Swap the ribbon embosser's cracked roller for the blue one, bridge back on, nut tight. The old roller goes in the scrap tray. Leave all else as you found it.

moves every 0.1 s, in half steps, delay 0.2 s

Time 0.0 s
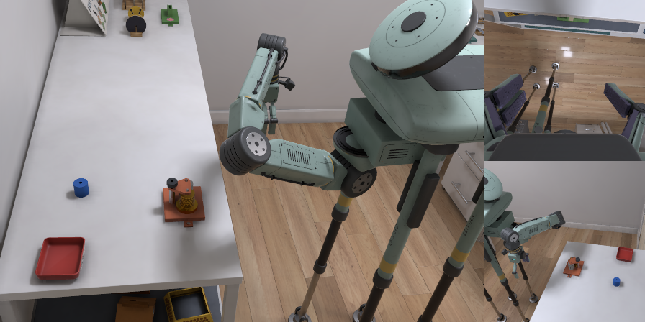C538 R536717576500600500477500597120e520681491

hold
B505500500
B517500500
B533500500
B547500500
B554500501
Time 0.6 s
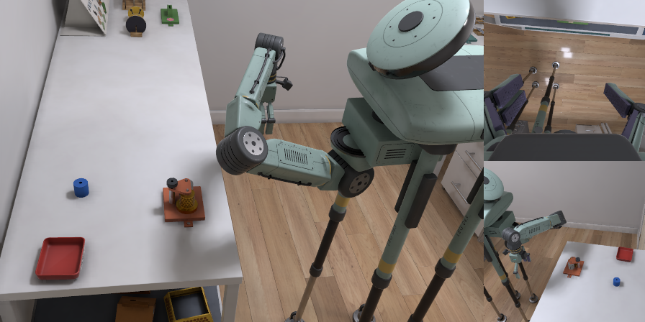C538 R532716575500600500477500597120e518681490

B554500501
B548500500
B533500500
B517500500
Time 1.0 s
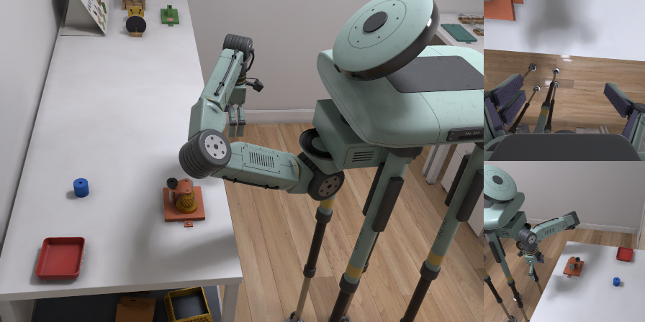C538 R508717569500600500477500597120e492681484

hold
hold
hold
hold
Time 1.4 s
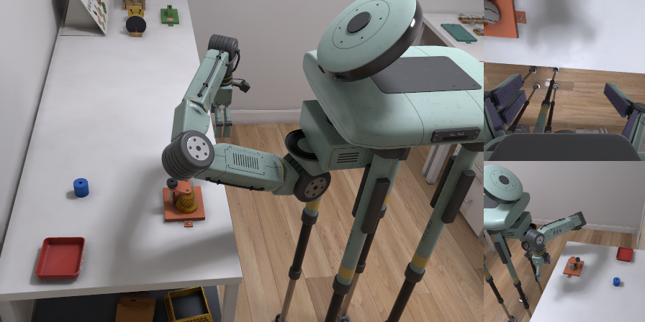C538 R504717568500600500477500597120e488681483

hold
hold
R492500485500512500460
R483500468500528500460e502524473
R470502444500556500460e516524445
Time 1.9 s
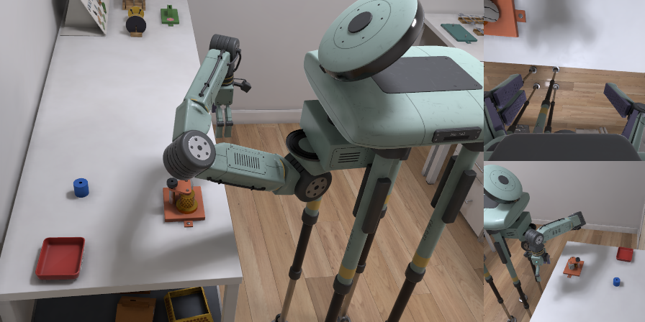C538 R504717568500600500478500598120e488682482

R462502429500582500460e540508424
R459502421500598500460e540518424
R463502426500604500460e533526437
R464502434498604500460e540510442
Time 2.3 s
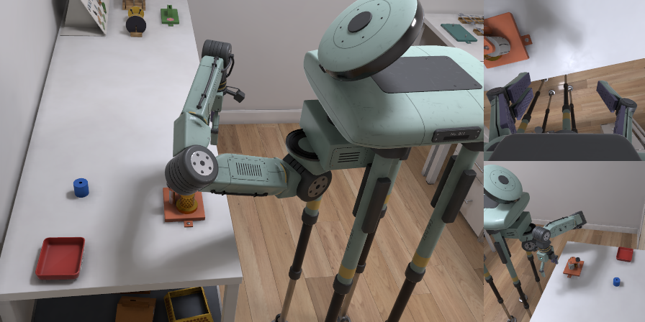C538 R497717556500600500524500597094e494687468

R467502438498602502464e553490444
R467500436498604502500e555490446
R469502438498602500500e550496453
R467504438498602500500e541508460
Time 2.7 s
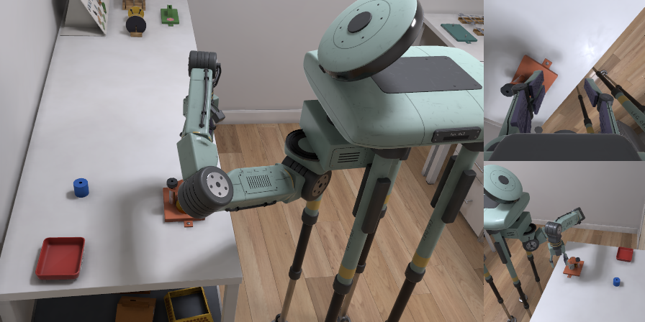C538 R490717541500600501584500555057e504688456

R464502434500604500500e547504459
R462502429500600500500e555494460
R459504421500600500500e561490461
R464508430498582502500e552490470
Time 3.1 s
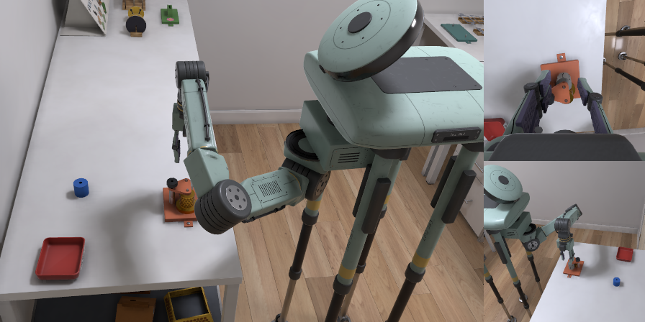C538 R482718528501600501599500484044e514688447

R475510449498554502500e540490480
R486506474500528502500e525490490
R494502489e512494496
hold
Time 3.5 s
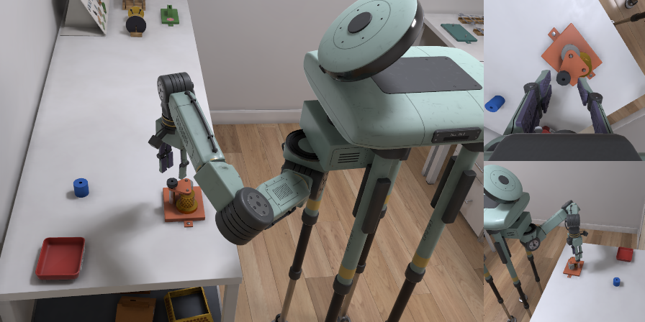C538 R476719516500600500580500440044e521687443

R500500500498500500500
hold
R499506504500506500500
R499512508500516500500
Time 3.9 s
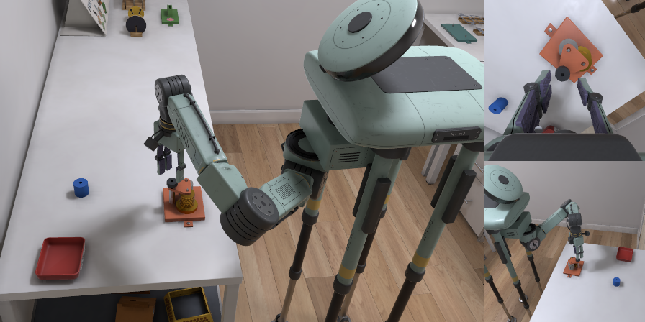C538 R475720514500600500577500436044e523686443

R501524508500516500500e498504500
R501536504500510500500e514490496
R500536502e518488495
R500528502500500500473e508498497
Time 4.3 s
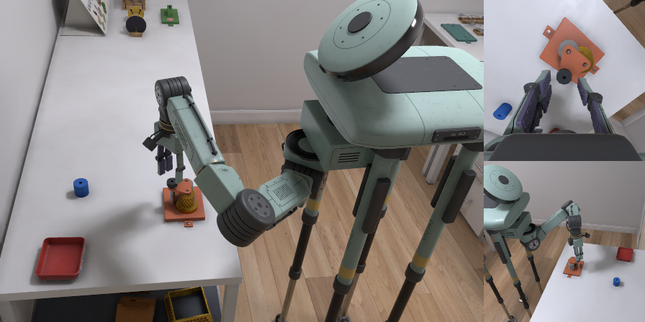C538 R475723516500600500571500430044e523687442

R500516500
hold
hold
R500500500500498500500
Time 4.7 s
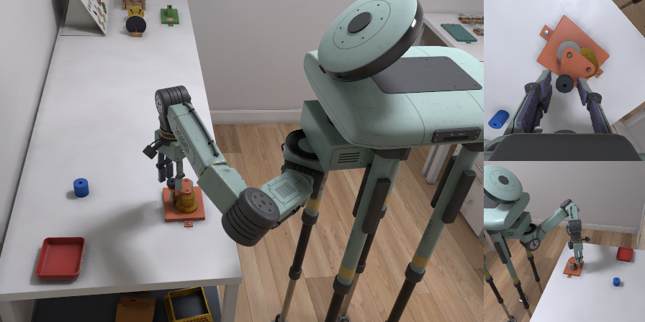C538 R475729516500600500571500429036e524687442

hold
hold
R500500500500490500500
R500500500500478500500
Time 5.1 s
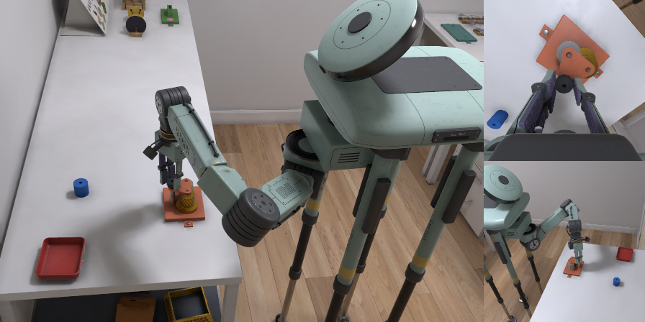C538 R476729516500600500571500430028e524687442

R500500500500462500500
R500500500500446500500e519468503
R500500500500420502500e519468505
R500500500500396502500e513478504
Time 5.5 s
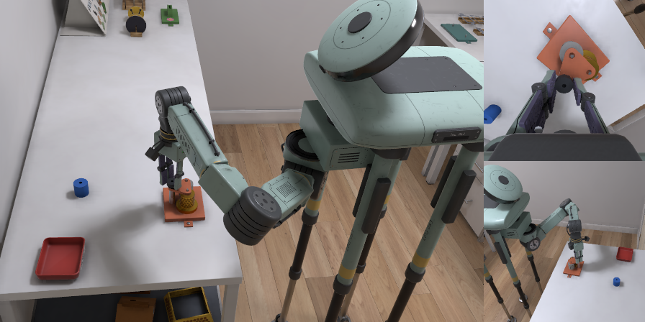C538 R476729516500600500584500446028e526683442

R500500500500382500500e504494501
R500500500500378500500e496510499
R500500500500378500500e496510499
R500500500500382500500e500498500
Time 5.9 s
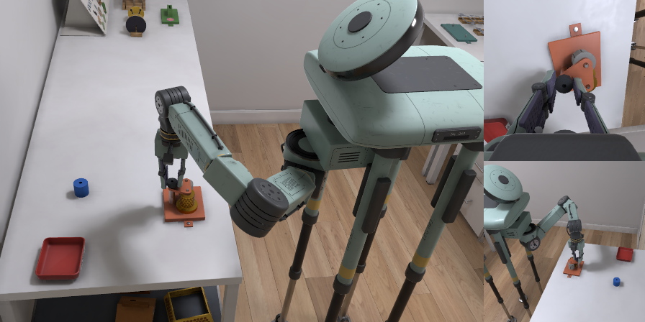C538 R476729516500600500598500519028e527681443

R500500500500382500500e500498500
R500500500498382500500e498502500
R500500500498382500500e502498500
R500500500498380500500e502496500
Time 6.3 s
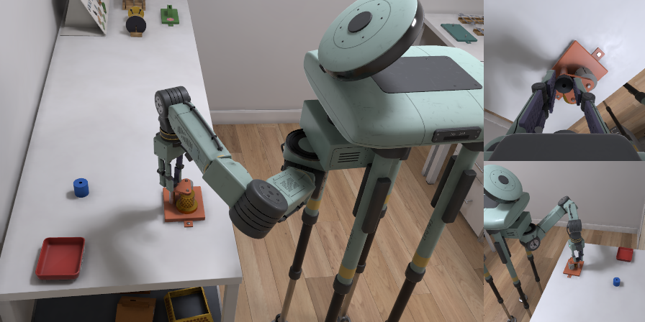C538 R475728516500600500549500587028e527682443

R500500500498378500500e498500500
R500500500498380500500e500498500
R500500500498380500500e502492502
R500500500498378500500e500498500
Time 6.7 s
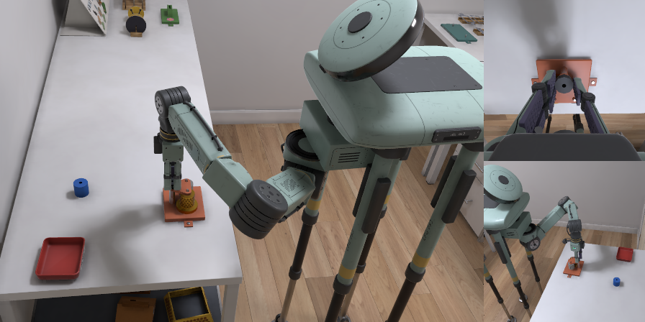C538 R475728516500600500474500597028e527682443

R500500500500380500500e500500500
R500500500500382500500e502494502
R500500500500396500500
R500500500500414500510
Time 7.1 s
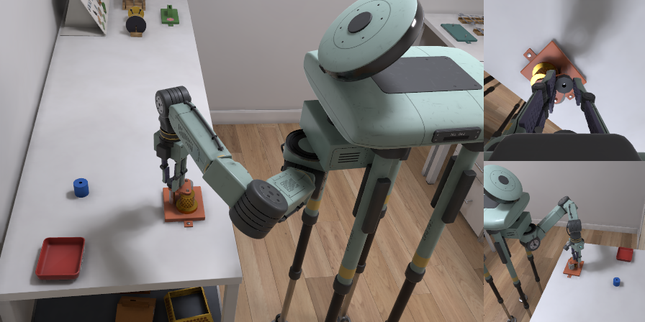C538 R475728516500600500406500533028e527681443

R500500500500446500509e511482505
R500500500500486500500
R500500500500542500500
R500500500500592500500
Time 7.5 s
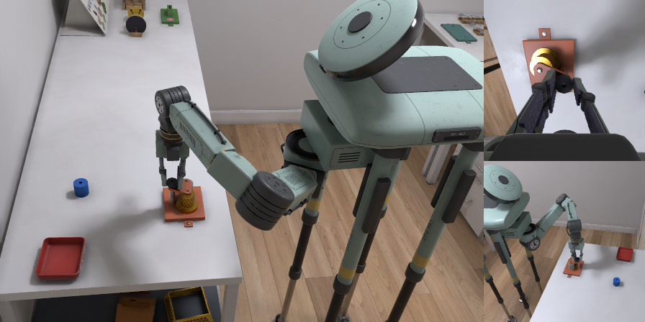C538 R475728516500600500402500482028e529677444

R500500500500616498500
R500502500500618498500e467558493
R500500502500620500500e488522498
R500500500500618500500e494508501
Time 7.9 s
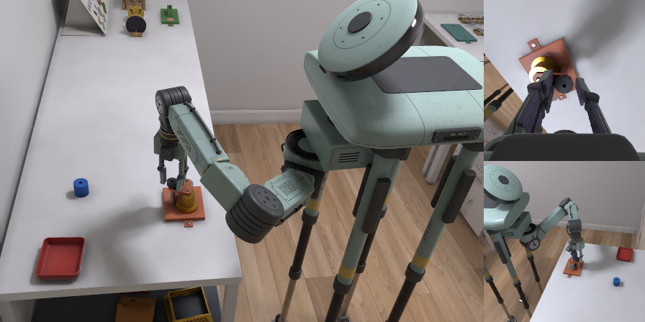C538 R475728516500600500411500545037e523689442

R502500500500618500500e500500500
R500502500500620500500e502496500
R500500500500622500500e500496502
R500498500500618500500e498498502
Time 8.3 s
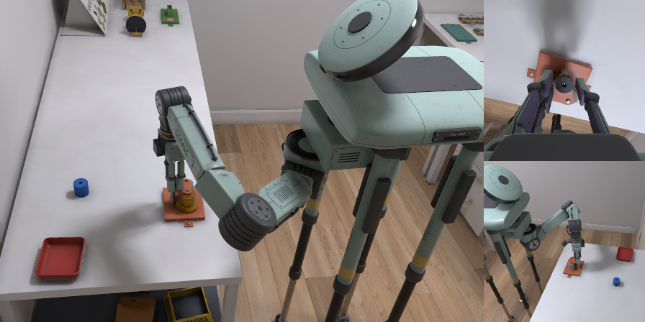C538 R475729516500600500477500597037e522689441

R500500500500618500500e502494502
R500500500500618500500e496504501
R500500500500620500500e498504500
R500500500500622500500e502498500
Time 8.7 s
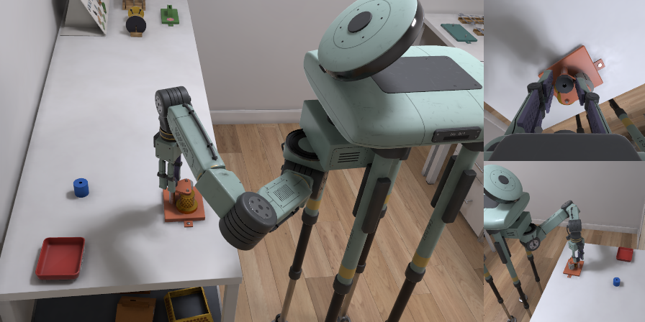C538 R475728516500600500559500581037e522689442

R500500500500620500500e500500500
R500500500500618500500e500500500
R500500500500620500500e504492501
R500500500500618500500e498502500
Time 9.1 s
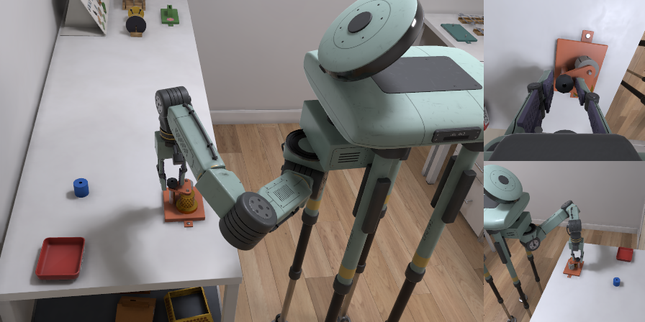C538 R475728516500600500598500518037e522689442

R500500500500620500500e498502500
R500500500500620500500e500498500
R500500500500620500500e500500500
R500500500500620500500e500500500
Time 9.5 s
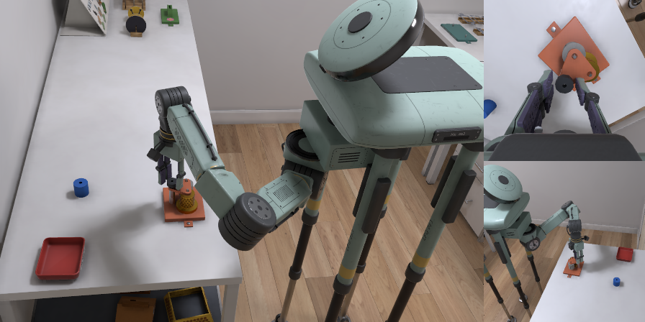C538 R475728516500600500577500436037e522690442

R500500500500620500500e504494499
R500500500500618500500e498506498
R500500500500620500500e496510499
R500500500500614500481e492516499
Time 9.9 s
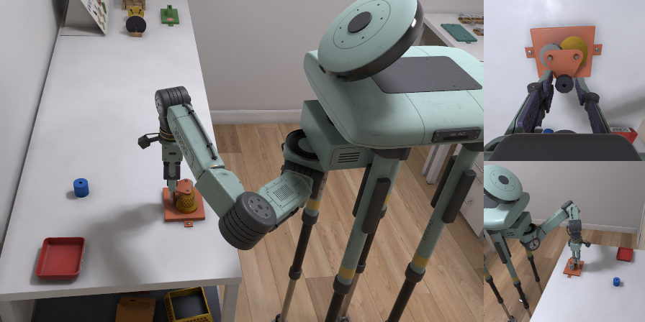C538 R475728516500600500490500400037e522689442

R500500500500572500500
R500500500500530500500
R500500500500508500500
R500500500
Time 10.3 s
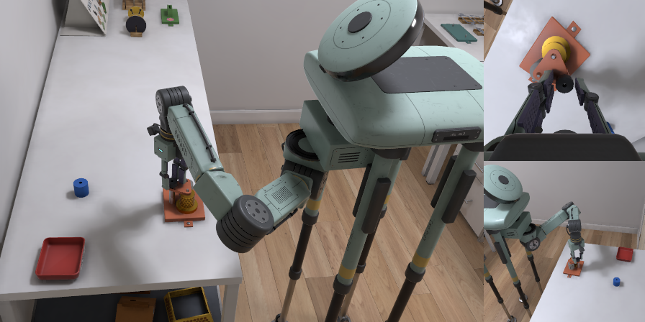C538 R475728516500600500432500427030e520693442

hold
hold
hold
hold
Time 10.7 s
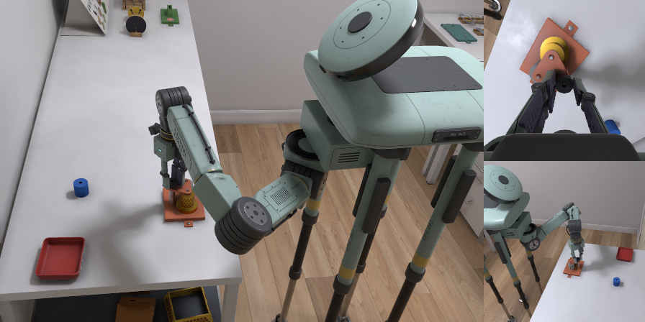C538 R475728516500600500430500428028e520693442

R500500500500454500500e516470502
R500500500500408500500
R500500500500386500500e535440505
R500500500500388500500
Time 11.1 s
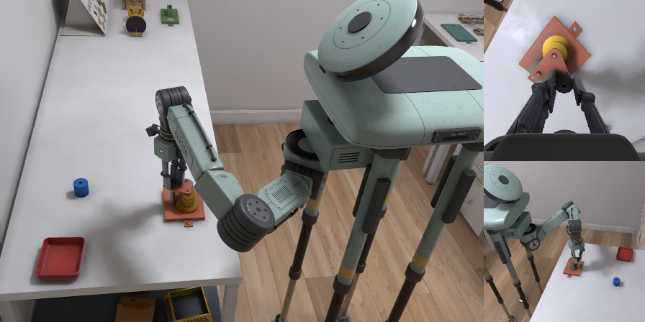C538 R475728516500600500457500410028e523688442

R500500500500388500500e517470506
R500500500500386500500e504492501
R500500500500386500500e500500500
R500500500500386500500e498502500
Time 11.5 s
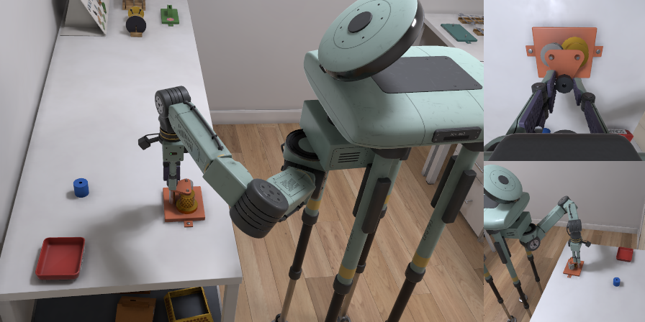C538 R475728516500600500536500407028e527681443

R500500500500386500500e496508499
R500500500500386500500e500500500
R500500500500388500500e502496502
R500500500500386500500e498506498
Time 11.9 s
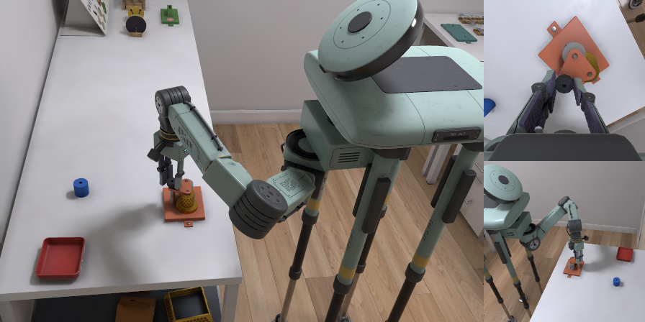C538 R475728516500600500589500454028e527681443

R500500500500386500500e500500500
R500500500500388500500e502496502
R500500500500386500500e498504500
R500500500500388500500e502498500
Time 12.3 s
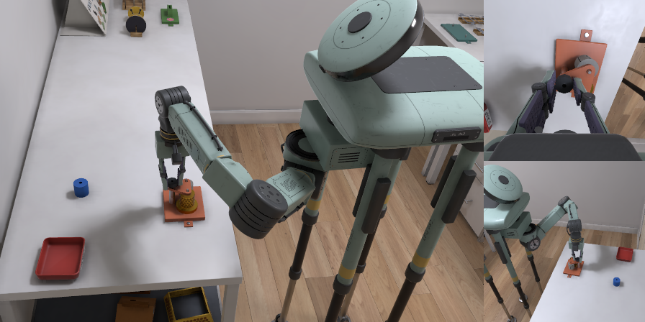C538 R475728516500600500590500544028e527681443

R500500500500386500500e500496502
R500500500498388500500e496504499
R500500500498388500500e500498500
R500500500500388500500e502494502
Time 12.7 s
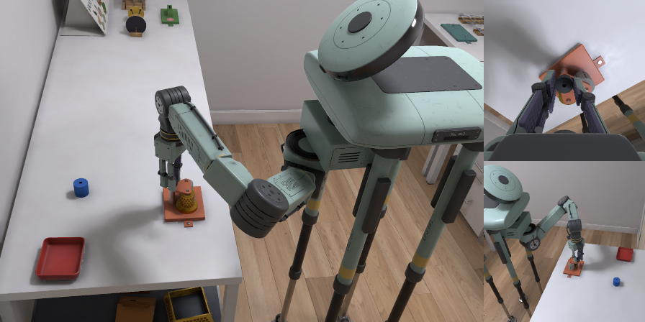C538 R475728516500600500538500592028e527681443

R500500500500384500500e498502500
R500500500500386500500e500498502
R500500500500386500500e502496502
R500500500500386500500e496504501
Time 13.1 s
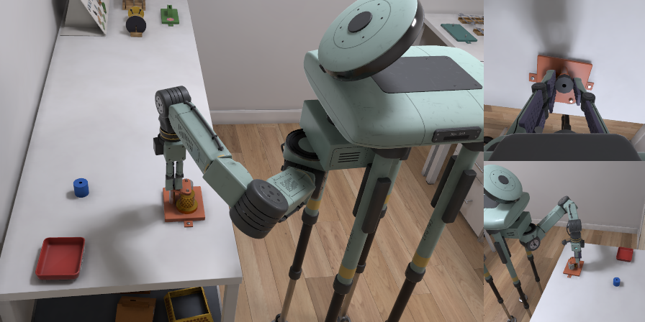C538 R475728516500600500449500586028e527681443

R500500500500386500500e498498502
R500500500500390500500e501494504
R500500500500398500500
R500500500500416500510
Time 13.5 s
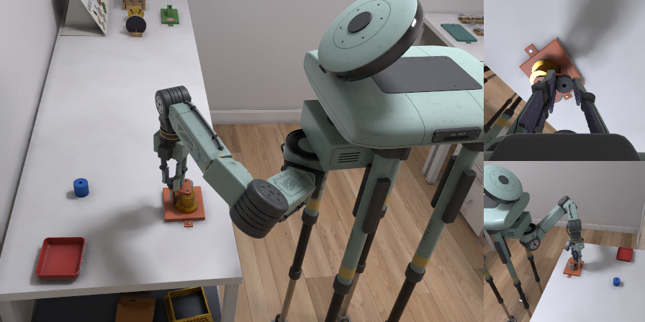C538 R475728516500600500402500522028e527680443

R500500500500448500509
R500500500500486500500
R500500500500542500500
R500500500500592500500
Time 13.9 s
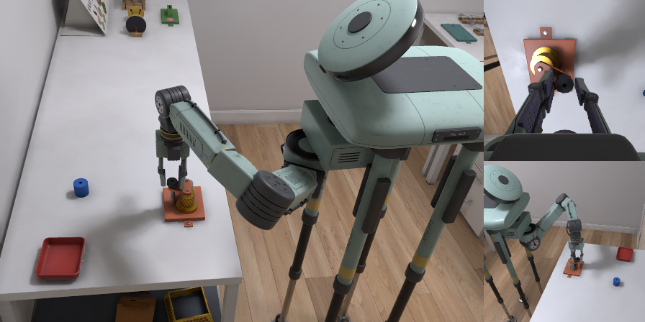C538 R475728516500600500401500483037e530676444

R500500500500616500500
R500500500500620500500e465560493
R500500500498618500500e480530499
R500500500498620500500e490510501
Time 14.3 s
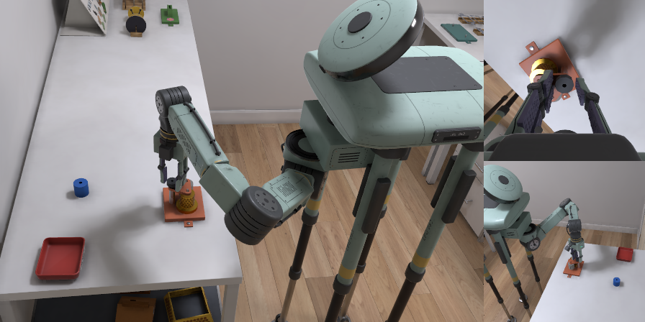C538 R475728516500600500416500554037e523688442

R500500500500620498500e496502501
R500500500500620498500e502494502
R500500500500620500500e504494501
R500500500500620500500e500500500
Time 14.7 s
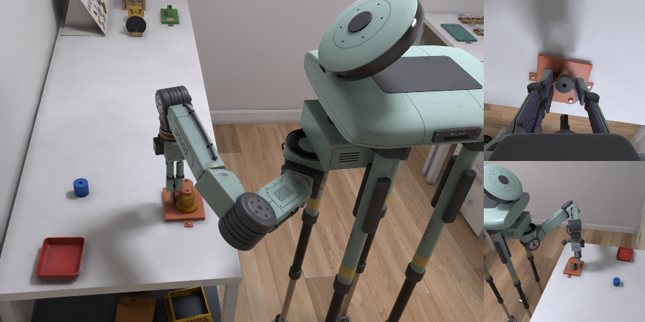C538 R475728516500600500477500597037e522690442

R500500500500620500500e498502500
R500500500500620500500e498502500
R500500500500618500500e498502500
R500500500500620500500e502496500
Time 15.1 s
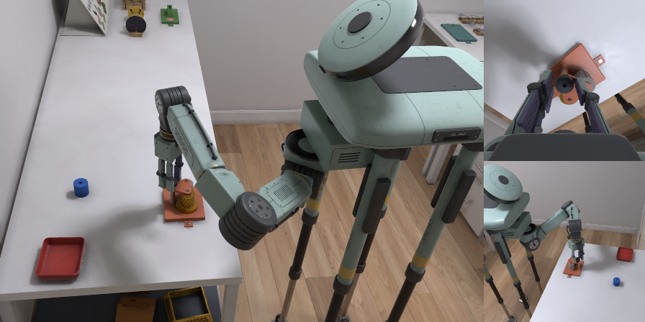C538 R475728516500600500568500574037e522689442

R500500500500618500500e504494499
R500500500500618500500e500500500
R500500500500618500500e502498500
R500500500500620500500e498504500
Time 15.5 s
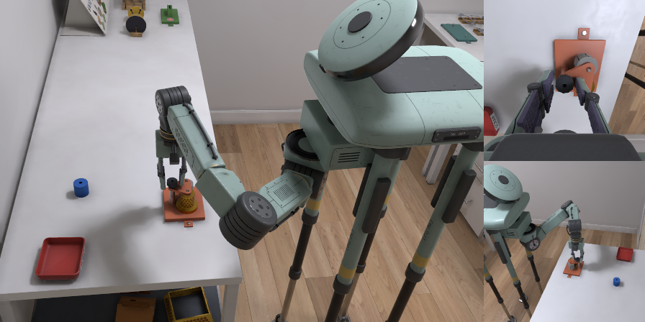C538 R475728516500600500600500507037e522689442

R500500500500622500500e496506501
R500500500500618500500e500500500
R500500500500618500500e504494499
R500500500500618500500e500500500
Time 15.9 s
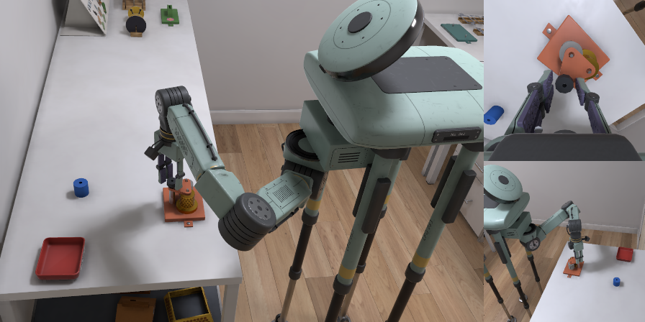C538 R475728516500600500561500421037e522690442

R500500500500620500500e502496500
R500500500500620500500e498502500
R502500500500618500500e498504500
R500500500500612500480e488522500
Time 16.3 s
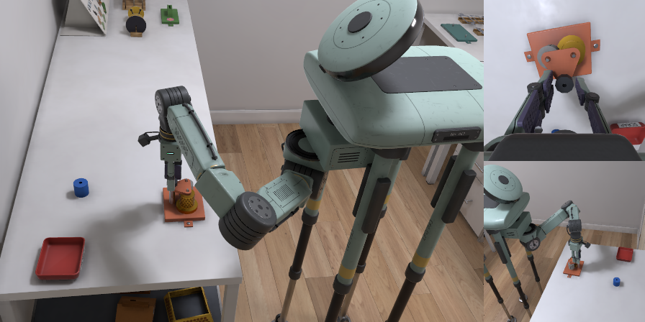C538 R475728516500600500479500402037e522689442

R500500500500574500500
R498502500500530500500
R500500500500506500500
hold
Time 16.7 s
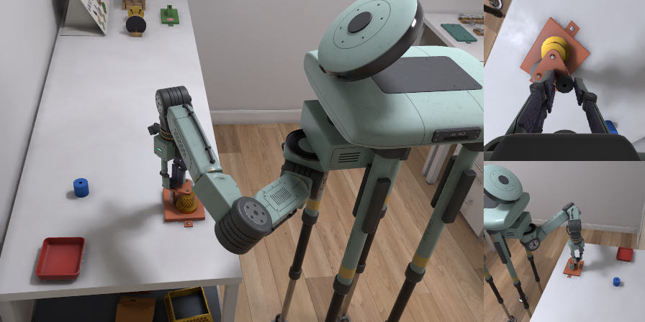C538 R475728516500600500431500427029e520693442

hold
hold
hold
R500500500500454500500e514476500
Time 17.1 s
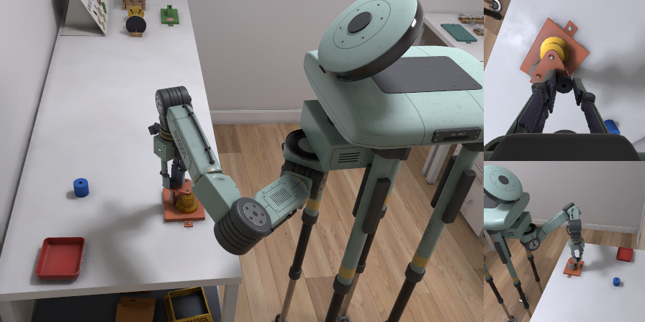C538 R475728516500600500431500428028e520693442

R500500502500408500500e527452502
R500500502500386500500e533440505
R500500502500386500500
R500500500500386500500e519468505
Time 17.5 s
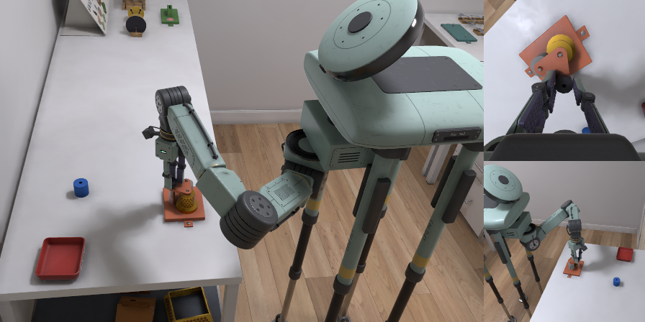C538 R475728516500600500476500403028e524685442

R500500500500388500500e504494501
R500500500500388500500e502494502
R500500500500386500500e502498500
R500500500500386500500e498504500
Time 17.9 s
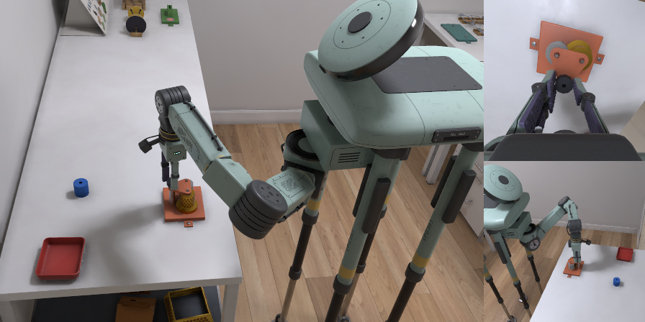C538 R476728516500600500555500417028e527681443

R498500500500388500500e500498502
R498500500500386500500e498498502
R498500500500386500500e496504501
R500500500500386500500e500496502
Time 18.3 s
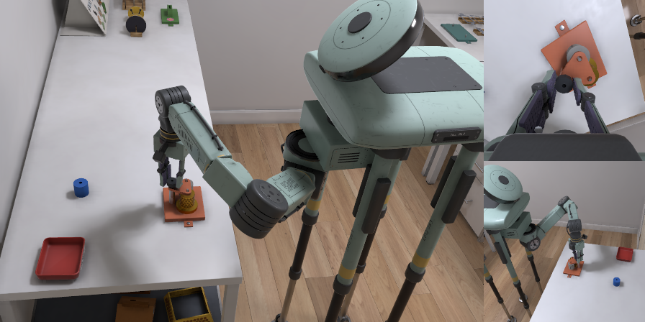C538 R476728516500600500596500473028e527681443

R500500500500390500500e500498502
R500500500500386500500e496504501
R500500500500386500500e500496502
R500500500500386500500e500496502
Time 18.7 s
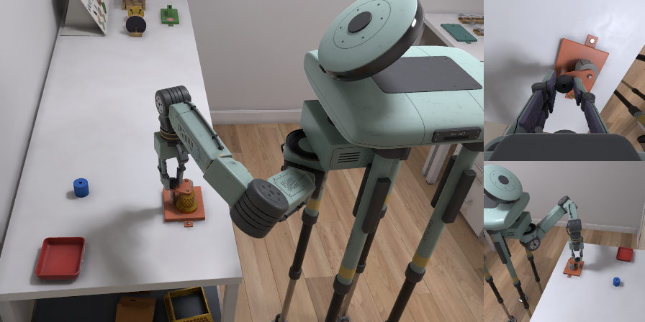C538 R476728516500600500585500553028e527681443

R500500500500386500500e498504500
R500500500500388500500e502496502
R500500500500386500500e500498502
R500500500500388500500e498504498
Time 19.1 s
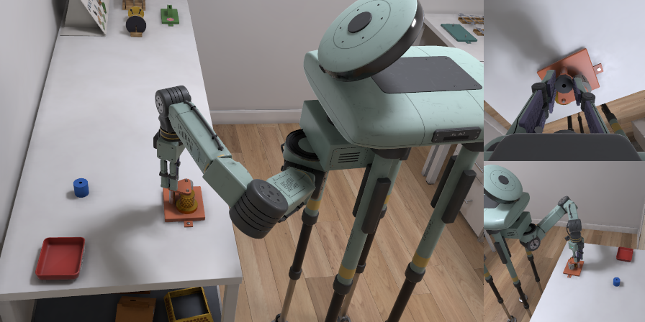C538 R475728516500600500508500600028e527681443

R500500500500390500500e500496502
R500500500500388500500e500496502
R500500500500386500500e498504498
R500500500500386500500e502498500
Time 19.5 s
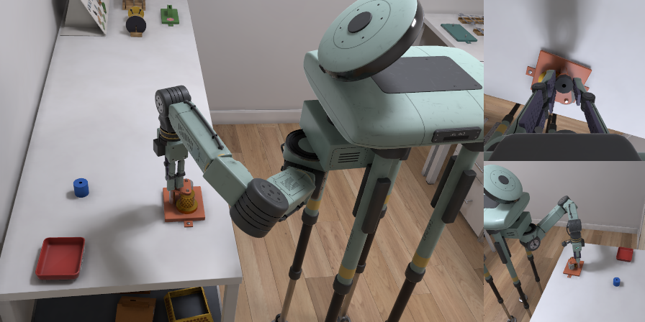C538 R475728516500600500433500574028e527680443

R502500500500388500500e500498502
R502500500500400500500
R500500500500416500510
R500500500500448500509
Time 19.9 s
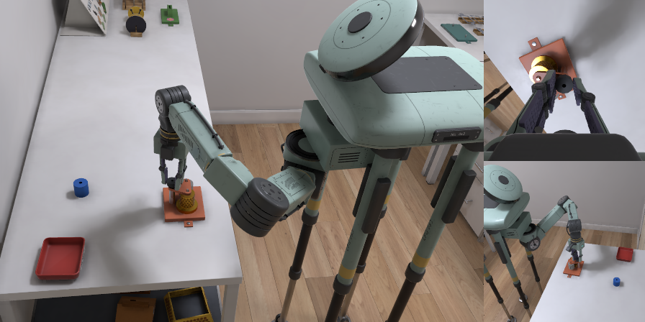C538 R475728516500600500400500504028e528679443

R500500500500484500500
R500500500500544500500
R500500500500592500500
R500500500500616500500
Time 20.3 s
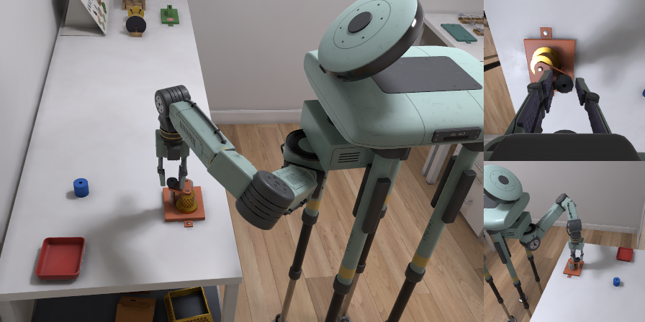C538 R475728516500600500400500494037e529678444

R500500500500620500500
R500500500500620500500e482530499
R500502500500618500500e498500502
R500500500498618500500e500494502
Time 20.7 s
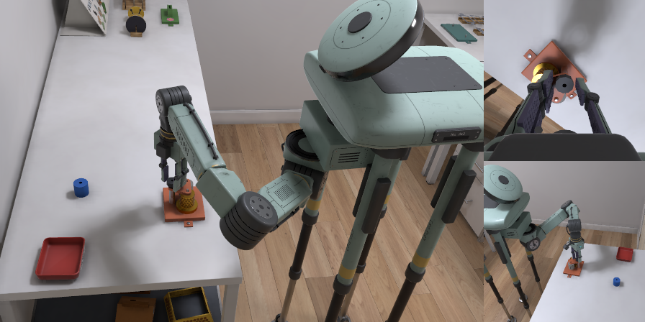C538 R475728516500600500430499572037e522690441

R500500500500618500500e498498502
R500500500500618498500e502492502
R502500500500620500500e498504500
R500500500500622500500e498504500
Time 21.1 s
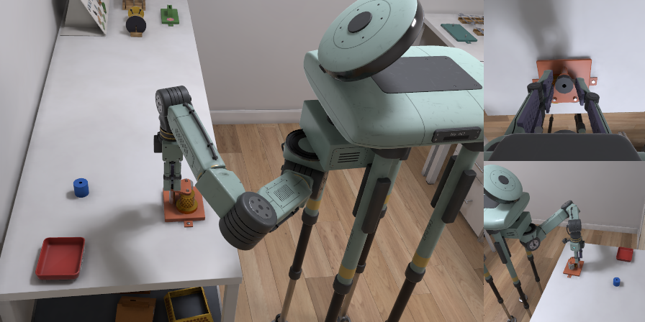C538 R475728516500600500508500600037e523689442

R500500500500618500500e500500500
R500500500500620500500e498498502
R500500500500620500500e500498500
R500500500500620500500e502494502
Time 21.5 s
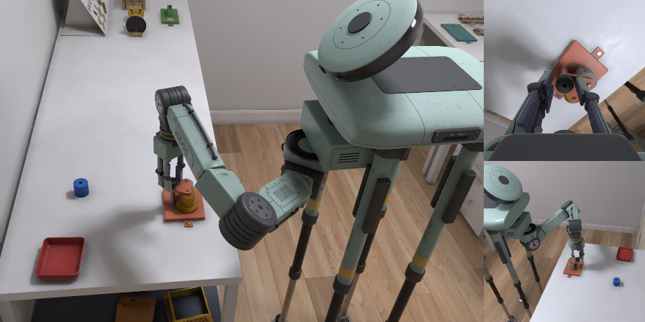C538 R475728516500600500575500566037e522689442

R500500500500620500500e496502503
R500500500500620500500e498504500
R500500500500618500500e500498500
R500500500500620500500e500500500
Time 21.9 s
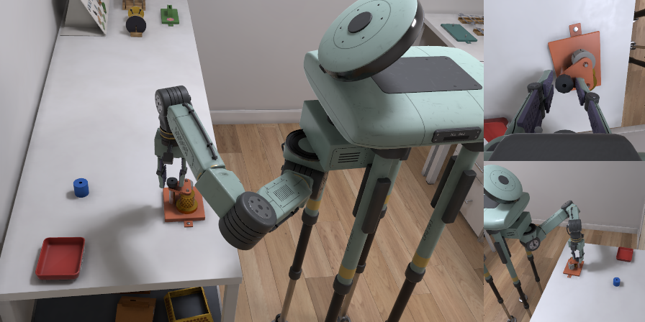C538 R475728516500600500599500485037e522689442

R500500500500622500500e500500500
R500500500500620500500e504494499
R500500500500620500500e502496500
R500500500500620500500e500500500
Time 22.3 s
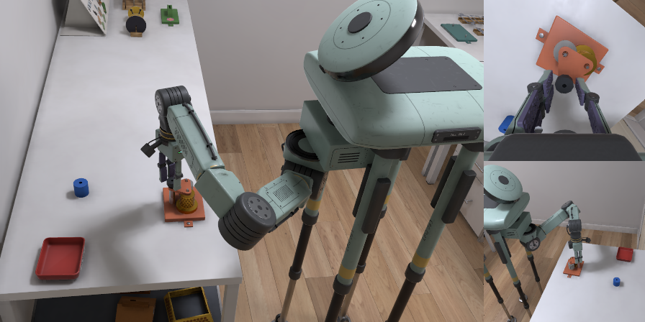C538 R475728516500600500543500410037e522689442

R500500500500618500500e498504500
R500500500500618500500e494512499
R500500500500614500481e484530498
R500500500500574500500
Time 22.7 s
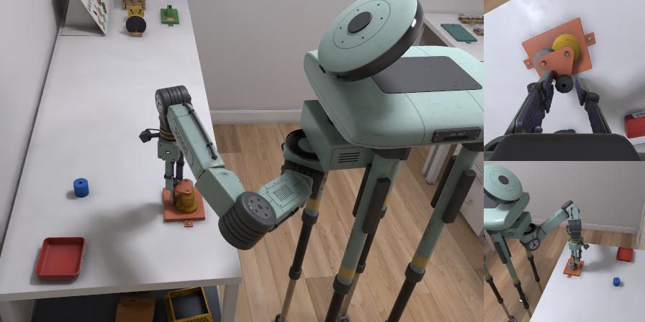C538 R475728516500600500458500409037e522690442

R500500500500528500500
R500500500500506500500
hold
hold
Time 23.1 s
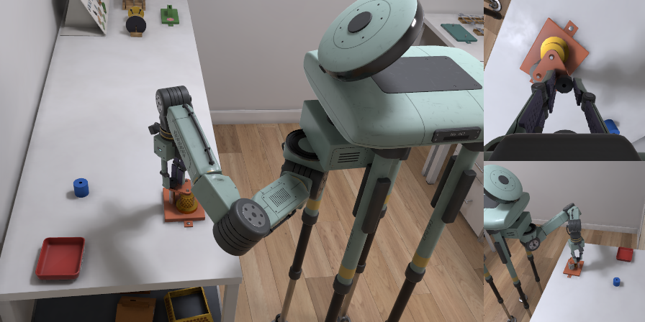C538 R475728516500600500431500428029e519694442

hold
hold
R500500500500454500500e514476500
R500500500500408500500e527452502
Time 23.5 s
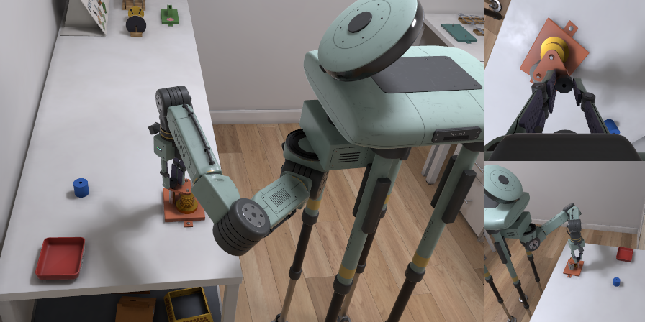C538 R475728516500600500431500428028e519694442

R500500500500388500500e535440503
R500500500500388500500
R500500500500388500500
R500500500500388500500e512482502
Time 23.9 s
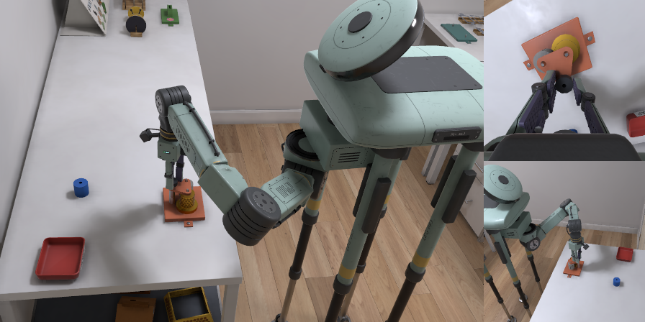C538 R475728516500600500497500400028e525683442

R500500500500388500500e502500500
R500500500500386500500e498504500
R500500500500388500500e500500500
R500500500500386500500e500500500
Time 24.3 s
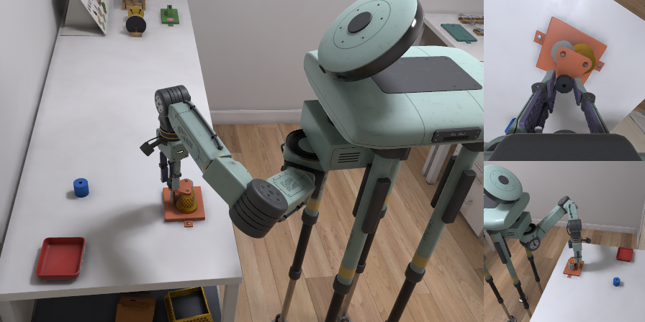C538 R475728516500600500571500429028e527681443

R500500500500386502500e500500500
R500500500500386502500e500500500
R500500500500388500500e500500500
R500500500500386500500e500498502
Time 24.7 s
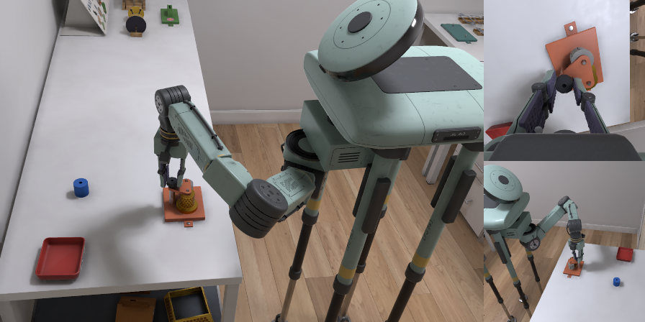C538 R475728516500600500600500504028e527681443

R500500500498386500500e502498500
R500500500500384500500e500498502
R500500500500384500500e500500500
R500500500498386500500e500498500
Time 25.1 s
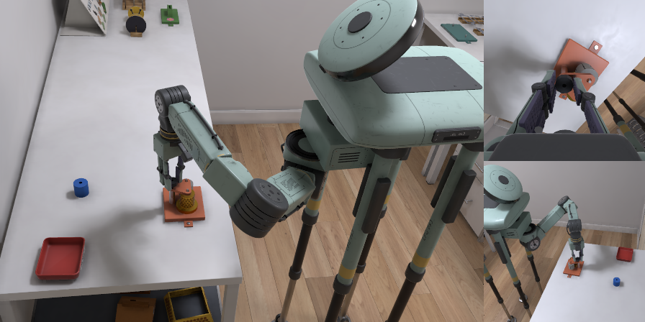C538 R475728516500600500573500569028e527681443

R500500500498388500500e498500500
R500500500500386500500e496506499
R500500500500386500500e500498502
R500500500498388500500e502494502
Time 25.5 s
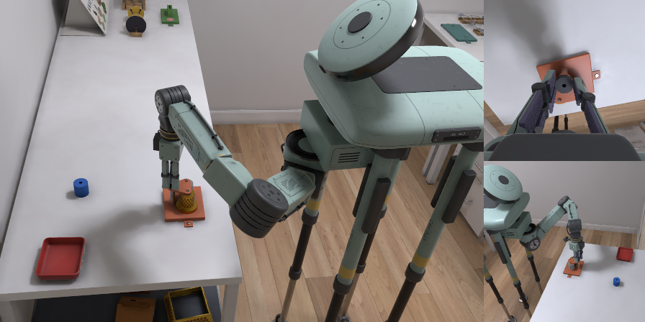C538 R475728516500600500488500599028e527681443

R500500500500388500500e498504500
R500500500500386500500e500496502
R500500500500388500500e502494502
R500500500500390500500e500496502
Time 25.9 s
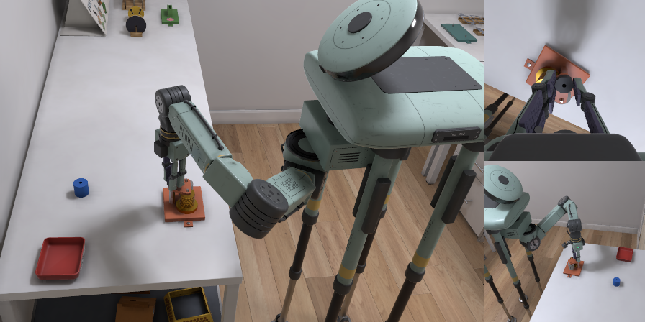C538 R475728516500600500419500559028e527681443

R500500500500400500500e502496502
R500500500500416500510
R500500500500448500509
R500500500500488500500
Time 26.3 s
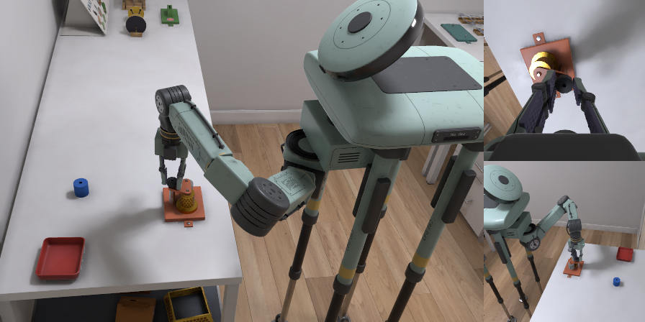C538 R475728516500600500401500490030e528679443

R500500500500544500500
R500500500500590500500
R500500500500614500500
R500500500500618500500e471550494
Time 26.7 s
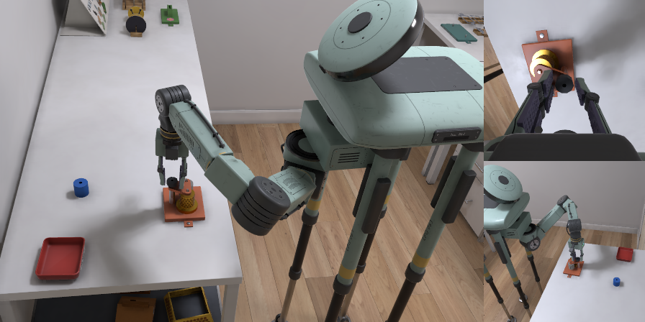C538 R475728516500600500401500515037e526683442

R500502500500620500500e484522500
R500500500498620500500e498496502
R500500500498620500500e502492502
R500500500500618498500e498502500
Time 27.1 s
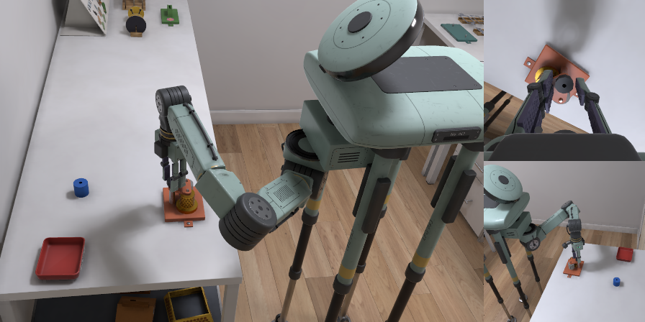C538 R475728516500600500448500585037e522689442

R500500500500618498500e498502500
R500500500500620500500e498504500
R500500500500618500500e500500500
R500500500500618500500e504494499
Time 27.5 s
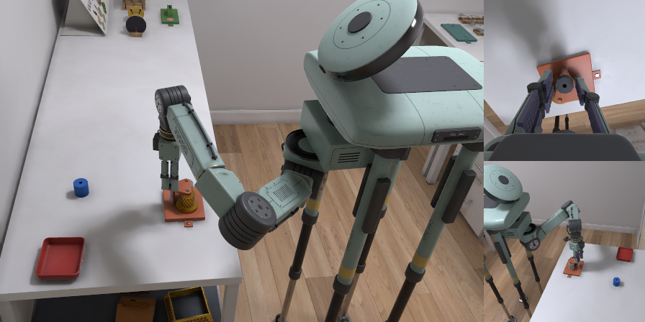C538 R475728516500600500531500595037e522689442

R500500502500620500500e502496500
R502500500500618500500e498504500
R500500500500620500500e502498500
R500500500500620500500e498502500
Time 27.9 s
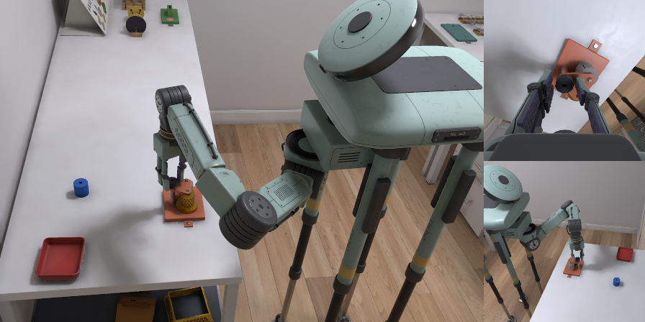C538 R475728516500600500592500538037e522689442

R500500500500620500500e496504501
R500500500500622500500e500500500
R500500500500618500500e502494502
R500500500500618500500e500500500
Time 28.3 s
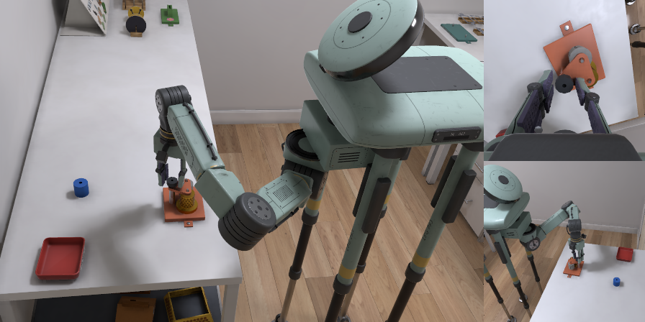C538 R475728516500600500589500454037e522689442

R500500500500618500500e502498500
R500500500500620500500e504494499
R500500500500620500500e498504500
R500500500500618500500e498504500
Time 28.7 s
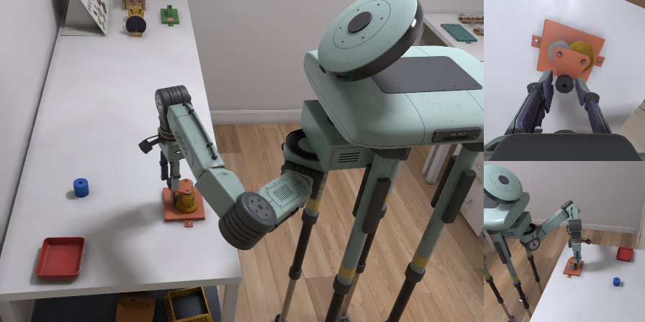C538 R475728516500600500532500405037e522689442

R500500500500618500500e492516499
R500500500500610500480e480534499
R500502500500572500500
R498500500500530500500
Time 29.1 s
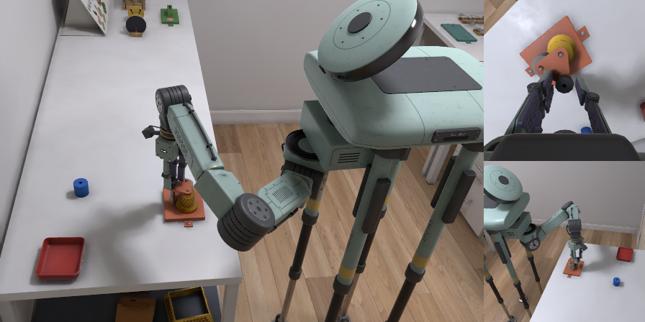C538 R476728516500600500441500419037e520693442

R500500500
hold
hold
hold
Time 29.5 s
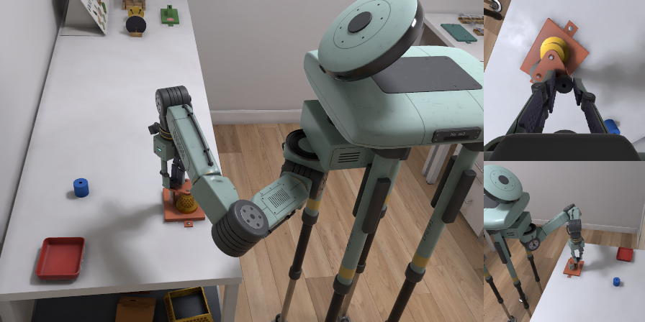C538 R475728516500600500430500428028e519695442

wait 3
R502498502
hold
hold
R502498502500452500500e516472500
R502498502500404500500e529448502
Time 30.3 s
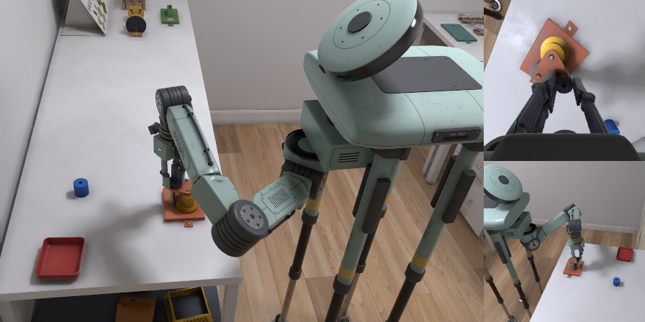C538 R475728516500600500431500428028e519695442

R502498502500380500500e537438503
R502498502500378500500e537436507
R502498502500378500500e523458507
R502498502500378500500e511480505
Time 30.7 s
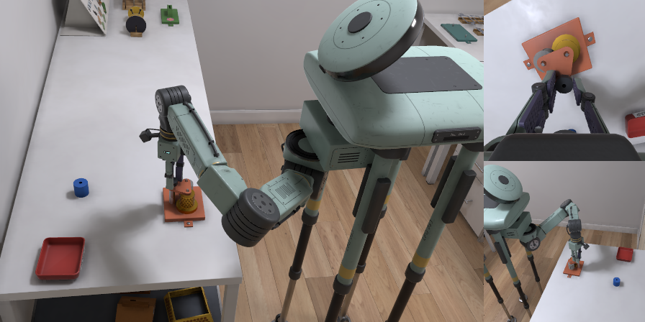C538 R475728516500600500500500400028e525684442

R500498502500380500500e504492501
R500498502500380500500e500500500
R500498502500378500500e500500500
R500498502500376500500e502494502
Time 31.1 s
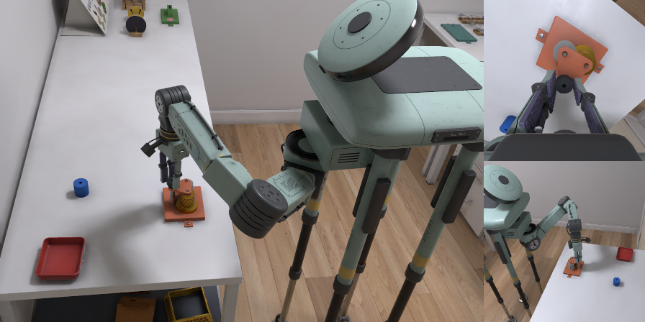C538 R476728516500600500576500435028e527681443

R500498502500380500500e500498500
R500498502500380500500e498502500
R500498502500380500500e500496502
R500498500500380500500e502494502
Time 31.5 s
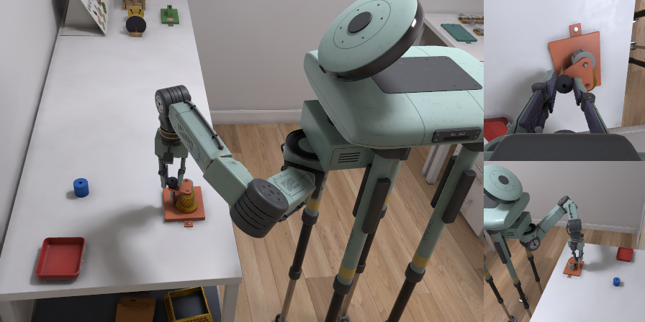C538 R476728516500600500598500518028e527681443

R500498500500380500500e498500500
R500498500500380500500e494508499
R500498500500382500500e498502500
R500498500500380500500e500498502
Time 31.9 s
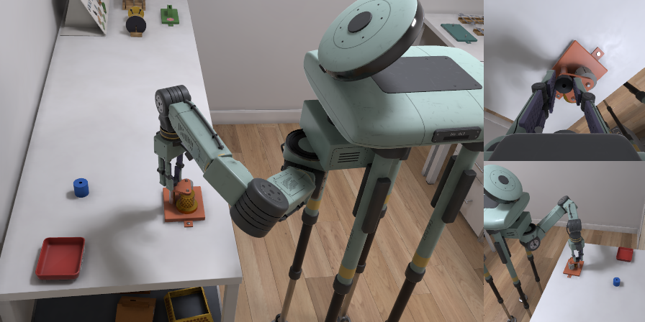C538 R475728516500600500550500586028e527681443

R502498500500380500500e498502500
R502496500500382500500e500498502
R502496500500378500500e503492504
R502496500500380500500e500498502
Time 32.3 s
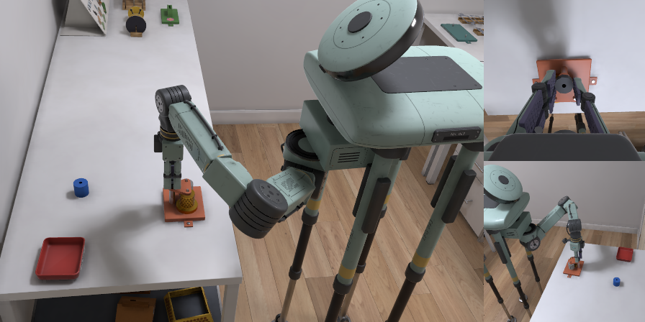C538 R475728516500600500465500594028e527681443

R502494500500382500500e498498502
R502496500500384500500e503492504
R500498500500402500500
R500500500500424500500e500500500
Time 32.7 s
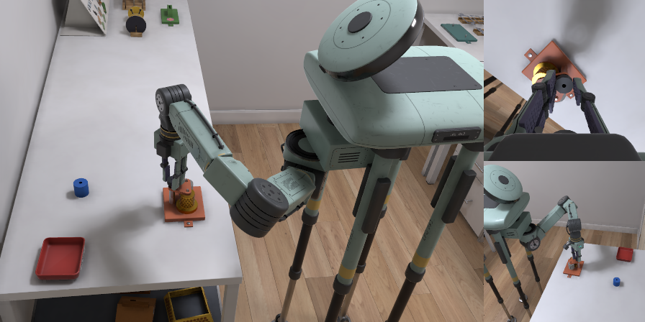C538 R476727516500600500411500545028e527680443

R500500500500458500500
R500500500500484500500e492514497
hold
hold
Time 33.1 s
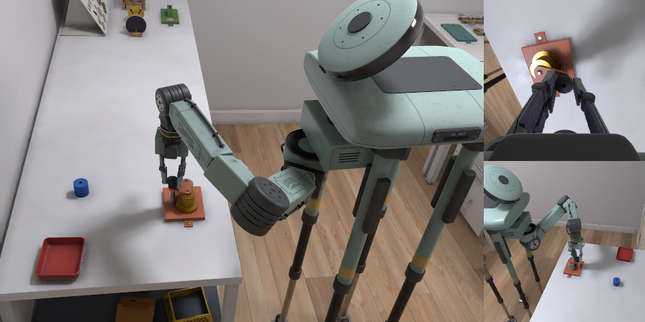C538 R475727516500600499400500500028e527680443

R500488500500502500500
R499474496500508500500
R486458476500526500500
R473454453500546498500
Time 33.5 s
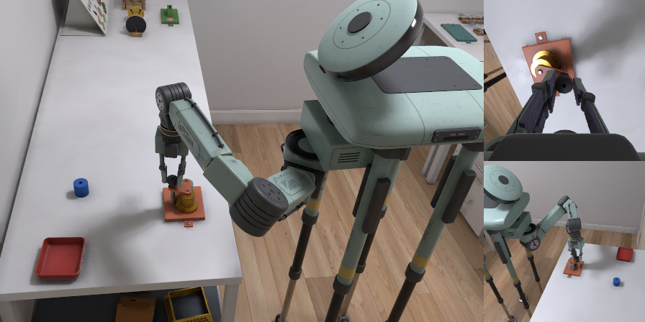C538 R475724516499600500400499503028e527680443

R458466429500568498500
R451486414500586500500e495550480
R452520418500594500500e516526482
R462552431498594500500e528508484
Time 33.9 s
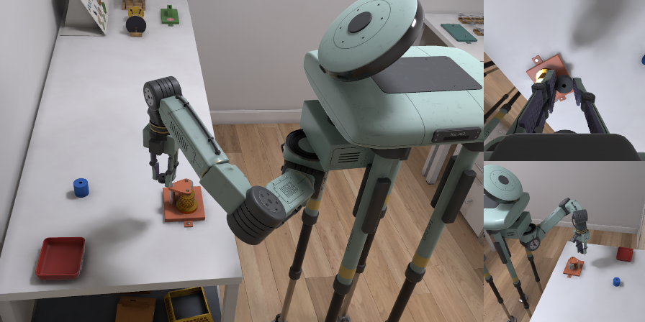C538 R469717504500600500408500540028e526685442

R470580448498598502500e526514484
R481598466498594502500e514538482
R492598483498578502500e512534484
R497588492500560500500e510526488
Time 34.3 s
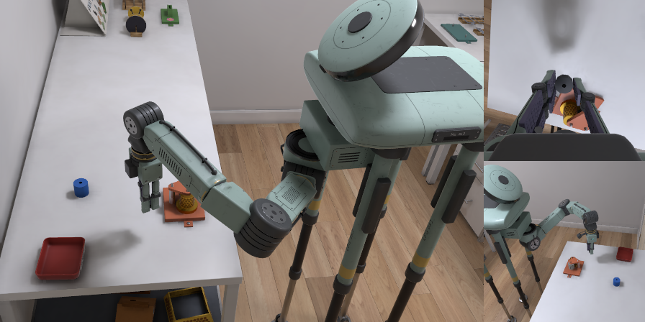C538 R461732491500600500462500593028e530692437

R499562496500536500500
R500538498500518500500
R500518500
R500508500500500500516
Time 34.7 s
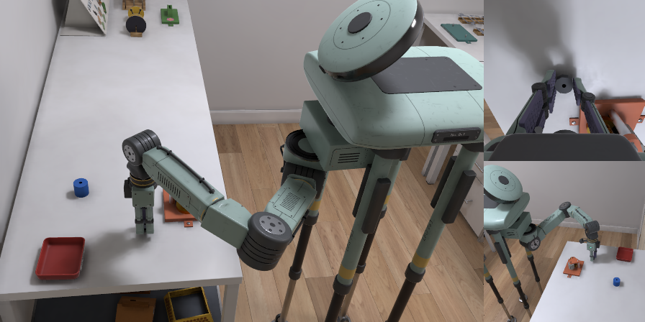C538 R461746490500600500492500600028e531698435

hold
hold
hold
hold
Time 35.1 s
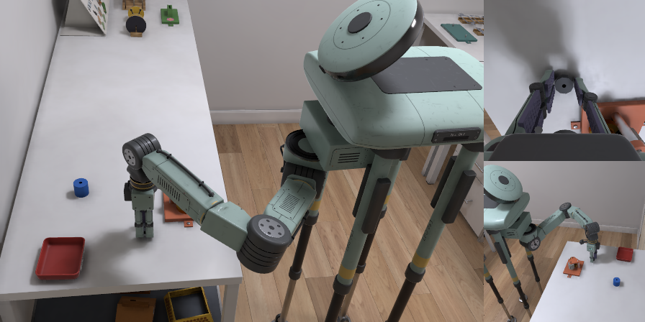C538 R461747490500600500492500600041e531698435

hold
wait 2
R500486500500502500500
R502468502500510500500
R510444515500536502500
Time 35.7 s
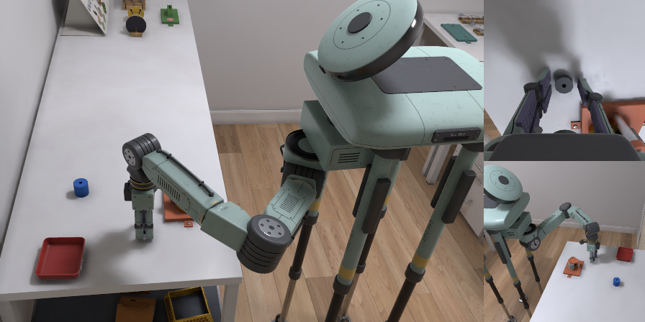C538 R461747490500600500492500600044e531698435

R520430529500566500530e495472509
R530436544500588500500e498452514
R540452555500598500500e494468513
R545468560500600500500e485490510
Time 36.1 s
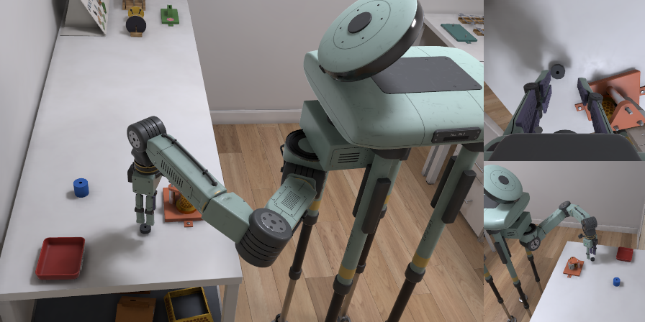C538 R465733495500600500534500594048e531692437

R545476562500600498500e486484512
R548480568500596498500e480488513
R550486570500590498500e466504515
R540504553500564498500e471514508
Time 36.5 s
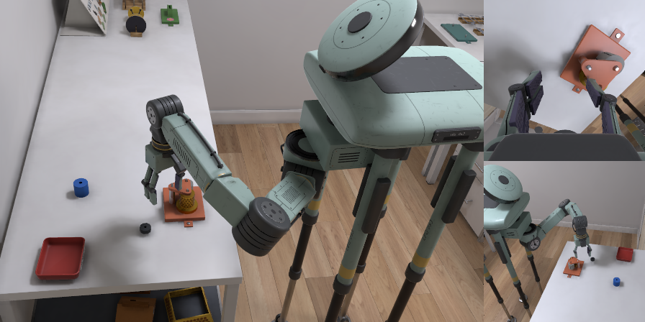C538 R475727509500600500588501547074e528688439

R525518535502538500500e490502503
R512526516502516500500e506492499
R505526503500506498476e510488499
R500518500500500498500e506494499
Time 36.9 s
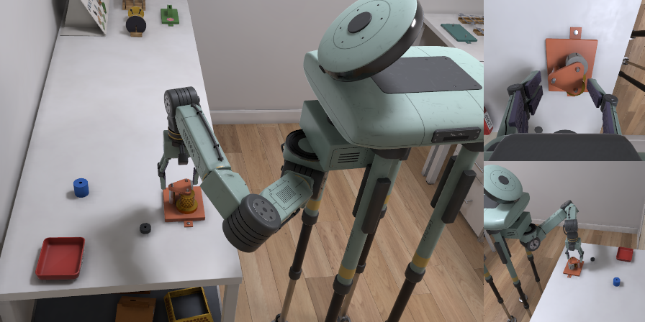C538 R480729517499600500599501516074e524690441

hold
hold
R502500498500498500500
hold
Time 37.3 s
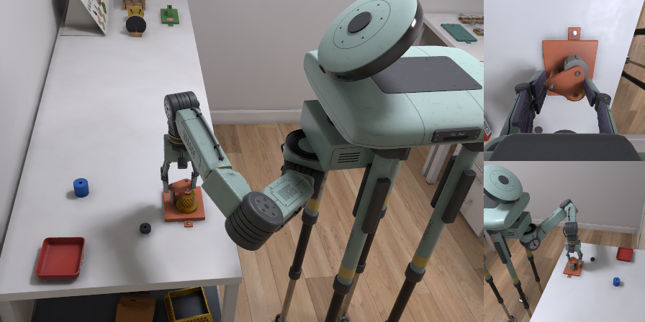C538 R480732517500600500599500516061e525688441

hold
R502488500
R502476500
R500464500
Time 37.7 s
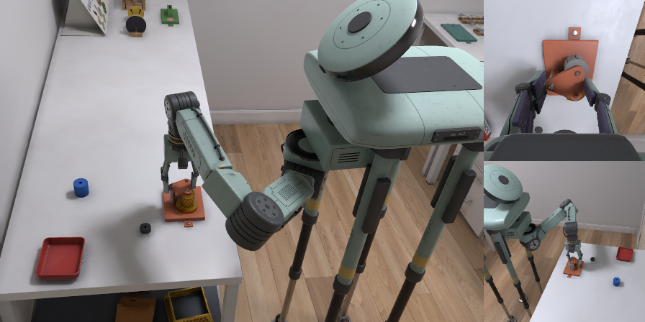C538 R480732517500600500599500516060e526688440

R496458499
R475458497
R451464495e480482519
R422496493500500500500e465496521
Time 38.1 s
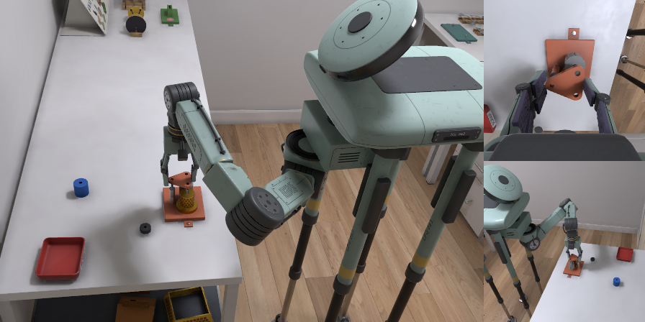C538 R479723516500600500599500517060e525685442

R402530490e454514521
R400566490e452534515
R414586490e459544510
R441596494e470548502
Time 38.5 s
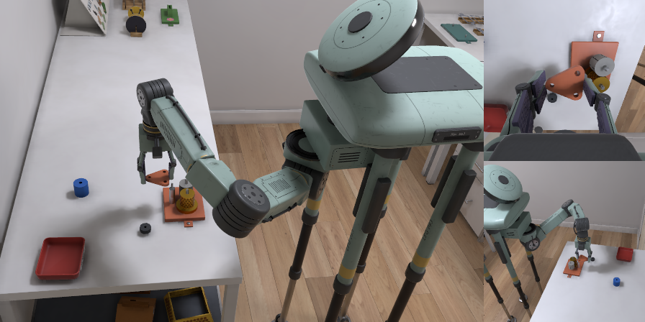C538 R463726515501600500599499517060e518685446

R467592497e483544496
R488568498e495534493
R496544499e499522494
R500522500
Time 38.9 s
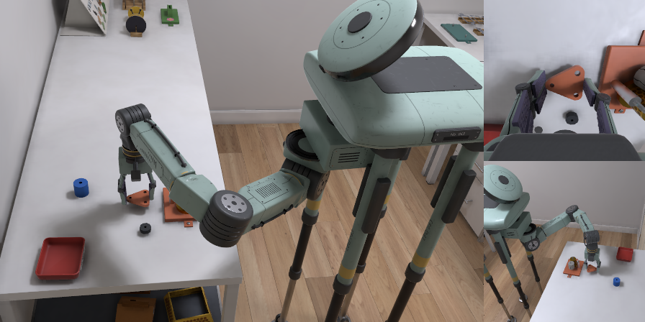C538 R452746514501600500599500517060e511696447

R500508502500500500514
hold
R500502500500498500500
hold
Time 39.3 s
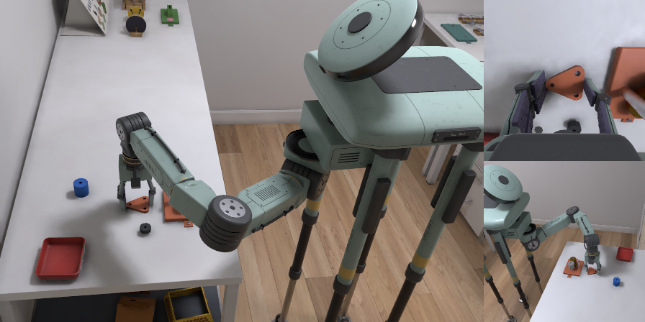C538 R452749514500600500599500517064e511697446

hold
hold
R502484500500502500500
R504462501500506500500
R513430504500516500500
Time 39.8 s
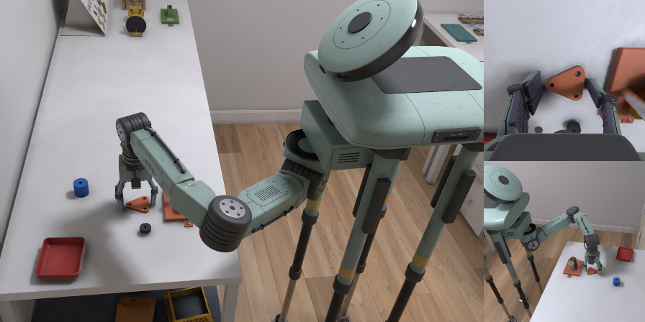C538 R452749514500600500598500517074e511697446

R525408509500526500478e511462505
R557404516500538500500e522458499
R586418524500544500500e527470492
R611444529500548498500e530484486
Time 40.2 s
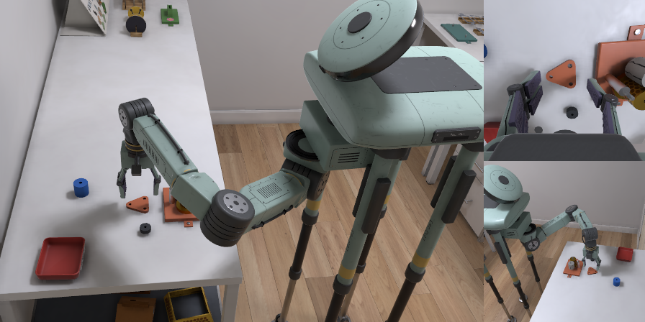C538 R456733515499600500600501503073e514690447

R615476530500544498500e526498484
R598514524500536498500e518514483
R567542517500524498500e520508485
R536552509501512496500e523494489
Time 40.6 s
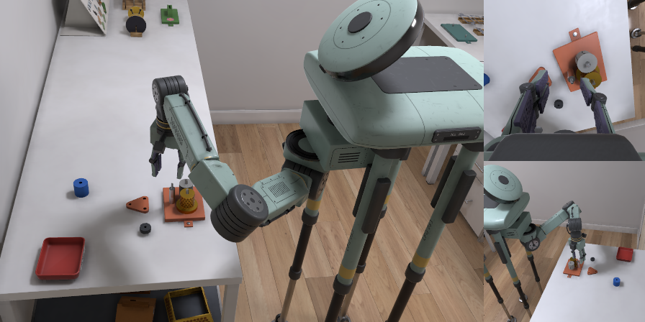C538 R478723521498600500596501471052e519689444

R515550504e515498492
R502540500500502498500e503510493
R500534500500502500474e499514496
R500518500500500500500
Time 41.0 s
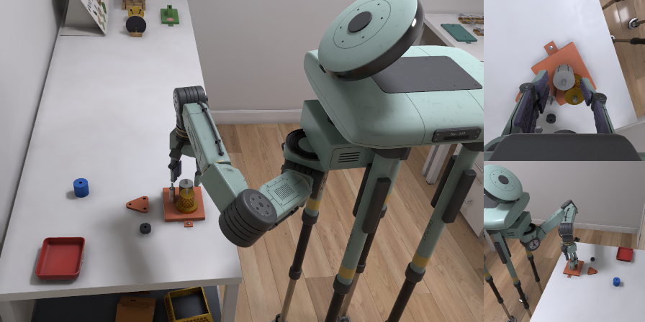C538 R485733522500600500593500463052e522689442

R500508500500498500500
hold
R500500500
hold
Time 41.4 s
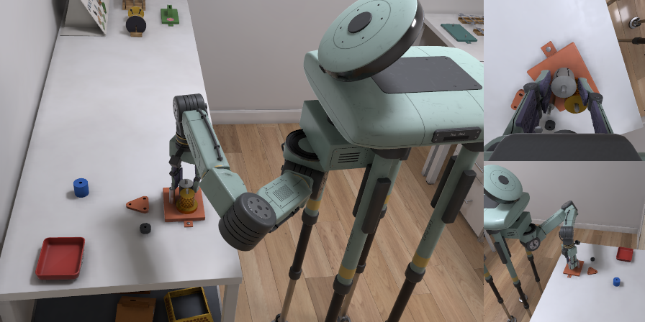C538 R485737522500600499593500463038e522690442

hold
hold
hold
R500486500
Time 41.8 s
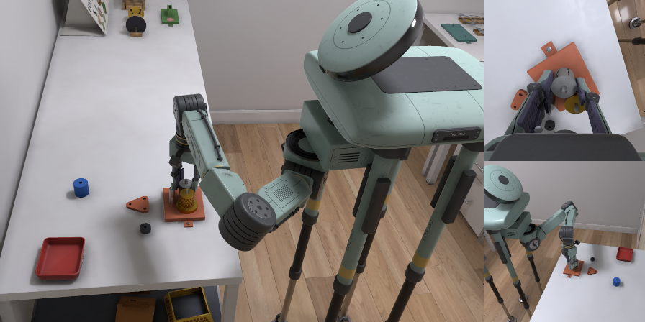C538 R485737522500600499593500463037e522690442

R500468500
R500450500
R500436500
R500426500500498500500e506464511
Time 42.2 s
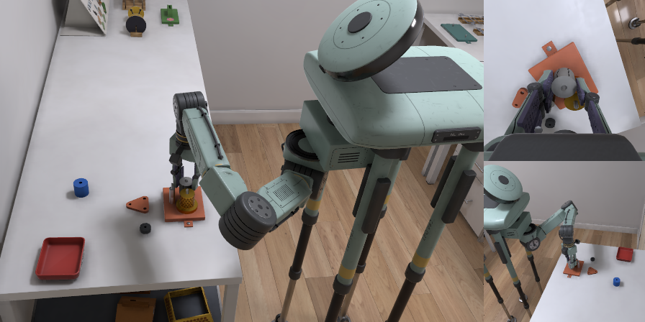C538 R485734522500600500593500463037e522689442

R495416497500496500500e508458515
R482404486500492500500e508456517
R468404472500490498500e506462517
R445432451500488498500e503480510
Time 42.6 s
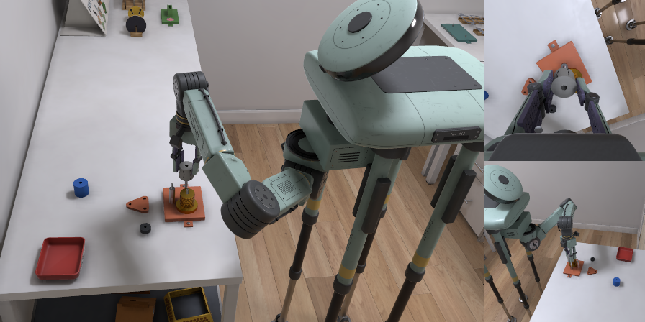C538 R484716522499600500594500465037e524680445

R424466432500486500500e498500500
R412504422500484500500e495518493
R408530418498484502500e492526489
R408546418498482502500e489530492
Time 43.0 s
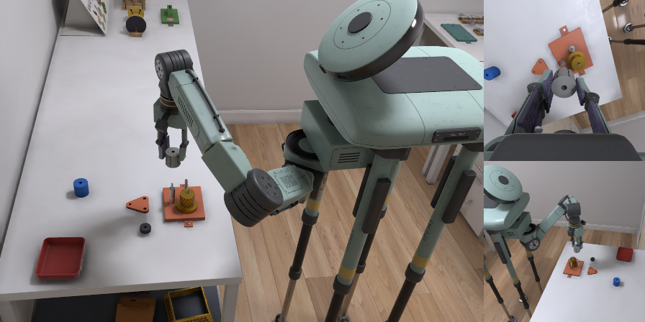C538 R474703513501600500596500472037e524678446

R410550418498482502500e485530494
R410550418498482502500e481532497
R410548420498482502500e476524503
R408550418498482502500e471524508
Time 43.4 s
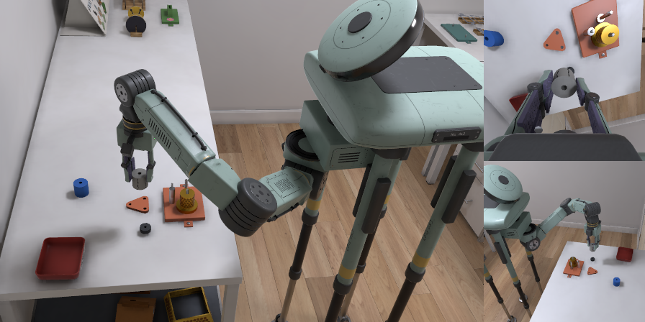C538 R455711496501600501599499485037e521683445

R410550418498484502500e465524513
R410550420498484502500e460526518
R410550418498484502500e455526523
R419548427496488503500e455522527
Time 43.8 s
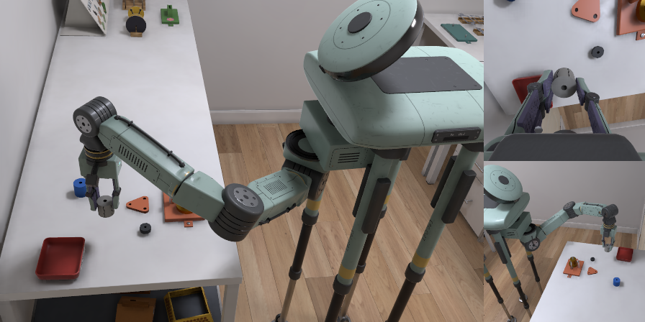C538 R434722477501600501600499499037e512690448

R428548433496492503500e456524529
R447540453496494503500e467520523
R468528472e480512515
R486514488
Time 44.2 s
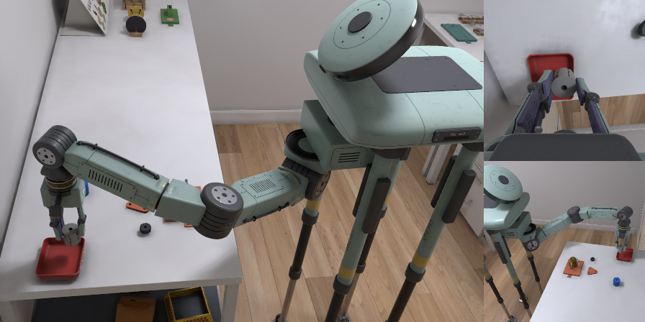C538 R418731463501600501600499507037e503695454

R495506497
hold
hold
hold
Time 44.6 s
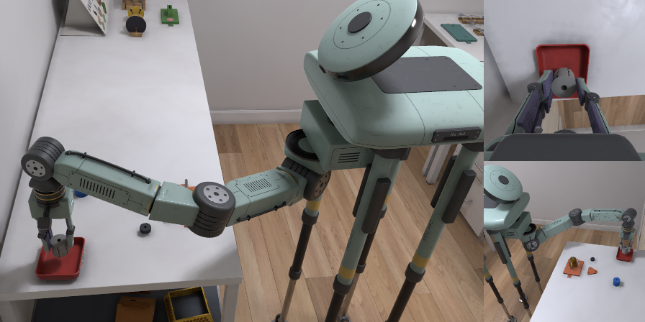C538 R415734460500600500600500507037e502695455

hold
R500508500
R500516500500498500500
R500528498
R500536500
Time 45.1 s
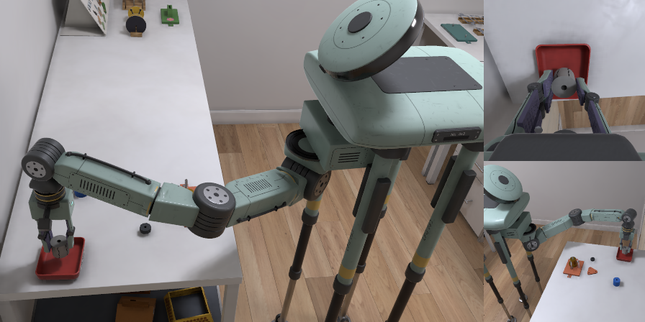C538 R415736460500600500600500508037e502696454

R500532500
R500522500
R500510500
R500506500500500500515
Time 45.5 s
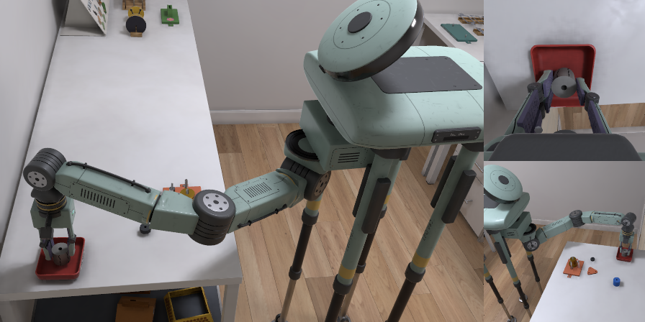C538 R415741460500600500600500508037e503699453

hold
hold
hold
hold
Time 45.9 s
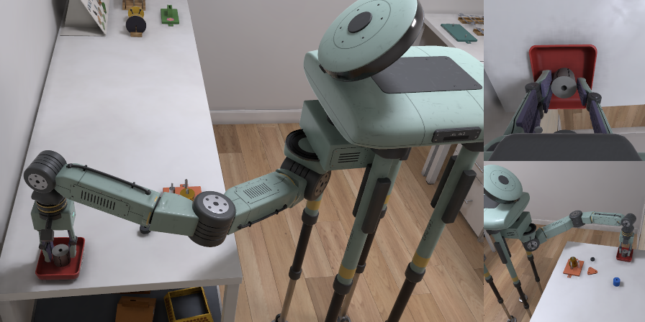C538 R415743460500600500600500508049e503700452

hold
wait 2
R500484502
R500462502e497478508
R499430508500504500500e493462519
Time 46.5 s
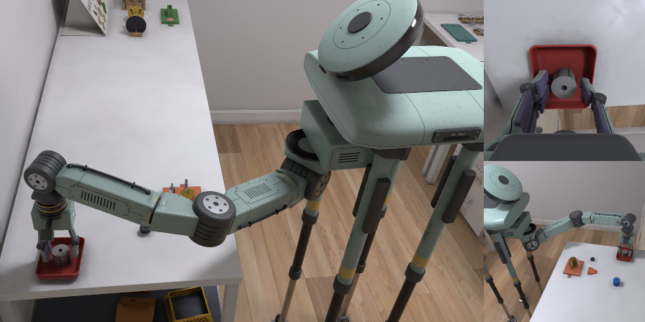C538 R415742460500600500600500508052e503700452

R499404520500510500500e486448532
R497398551500516500500e482448541
R495410579500520500503e476454548
R493440610500524500500e474466546
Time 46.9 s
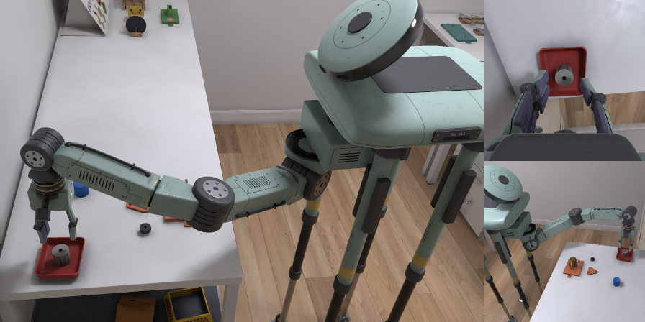C538 R415726463500600500600500504052e501693456

R492472626500526500500e472486542
R492500630500526498500e469498541
R491518635500526498503e468506543
R492530630500524500500e467514541
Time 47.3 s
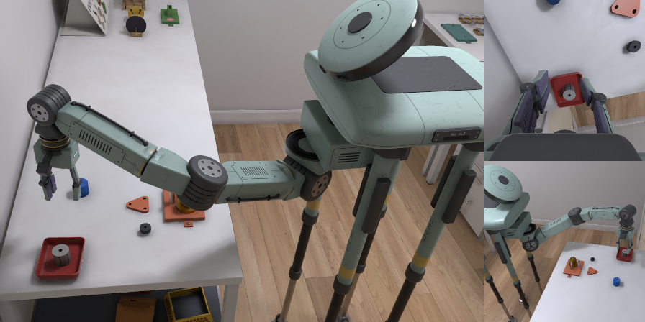C538 R413716490500600500599500484055e495686468

R493542624502522500500e467518541
R493558606502518500500
R494568584502514500500
R497564551502510500500
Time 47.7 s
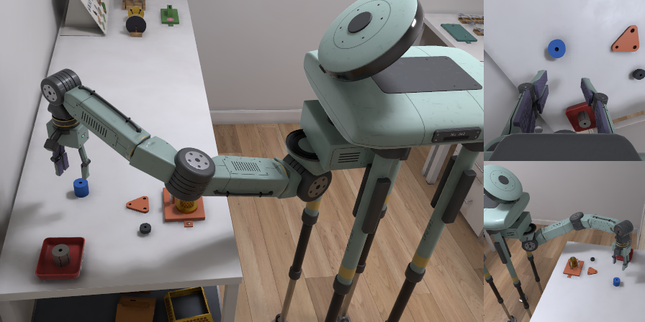C538 R412723513500600499595500469055e489688475

R499546522500506500500
R501522504
hold
R500500498502500502500
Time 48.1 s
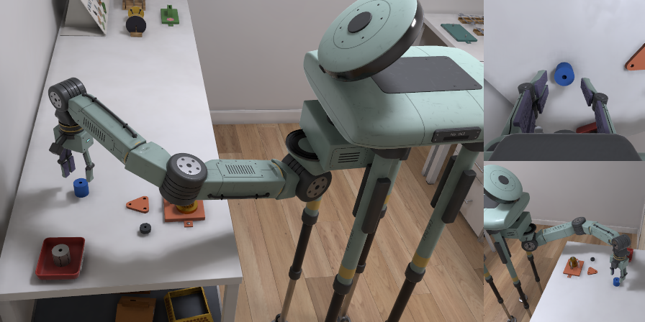C538 R411734523501600499593499463055e486695478

hold
hold
R500516500
R500534498
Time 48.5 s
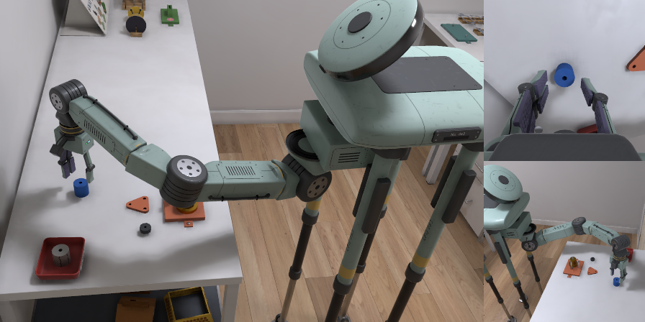C538 R411735523500600500593500463055e486696477

R500542498e499514492
R500538500500500500471
R502522500
R500508500
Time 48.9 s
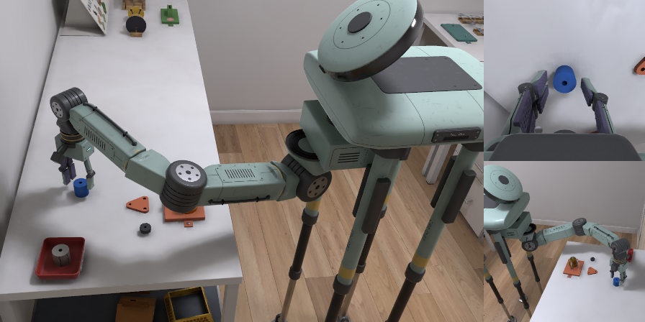C538 R411741523500600500593500463055e486698475

R500500500
hold
hold
R506488499
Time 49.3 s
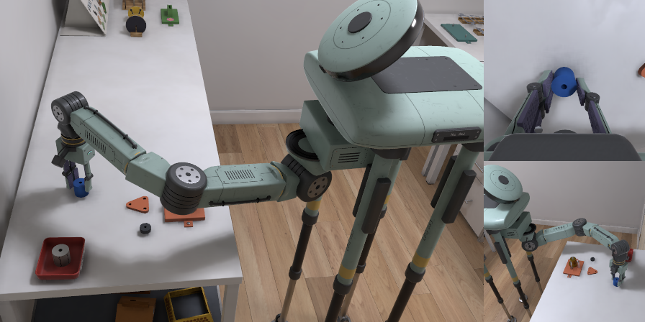C538 R411743523500600500593500463037e486699475

R514474500
R542462500
R571458500e532476457
R597454498e546470443
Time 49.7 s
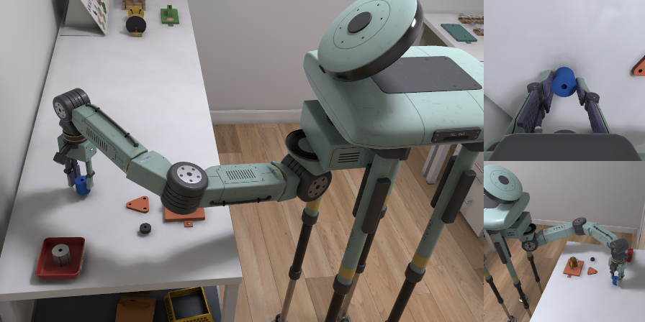C538 R415739523500600500593500463037e488698472

R611456498e550474442
R619460499e554480442
R619464499e552482450
R621464499e554482452
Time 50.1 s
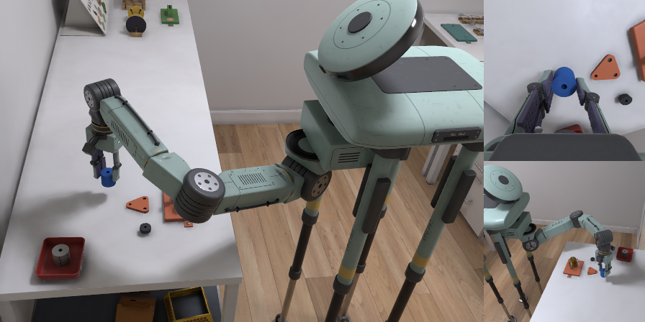C538 R437730522498600500593501463037e498692460

R621466499e553482458
R619470499e551484462
R617472500e552484466
R611476500e548486471
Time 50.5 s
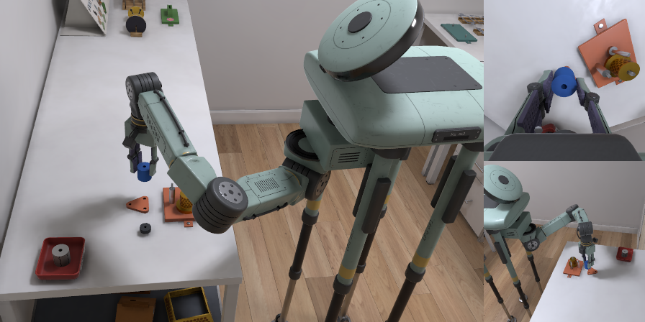C538 R462723522498600500593501463037e510688450

R597482500e541490476
R568494498e528496484
R542504500
R518506499
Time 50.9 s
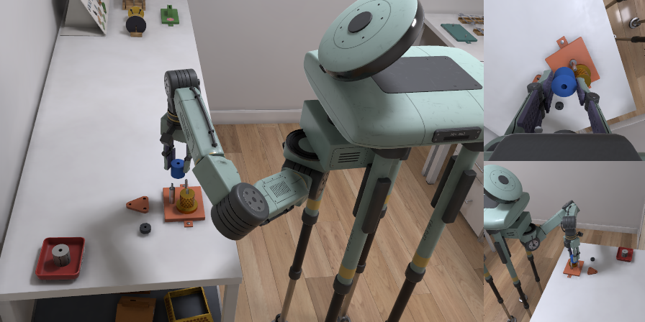C538 R482719522499600500593501463037e519686444

R506502501
hold
hold
R500508500
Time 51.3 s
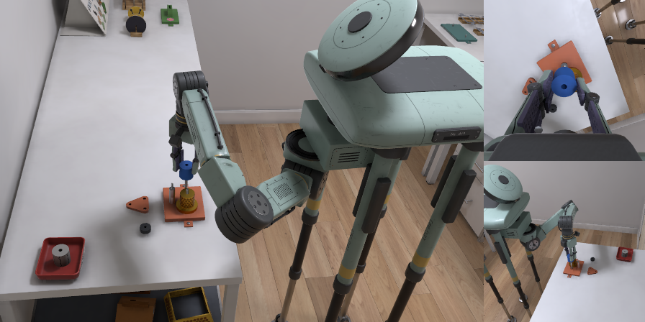C538 R485720522500600500593500463037e520687444

R500516500
R500522500
R500524500
R500532500
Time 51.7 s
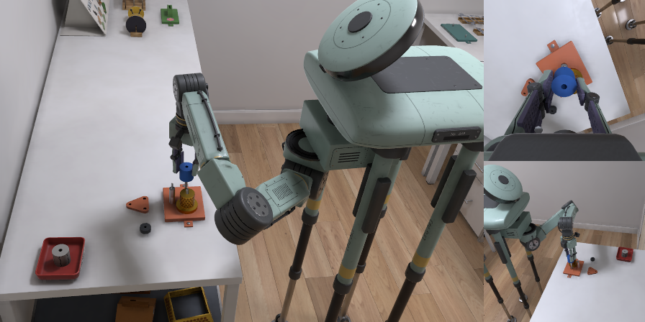C538 R485723522500600500593500463037e520688443

R500540500e501516494
R500548500e501520494
R500548500e501520494
R500538500
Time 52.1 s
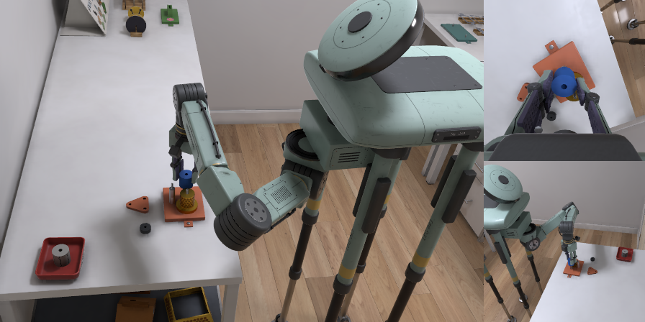C538 R485731522500600500593500463037e520692442

R500522500
R500510500500500500500
hold
hold
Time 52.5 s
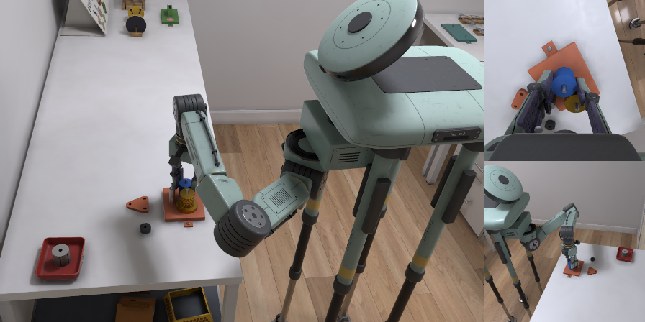C538 R484737522500600500593500463037e520695441

R500500500500500500517
hold
hold
R502500500
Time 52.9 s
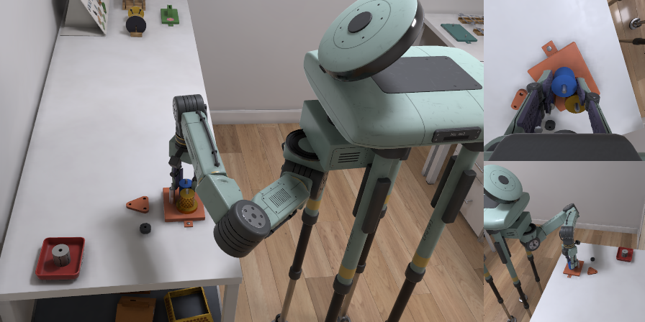C538 R484737522500600500593500463044e520695441

hold
hold
R500492500
R500478500
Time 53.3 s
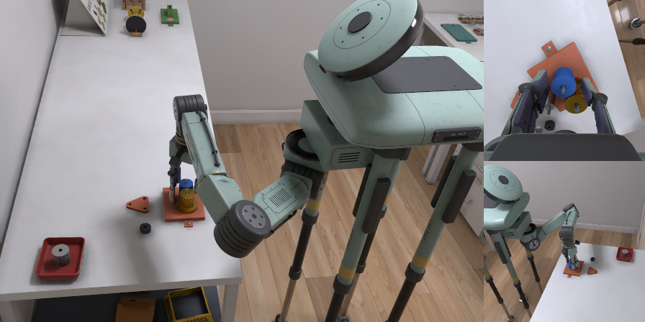C538 R485737522500600500593500463054e520695441

R498452498500496500500
R494424499500488500500e504456514
R483416496500482500500e505448518
R467428493500478498500e501454518
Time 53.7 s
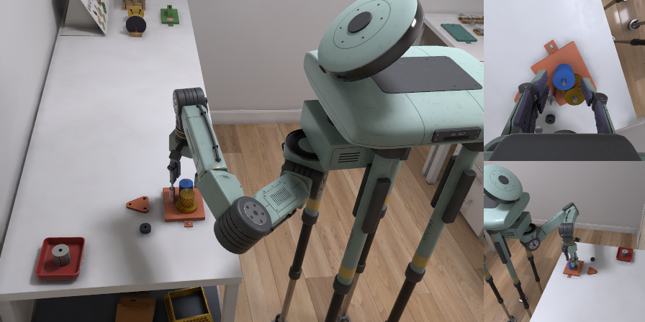C538 R484730522500600500594500465054e520693442

R445466486500474498520e492476515
R426512480500470500500e485498510
R410544476500466500500e479510509
R397558472500462500500e473514512
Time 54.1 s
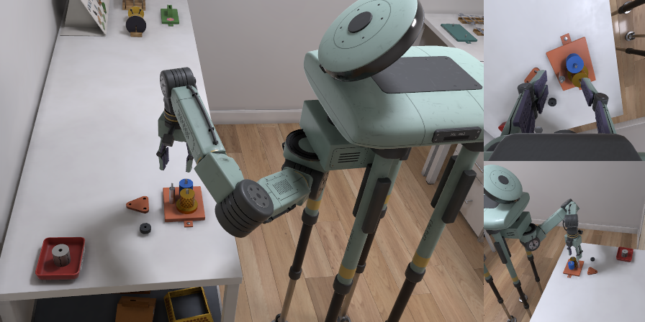C538 R474719519501600500599500485062e519684446

R403568473498462502500e471522510
R422582479498468502500e474532504
R450578487500476502500e484530498
R477560493500486502500
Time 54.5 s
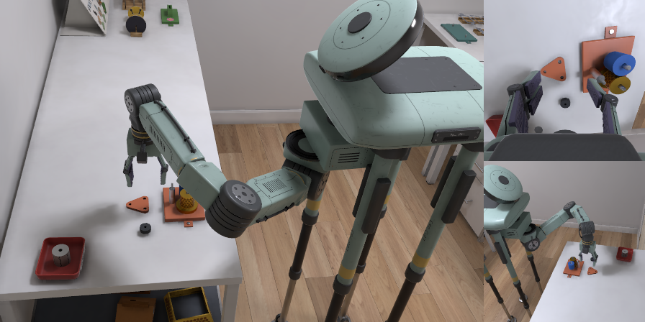C538 R455733514501600500599499510074e513689448

R494536499499494504500
hold
hold
R500500498500500500500
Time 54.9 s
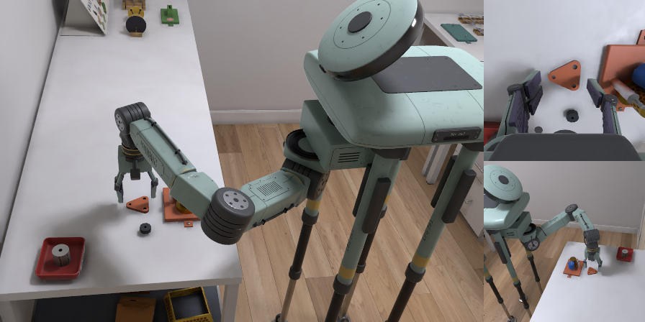C538 R452741513500600500599500517074e512692447

hold
R500508500
R500522500
R500532500
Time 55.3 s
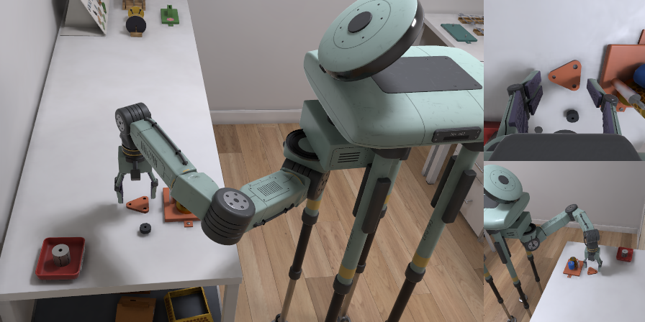C538 R452742513500600500599500517074e512692447

R500536500
R500528500500500500476
hold
hold
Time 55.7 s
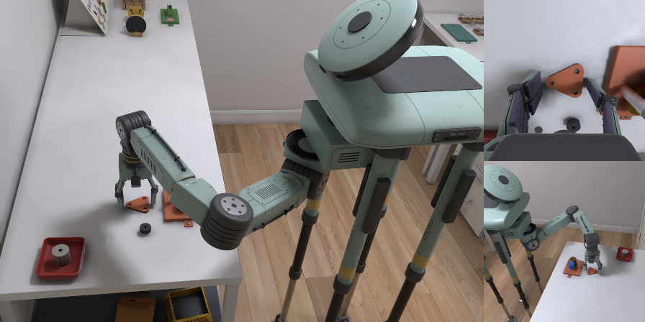C538 R452748513500600500599500517074e512696446

hold
R500500500502498500500
hold
R500500500500500500500
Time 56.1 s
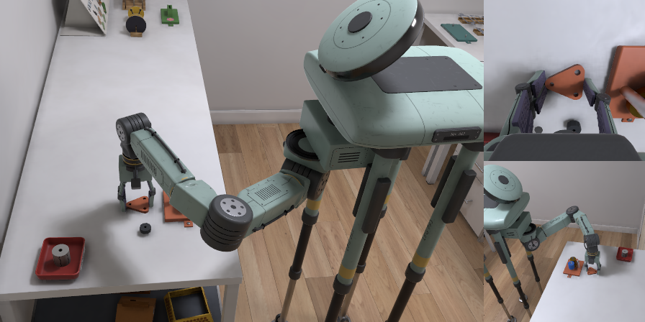C538 R452749513500600500598500517060e512696446

hold
hold
R500488500e502488502
R500470500e505480503
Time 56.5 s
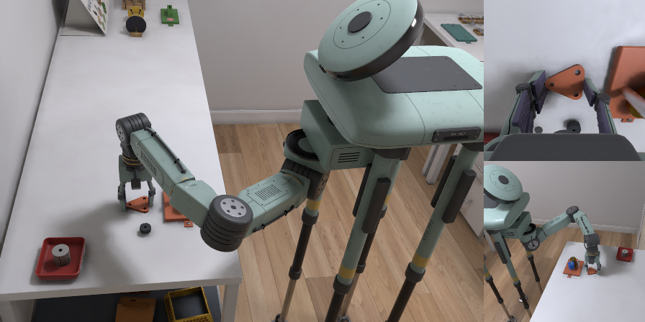C538 R452749513500600500598500517060e512696446

R504442501e505470507
R510418501e507462509
R525402503e515452508
R541406504e523454503
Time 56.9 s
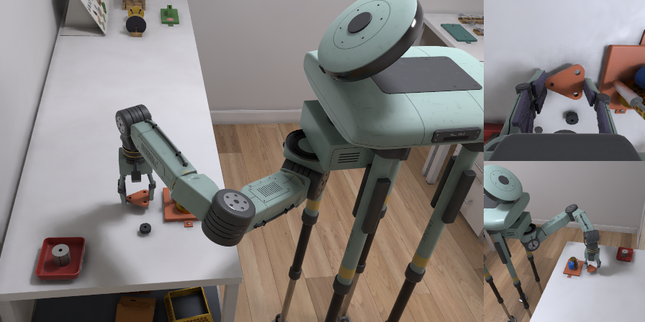C538 R453737513500600500599500517060e513690447

R564432507e535466491
R584468508500502498500e542482482
R592498509e545496475
R588510510e543502474
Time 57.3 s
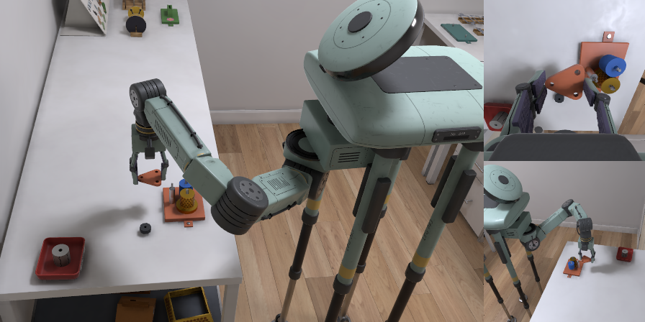C538 R463723515499600500599501517060e517684447

R568512509e530504482
R543510504e518504487
R520506501
R506502501
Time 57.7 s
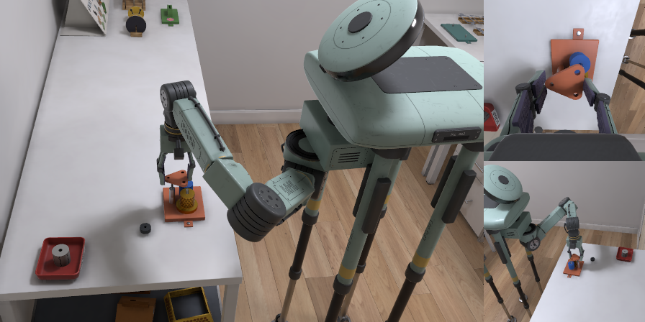C538 R479725516500600500599501516060e526683442

hold
hold
R500510500
R500518500500502502500
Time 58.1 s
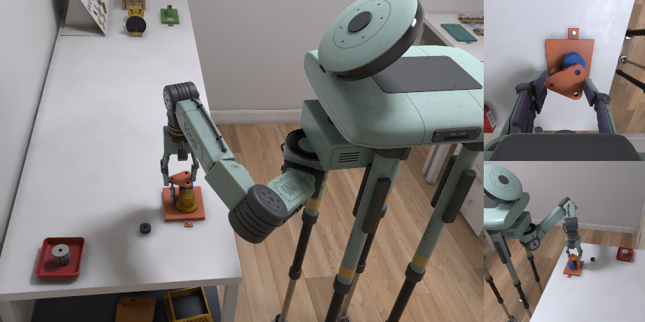C538 R480725516501600500599500516060e527683442

R500522500
R500524500
R500522500
R500518500
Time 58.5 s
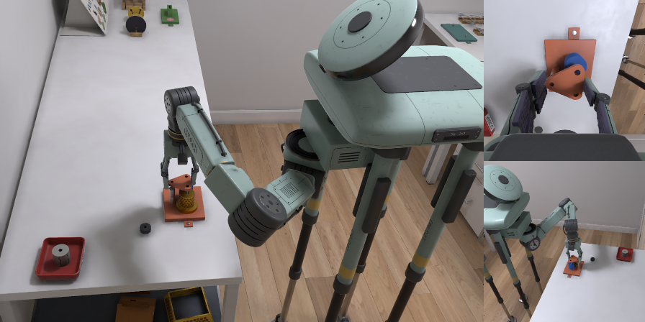C538 R480730516500600500599500516060e527686441

R500510500
hold
hold
R500500500500500500514
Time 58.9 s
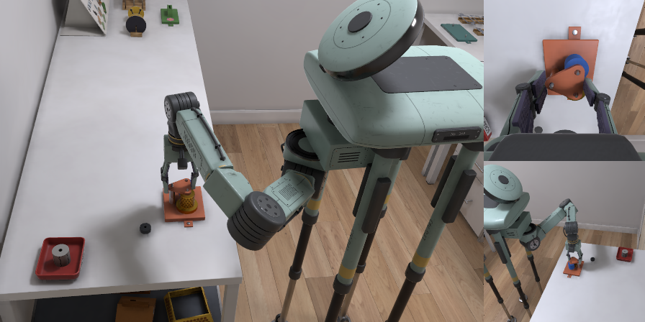C538 R480732516500600500599500516060e526687440

hold
hold
hold
R500498500500498500500
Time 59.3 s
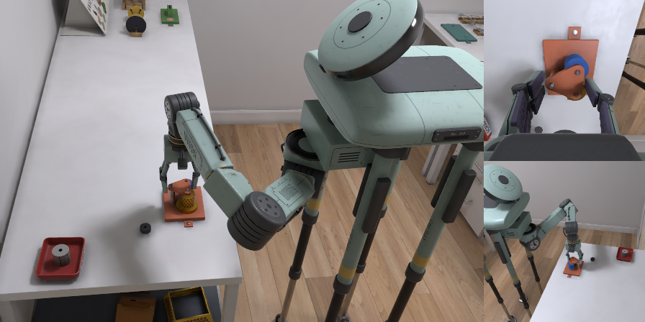C538 R480732516500600500599500516071e526687440

R500484498500492500500
R495468495500480500500e513472506
R482462476500452500500e527460506
R468466456500426498470e535456505
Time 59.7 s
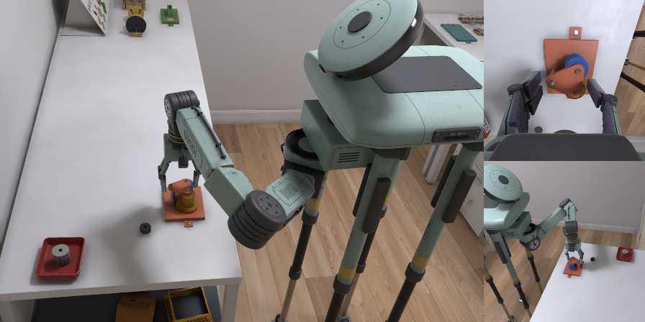C538 R480729516500600500597500522074e528685441

R457488441500406500500e528482496
R453510438500396500500e519502491
R455526438500394500500e510516488
R457532439500394500500e507518489
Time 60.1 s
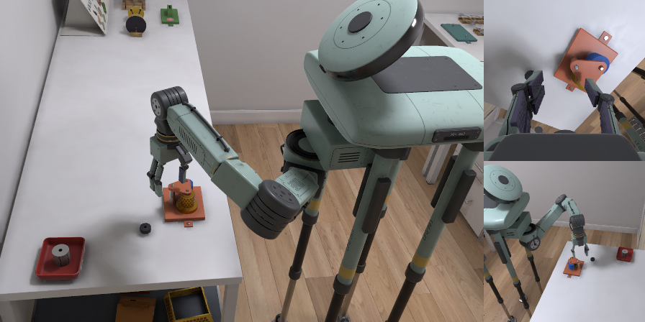C538 R473725507500600500572500570064e533679441

R457542439500392500500
R458550443498400500500e500526488
R470548460498426502500e494532489
R485540480498458502500
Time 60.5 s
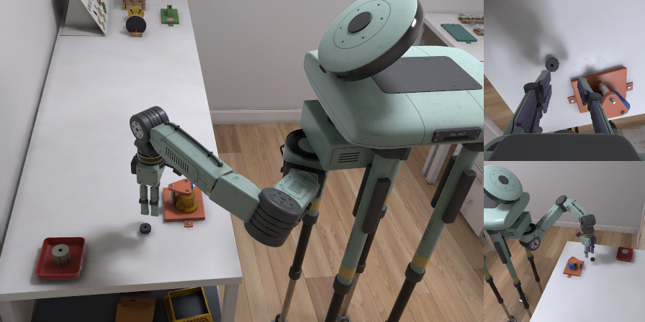C538 R464733494501600501502499600044e534682439

R495522491498480502500
hold
R500500500500500500500
R500500502
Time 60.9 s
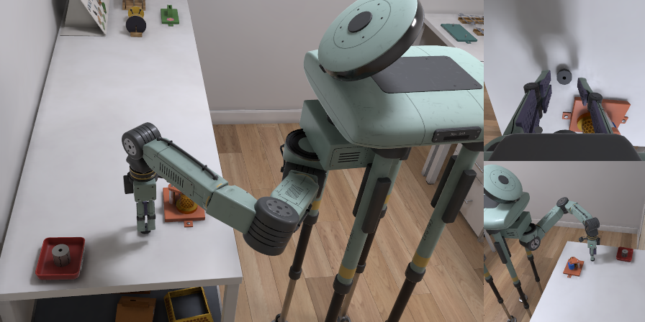C538 R461740489500600500474500597044e534687437

R500504502
R500516502
R500528500
R500534500
R500532500500500500473
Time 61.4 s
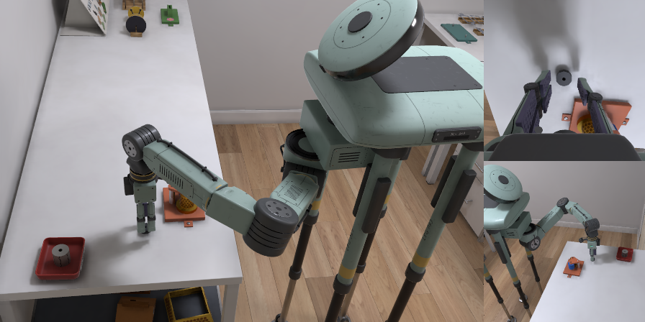C538 R461743490500600500474500597044e533689437

R500520500
hold
hold
hold
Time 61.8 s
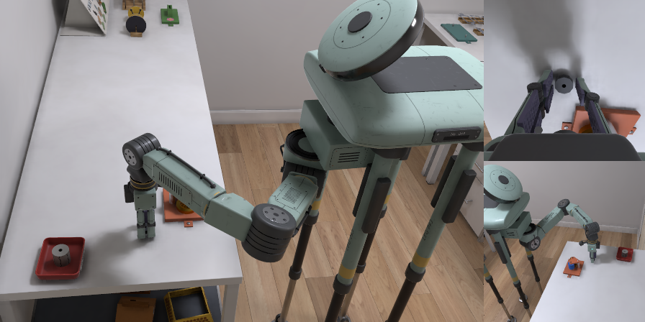C538 R461747490500600500474500597034e533691436

R500488502500494500500
R503472506500486500500
R511452519500464500500
R519438534500440500500e500468512
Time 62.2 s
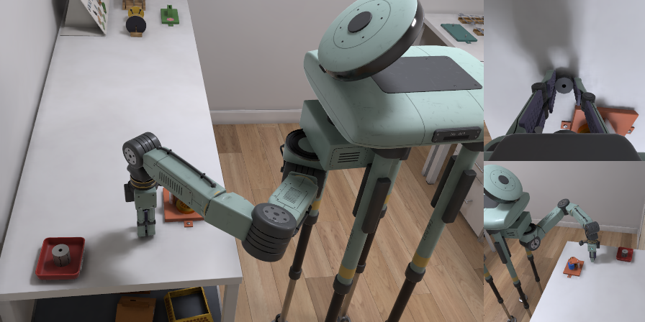C538 R461745490500600500470500595028e533690436

R525438547500422500500e498464516
R530446554500412500500e490474516
R533452560502408498500e488476516
R535456562502408498500e484482514
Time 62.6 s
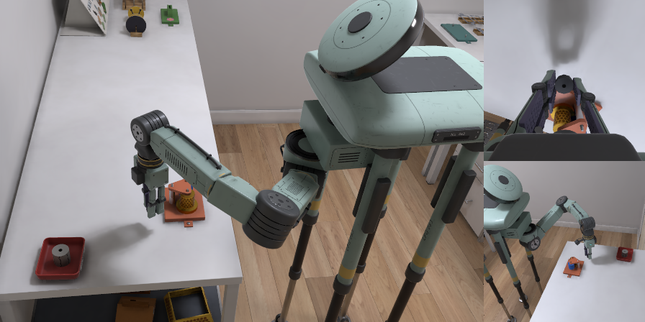C538 R466732499499600499426500567028e533682439

R535462564500416500500e476490516
R533468560500428500500e482480519
R525486545502452500500
R516500526502474498500
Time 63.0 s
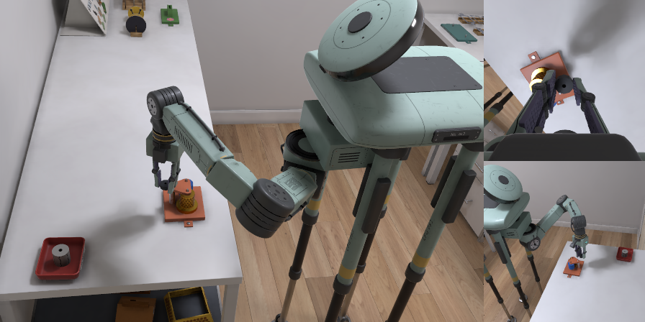C538 R472724511499600499402500518028e530680442

R508506511502488498500
hold
hold
hold
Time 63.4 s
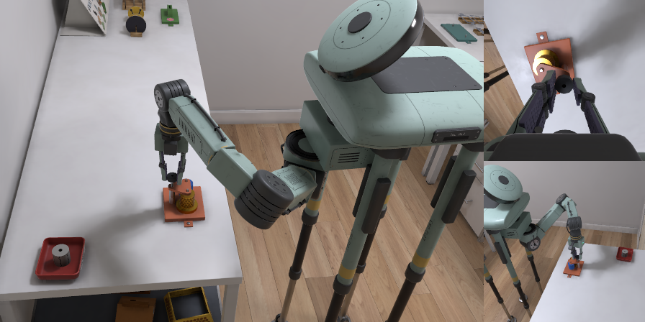C538 R475724516501600500400501500028e529676444

R498506500500482502500e491516495
R498512500500466502500e491518493
R498518500500474500500e495510497
R500518500e498506498
R500512500500498500500
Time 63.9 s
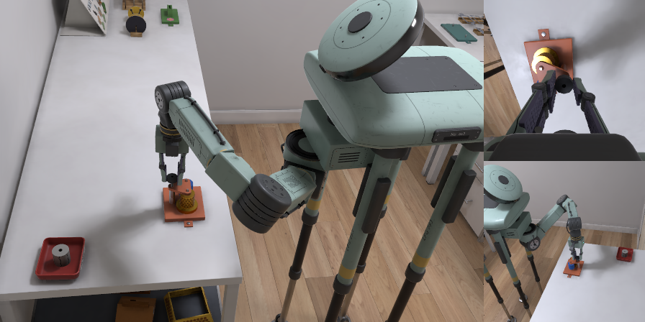C538 R475725516500600501401500488028e528678444

hold
hold
hold
R498500500500512500500
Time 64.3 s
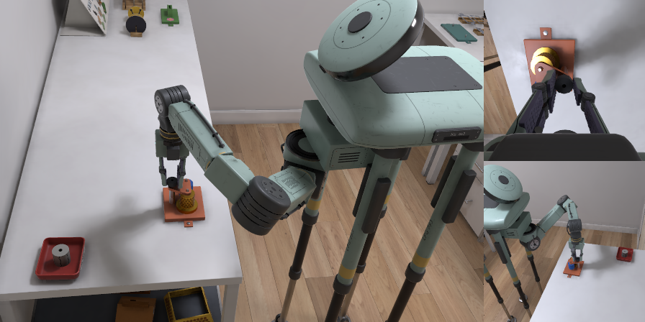C538 R475728516500600500401500483028e528679443

R498500500500526500500
R498500502500544500500
R498500502500562502500
R498500500500584500500
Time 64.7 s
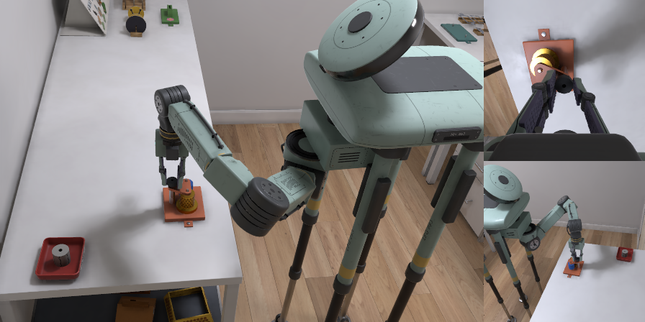C538 R475728516500600500400500496028e526682443

R498500500500604500500e475544495
R498500500500612500500e488522498
R498500500500616500500e498502500
R498500500500614500500e502496500
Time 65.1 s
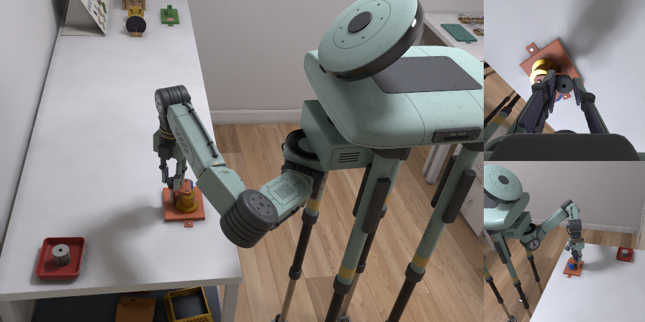C538 R475728516500600500412500547028e522689442

R498500500500616500500e502498500
R498500500500616500500e502500498
R498500500500614500500e498506498
R498500500500614500500e500502498
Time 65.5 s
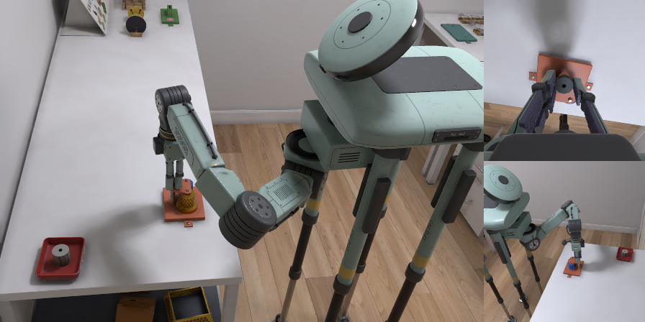C538 R475728516500600500485500599028e522689442

R498500500500614500500e498502500
R498500500500614500500e498502500
R498500500500614500500e504494499
R498500500500616500500e502498500
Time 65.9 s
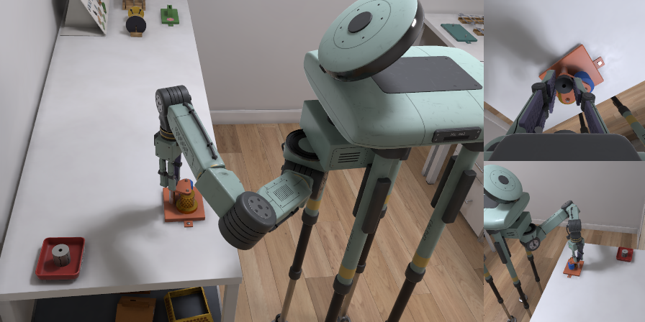C538 R475728516500600500562500579028e522690442

R498500500500614500500e500500500
R498500500500614500500e498502500
R496500501500614500500e500498500
R496500501500616500500e500498500
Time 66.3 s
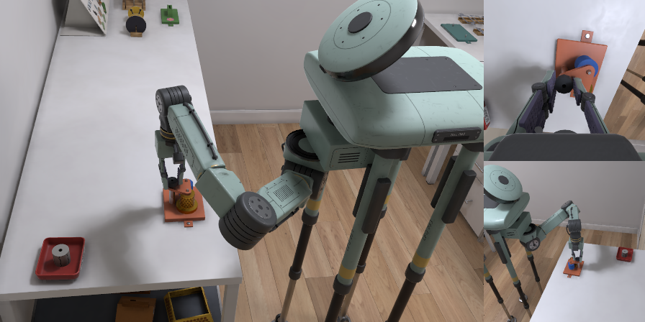C538 R476728516500600500600500508028e522689442

R496500501500618500500e502496500
R496500501500616500500e496506501
R496500501500614500500e498502500
R496500501500614500500e496504501
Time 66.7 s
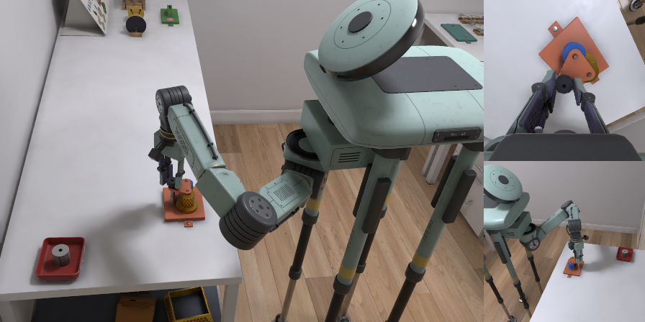C538 R476728516500600500573500431028e522690442

R496500501500614500500e498500500
R496500503500614500500e504490501
R498500502500612500500e496504501
R498500502500602500500
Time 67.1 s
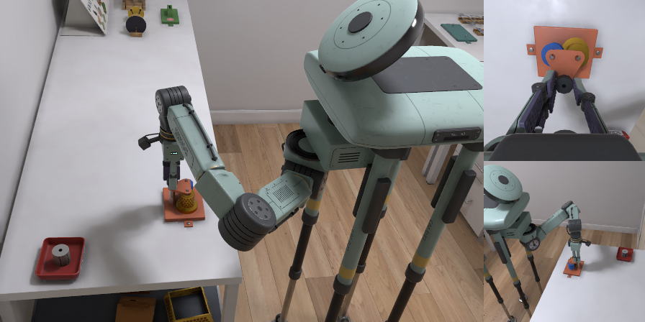C538 R475728516500600500510500400028e522690442

R498500502500586500510e478536499
R498500502500554500509e492514499
R500500500500516500500e508488499
R500500500500458500500e520466499
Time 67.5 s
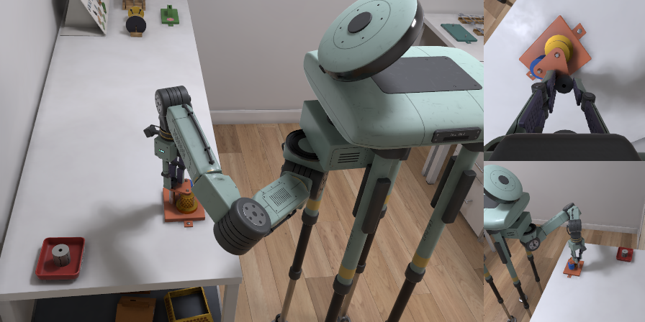C538 R475728516500600500438500422033e519694442

R500498500500410500500e531448502
R500498500500384500500
R500498500500382500500
R500500498500380500500e521466505
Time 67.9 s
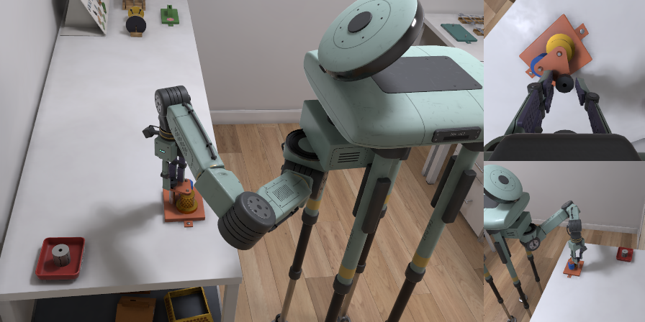C538 R475728516500600500462500407037e523688442

R500500500500380502500e512482502
R500500500500382502500e504498499
R500500500500380500500e498504498
R500500500502380500500e496508499
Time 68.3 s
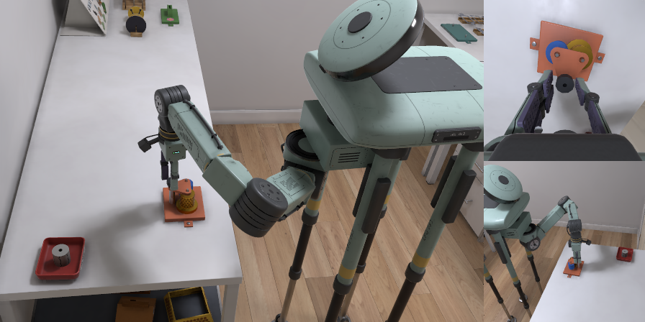C538 R475728516500600500555500417037e527680443

R500500500500380500500e500502498
R500500500500382500500e498504500
R500500500500382500500e496504501
R500500500500382500500e500498500
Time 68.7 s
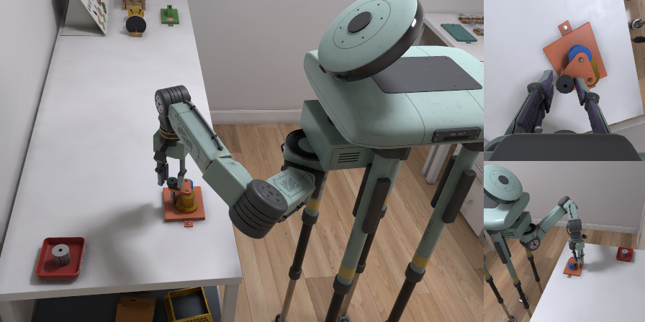C538 R475728516500600500599500489037e527681443

R500500500500380500500e502498500
R500500500500380500500e498504500
R500500500500378500500e500500500
R500500500500382500500e502494500
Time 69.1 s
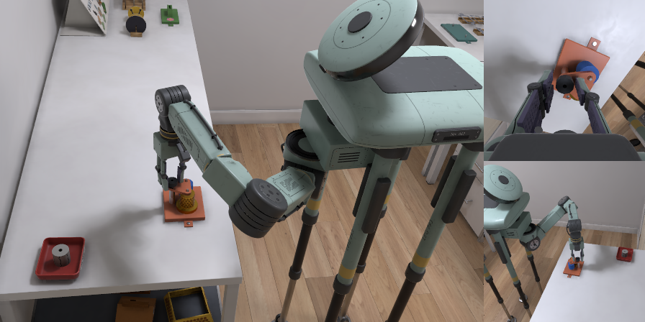C538 R475728516500600500580500560037e527681443

R500500500500382500500e500502498
R500500500502380500500e500504498
R500500500502380500500e504498499
R500500500500380500500e502498500
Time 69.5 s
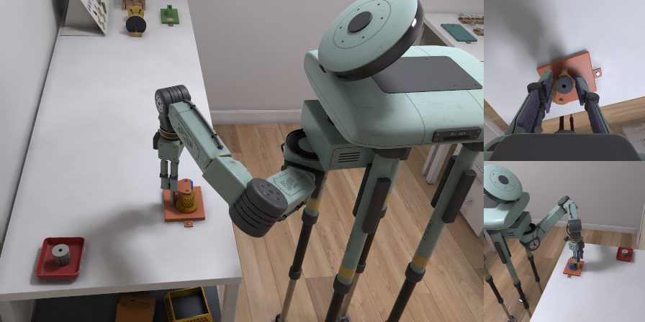C538 R475728516500600500494500600037e527681443

R500502500500382500500e498502500
R500500500500380500500e500500500
R500500500500382500500e502498500
R500500500500380500500
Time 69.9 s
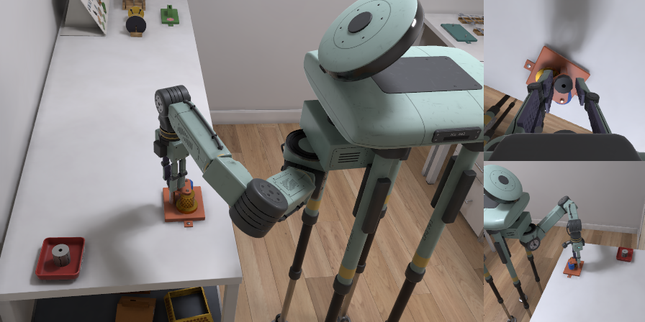C538 R475728516500600500420500561037e527681443

R500500500500386500481e510484503
R500498500500426500500e500500500
R498500500500470500500
hold
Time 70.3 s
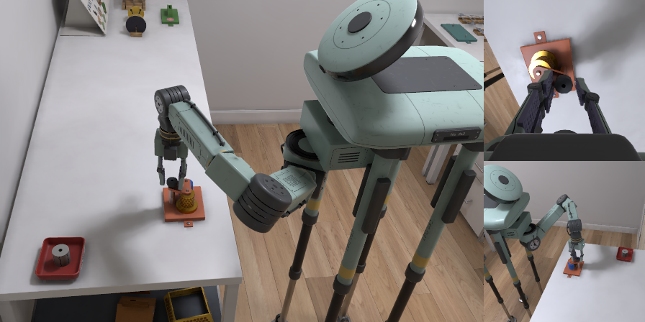C538 R475728516500600500401500483034e528679443

hold
R498500500500546500500
R498500500500592500500
R498500500500614500500
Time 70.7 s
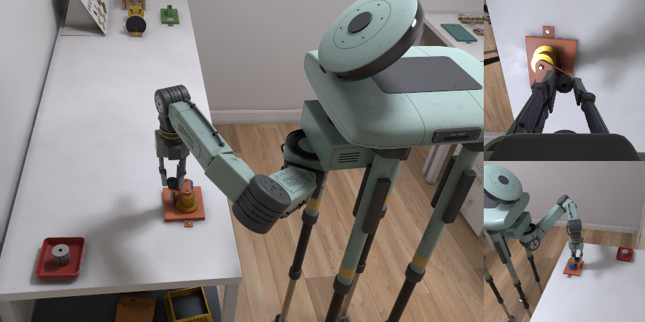C538 R475728516500600500403500476028e528678444

R498500500500614500500e481538493
R498500500502616500500e492518497
R498500500500616500500e500502498
R498500500500616500500e498506498
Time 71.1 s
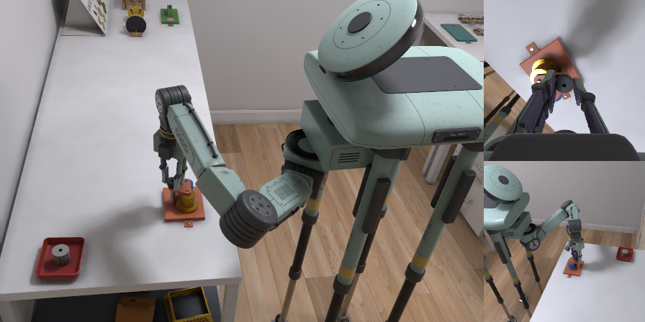C538 R475728516500600500417500555028e522689442

R498500500500614500500e498502500
R498500500500616500500e498502500
R496500501500618500500e500498500
R496500501500616500500e500498500
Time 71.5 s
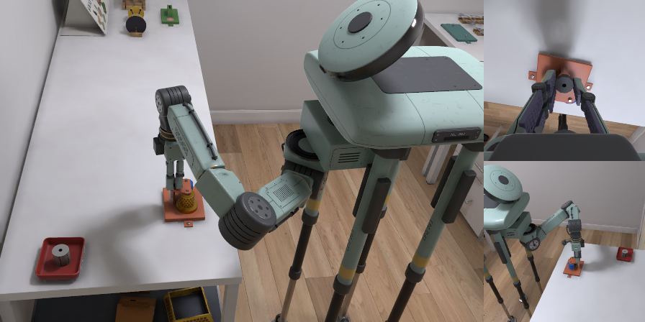C538 R476728516500600500484500599028e522689442

R496500501500618502500e502498500
R496500501500614502500e498506498
R496500501500616500500e500502498
R496500501502616500500e498504500
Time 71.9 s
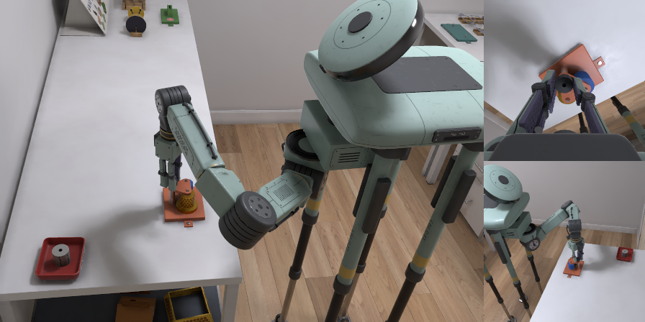C538 R476728516500600500562500578028e522689442

R496500501502614500500e500502500
R496500503502616500500e504494499
R498500502500616500500e498500500
R498500502500618500500e498504498
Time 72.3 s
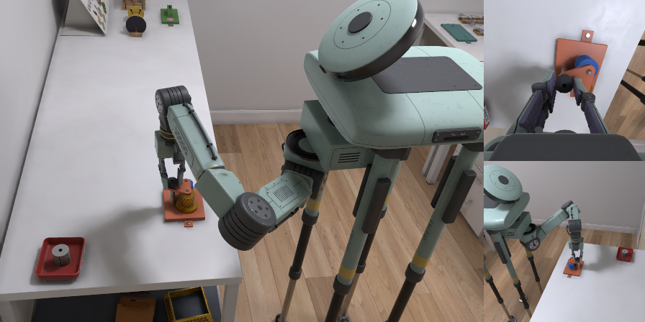C538 R475728516500600500600500509028e522689442

R498500502502614500500e500500500
R498500502502616500500e498504500
R498500502500616500500e498502500
R498500502500616500500e502494502
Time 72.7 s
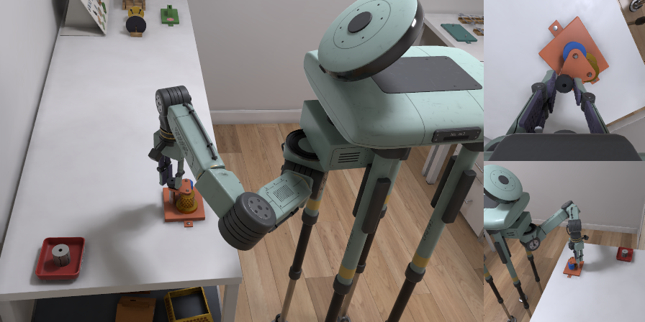C538 R475728516500600500574500433028e522690442

R498500502500616500500e500500500
R498500502500616500500e500498500
R498500502500616500500e492512499
R498500500500602500500e484528498
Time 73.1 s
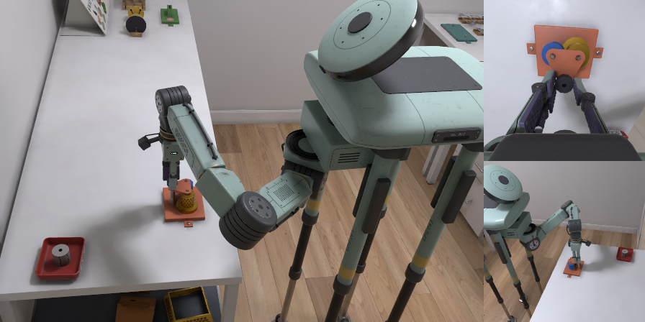C538 R475728516500600500500500400028e522689442

R498500500500586500510e486524500
R498500500500554500509
R500500500500516500500e502498500
R500500502500458500500e516472500
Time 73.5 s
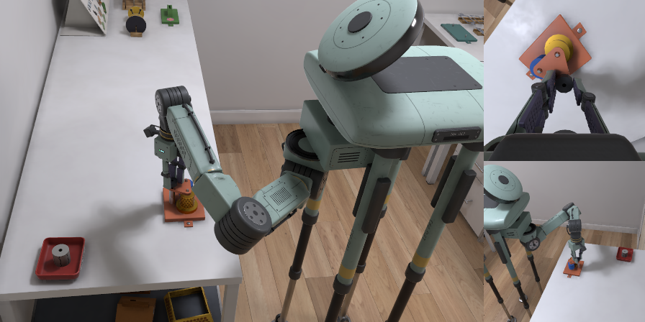C538 R475728516500600500438500422033e520693442

R502500500500410500500e529450502
R502500500500384500500e535440505
R500500500500382500500
R498500500500382500500e519470503
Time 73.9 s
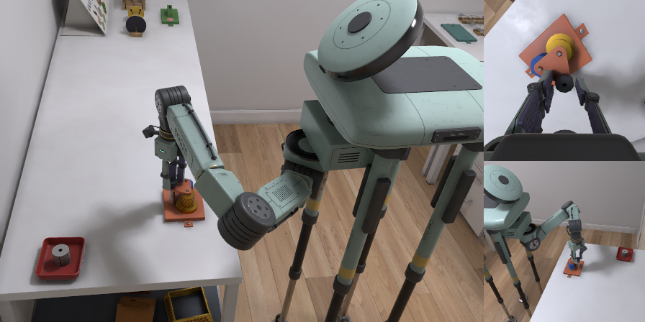C538 R475728516500600500473500404037e524685442

R500500500502384500500e508492501
R500500498500380500500e498506498
R500500500500380500500e500502498
R500500500500382500500e498504498
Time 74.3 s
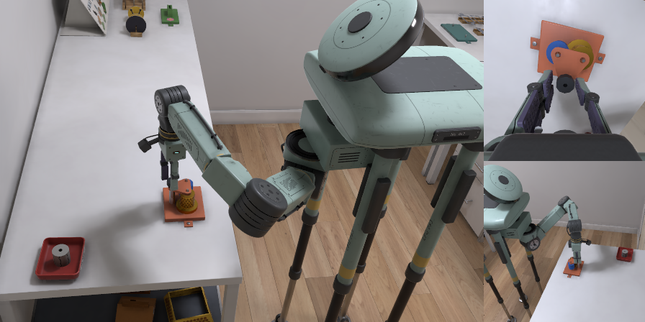C538 R475728516500600500556500417037e527681443

R500500500500382500500e498506498
R500500500500384500500e502498500
R500500500500380500500e502496502
R500500500500380500500e498502500
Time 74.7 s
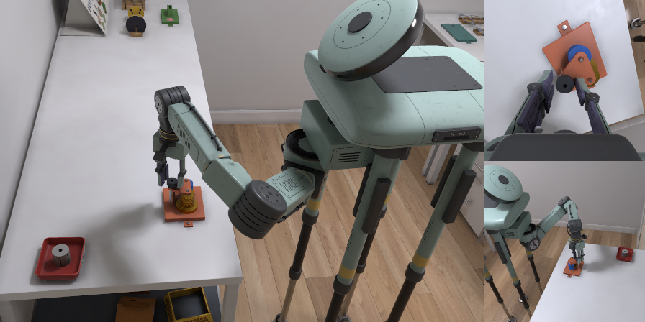C538 R475728516500600500599500489037e527681443

R500500500500378500500e498502500
R500500500500382500500e502496502
R500500500500384500500e500502500
R500500500500382500500e496504501
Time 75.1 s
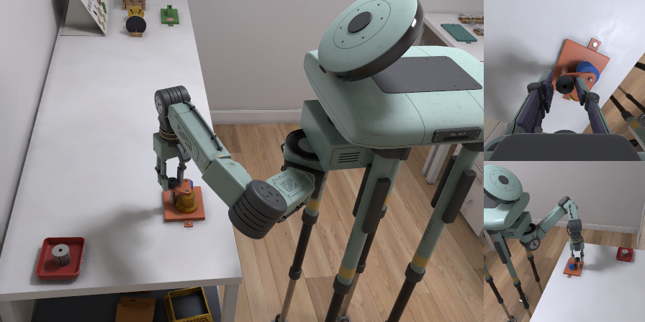C538 R475728516500600500572500569037e527681443

R500500500500378500500e502496500
R500500500500380500500e500498500
R500500500500382500500e498504498
R500500500500382500500e502498500
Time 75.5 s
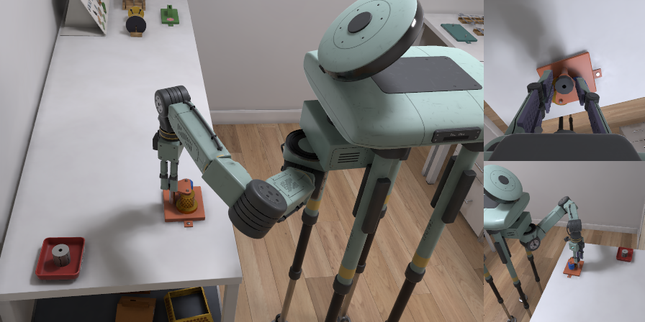C538 R475728516500600500494500600037e527681443

R500500500500382500500e502498500
R500500500500378500500e500504498
R500500500500380500500e506492501
R500500500500382500500e506492501
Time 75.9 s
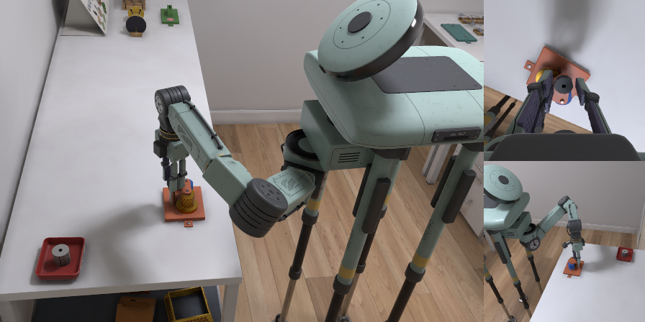C538 R475728516500600500420500560037e527681443

R500500500500388500480
R500500500500428500500
R500500500500470500500
hold
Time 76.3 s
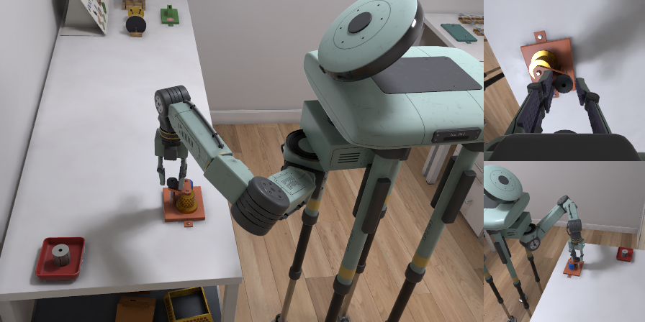C538 R475728516500600500401500483036e529677444

hold
hold
hold
R500500500500546500500
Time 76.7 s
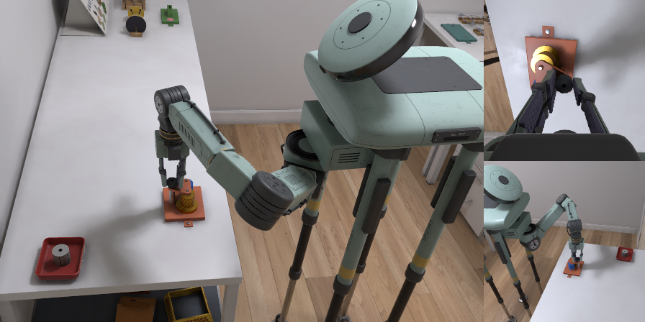C538 R475728516500600500403500477028e529676444

R500500500500592500500
R498500500500610500500
R498500500500610500500
R498500500502612500500e485528496
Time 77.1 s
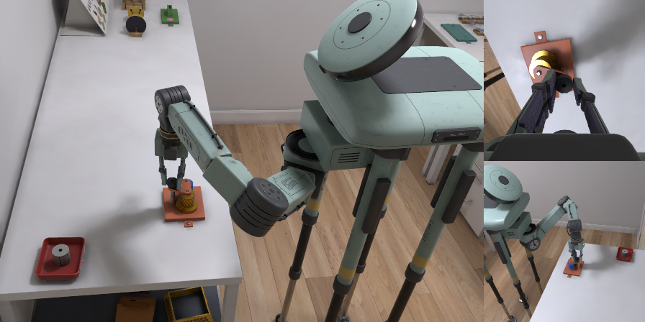C538 R475728516500600500402500519028e524685442

R498500500502614500500e496510499
R498500500500614500500e500498500
R498500500500614502500e506492499
R498500500500612502500e502498500
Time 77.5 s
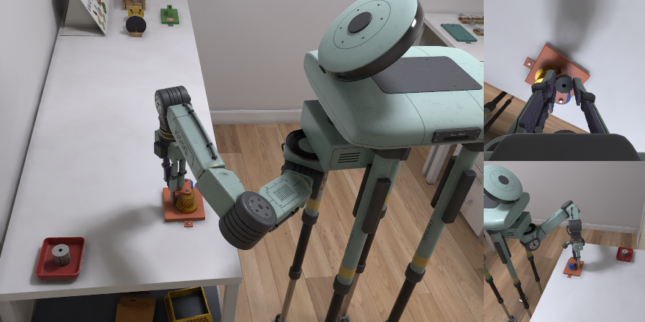C538 R475728516501600500447500585028e522690442

R498500500500612502500e498504500
R498500500500612500500e500500500
R496500501500612500500e498504498
R496500501500612500500e500498500
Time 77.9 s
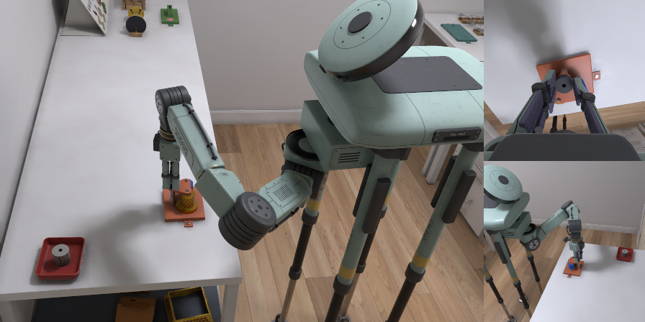C538 R476728516500600500527500596028e522689442

R496500501502614500500e506492499
R496500501502614500500e502498500
R496500501502612500500e502498500
R496500501502612500500e498506498
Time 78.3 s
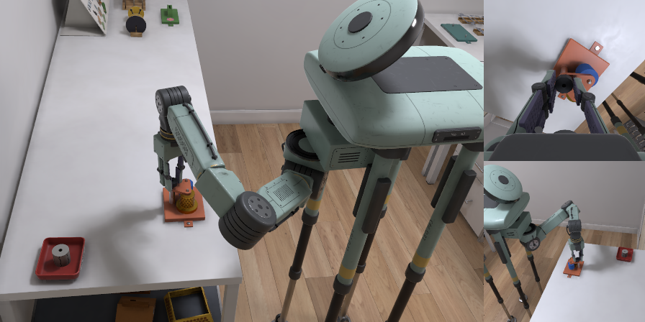C538 R476728516500600500583500555028e522689442

R496500501500614500500e496504501
R496500503500612500500e498500500
R496500503500612500500e500498500
R498500502500614500500e502496500
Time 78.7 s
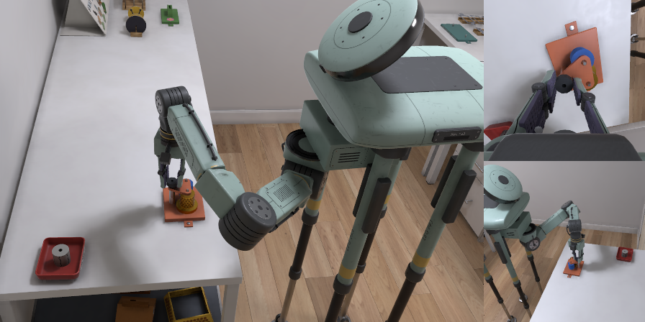C538 R476728516500600500597500476028e522690442

R498500502500614500500e502496500
R498500502500612500500e496504501
R498500502500614500500e500500500
R498500502500614500500e498502500
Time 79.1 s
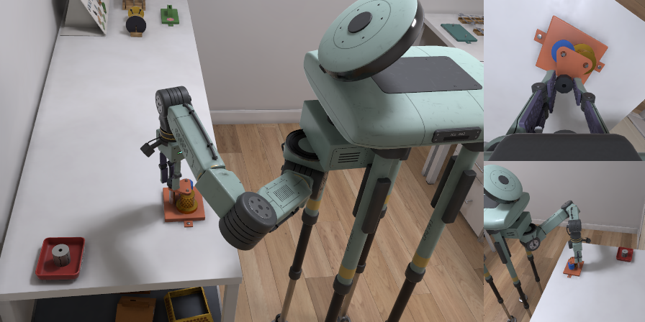C538 R475728516500600500549500413028e522689442

R498500502500612500500e498500500
R498500502500600500500e492514499
R498500502500582500510
R498500502500554500509
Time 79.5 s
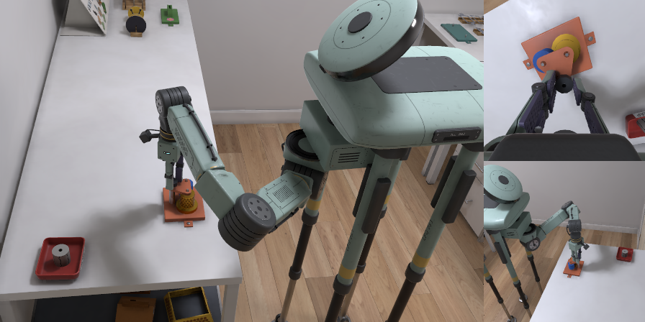C538 R475728516500600500469500405028e522690442

R500500500500514500500e498502500
R502500500500456500500
R502500500500408500500e527452502
R500500500500386500500e535438505
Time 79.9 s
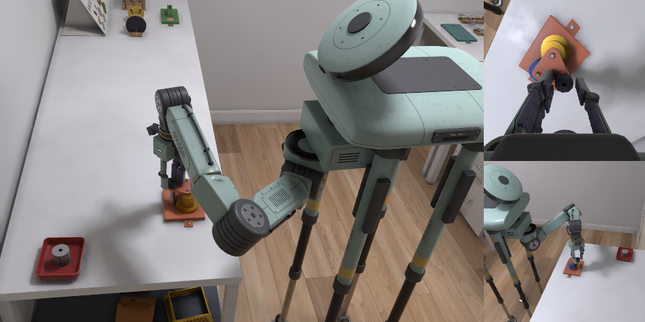C538 R475728516500600500438500422037e520692442

R500500500500382500500
R500500500502380500500e521468503
R500500500502380500500e506492501
R500500498500380500500e504496499
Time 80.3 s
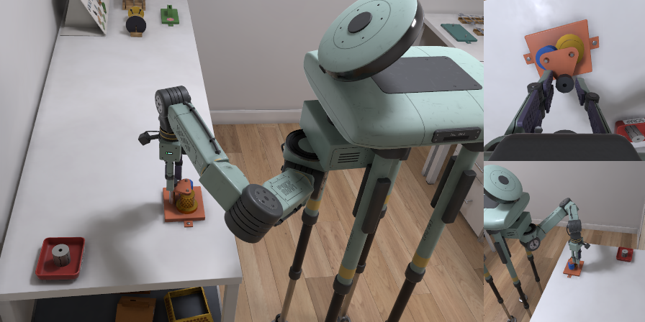C538 R475728516500600499515500401037e526682443

R500500500500380500500e502498500
R500500500500382500500e498504498
R500500500500382500500e500500500
R500500500500378500500e502496502
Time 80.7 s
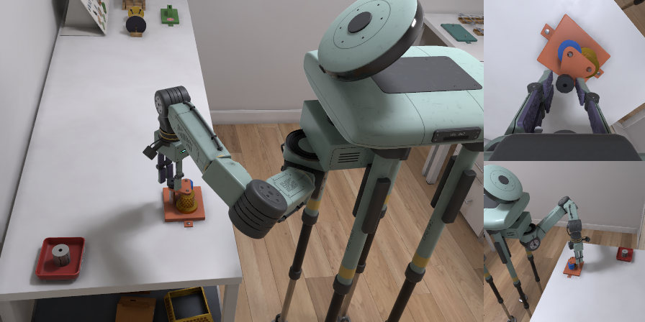C538 R475728516500600500585500447037e527682443

R500500500500380500500e498502500
R500500500500382500500e498504498
R500500500500380500500e502496500
R500500500500380500500e500500500
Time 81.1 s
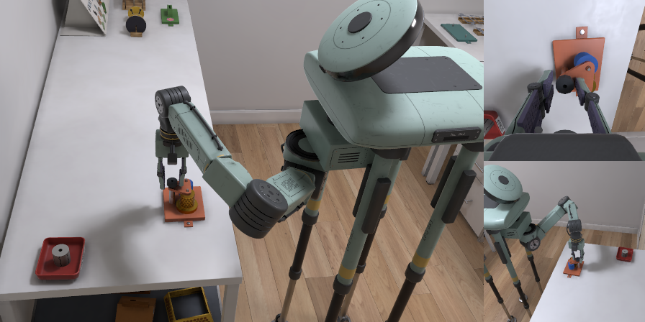C538 R475728516500600500595500531037e526682443

R500500500500380500500e498504498
R500500500500382500500e502498500
R500500500500378500500e502498500
R500500500500380500500e498504498
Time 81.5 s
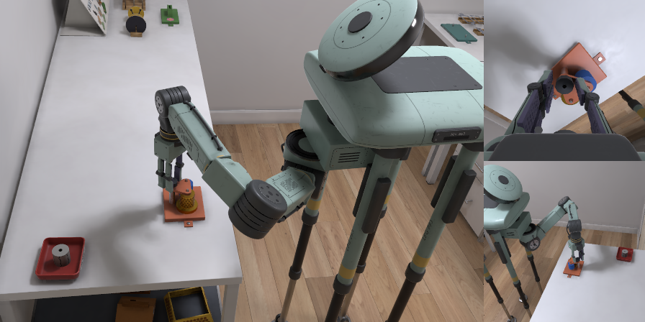C538 R475728516500600500538500593037e527681443

R500500500502382500500e500502500
R500500500500380500500e504496499
R500500500500382500500e500502500
R500500500500380500500e498502500
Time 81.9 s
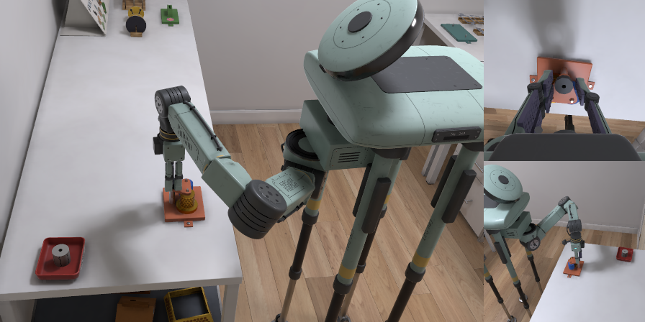C538 R475728516500600500454500589037e527681443

R500500500500382500500e504494501
R500500500500380500500e508484503
R500500500500386500481e508486503
R500500500500426500500
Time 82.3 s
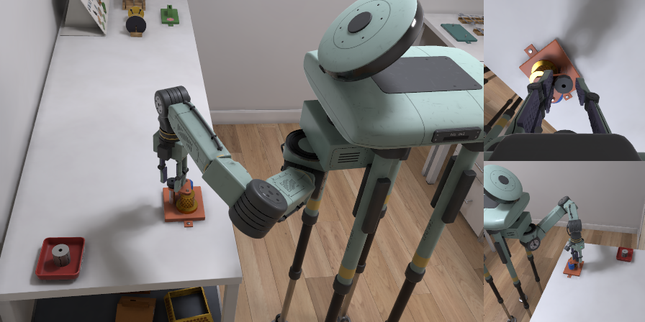C538 R475728516500600500405500532037e527681443

R500500500500468500500
hold
hold
hold
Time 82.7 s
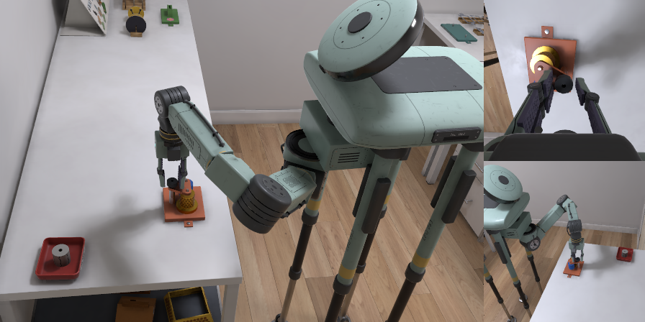C538 R475728516500600500403500477037e528678444

hold
hold
hold
R498500500500546500500
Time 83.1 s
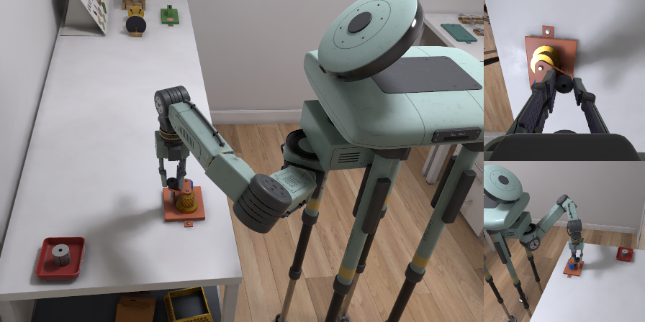C538 R475728516500600500403500477028e529678444

R498500500500592500500
R498500500500612500500
R498500500500612500500e473548494
R498500500500614500500e489522495
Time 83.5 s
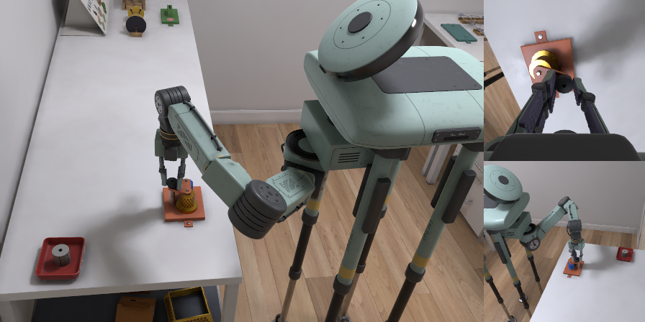C538 R475728516500600500402500519028e524687442

R498500500500612500500e498504498
R498500500500612500500e502500498
R498500500500616500500e502498500
R498500500500616500500e502498500
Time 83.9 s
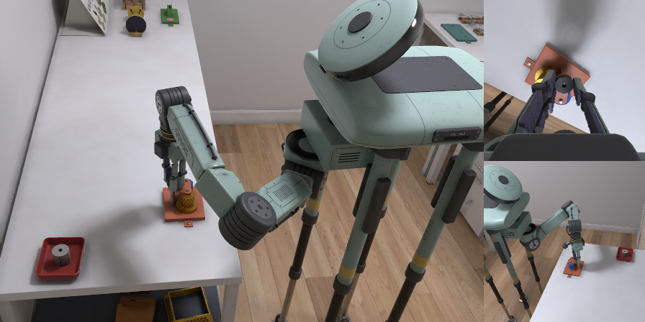C538 R475729516500600500446500584028e522689442

R498500500500614500500e498504500
R498500500500616500500e500500500
R498500500500616500500e498502500
R496500501500616500500e498500500
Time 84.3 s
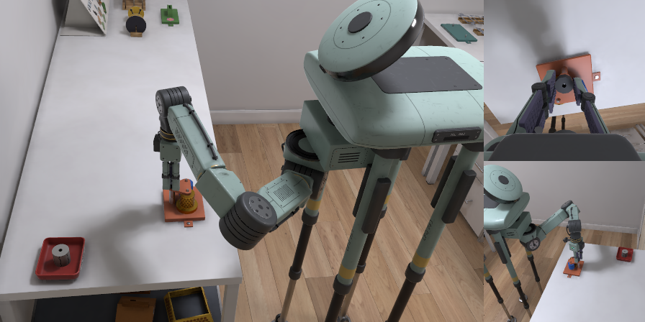C538 R476729516500600500525500597028e522689442

R496500501500614500500e498500500
R496500501500614500500e500500500
R498500500500614500500e502498500
R498500500500614500500e502496500
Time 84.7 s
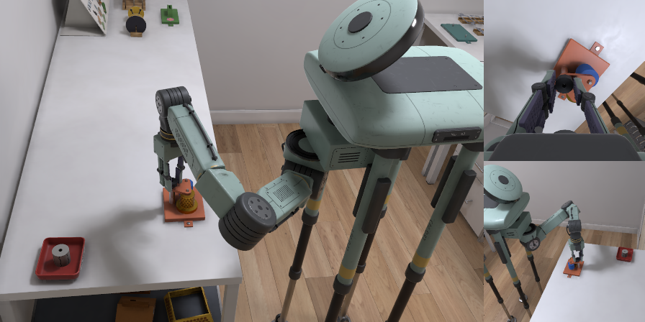C538 R476729516500600500583500555028e522690442

R498500500500614500500e496504501
R498500500500614500500e498500502
R498500502500616500500e496506501
R498500502500616500500e498502500
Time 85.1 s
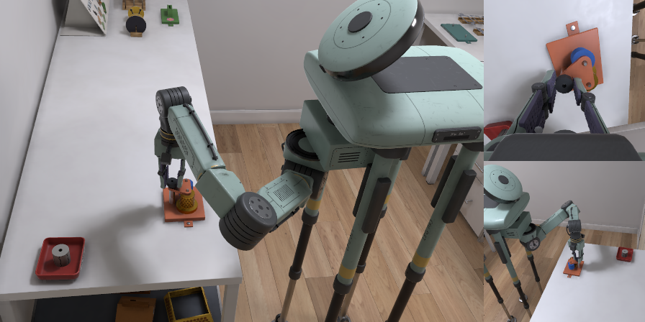C538 R475729516500600500597500478028e522690442

R498500502500616500500e502492502
R498500502500614500500e500494502
R498500500500614500500e498500502
R498500500500616500500e498498502
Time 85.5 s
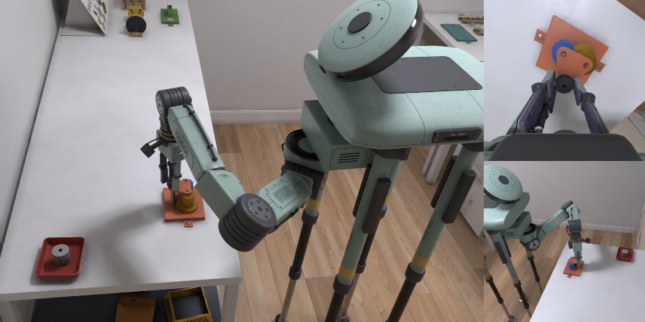C538 R475729516500600500549500413028e522690441

R498500502500610500500e496504501
R498500502500600500500
R498500502500586500510e480532501
R498500500500554500509
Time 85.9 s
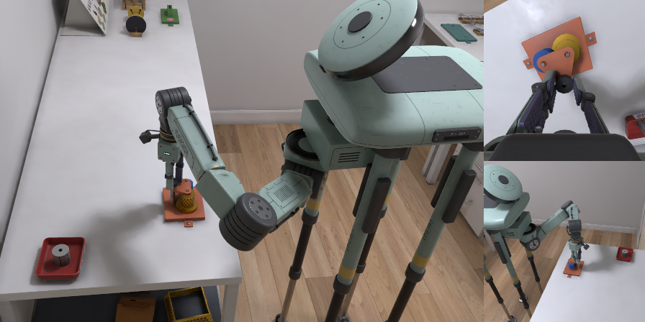C538 R475729516500600500462500408028e521692441

R498500500500514500500
R500500500500460500500
R502500500500412500500e526456500
R502500500500388500500
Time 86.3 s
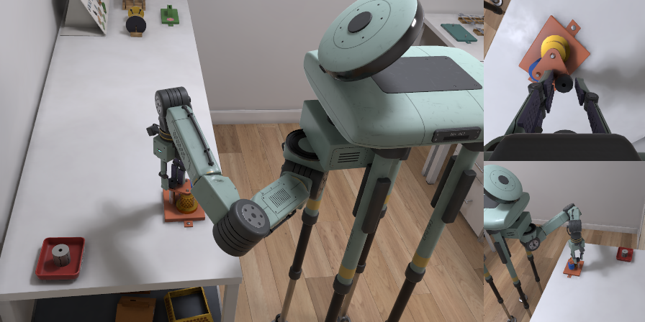C538 R475729516500600500438500422037e520693442

R500500500500384500500e535438507
R500500500500382500500e525452509
R500498500500386500500e515474504
R500500500502386500500e502498500
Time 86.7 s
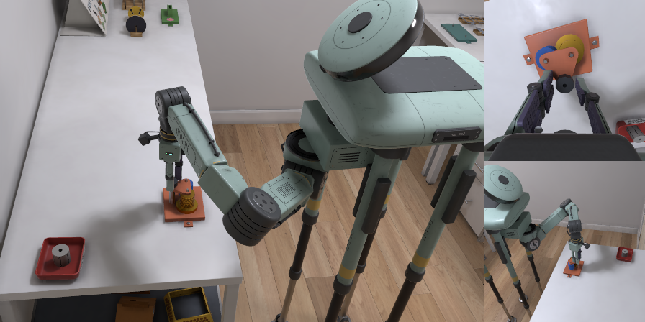C538 R475729516500600500502500400037e525684442

R500500500500382500500e498506498
R500500500500384500500e500500500
R500500500500386500500e500500500
R500500500500382500500e498506498
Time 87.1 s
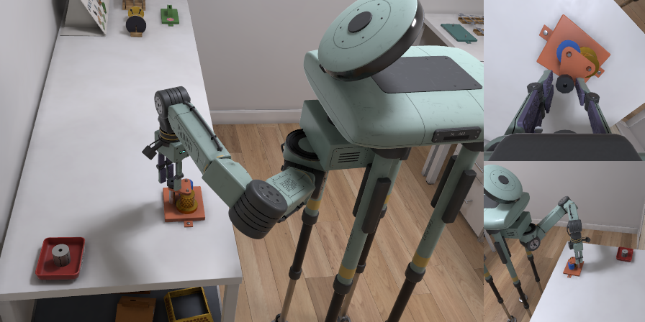C538 R475729516500600500582500443037e527681443

R500500500500384500500e498504500
R500500500500386500500e502498500
R500500500500384500500e502496500
R500500500500386500500e502494502
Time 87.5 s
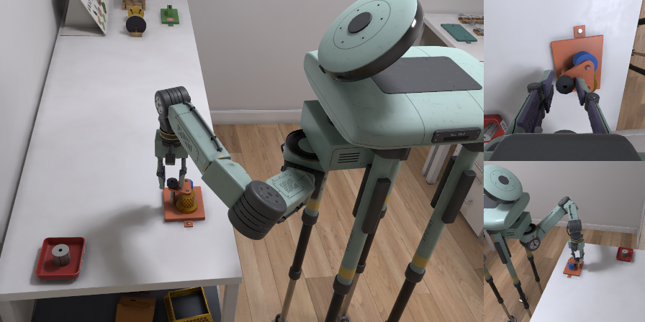C538 R475729516500600500597500525037e527681443

R500500500500382500500e502496500
R500500500500386500500e498504498
R500500500500382500500e500500500
R500500500500382500500e502500500
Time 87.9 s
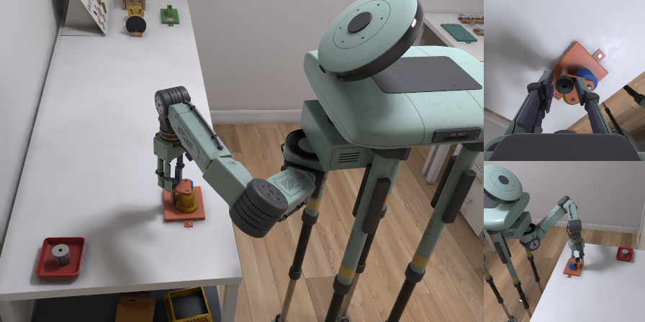C538 R475729516500600500556500583037e527681443

R500500500500386500500e498506498
R500500500500384500500e498506498
R498500500500386500500e502496500
R500500500500384500500e500502498
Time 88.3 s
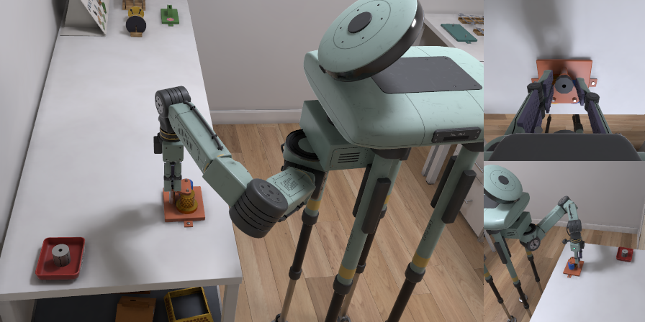C538 R475729516500600500464500593037e527681443

R500500500500390500480e500502498
R500500500500432500500
R500500500500472500500
hold
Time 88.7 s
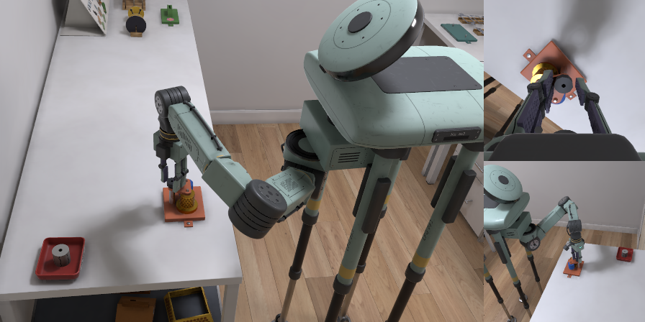C538 R475729516500600500408500540033e527681443

hold
R498500500500546500500
R498500500500594500500
R498500500502614500500e467560493
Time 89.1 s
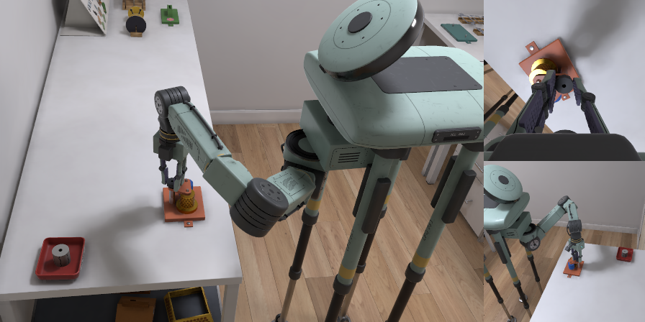C538 R475729516500600500407500537028e526682443

R498500500500618500500e483530496
R498500500500616500500e498502500
R498500500500614500500e498504498
R498500500500616500500e500502498
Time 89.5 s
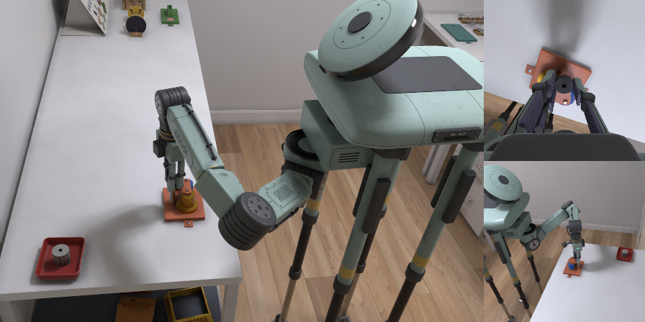C538 R475729516500600500464500593028e522689442

R498500500500618500500e504494499
R498500500500618500500e498504500
R498500500502618500500e500502500
R498500500502620500500e502498500
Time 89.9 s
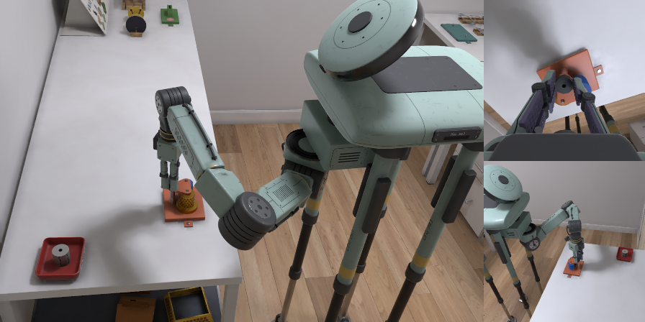C538 R475729516500600500535500594028e522689442

R498500500500616500500e500502498
R498500500500618500500e500500500
R498500500500616500500e500500500
R496500501500620500500e498502500
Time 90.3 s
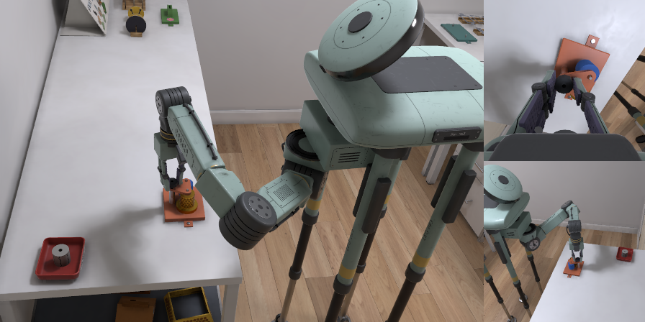C538 R476729516500600500596500526028e522689442

R496500501500614500500e504494499
R496500501500600500500e500500500
R496500501500586500500e498502500
R496500501500572500500e500498500
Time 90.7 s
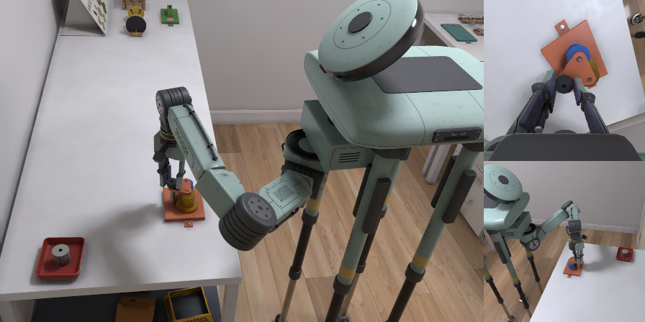C538 R476729516500600500585500447028e522689442

R496500501500564500500e496504501
R498500502500554500500
R498500502500546500500e498502500
R498500502500538500500e510482501
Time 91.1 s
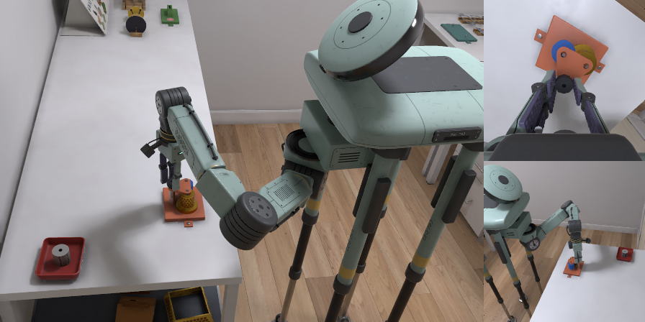C538 R475729516500600500554500416028e522689442

R498500502502530500500
R498500502502518500500
hold
R498500502500504502500
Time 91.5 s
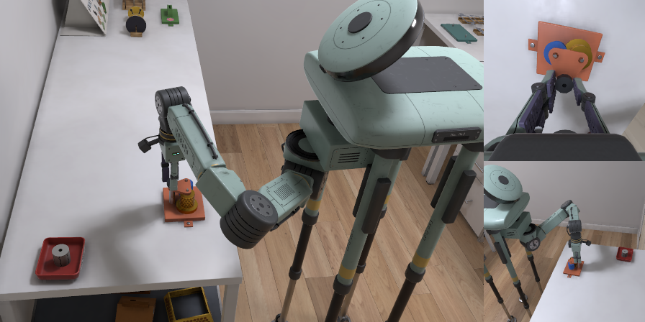C538 R475729516501600500529500404028e522689442

hold
R500500500500500500500
hold
hold
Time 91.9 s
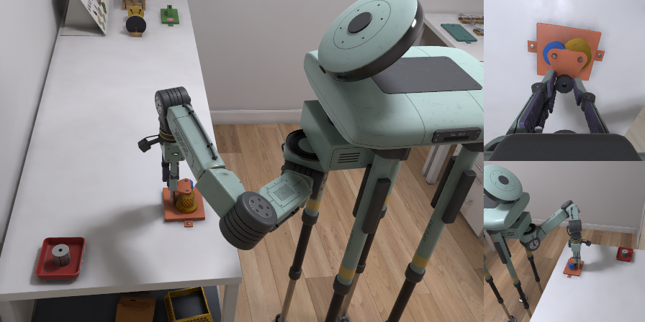C538 R475729516500600500528500404028e522689442

hold
R500500500500500500516
hold
hold
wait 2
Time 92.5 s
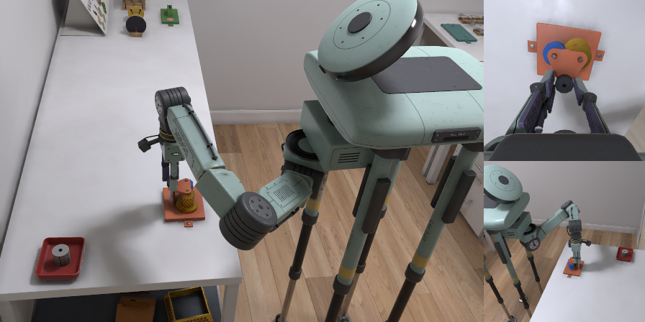C538 R475729516500600500528500404038e522689442

hold
hold
R500486500500502500500
R500468502500502500536
R507440503e505470509
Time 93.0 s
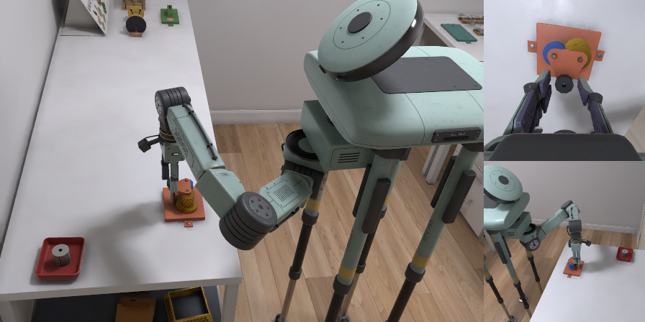C538 R475729516500600500528500404044e522689442

R516418502e512456512
R542412500e525456507
R569420500e536464499
R567444501500500500500e534476495
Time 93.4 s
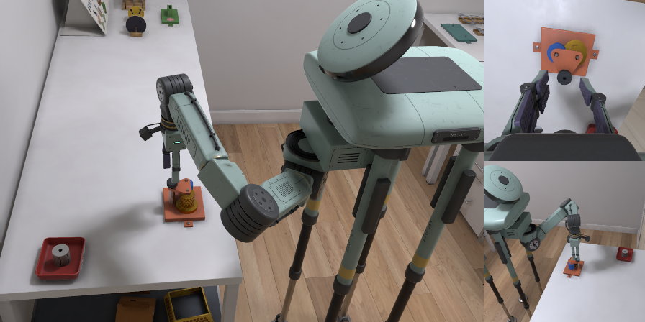C538 R478715516500600500527500404059e525681444

R549466501e524484497
R526484500
hold
hold
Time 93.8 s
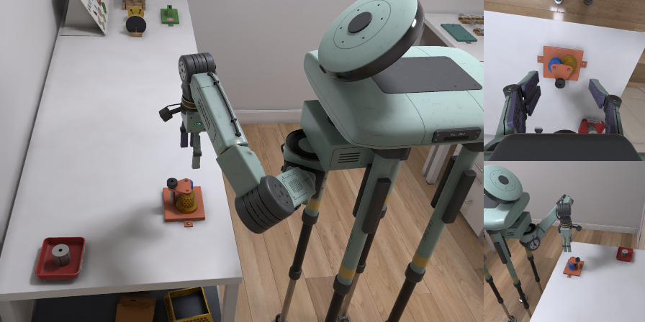C538 R490704516499600500527500404080e531678443

hold
hold
hold
hold
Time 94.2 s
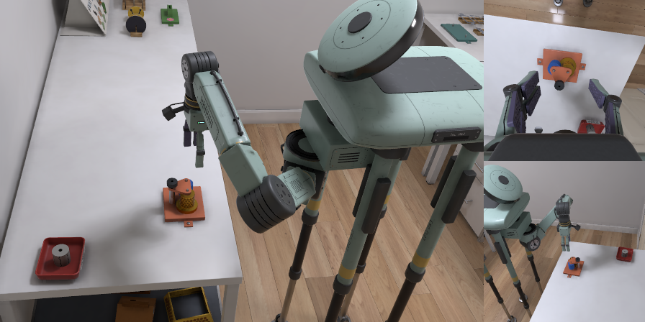C538 R490704516500600500527500404080e530678443

R498500498
hold
hold
hold
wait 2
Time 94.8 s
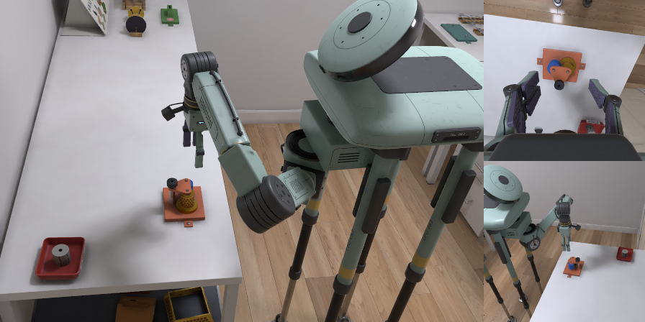C538 R490704516500600500527500404080e530678443

hold
hold
hold
hold
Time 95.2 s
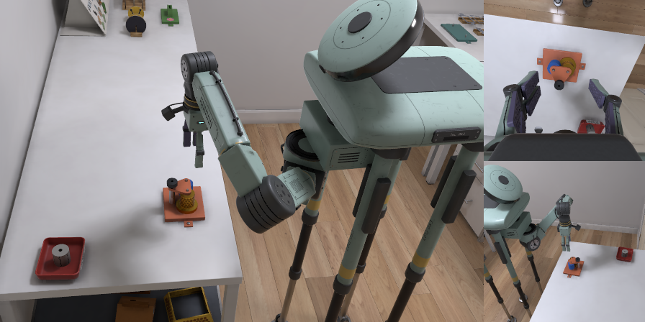C538 R490704516500600500527500404080e530678443

hold
hold
hold
hold
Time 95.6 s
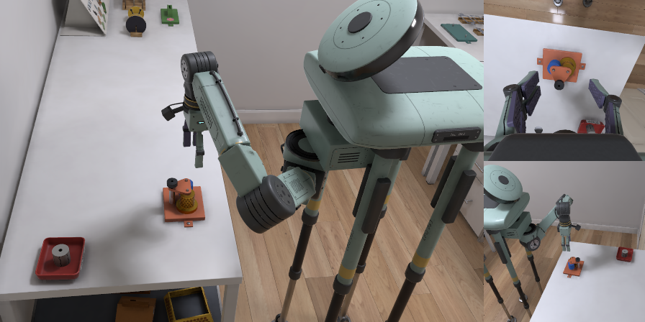C538 R490704516500600500527500404080e530678443

done
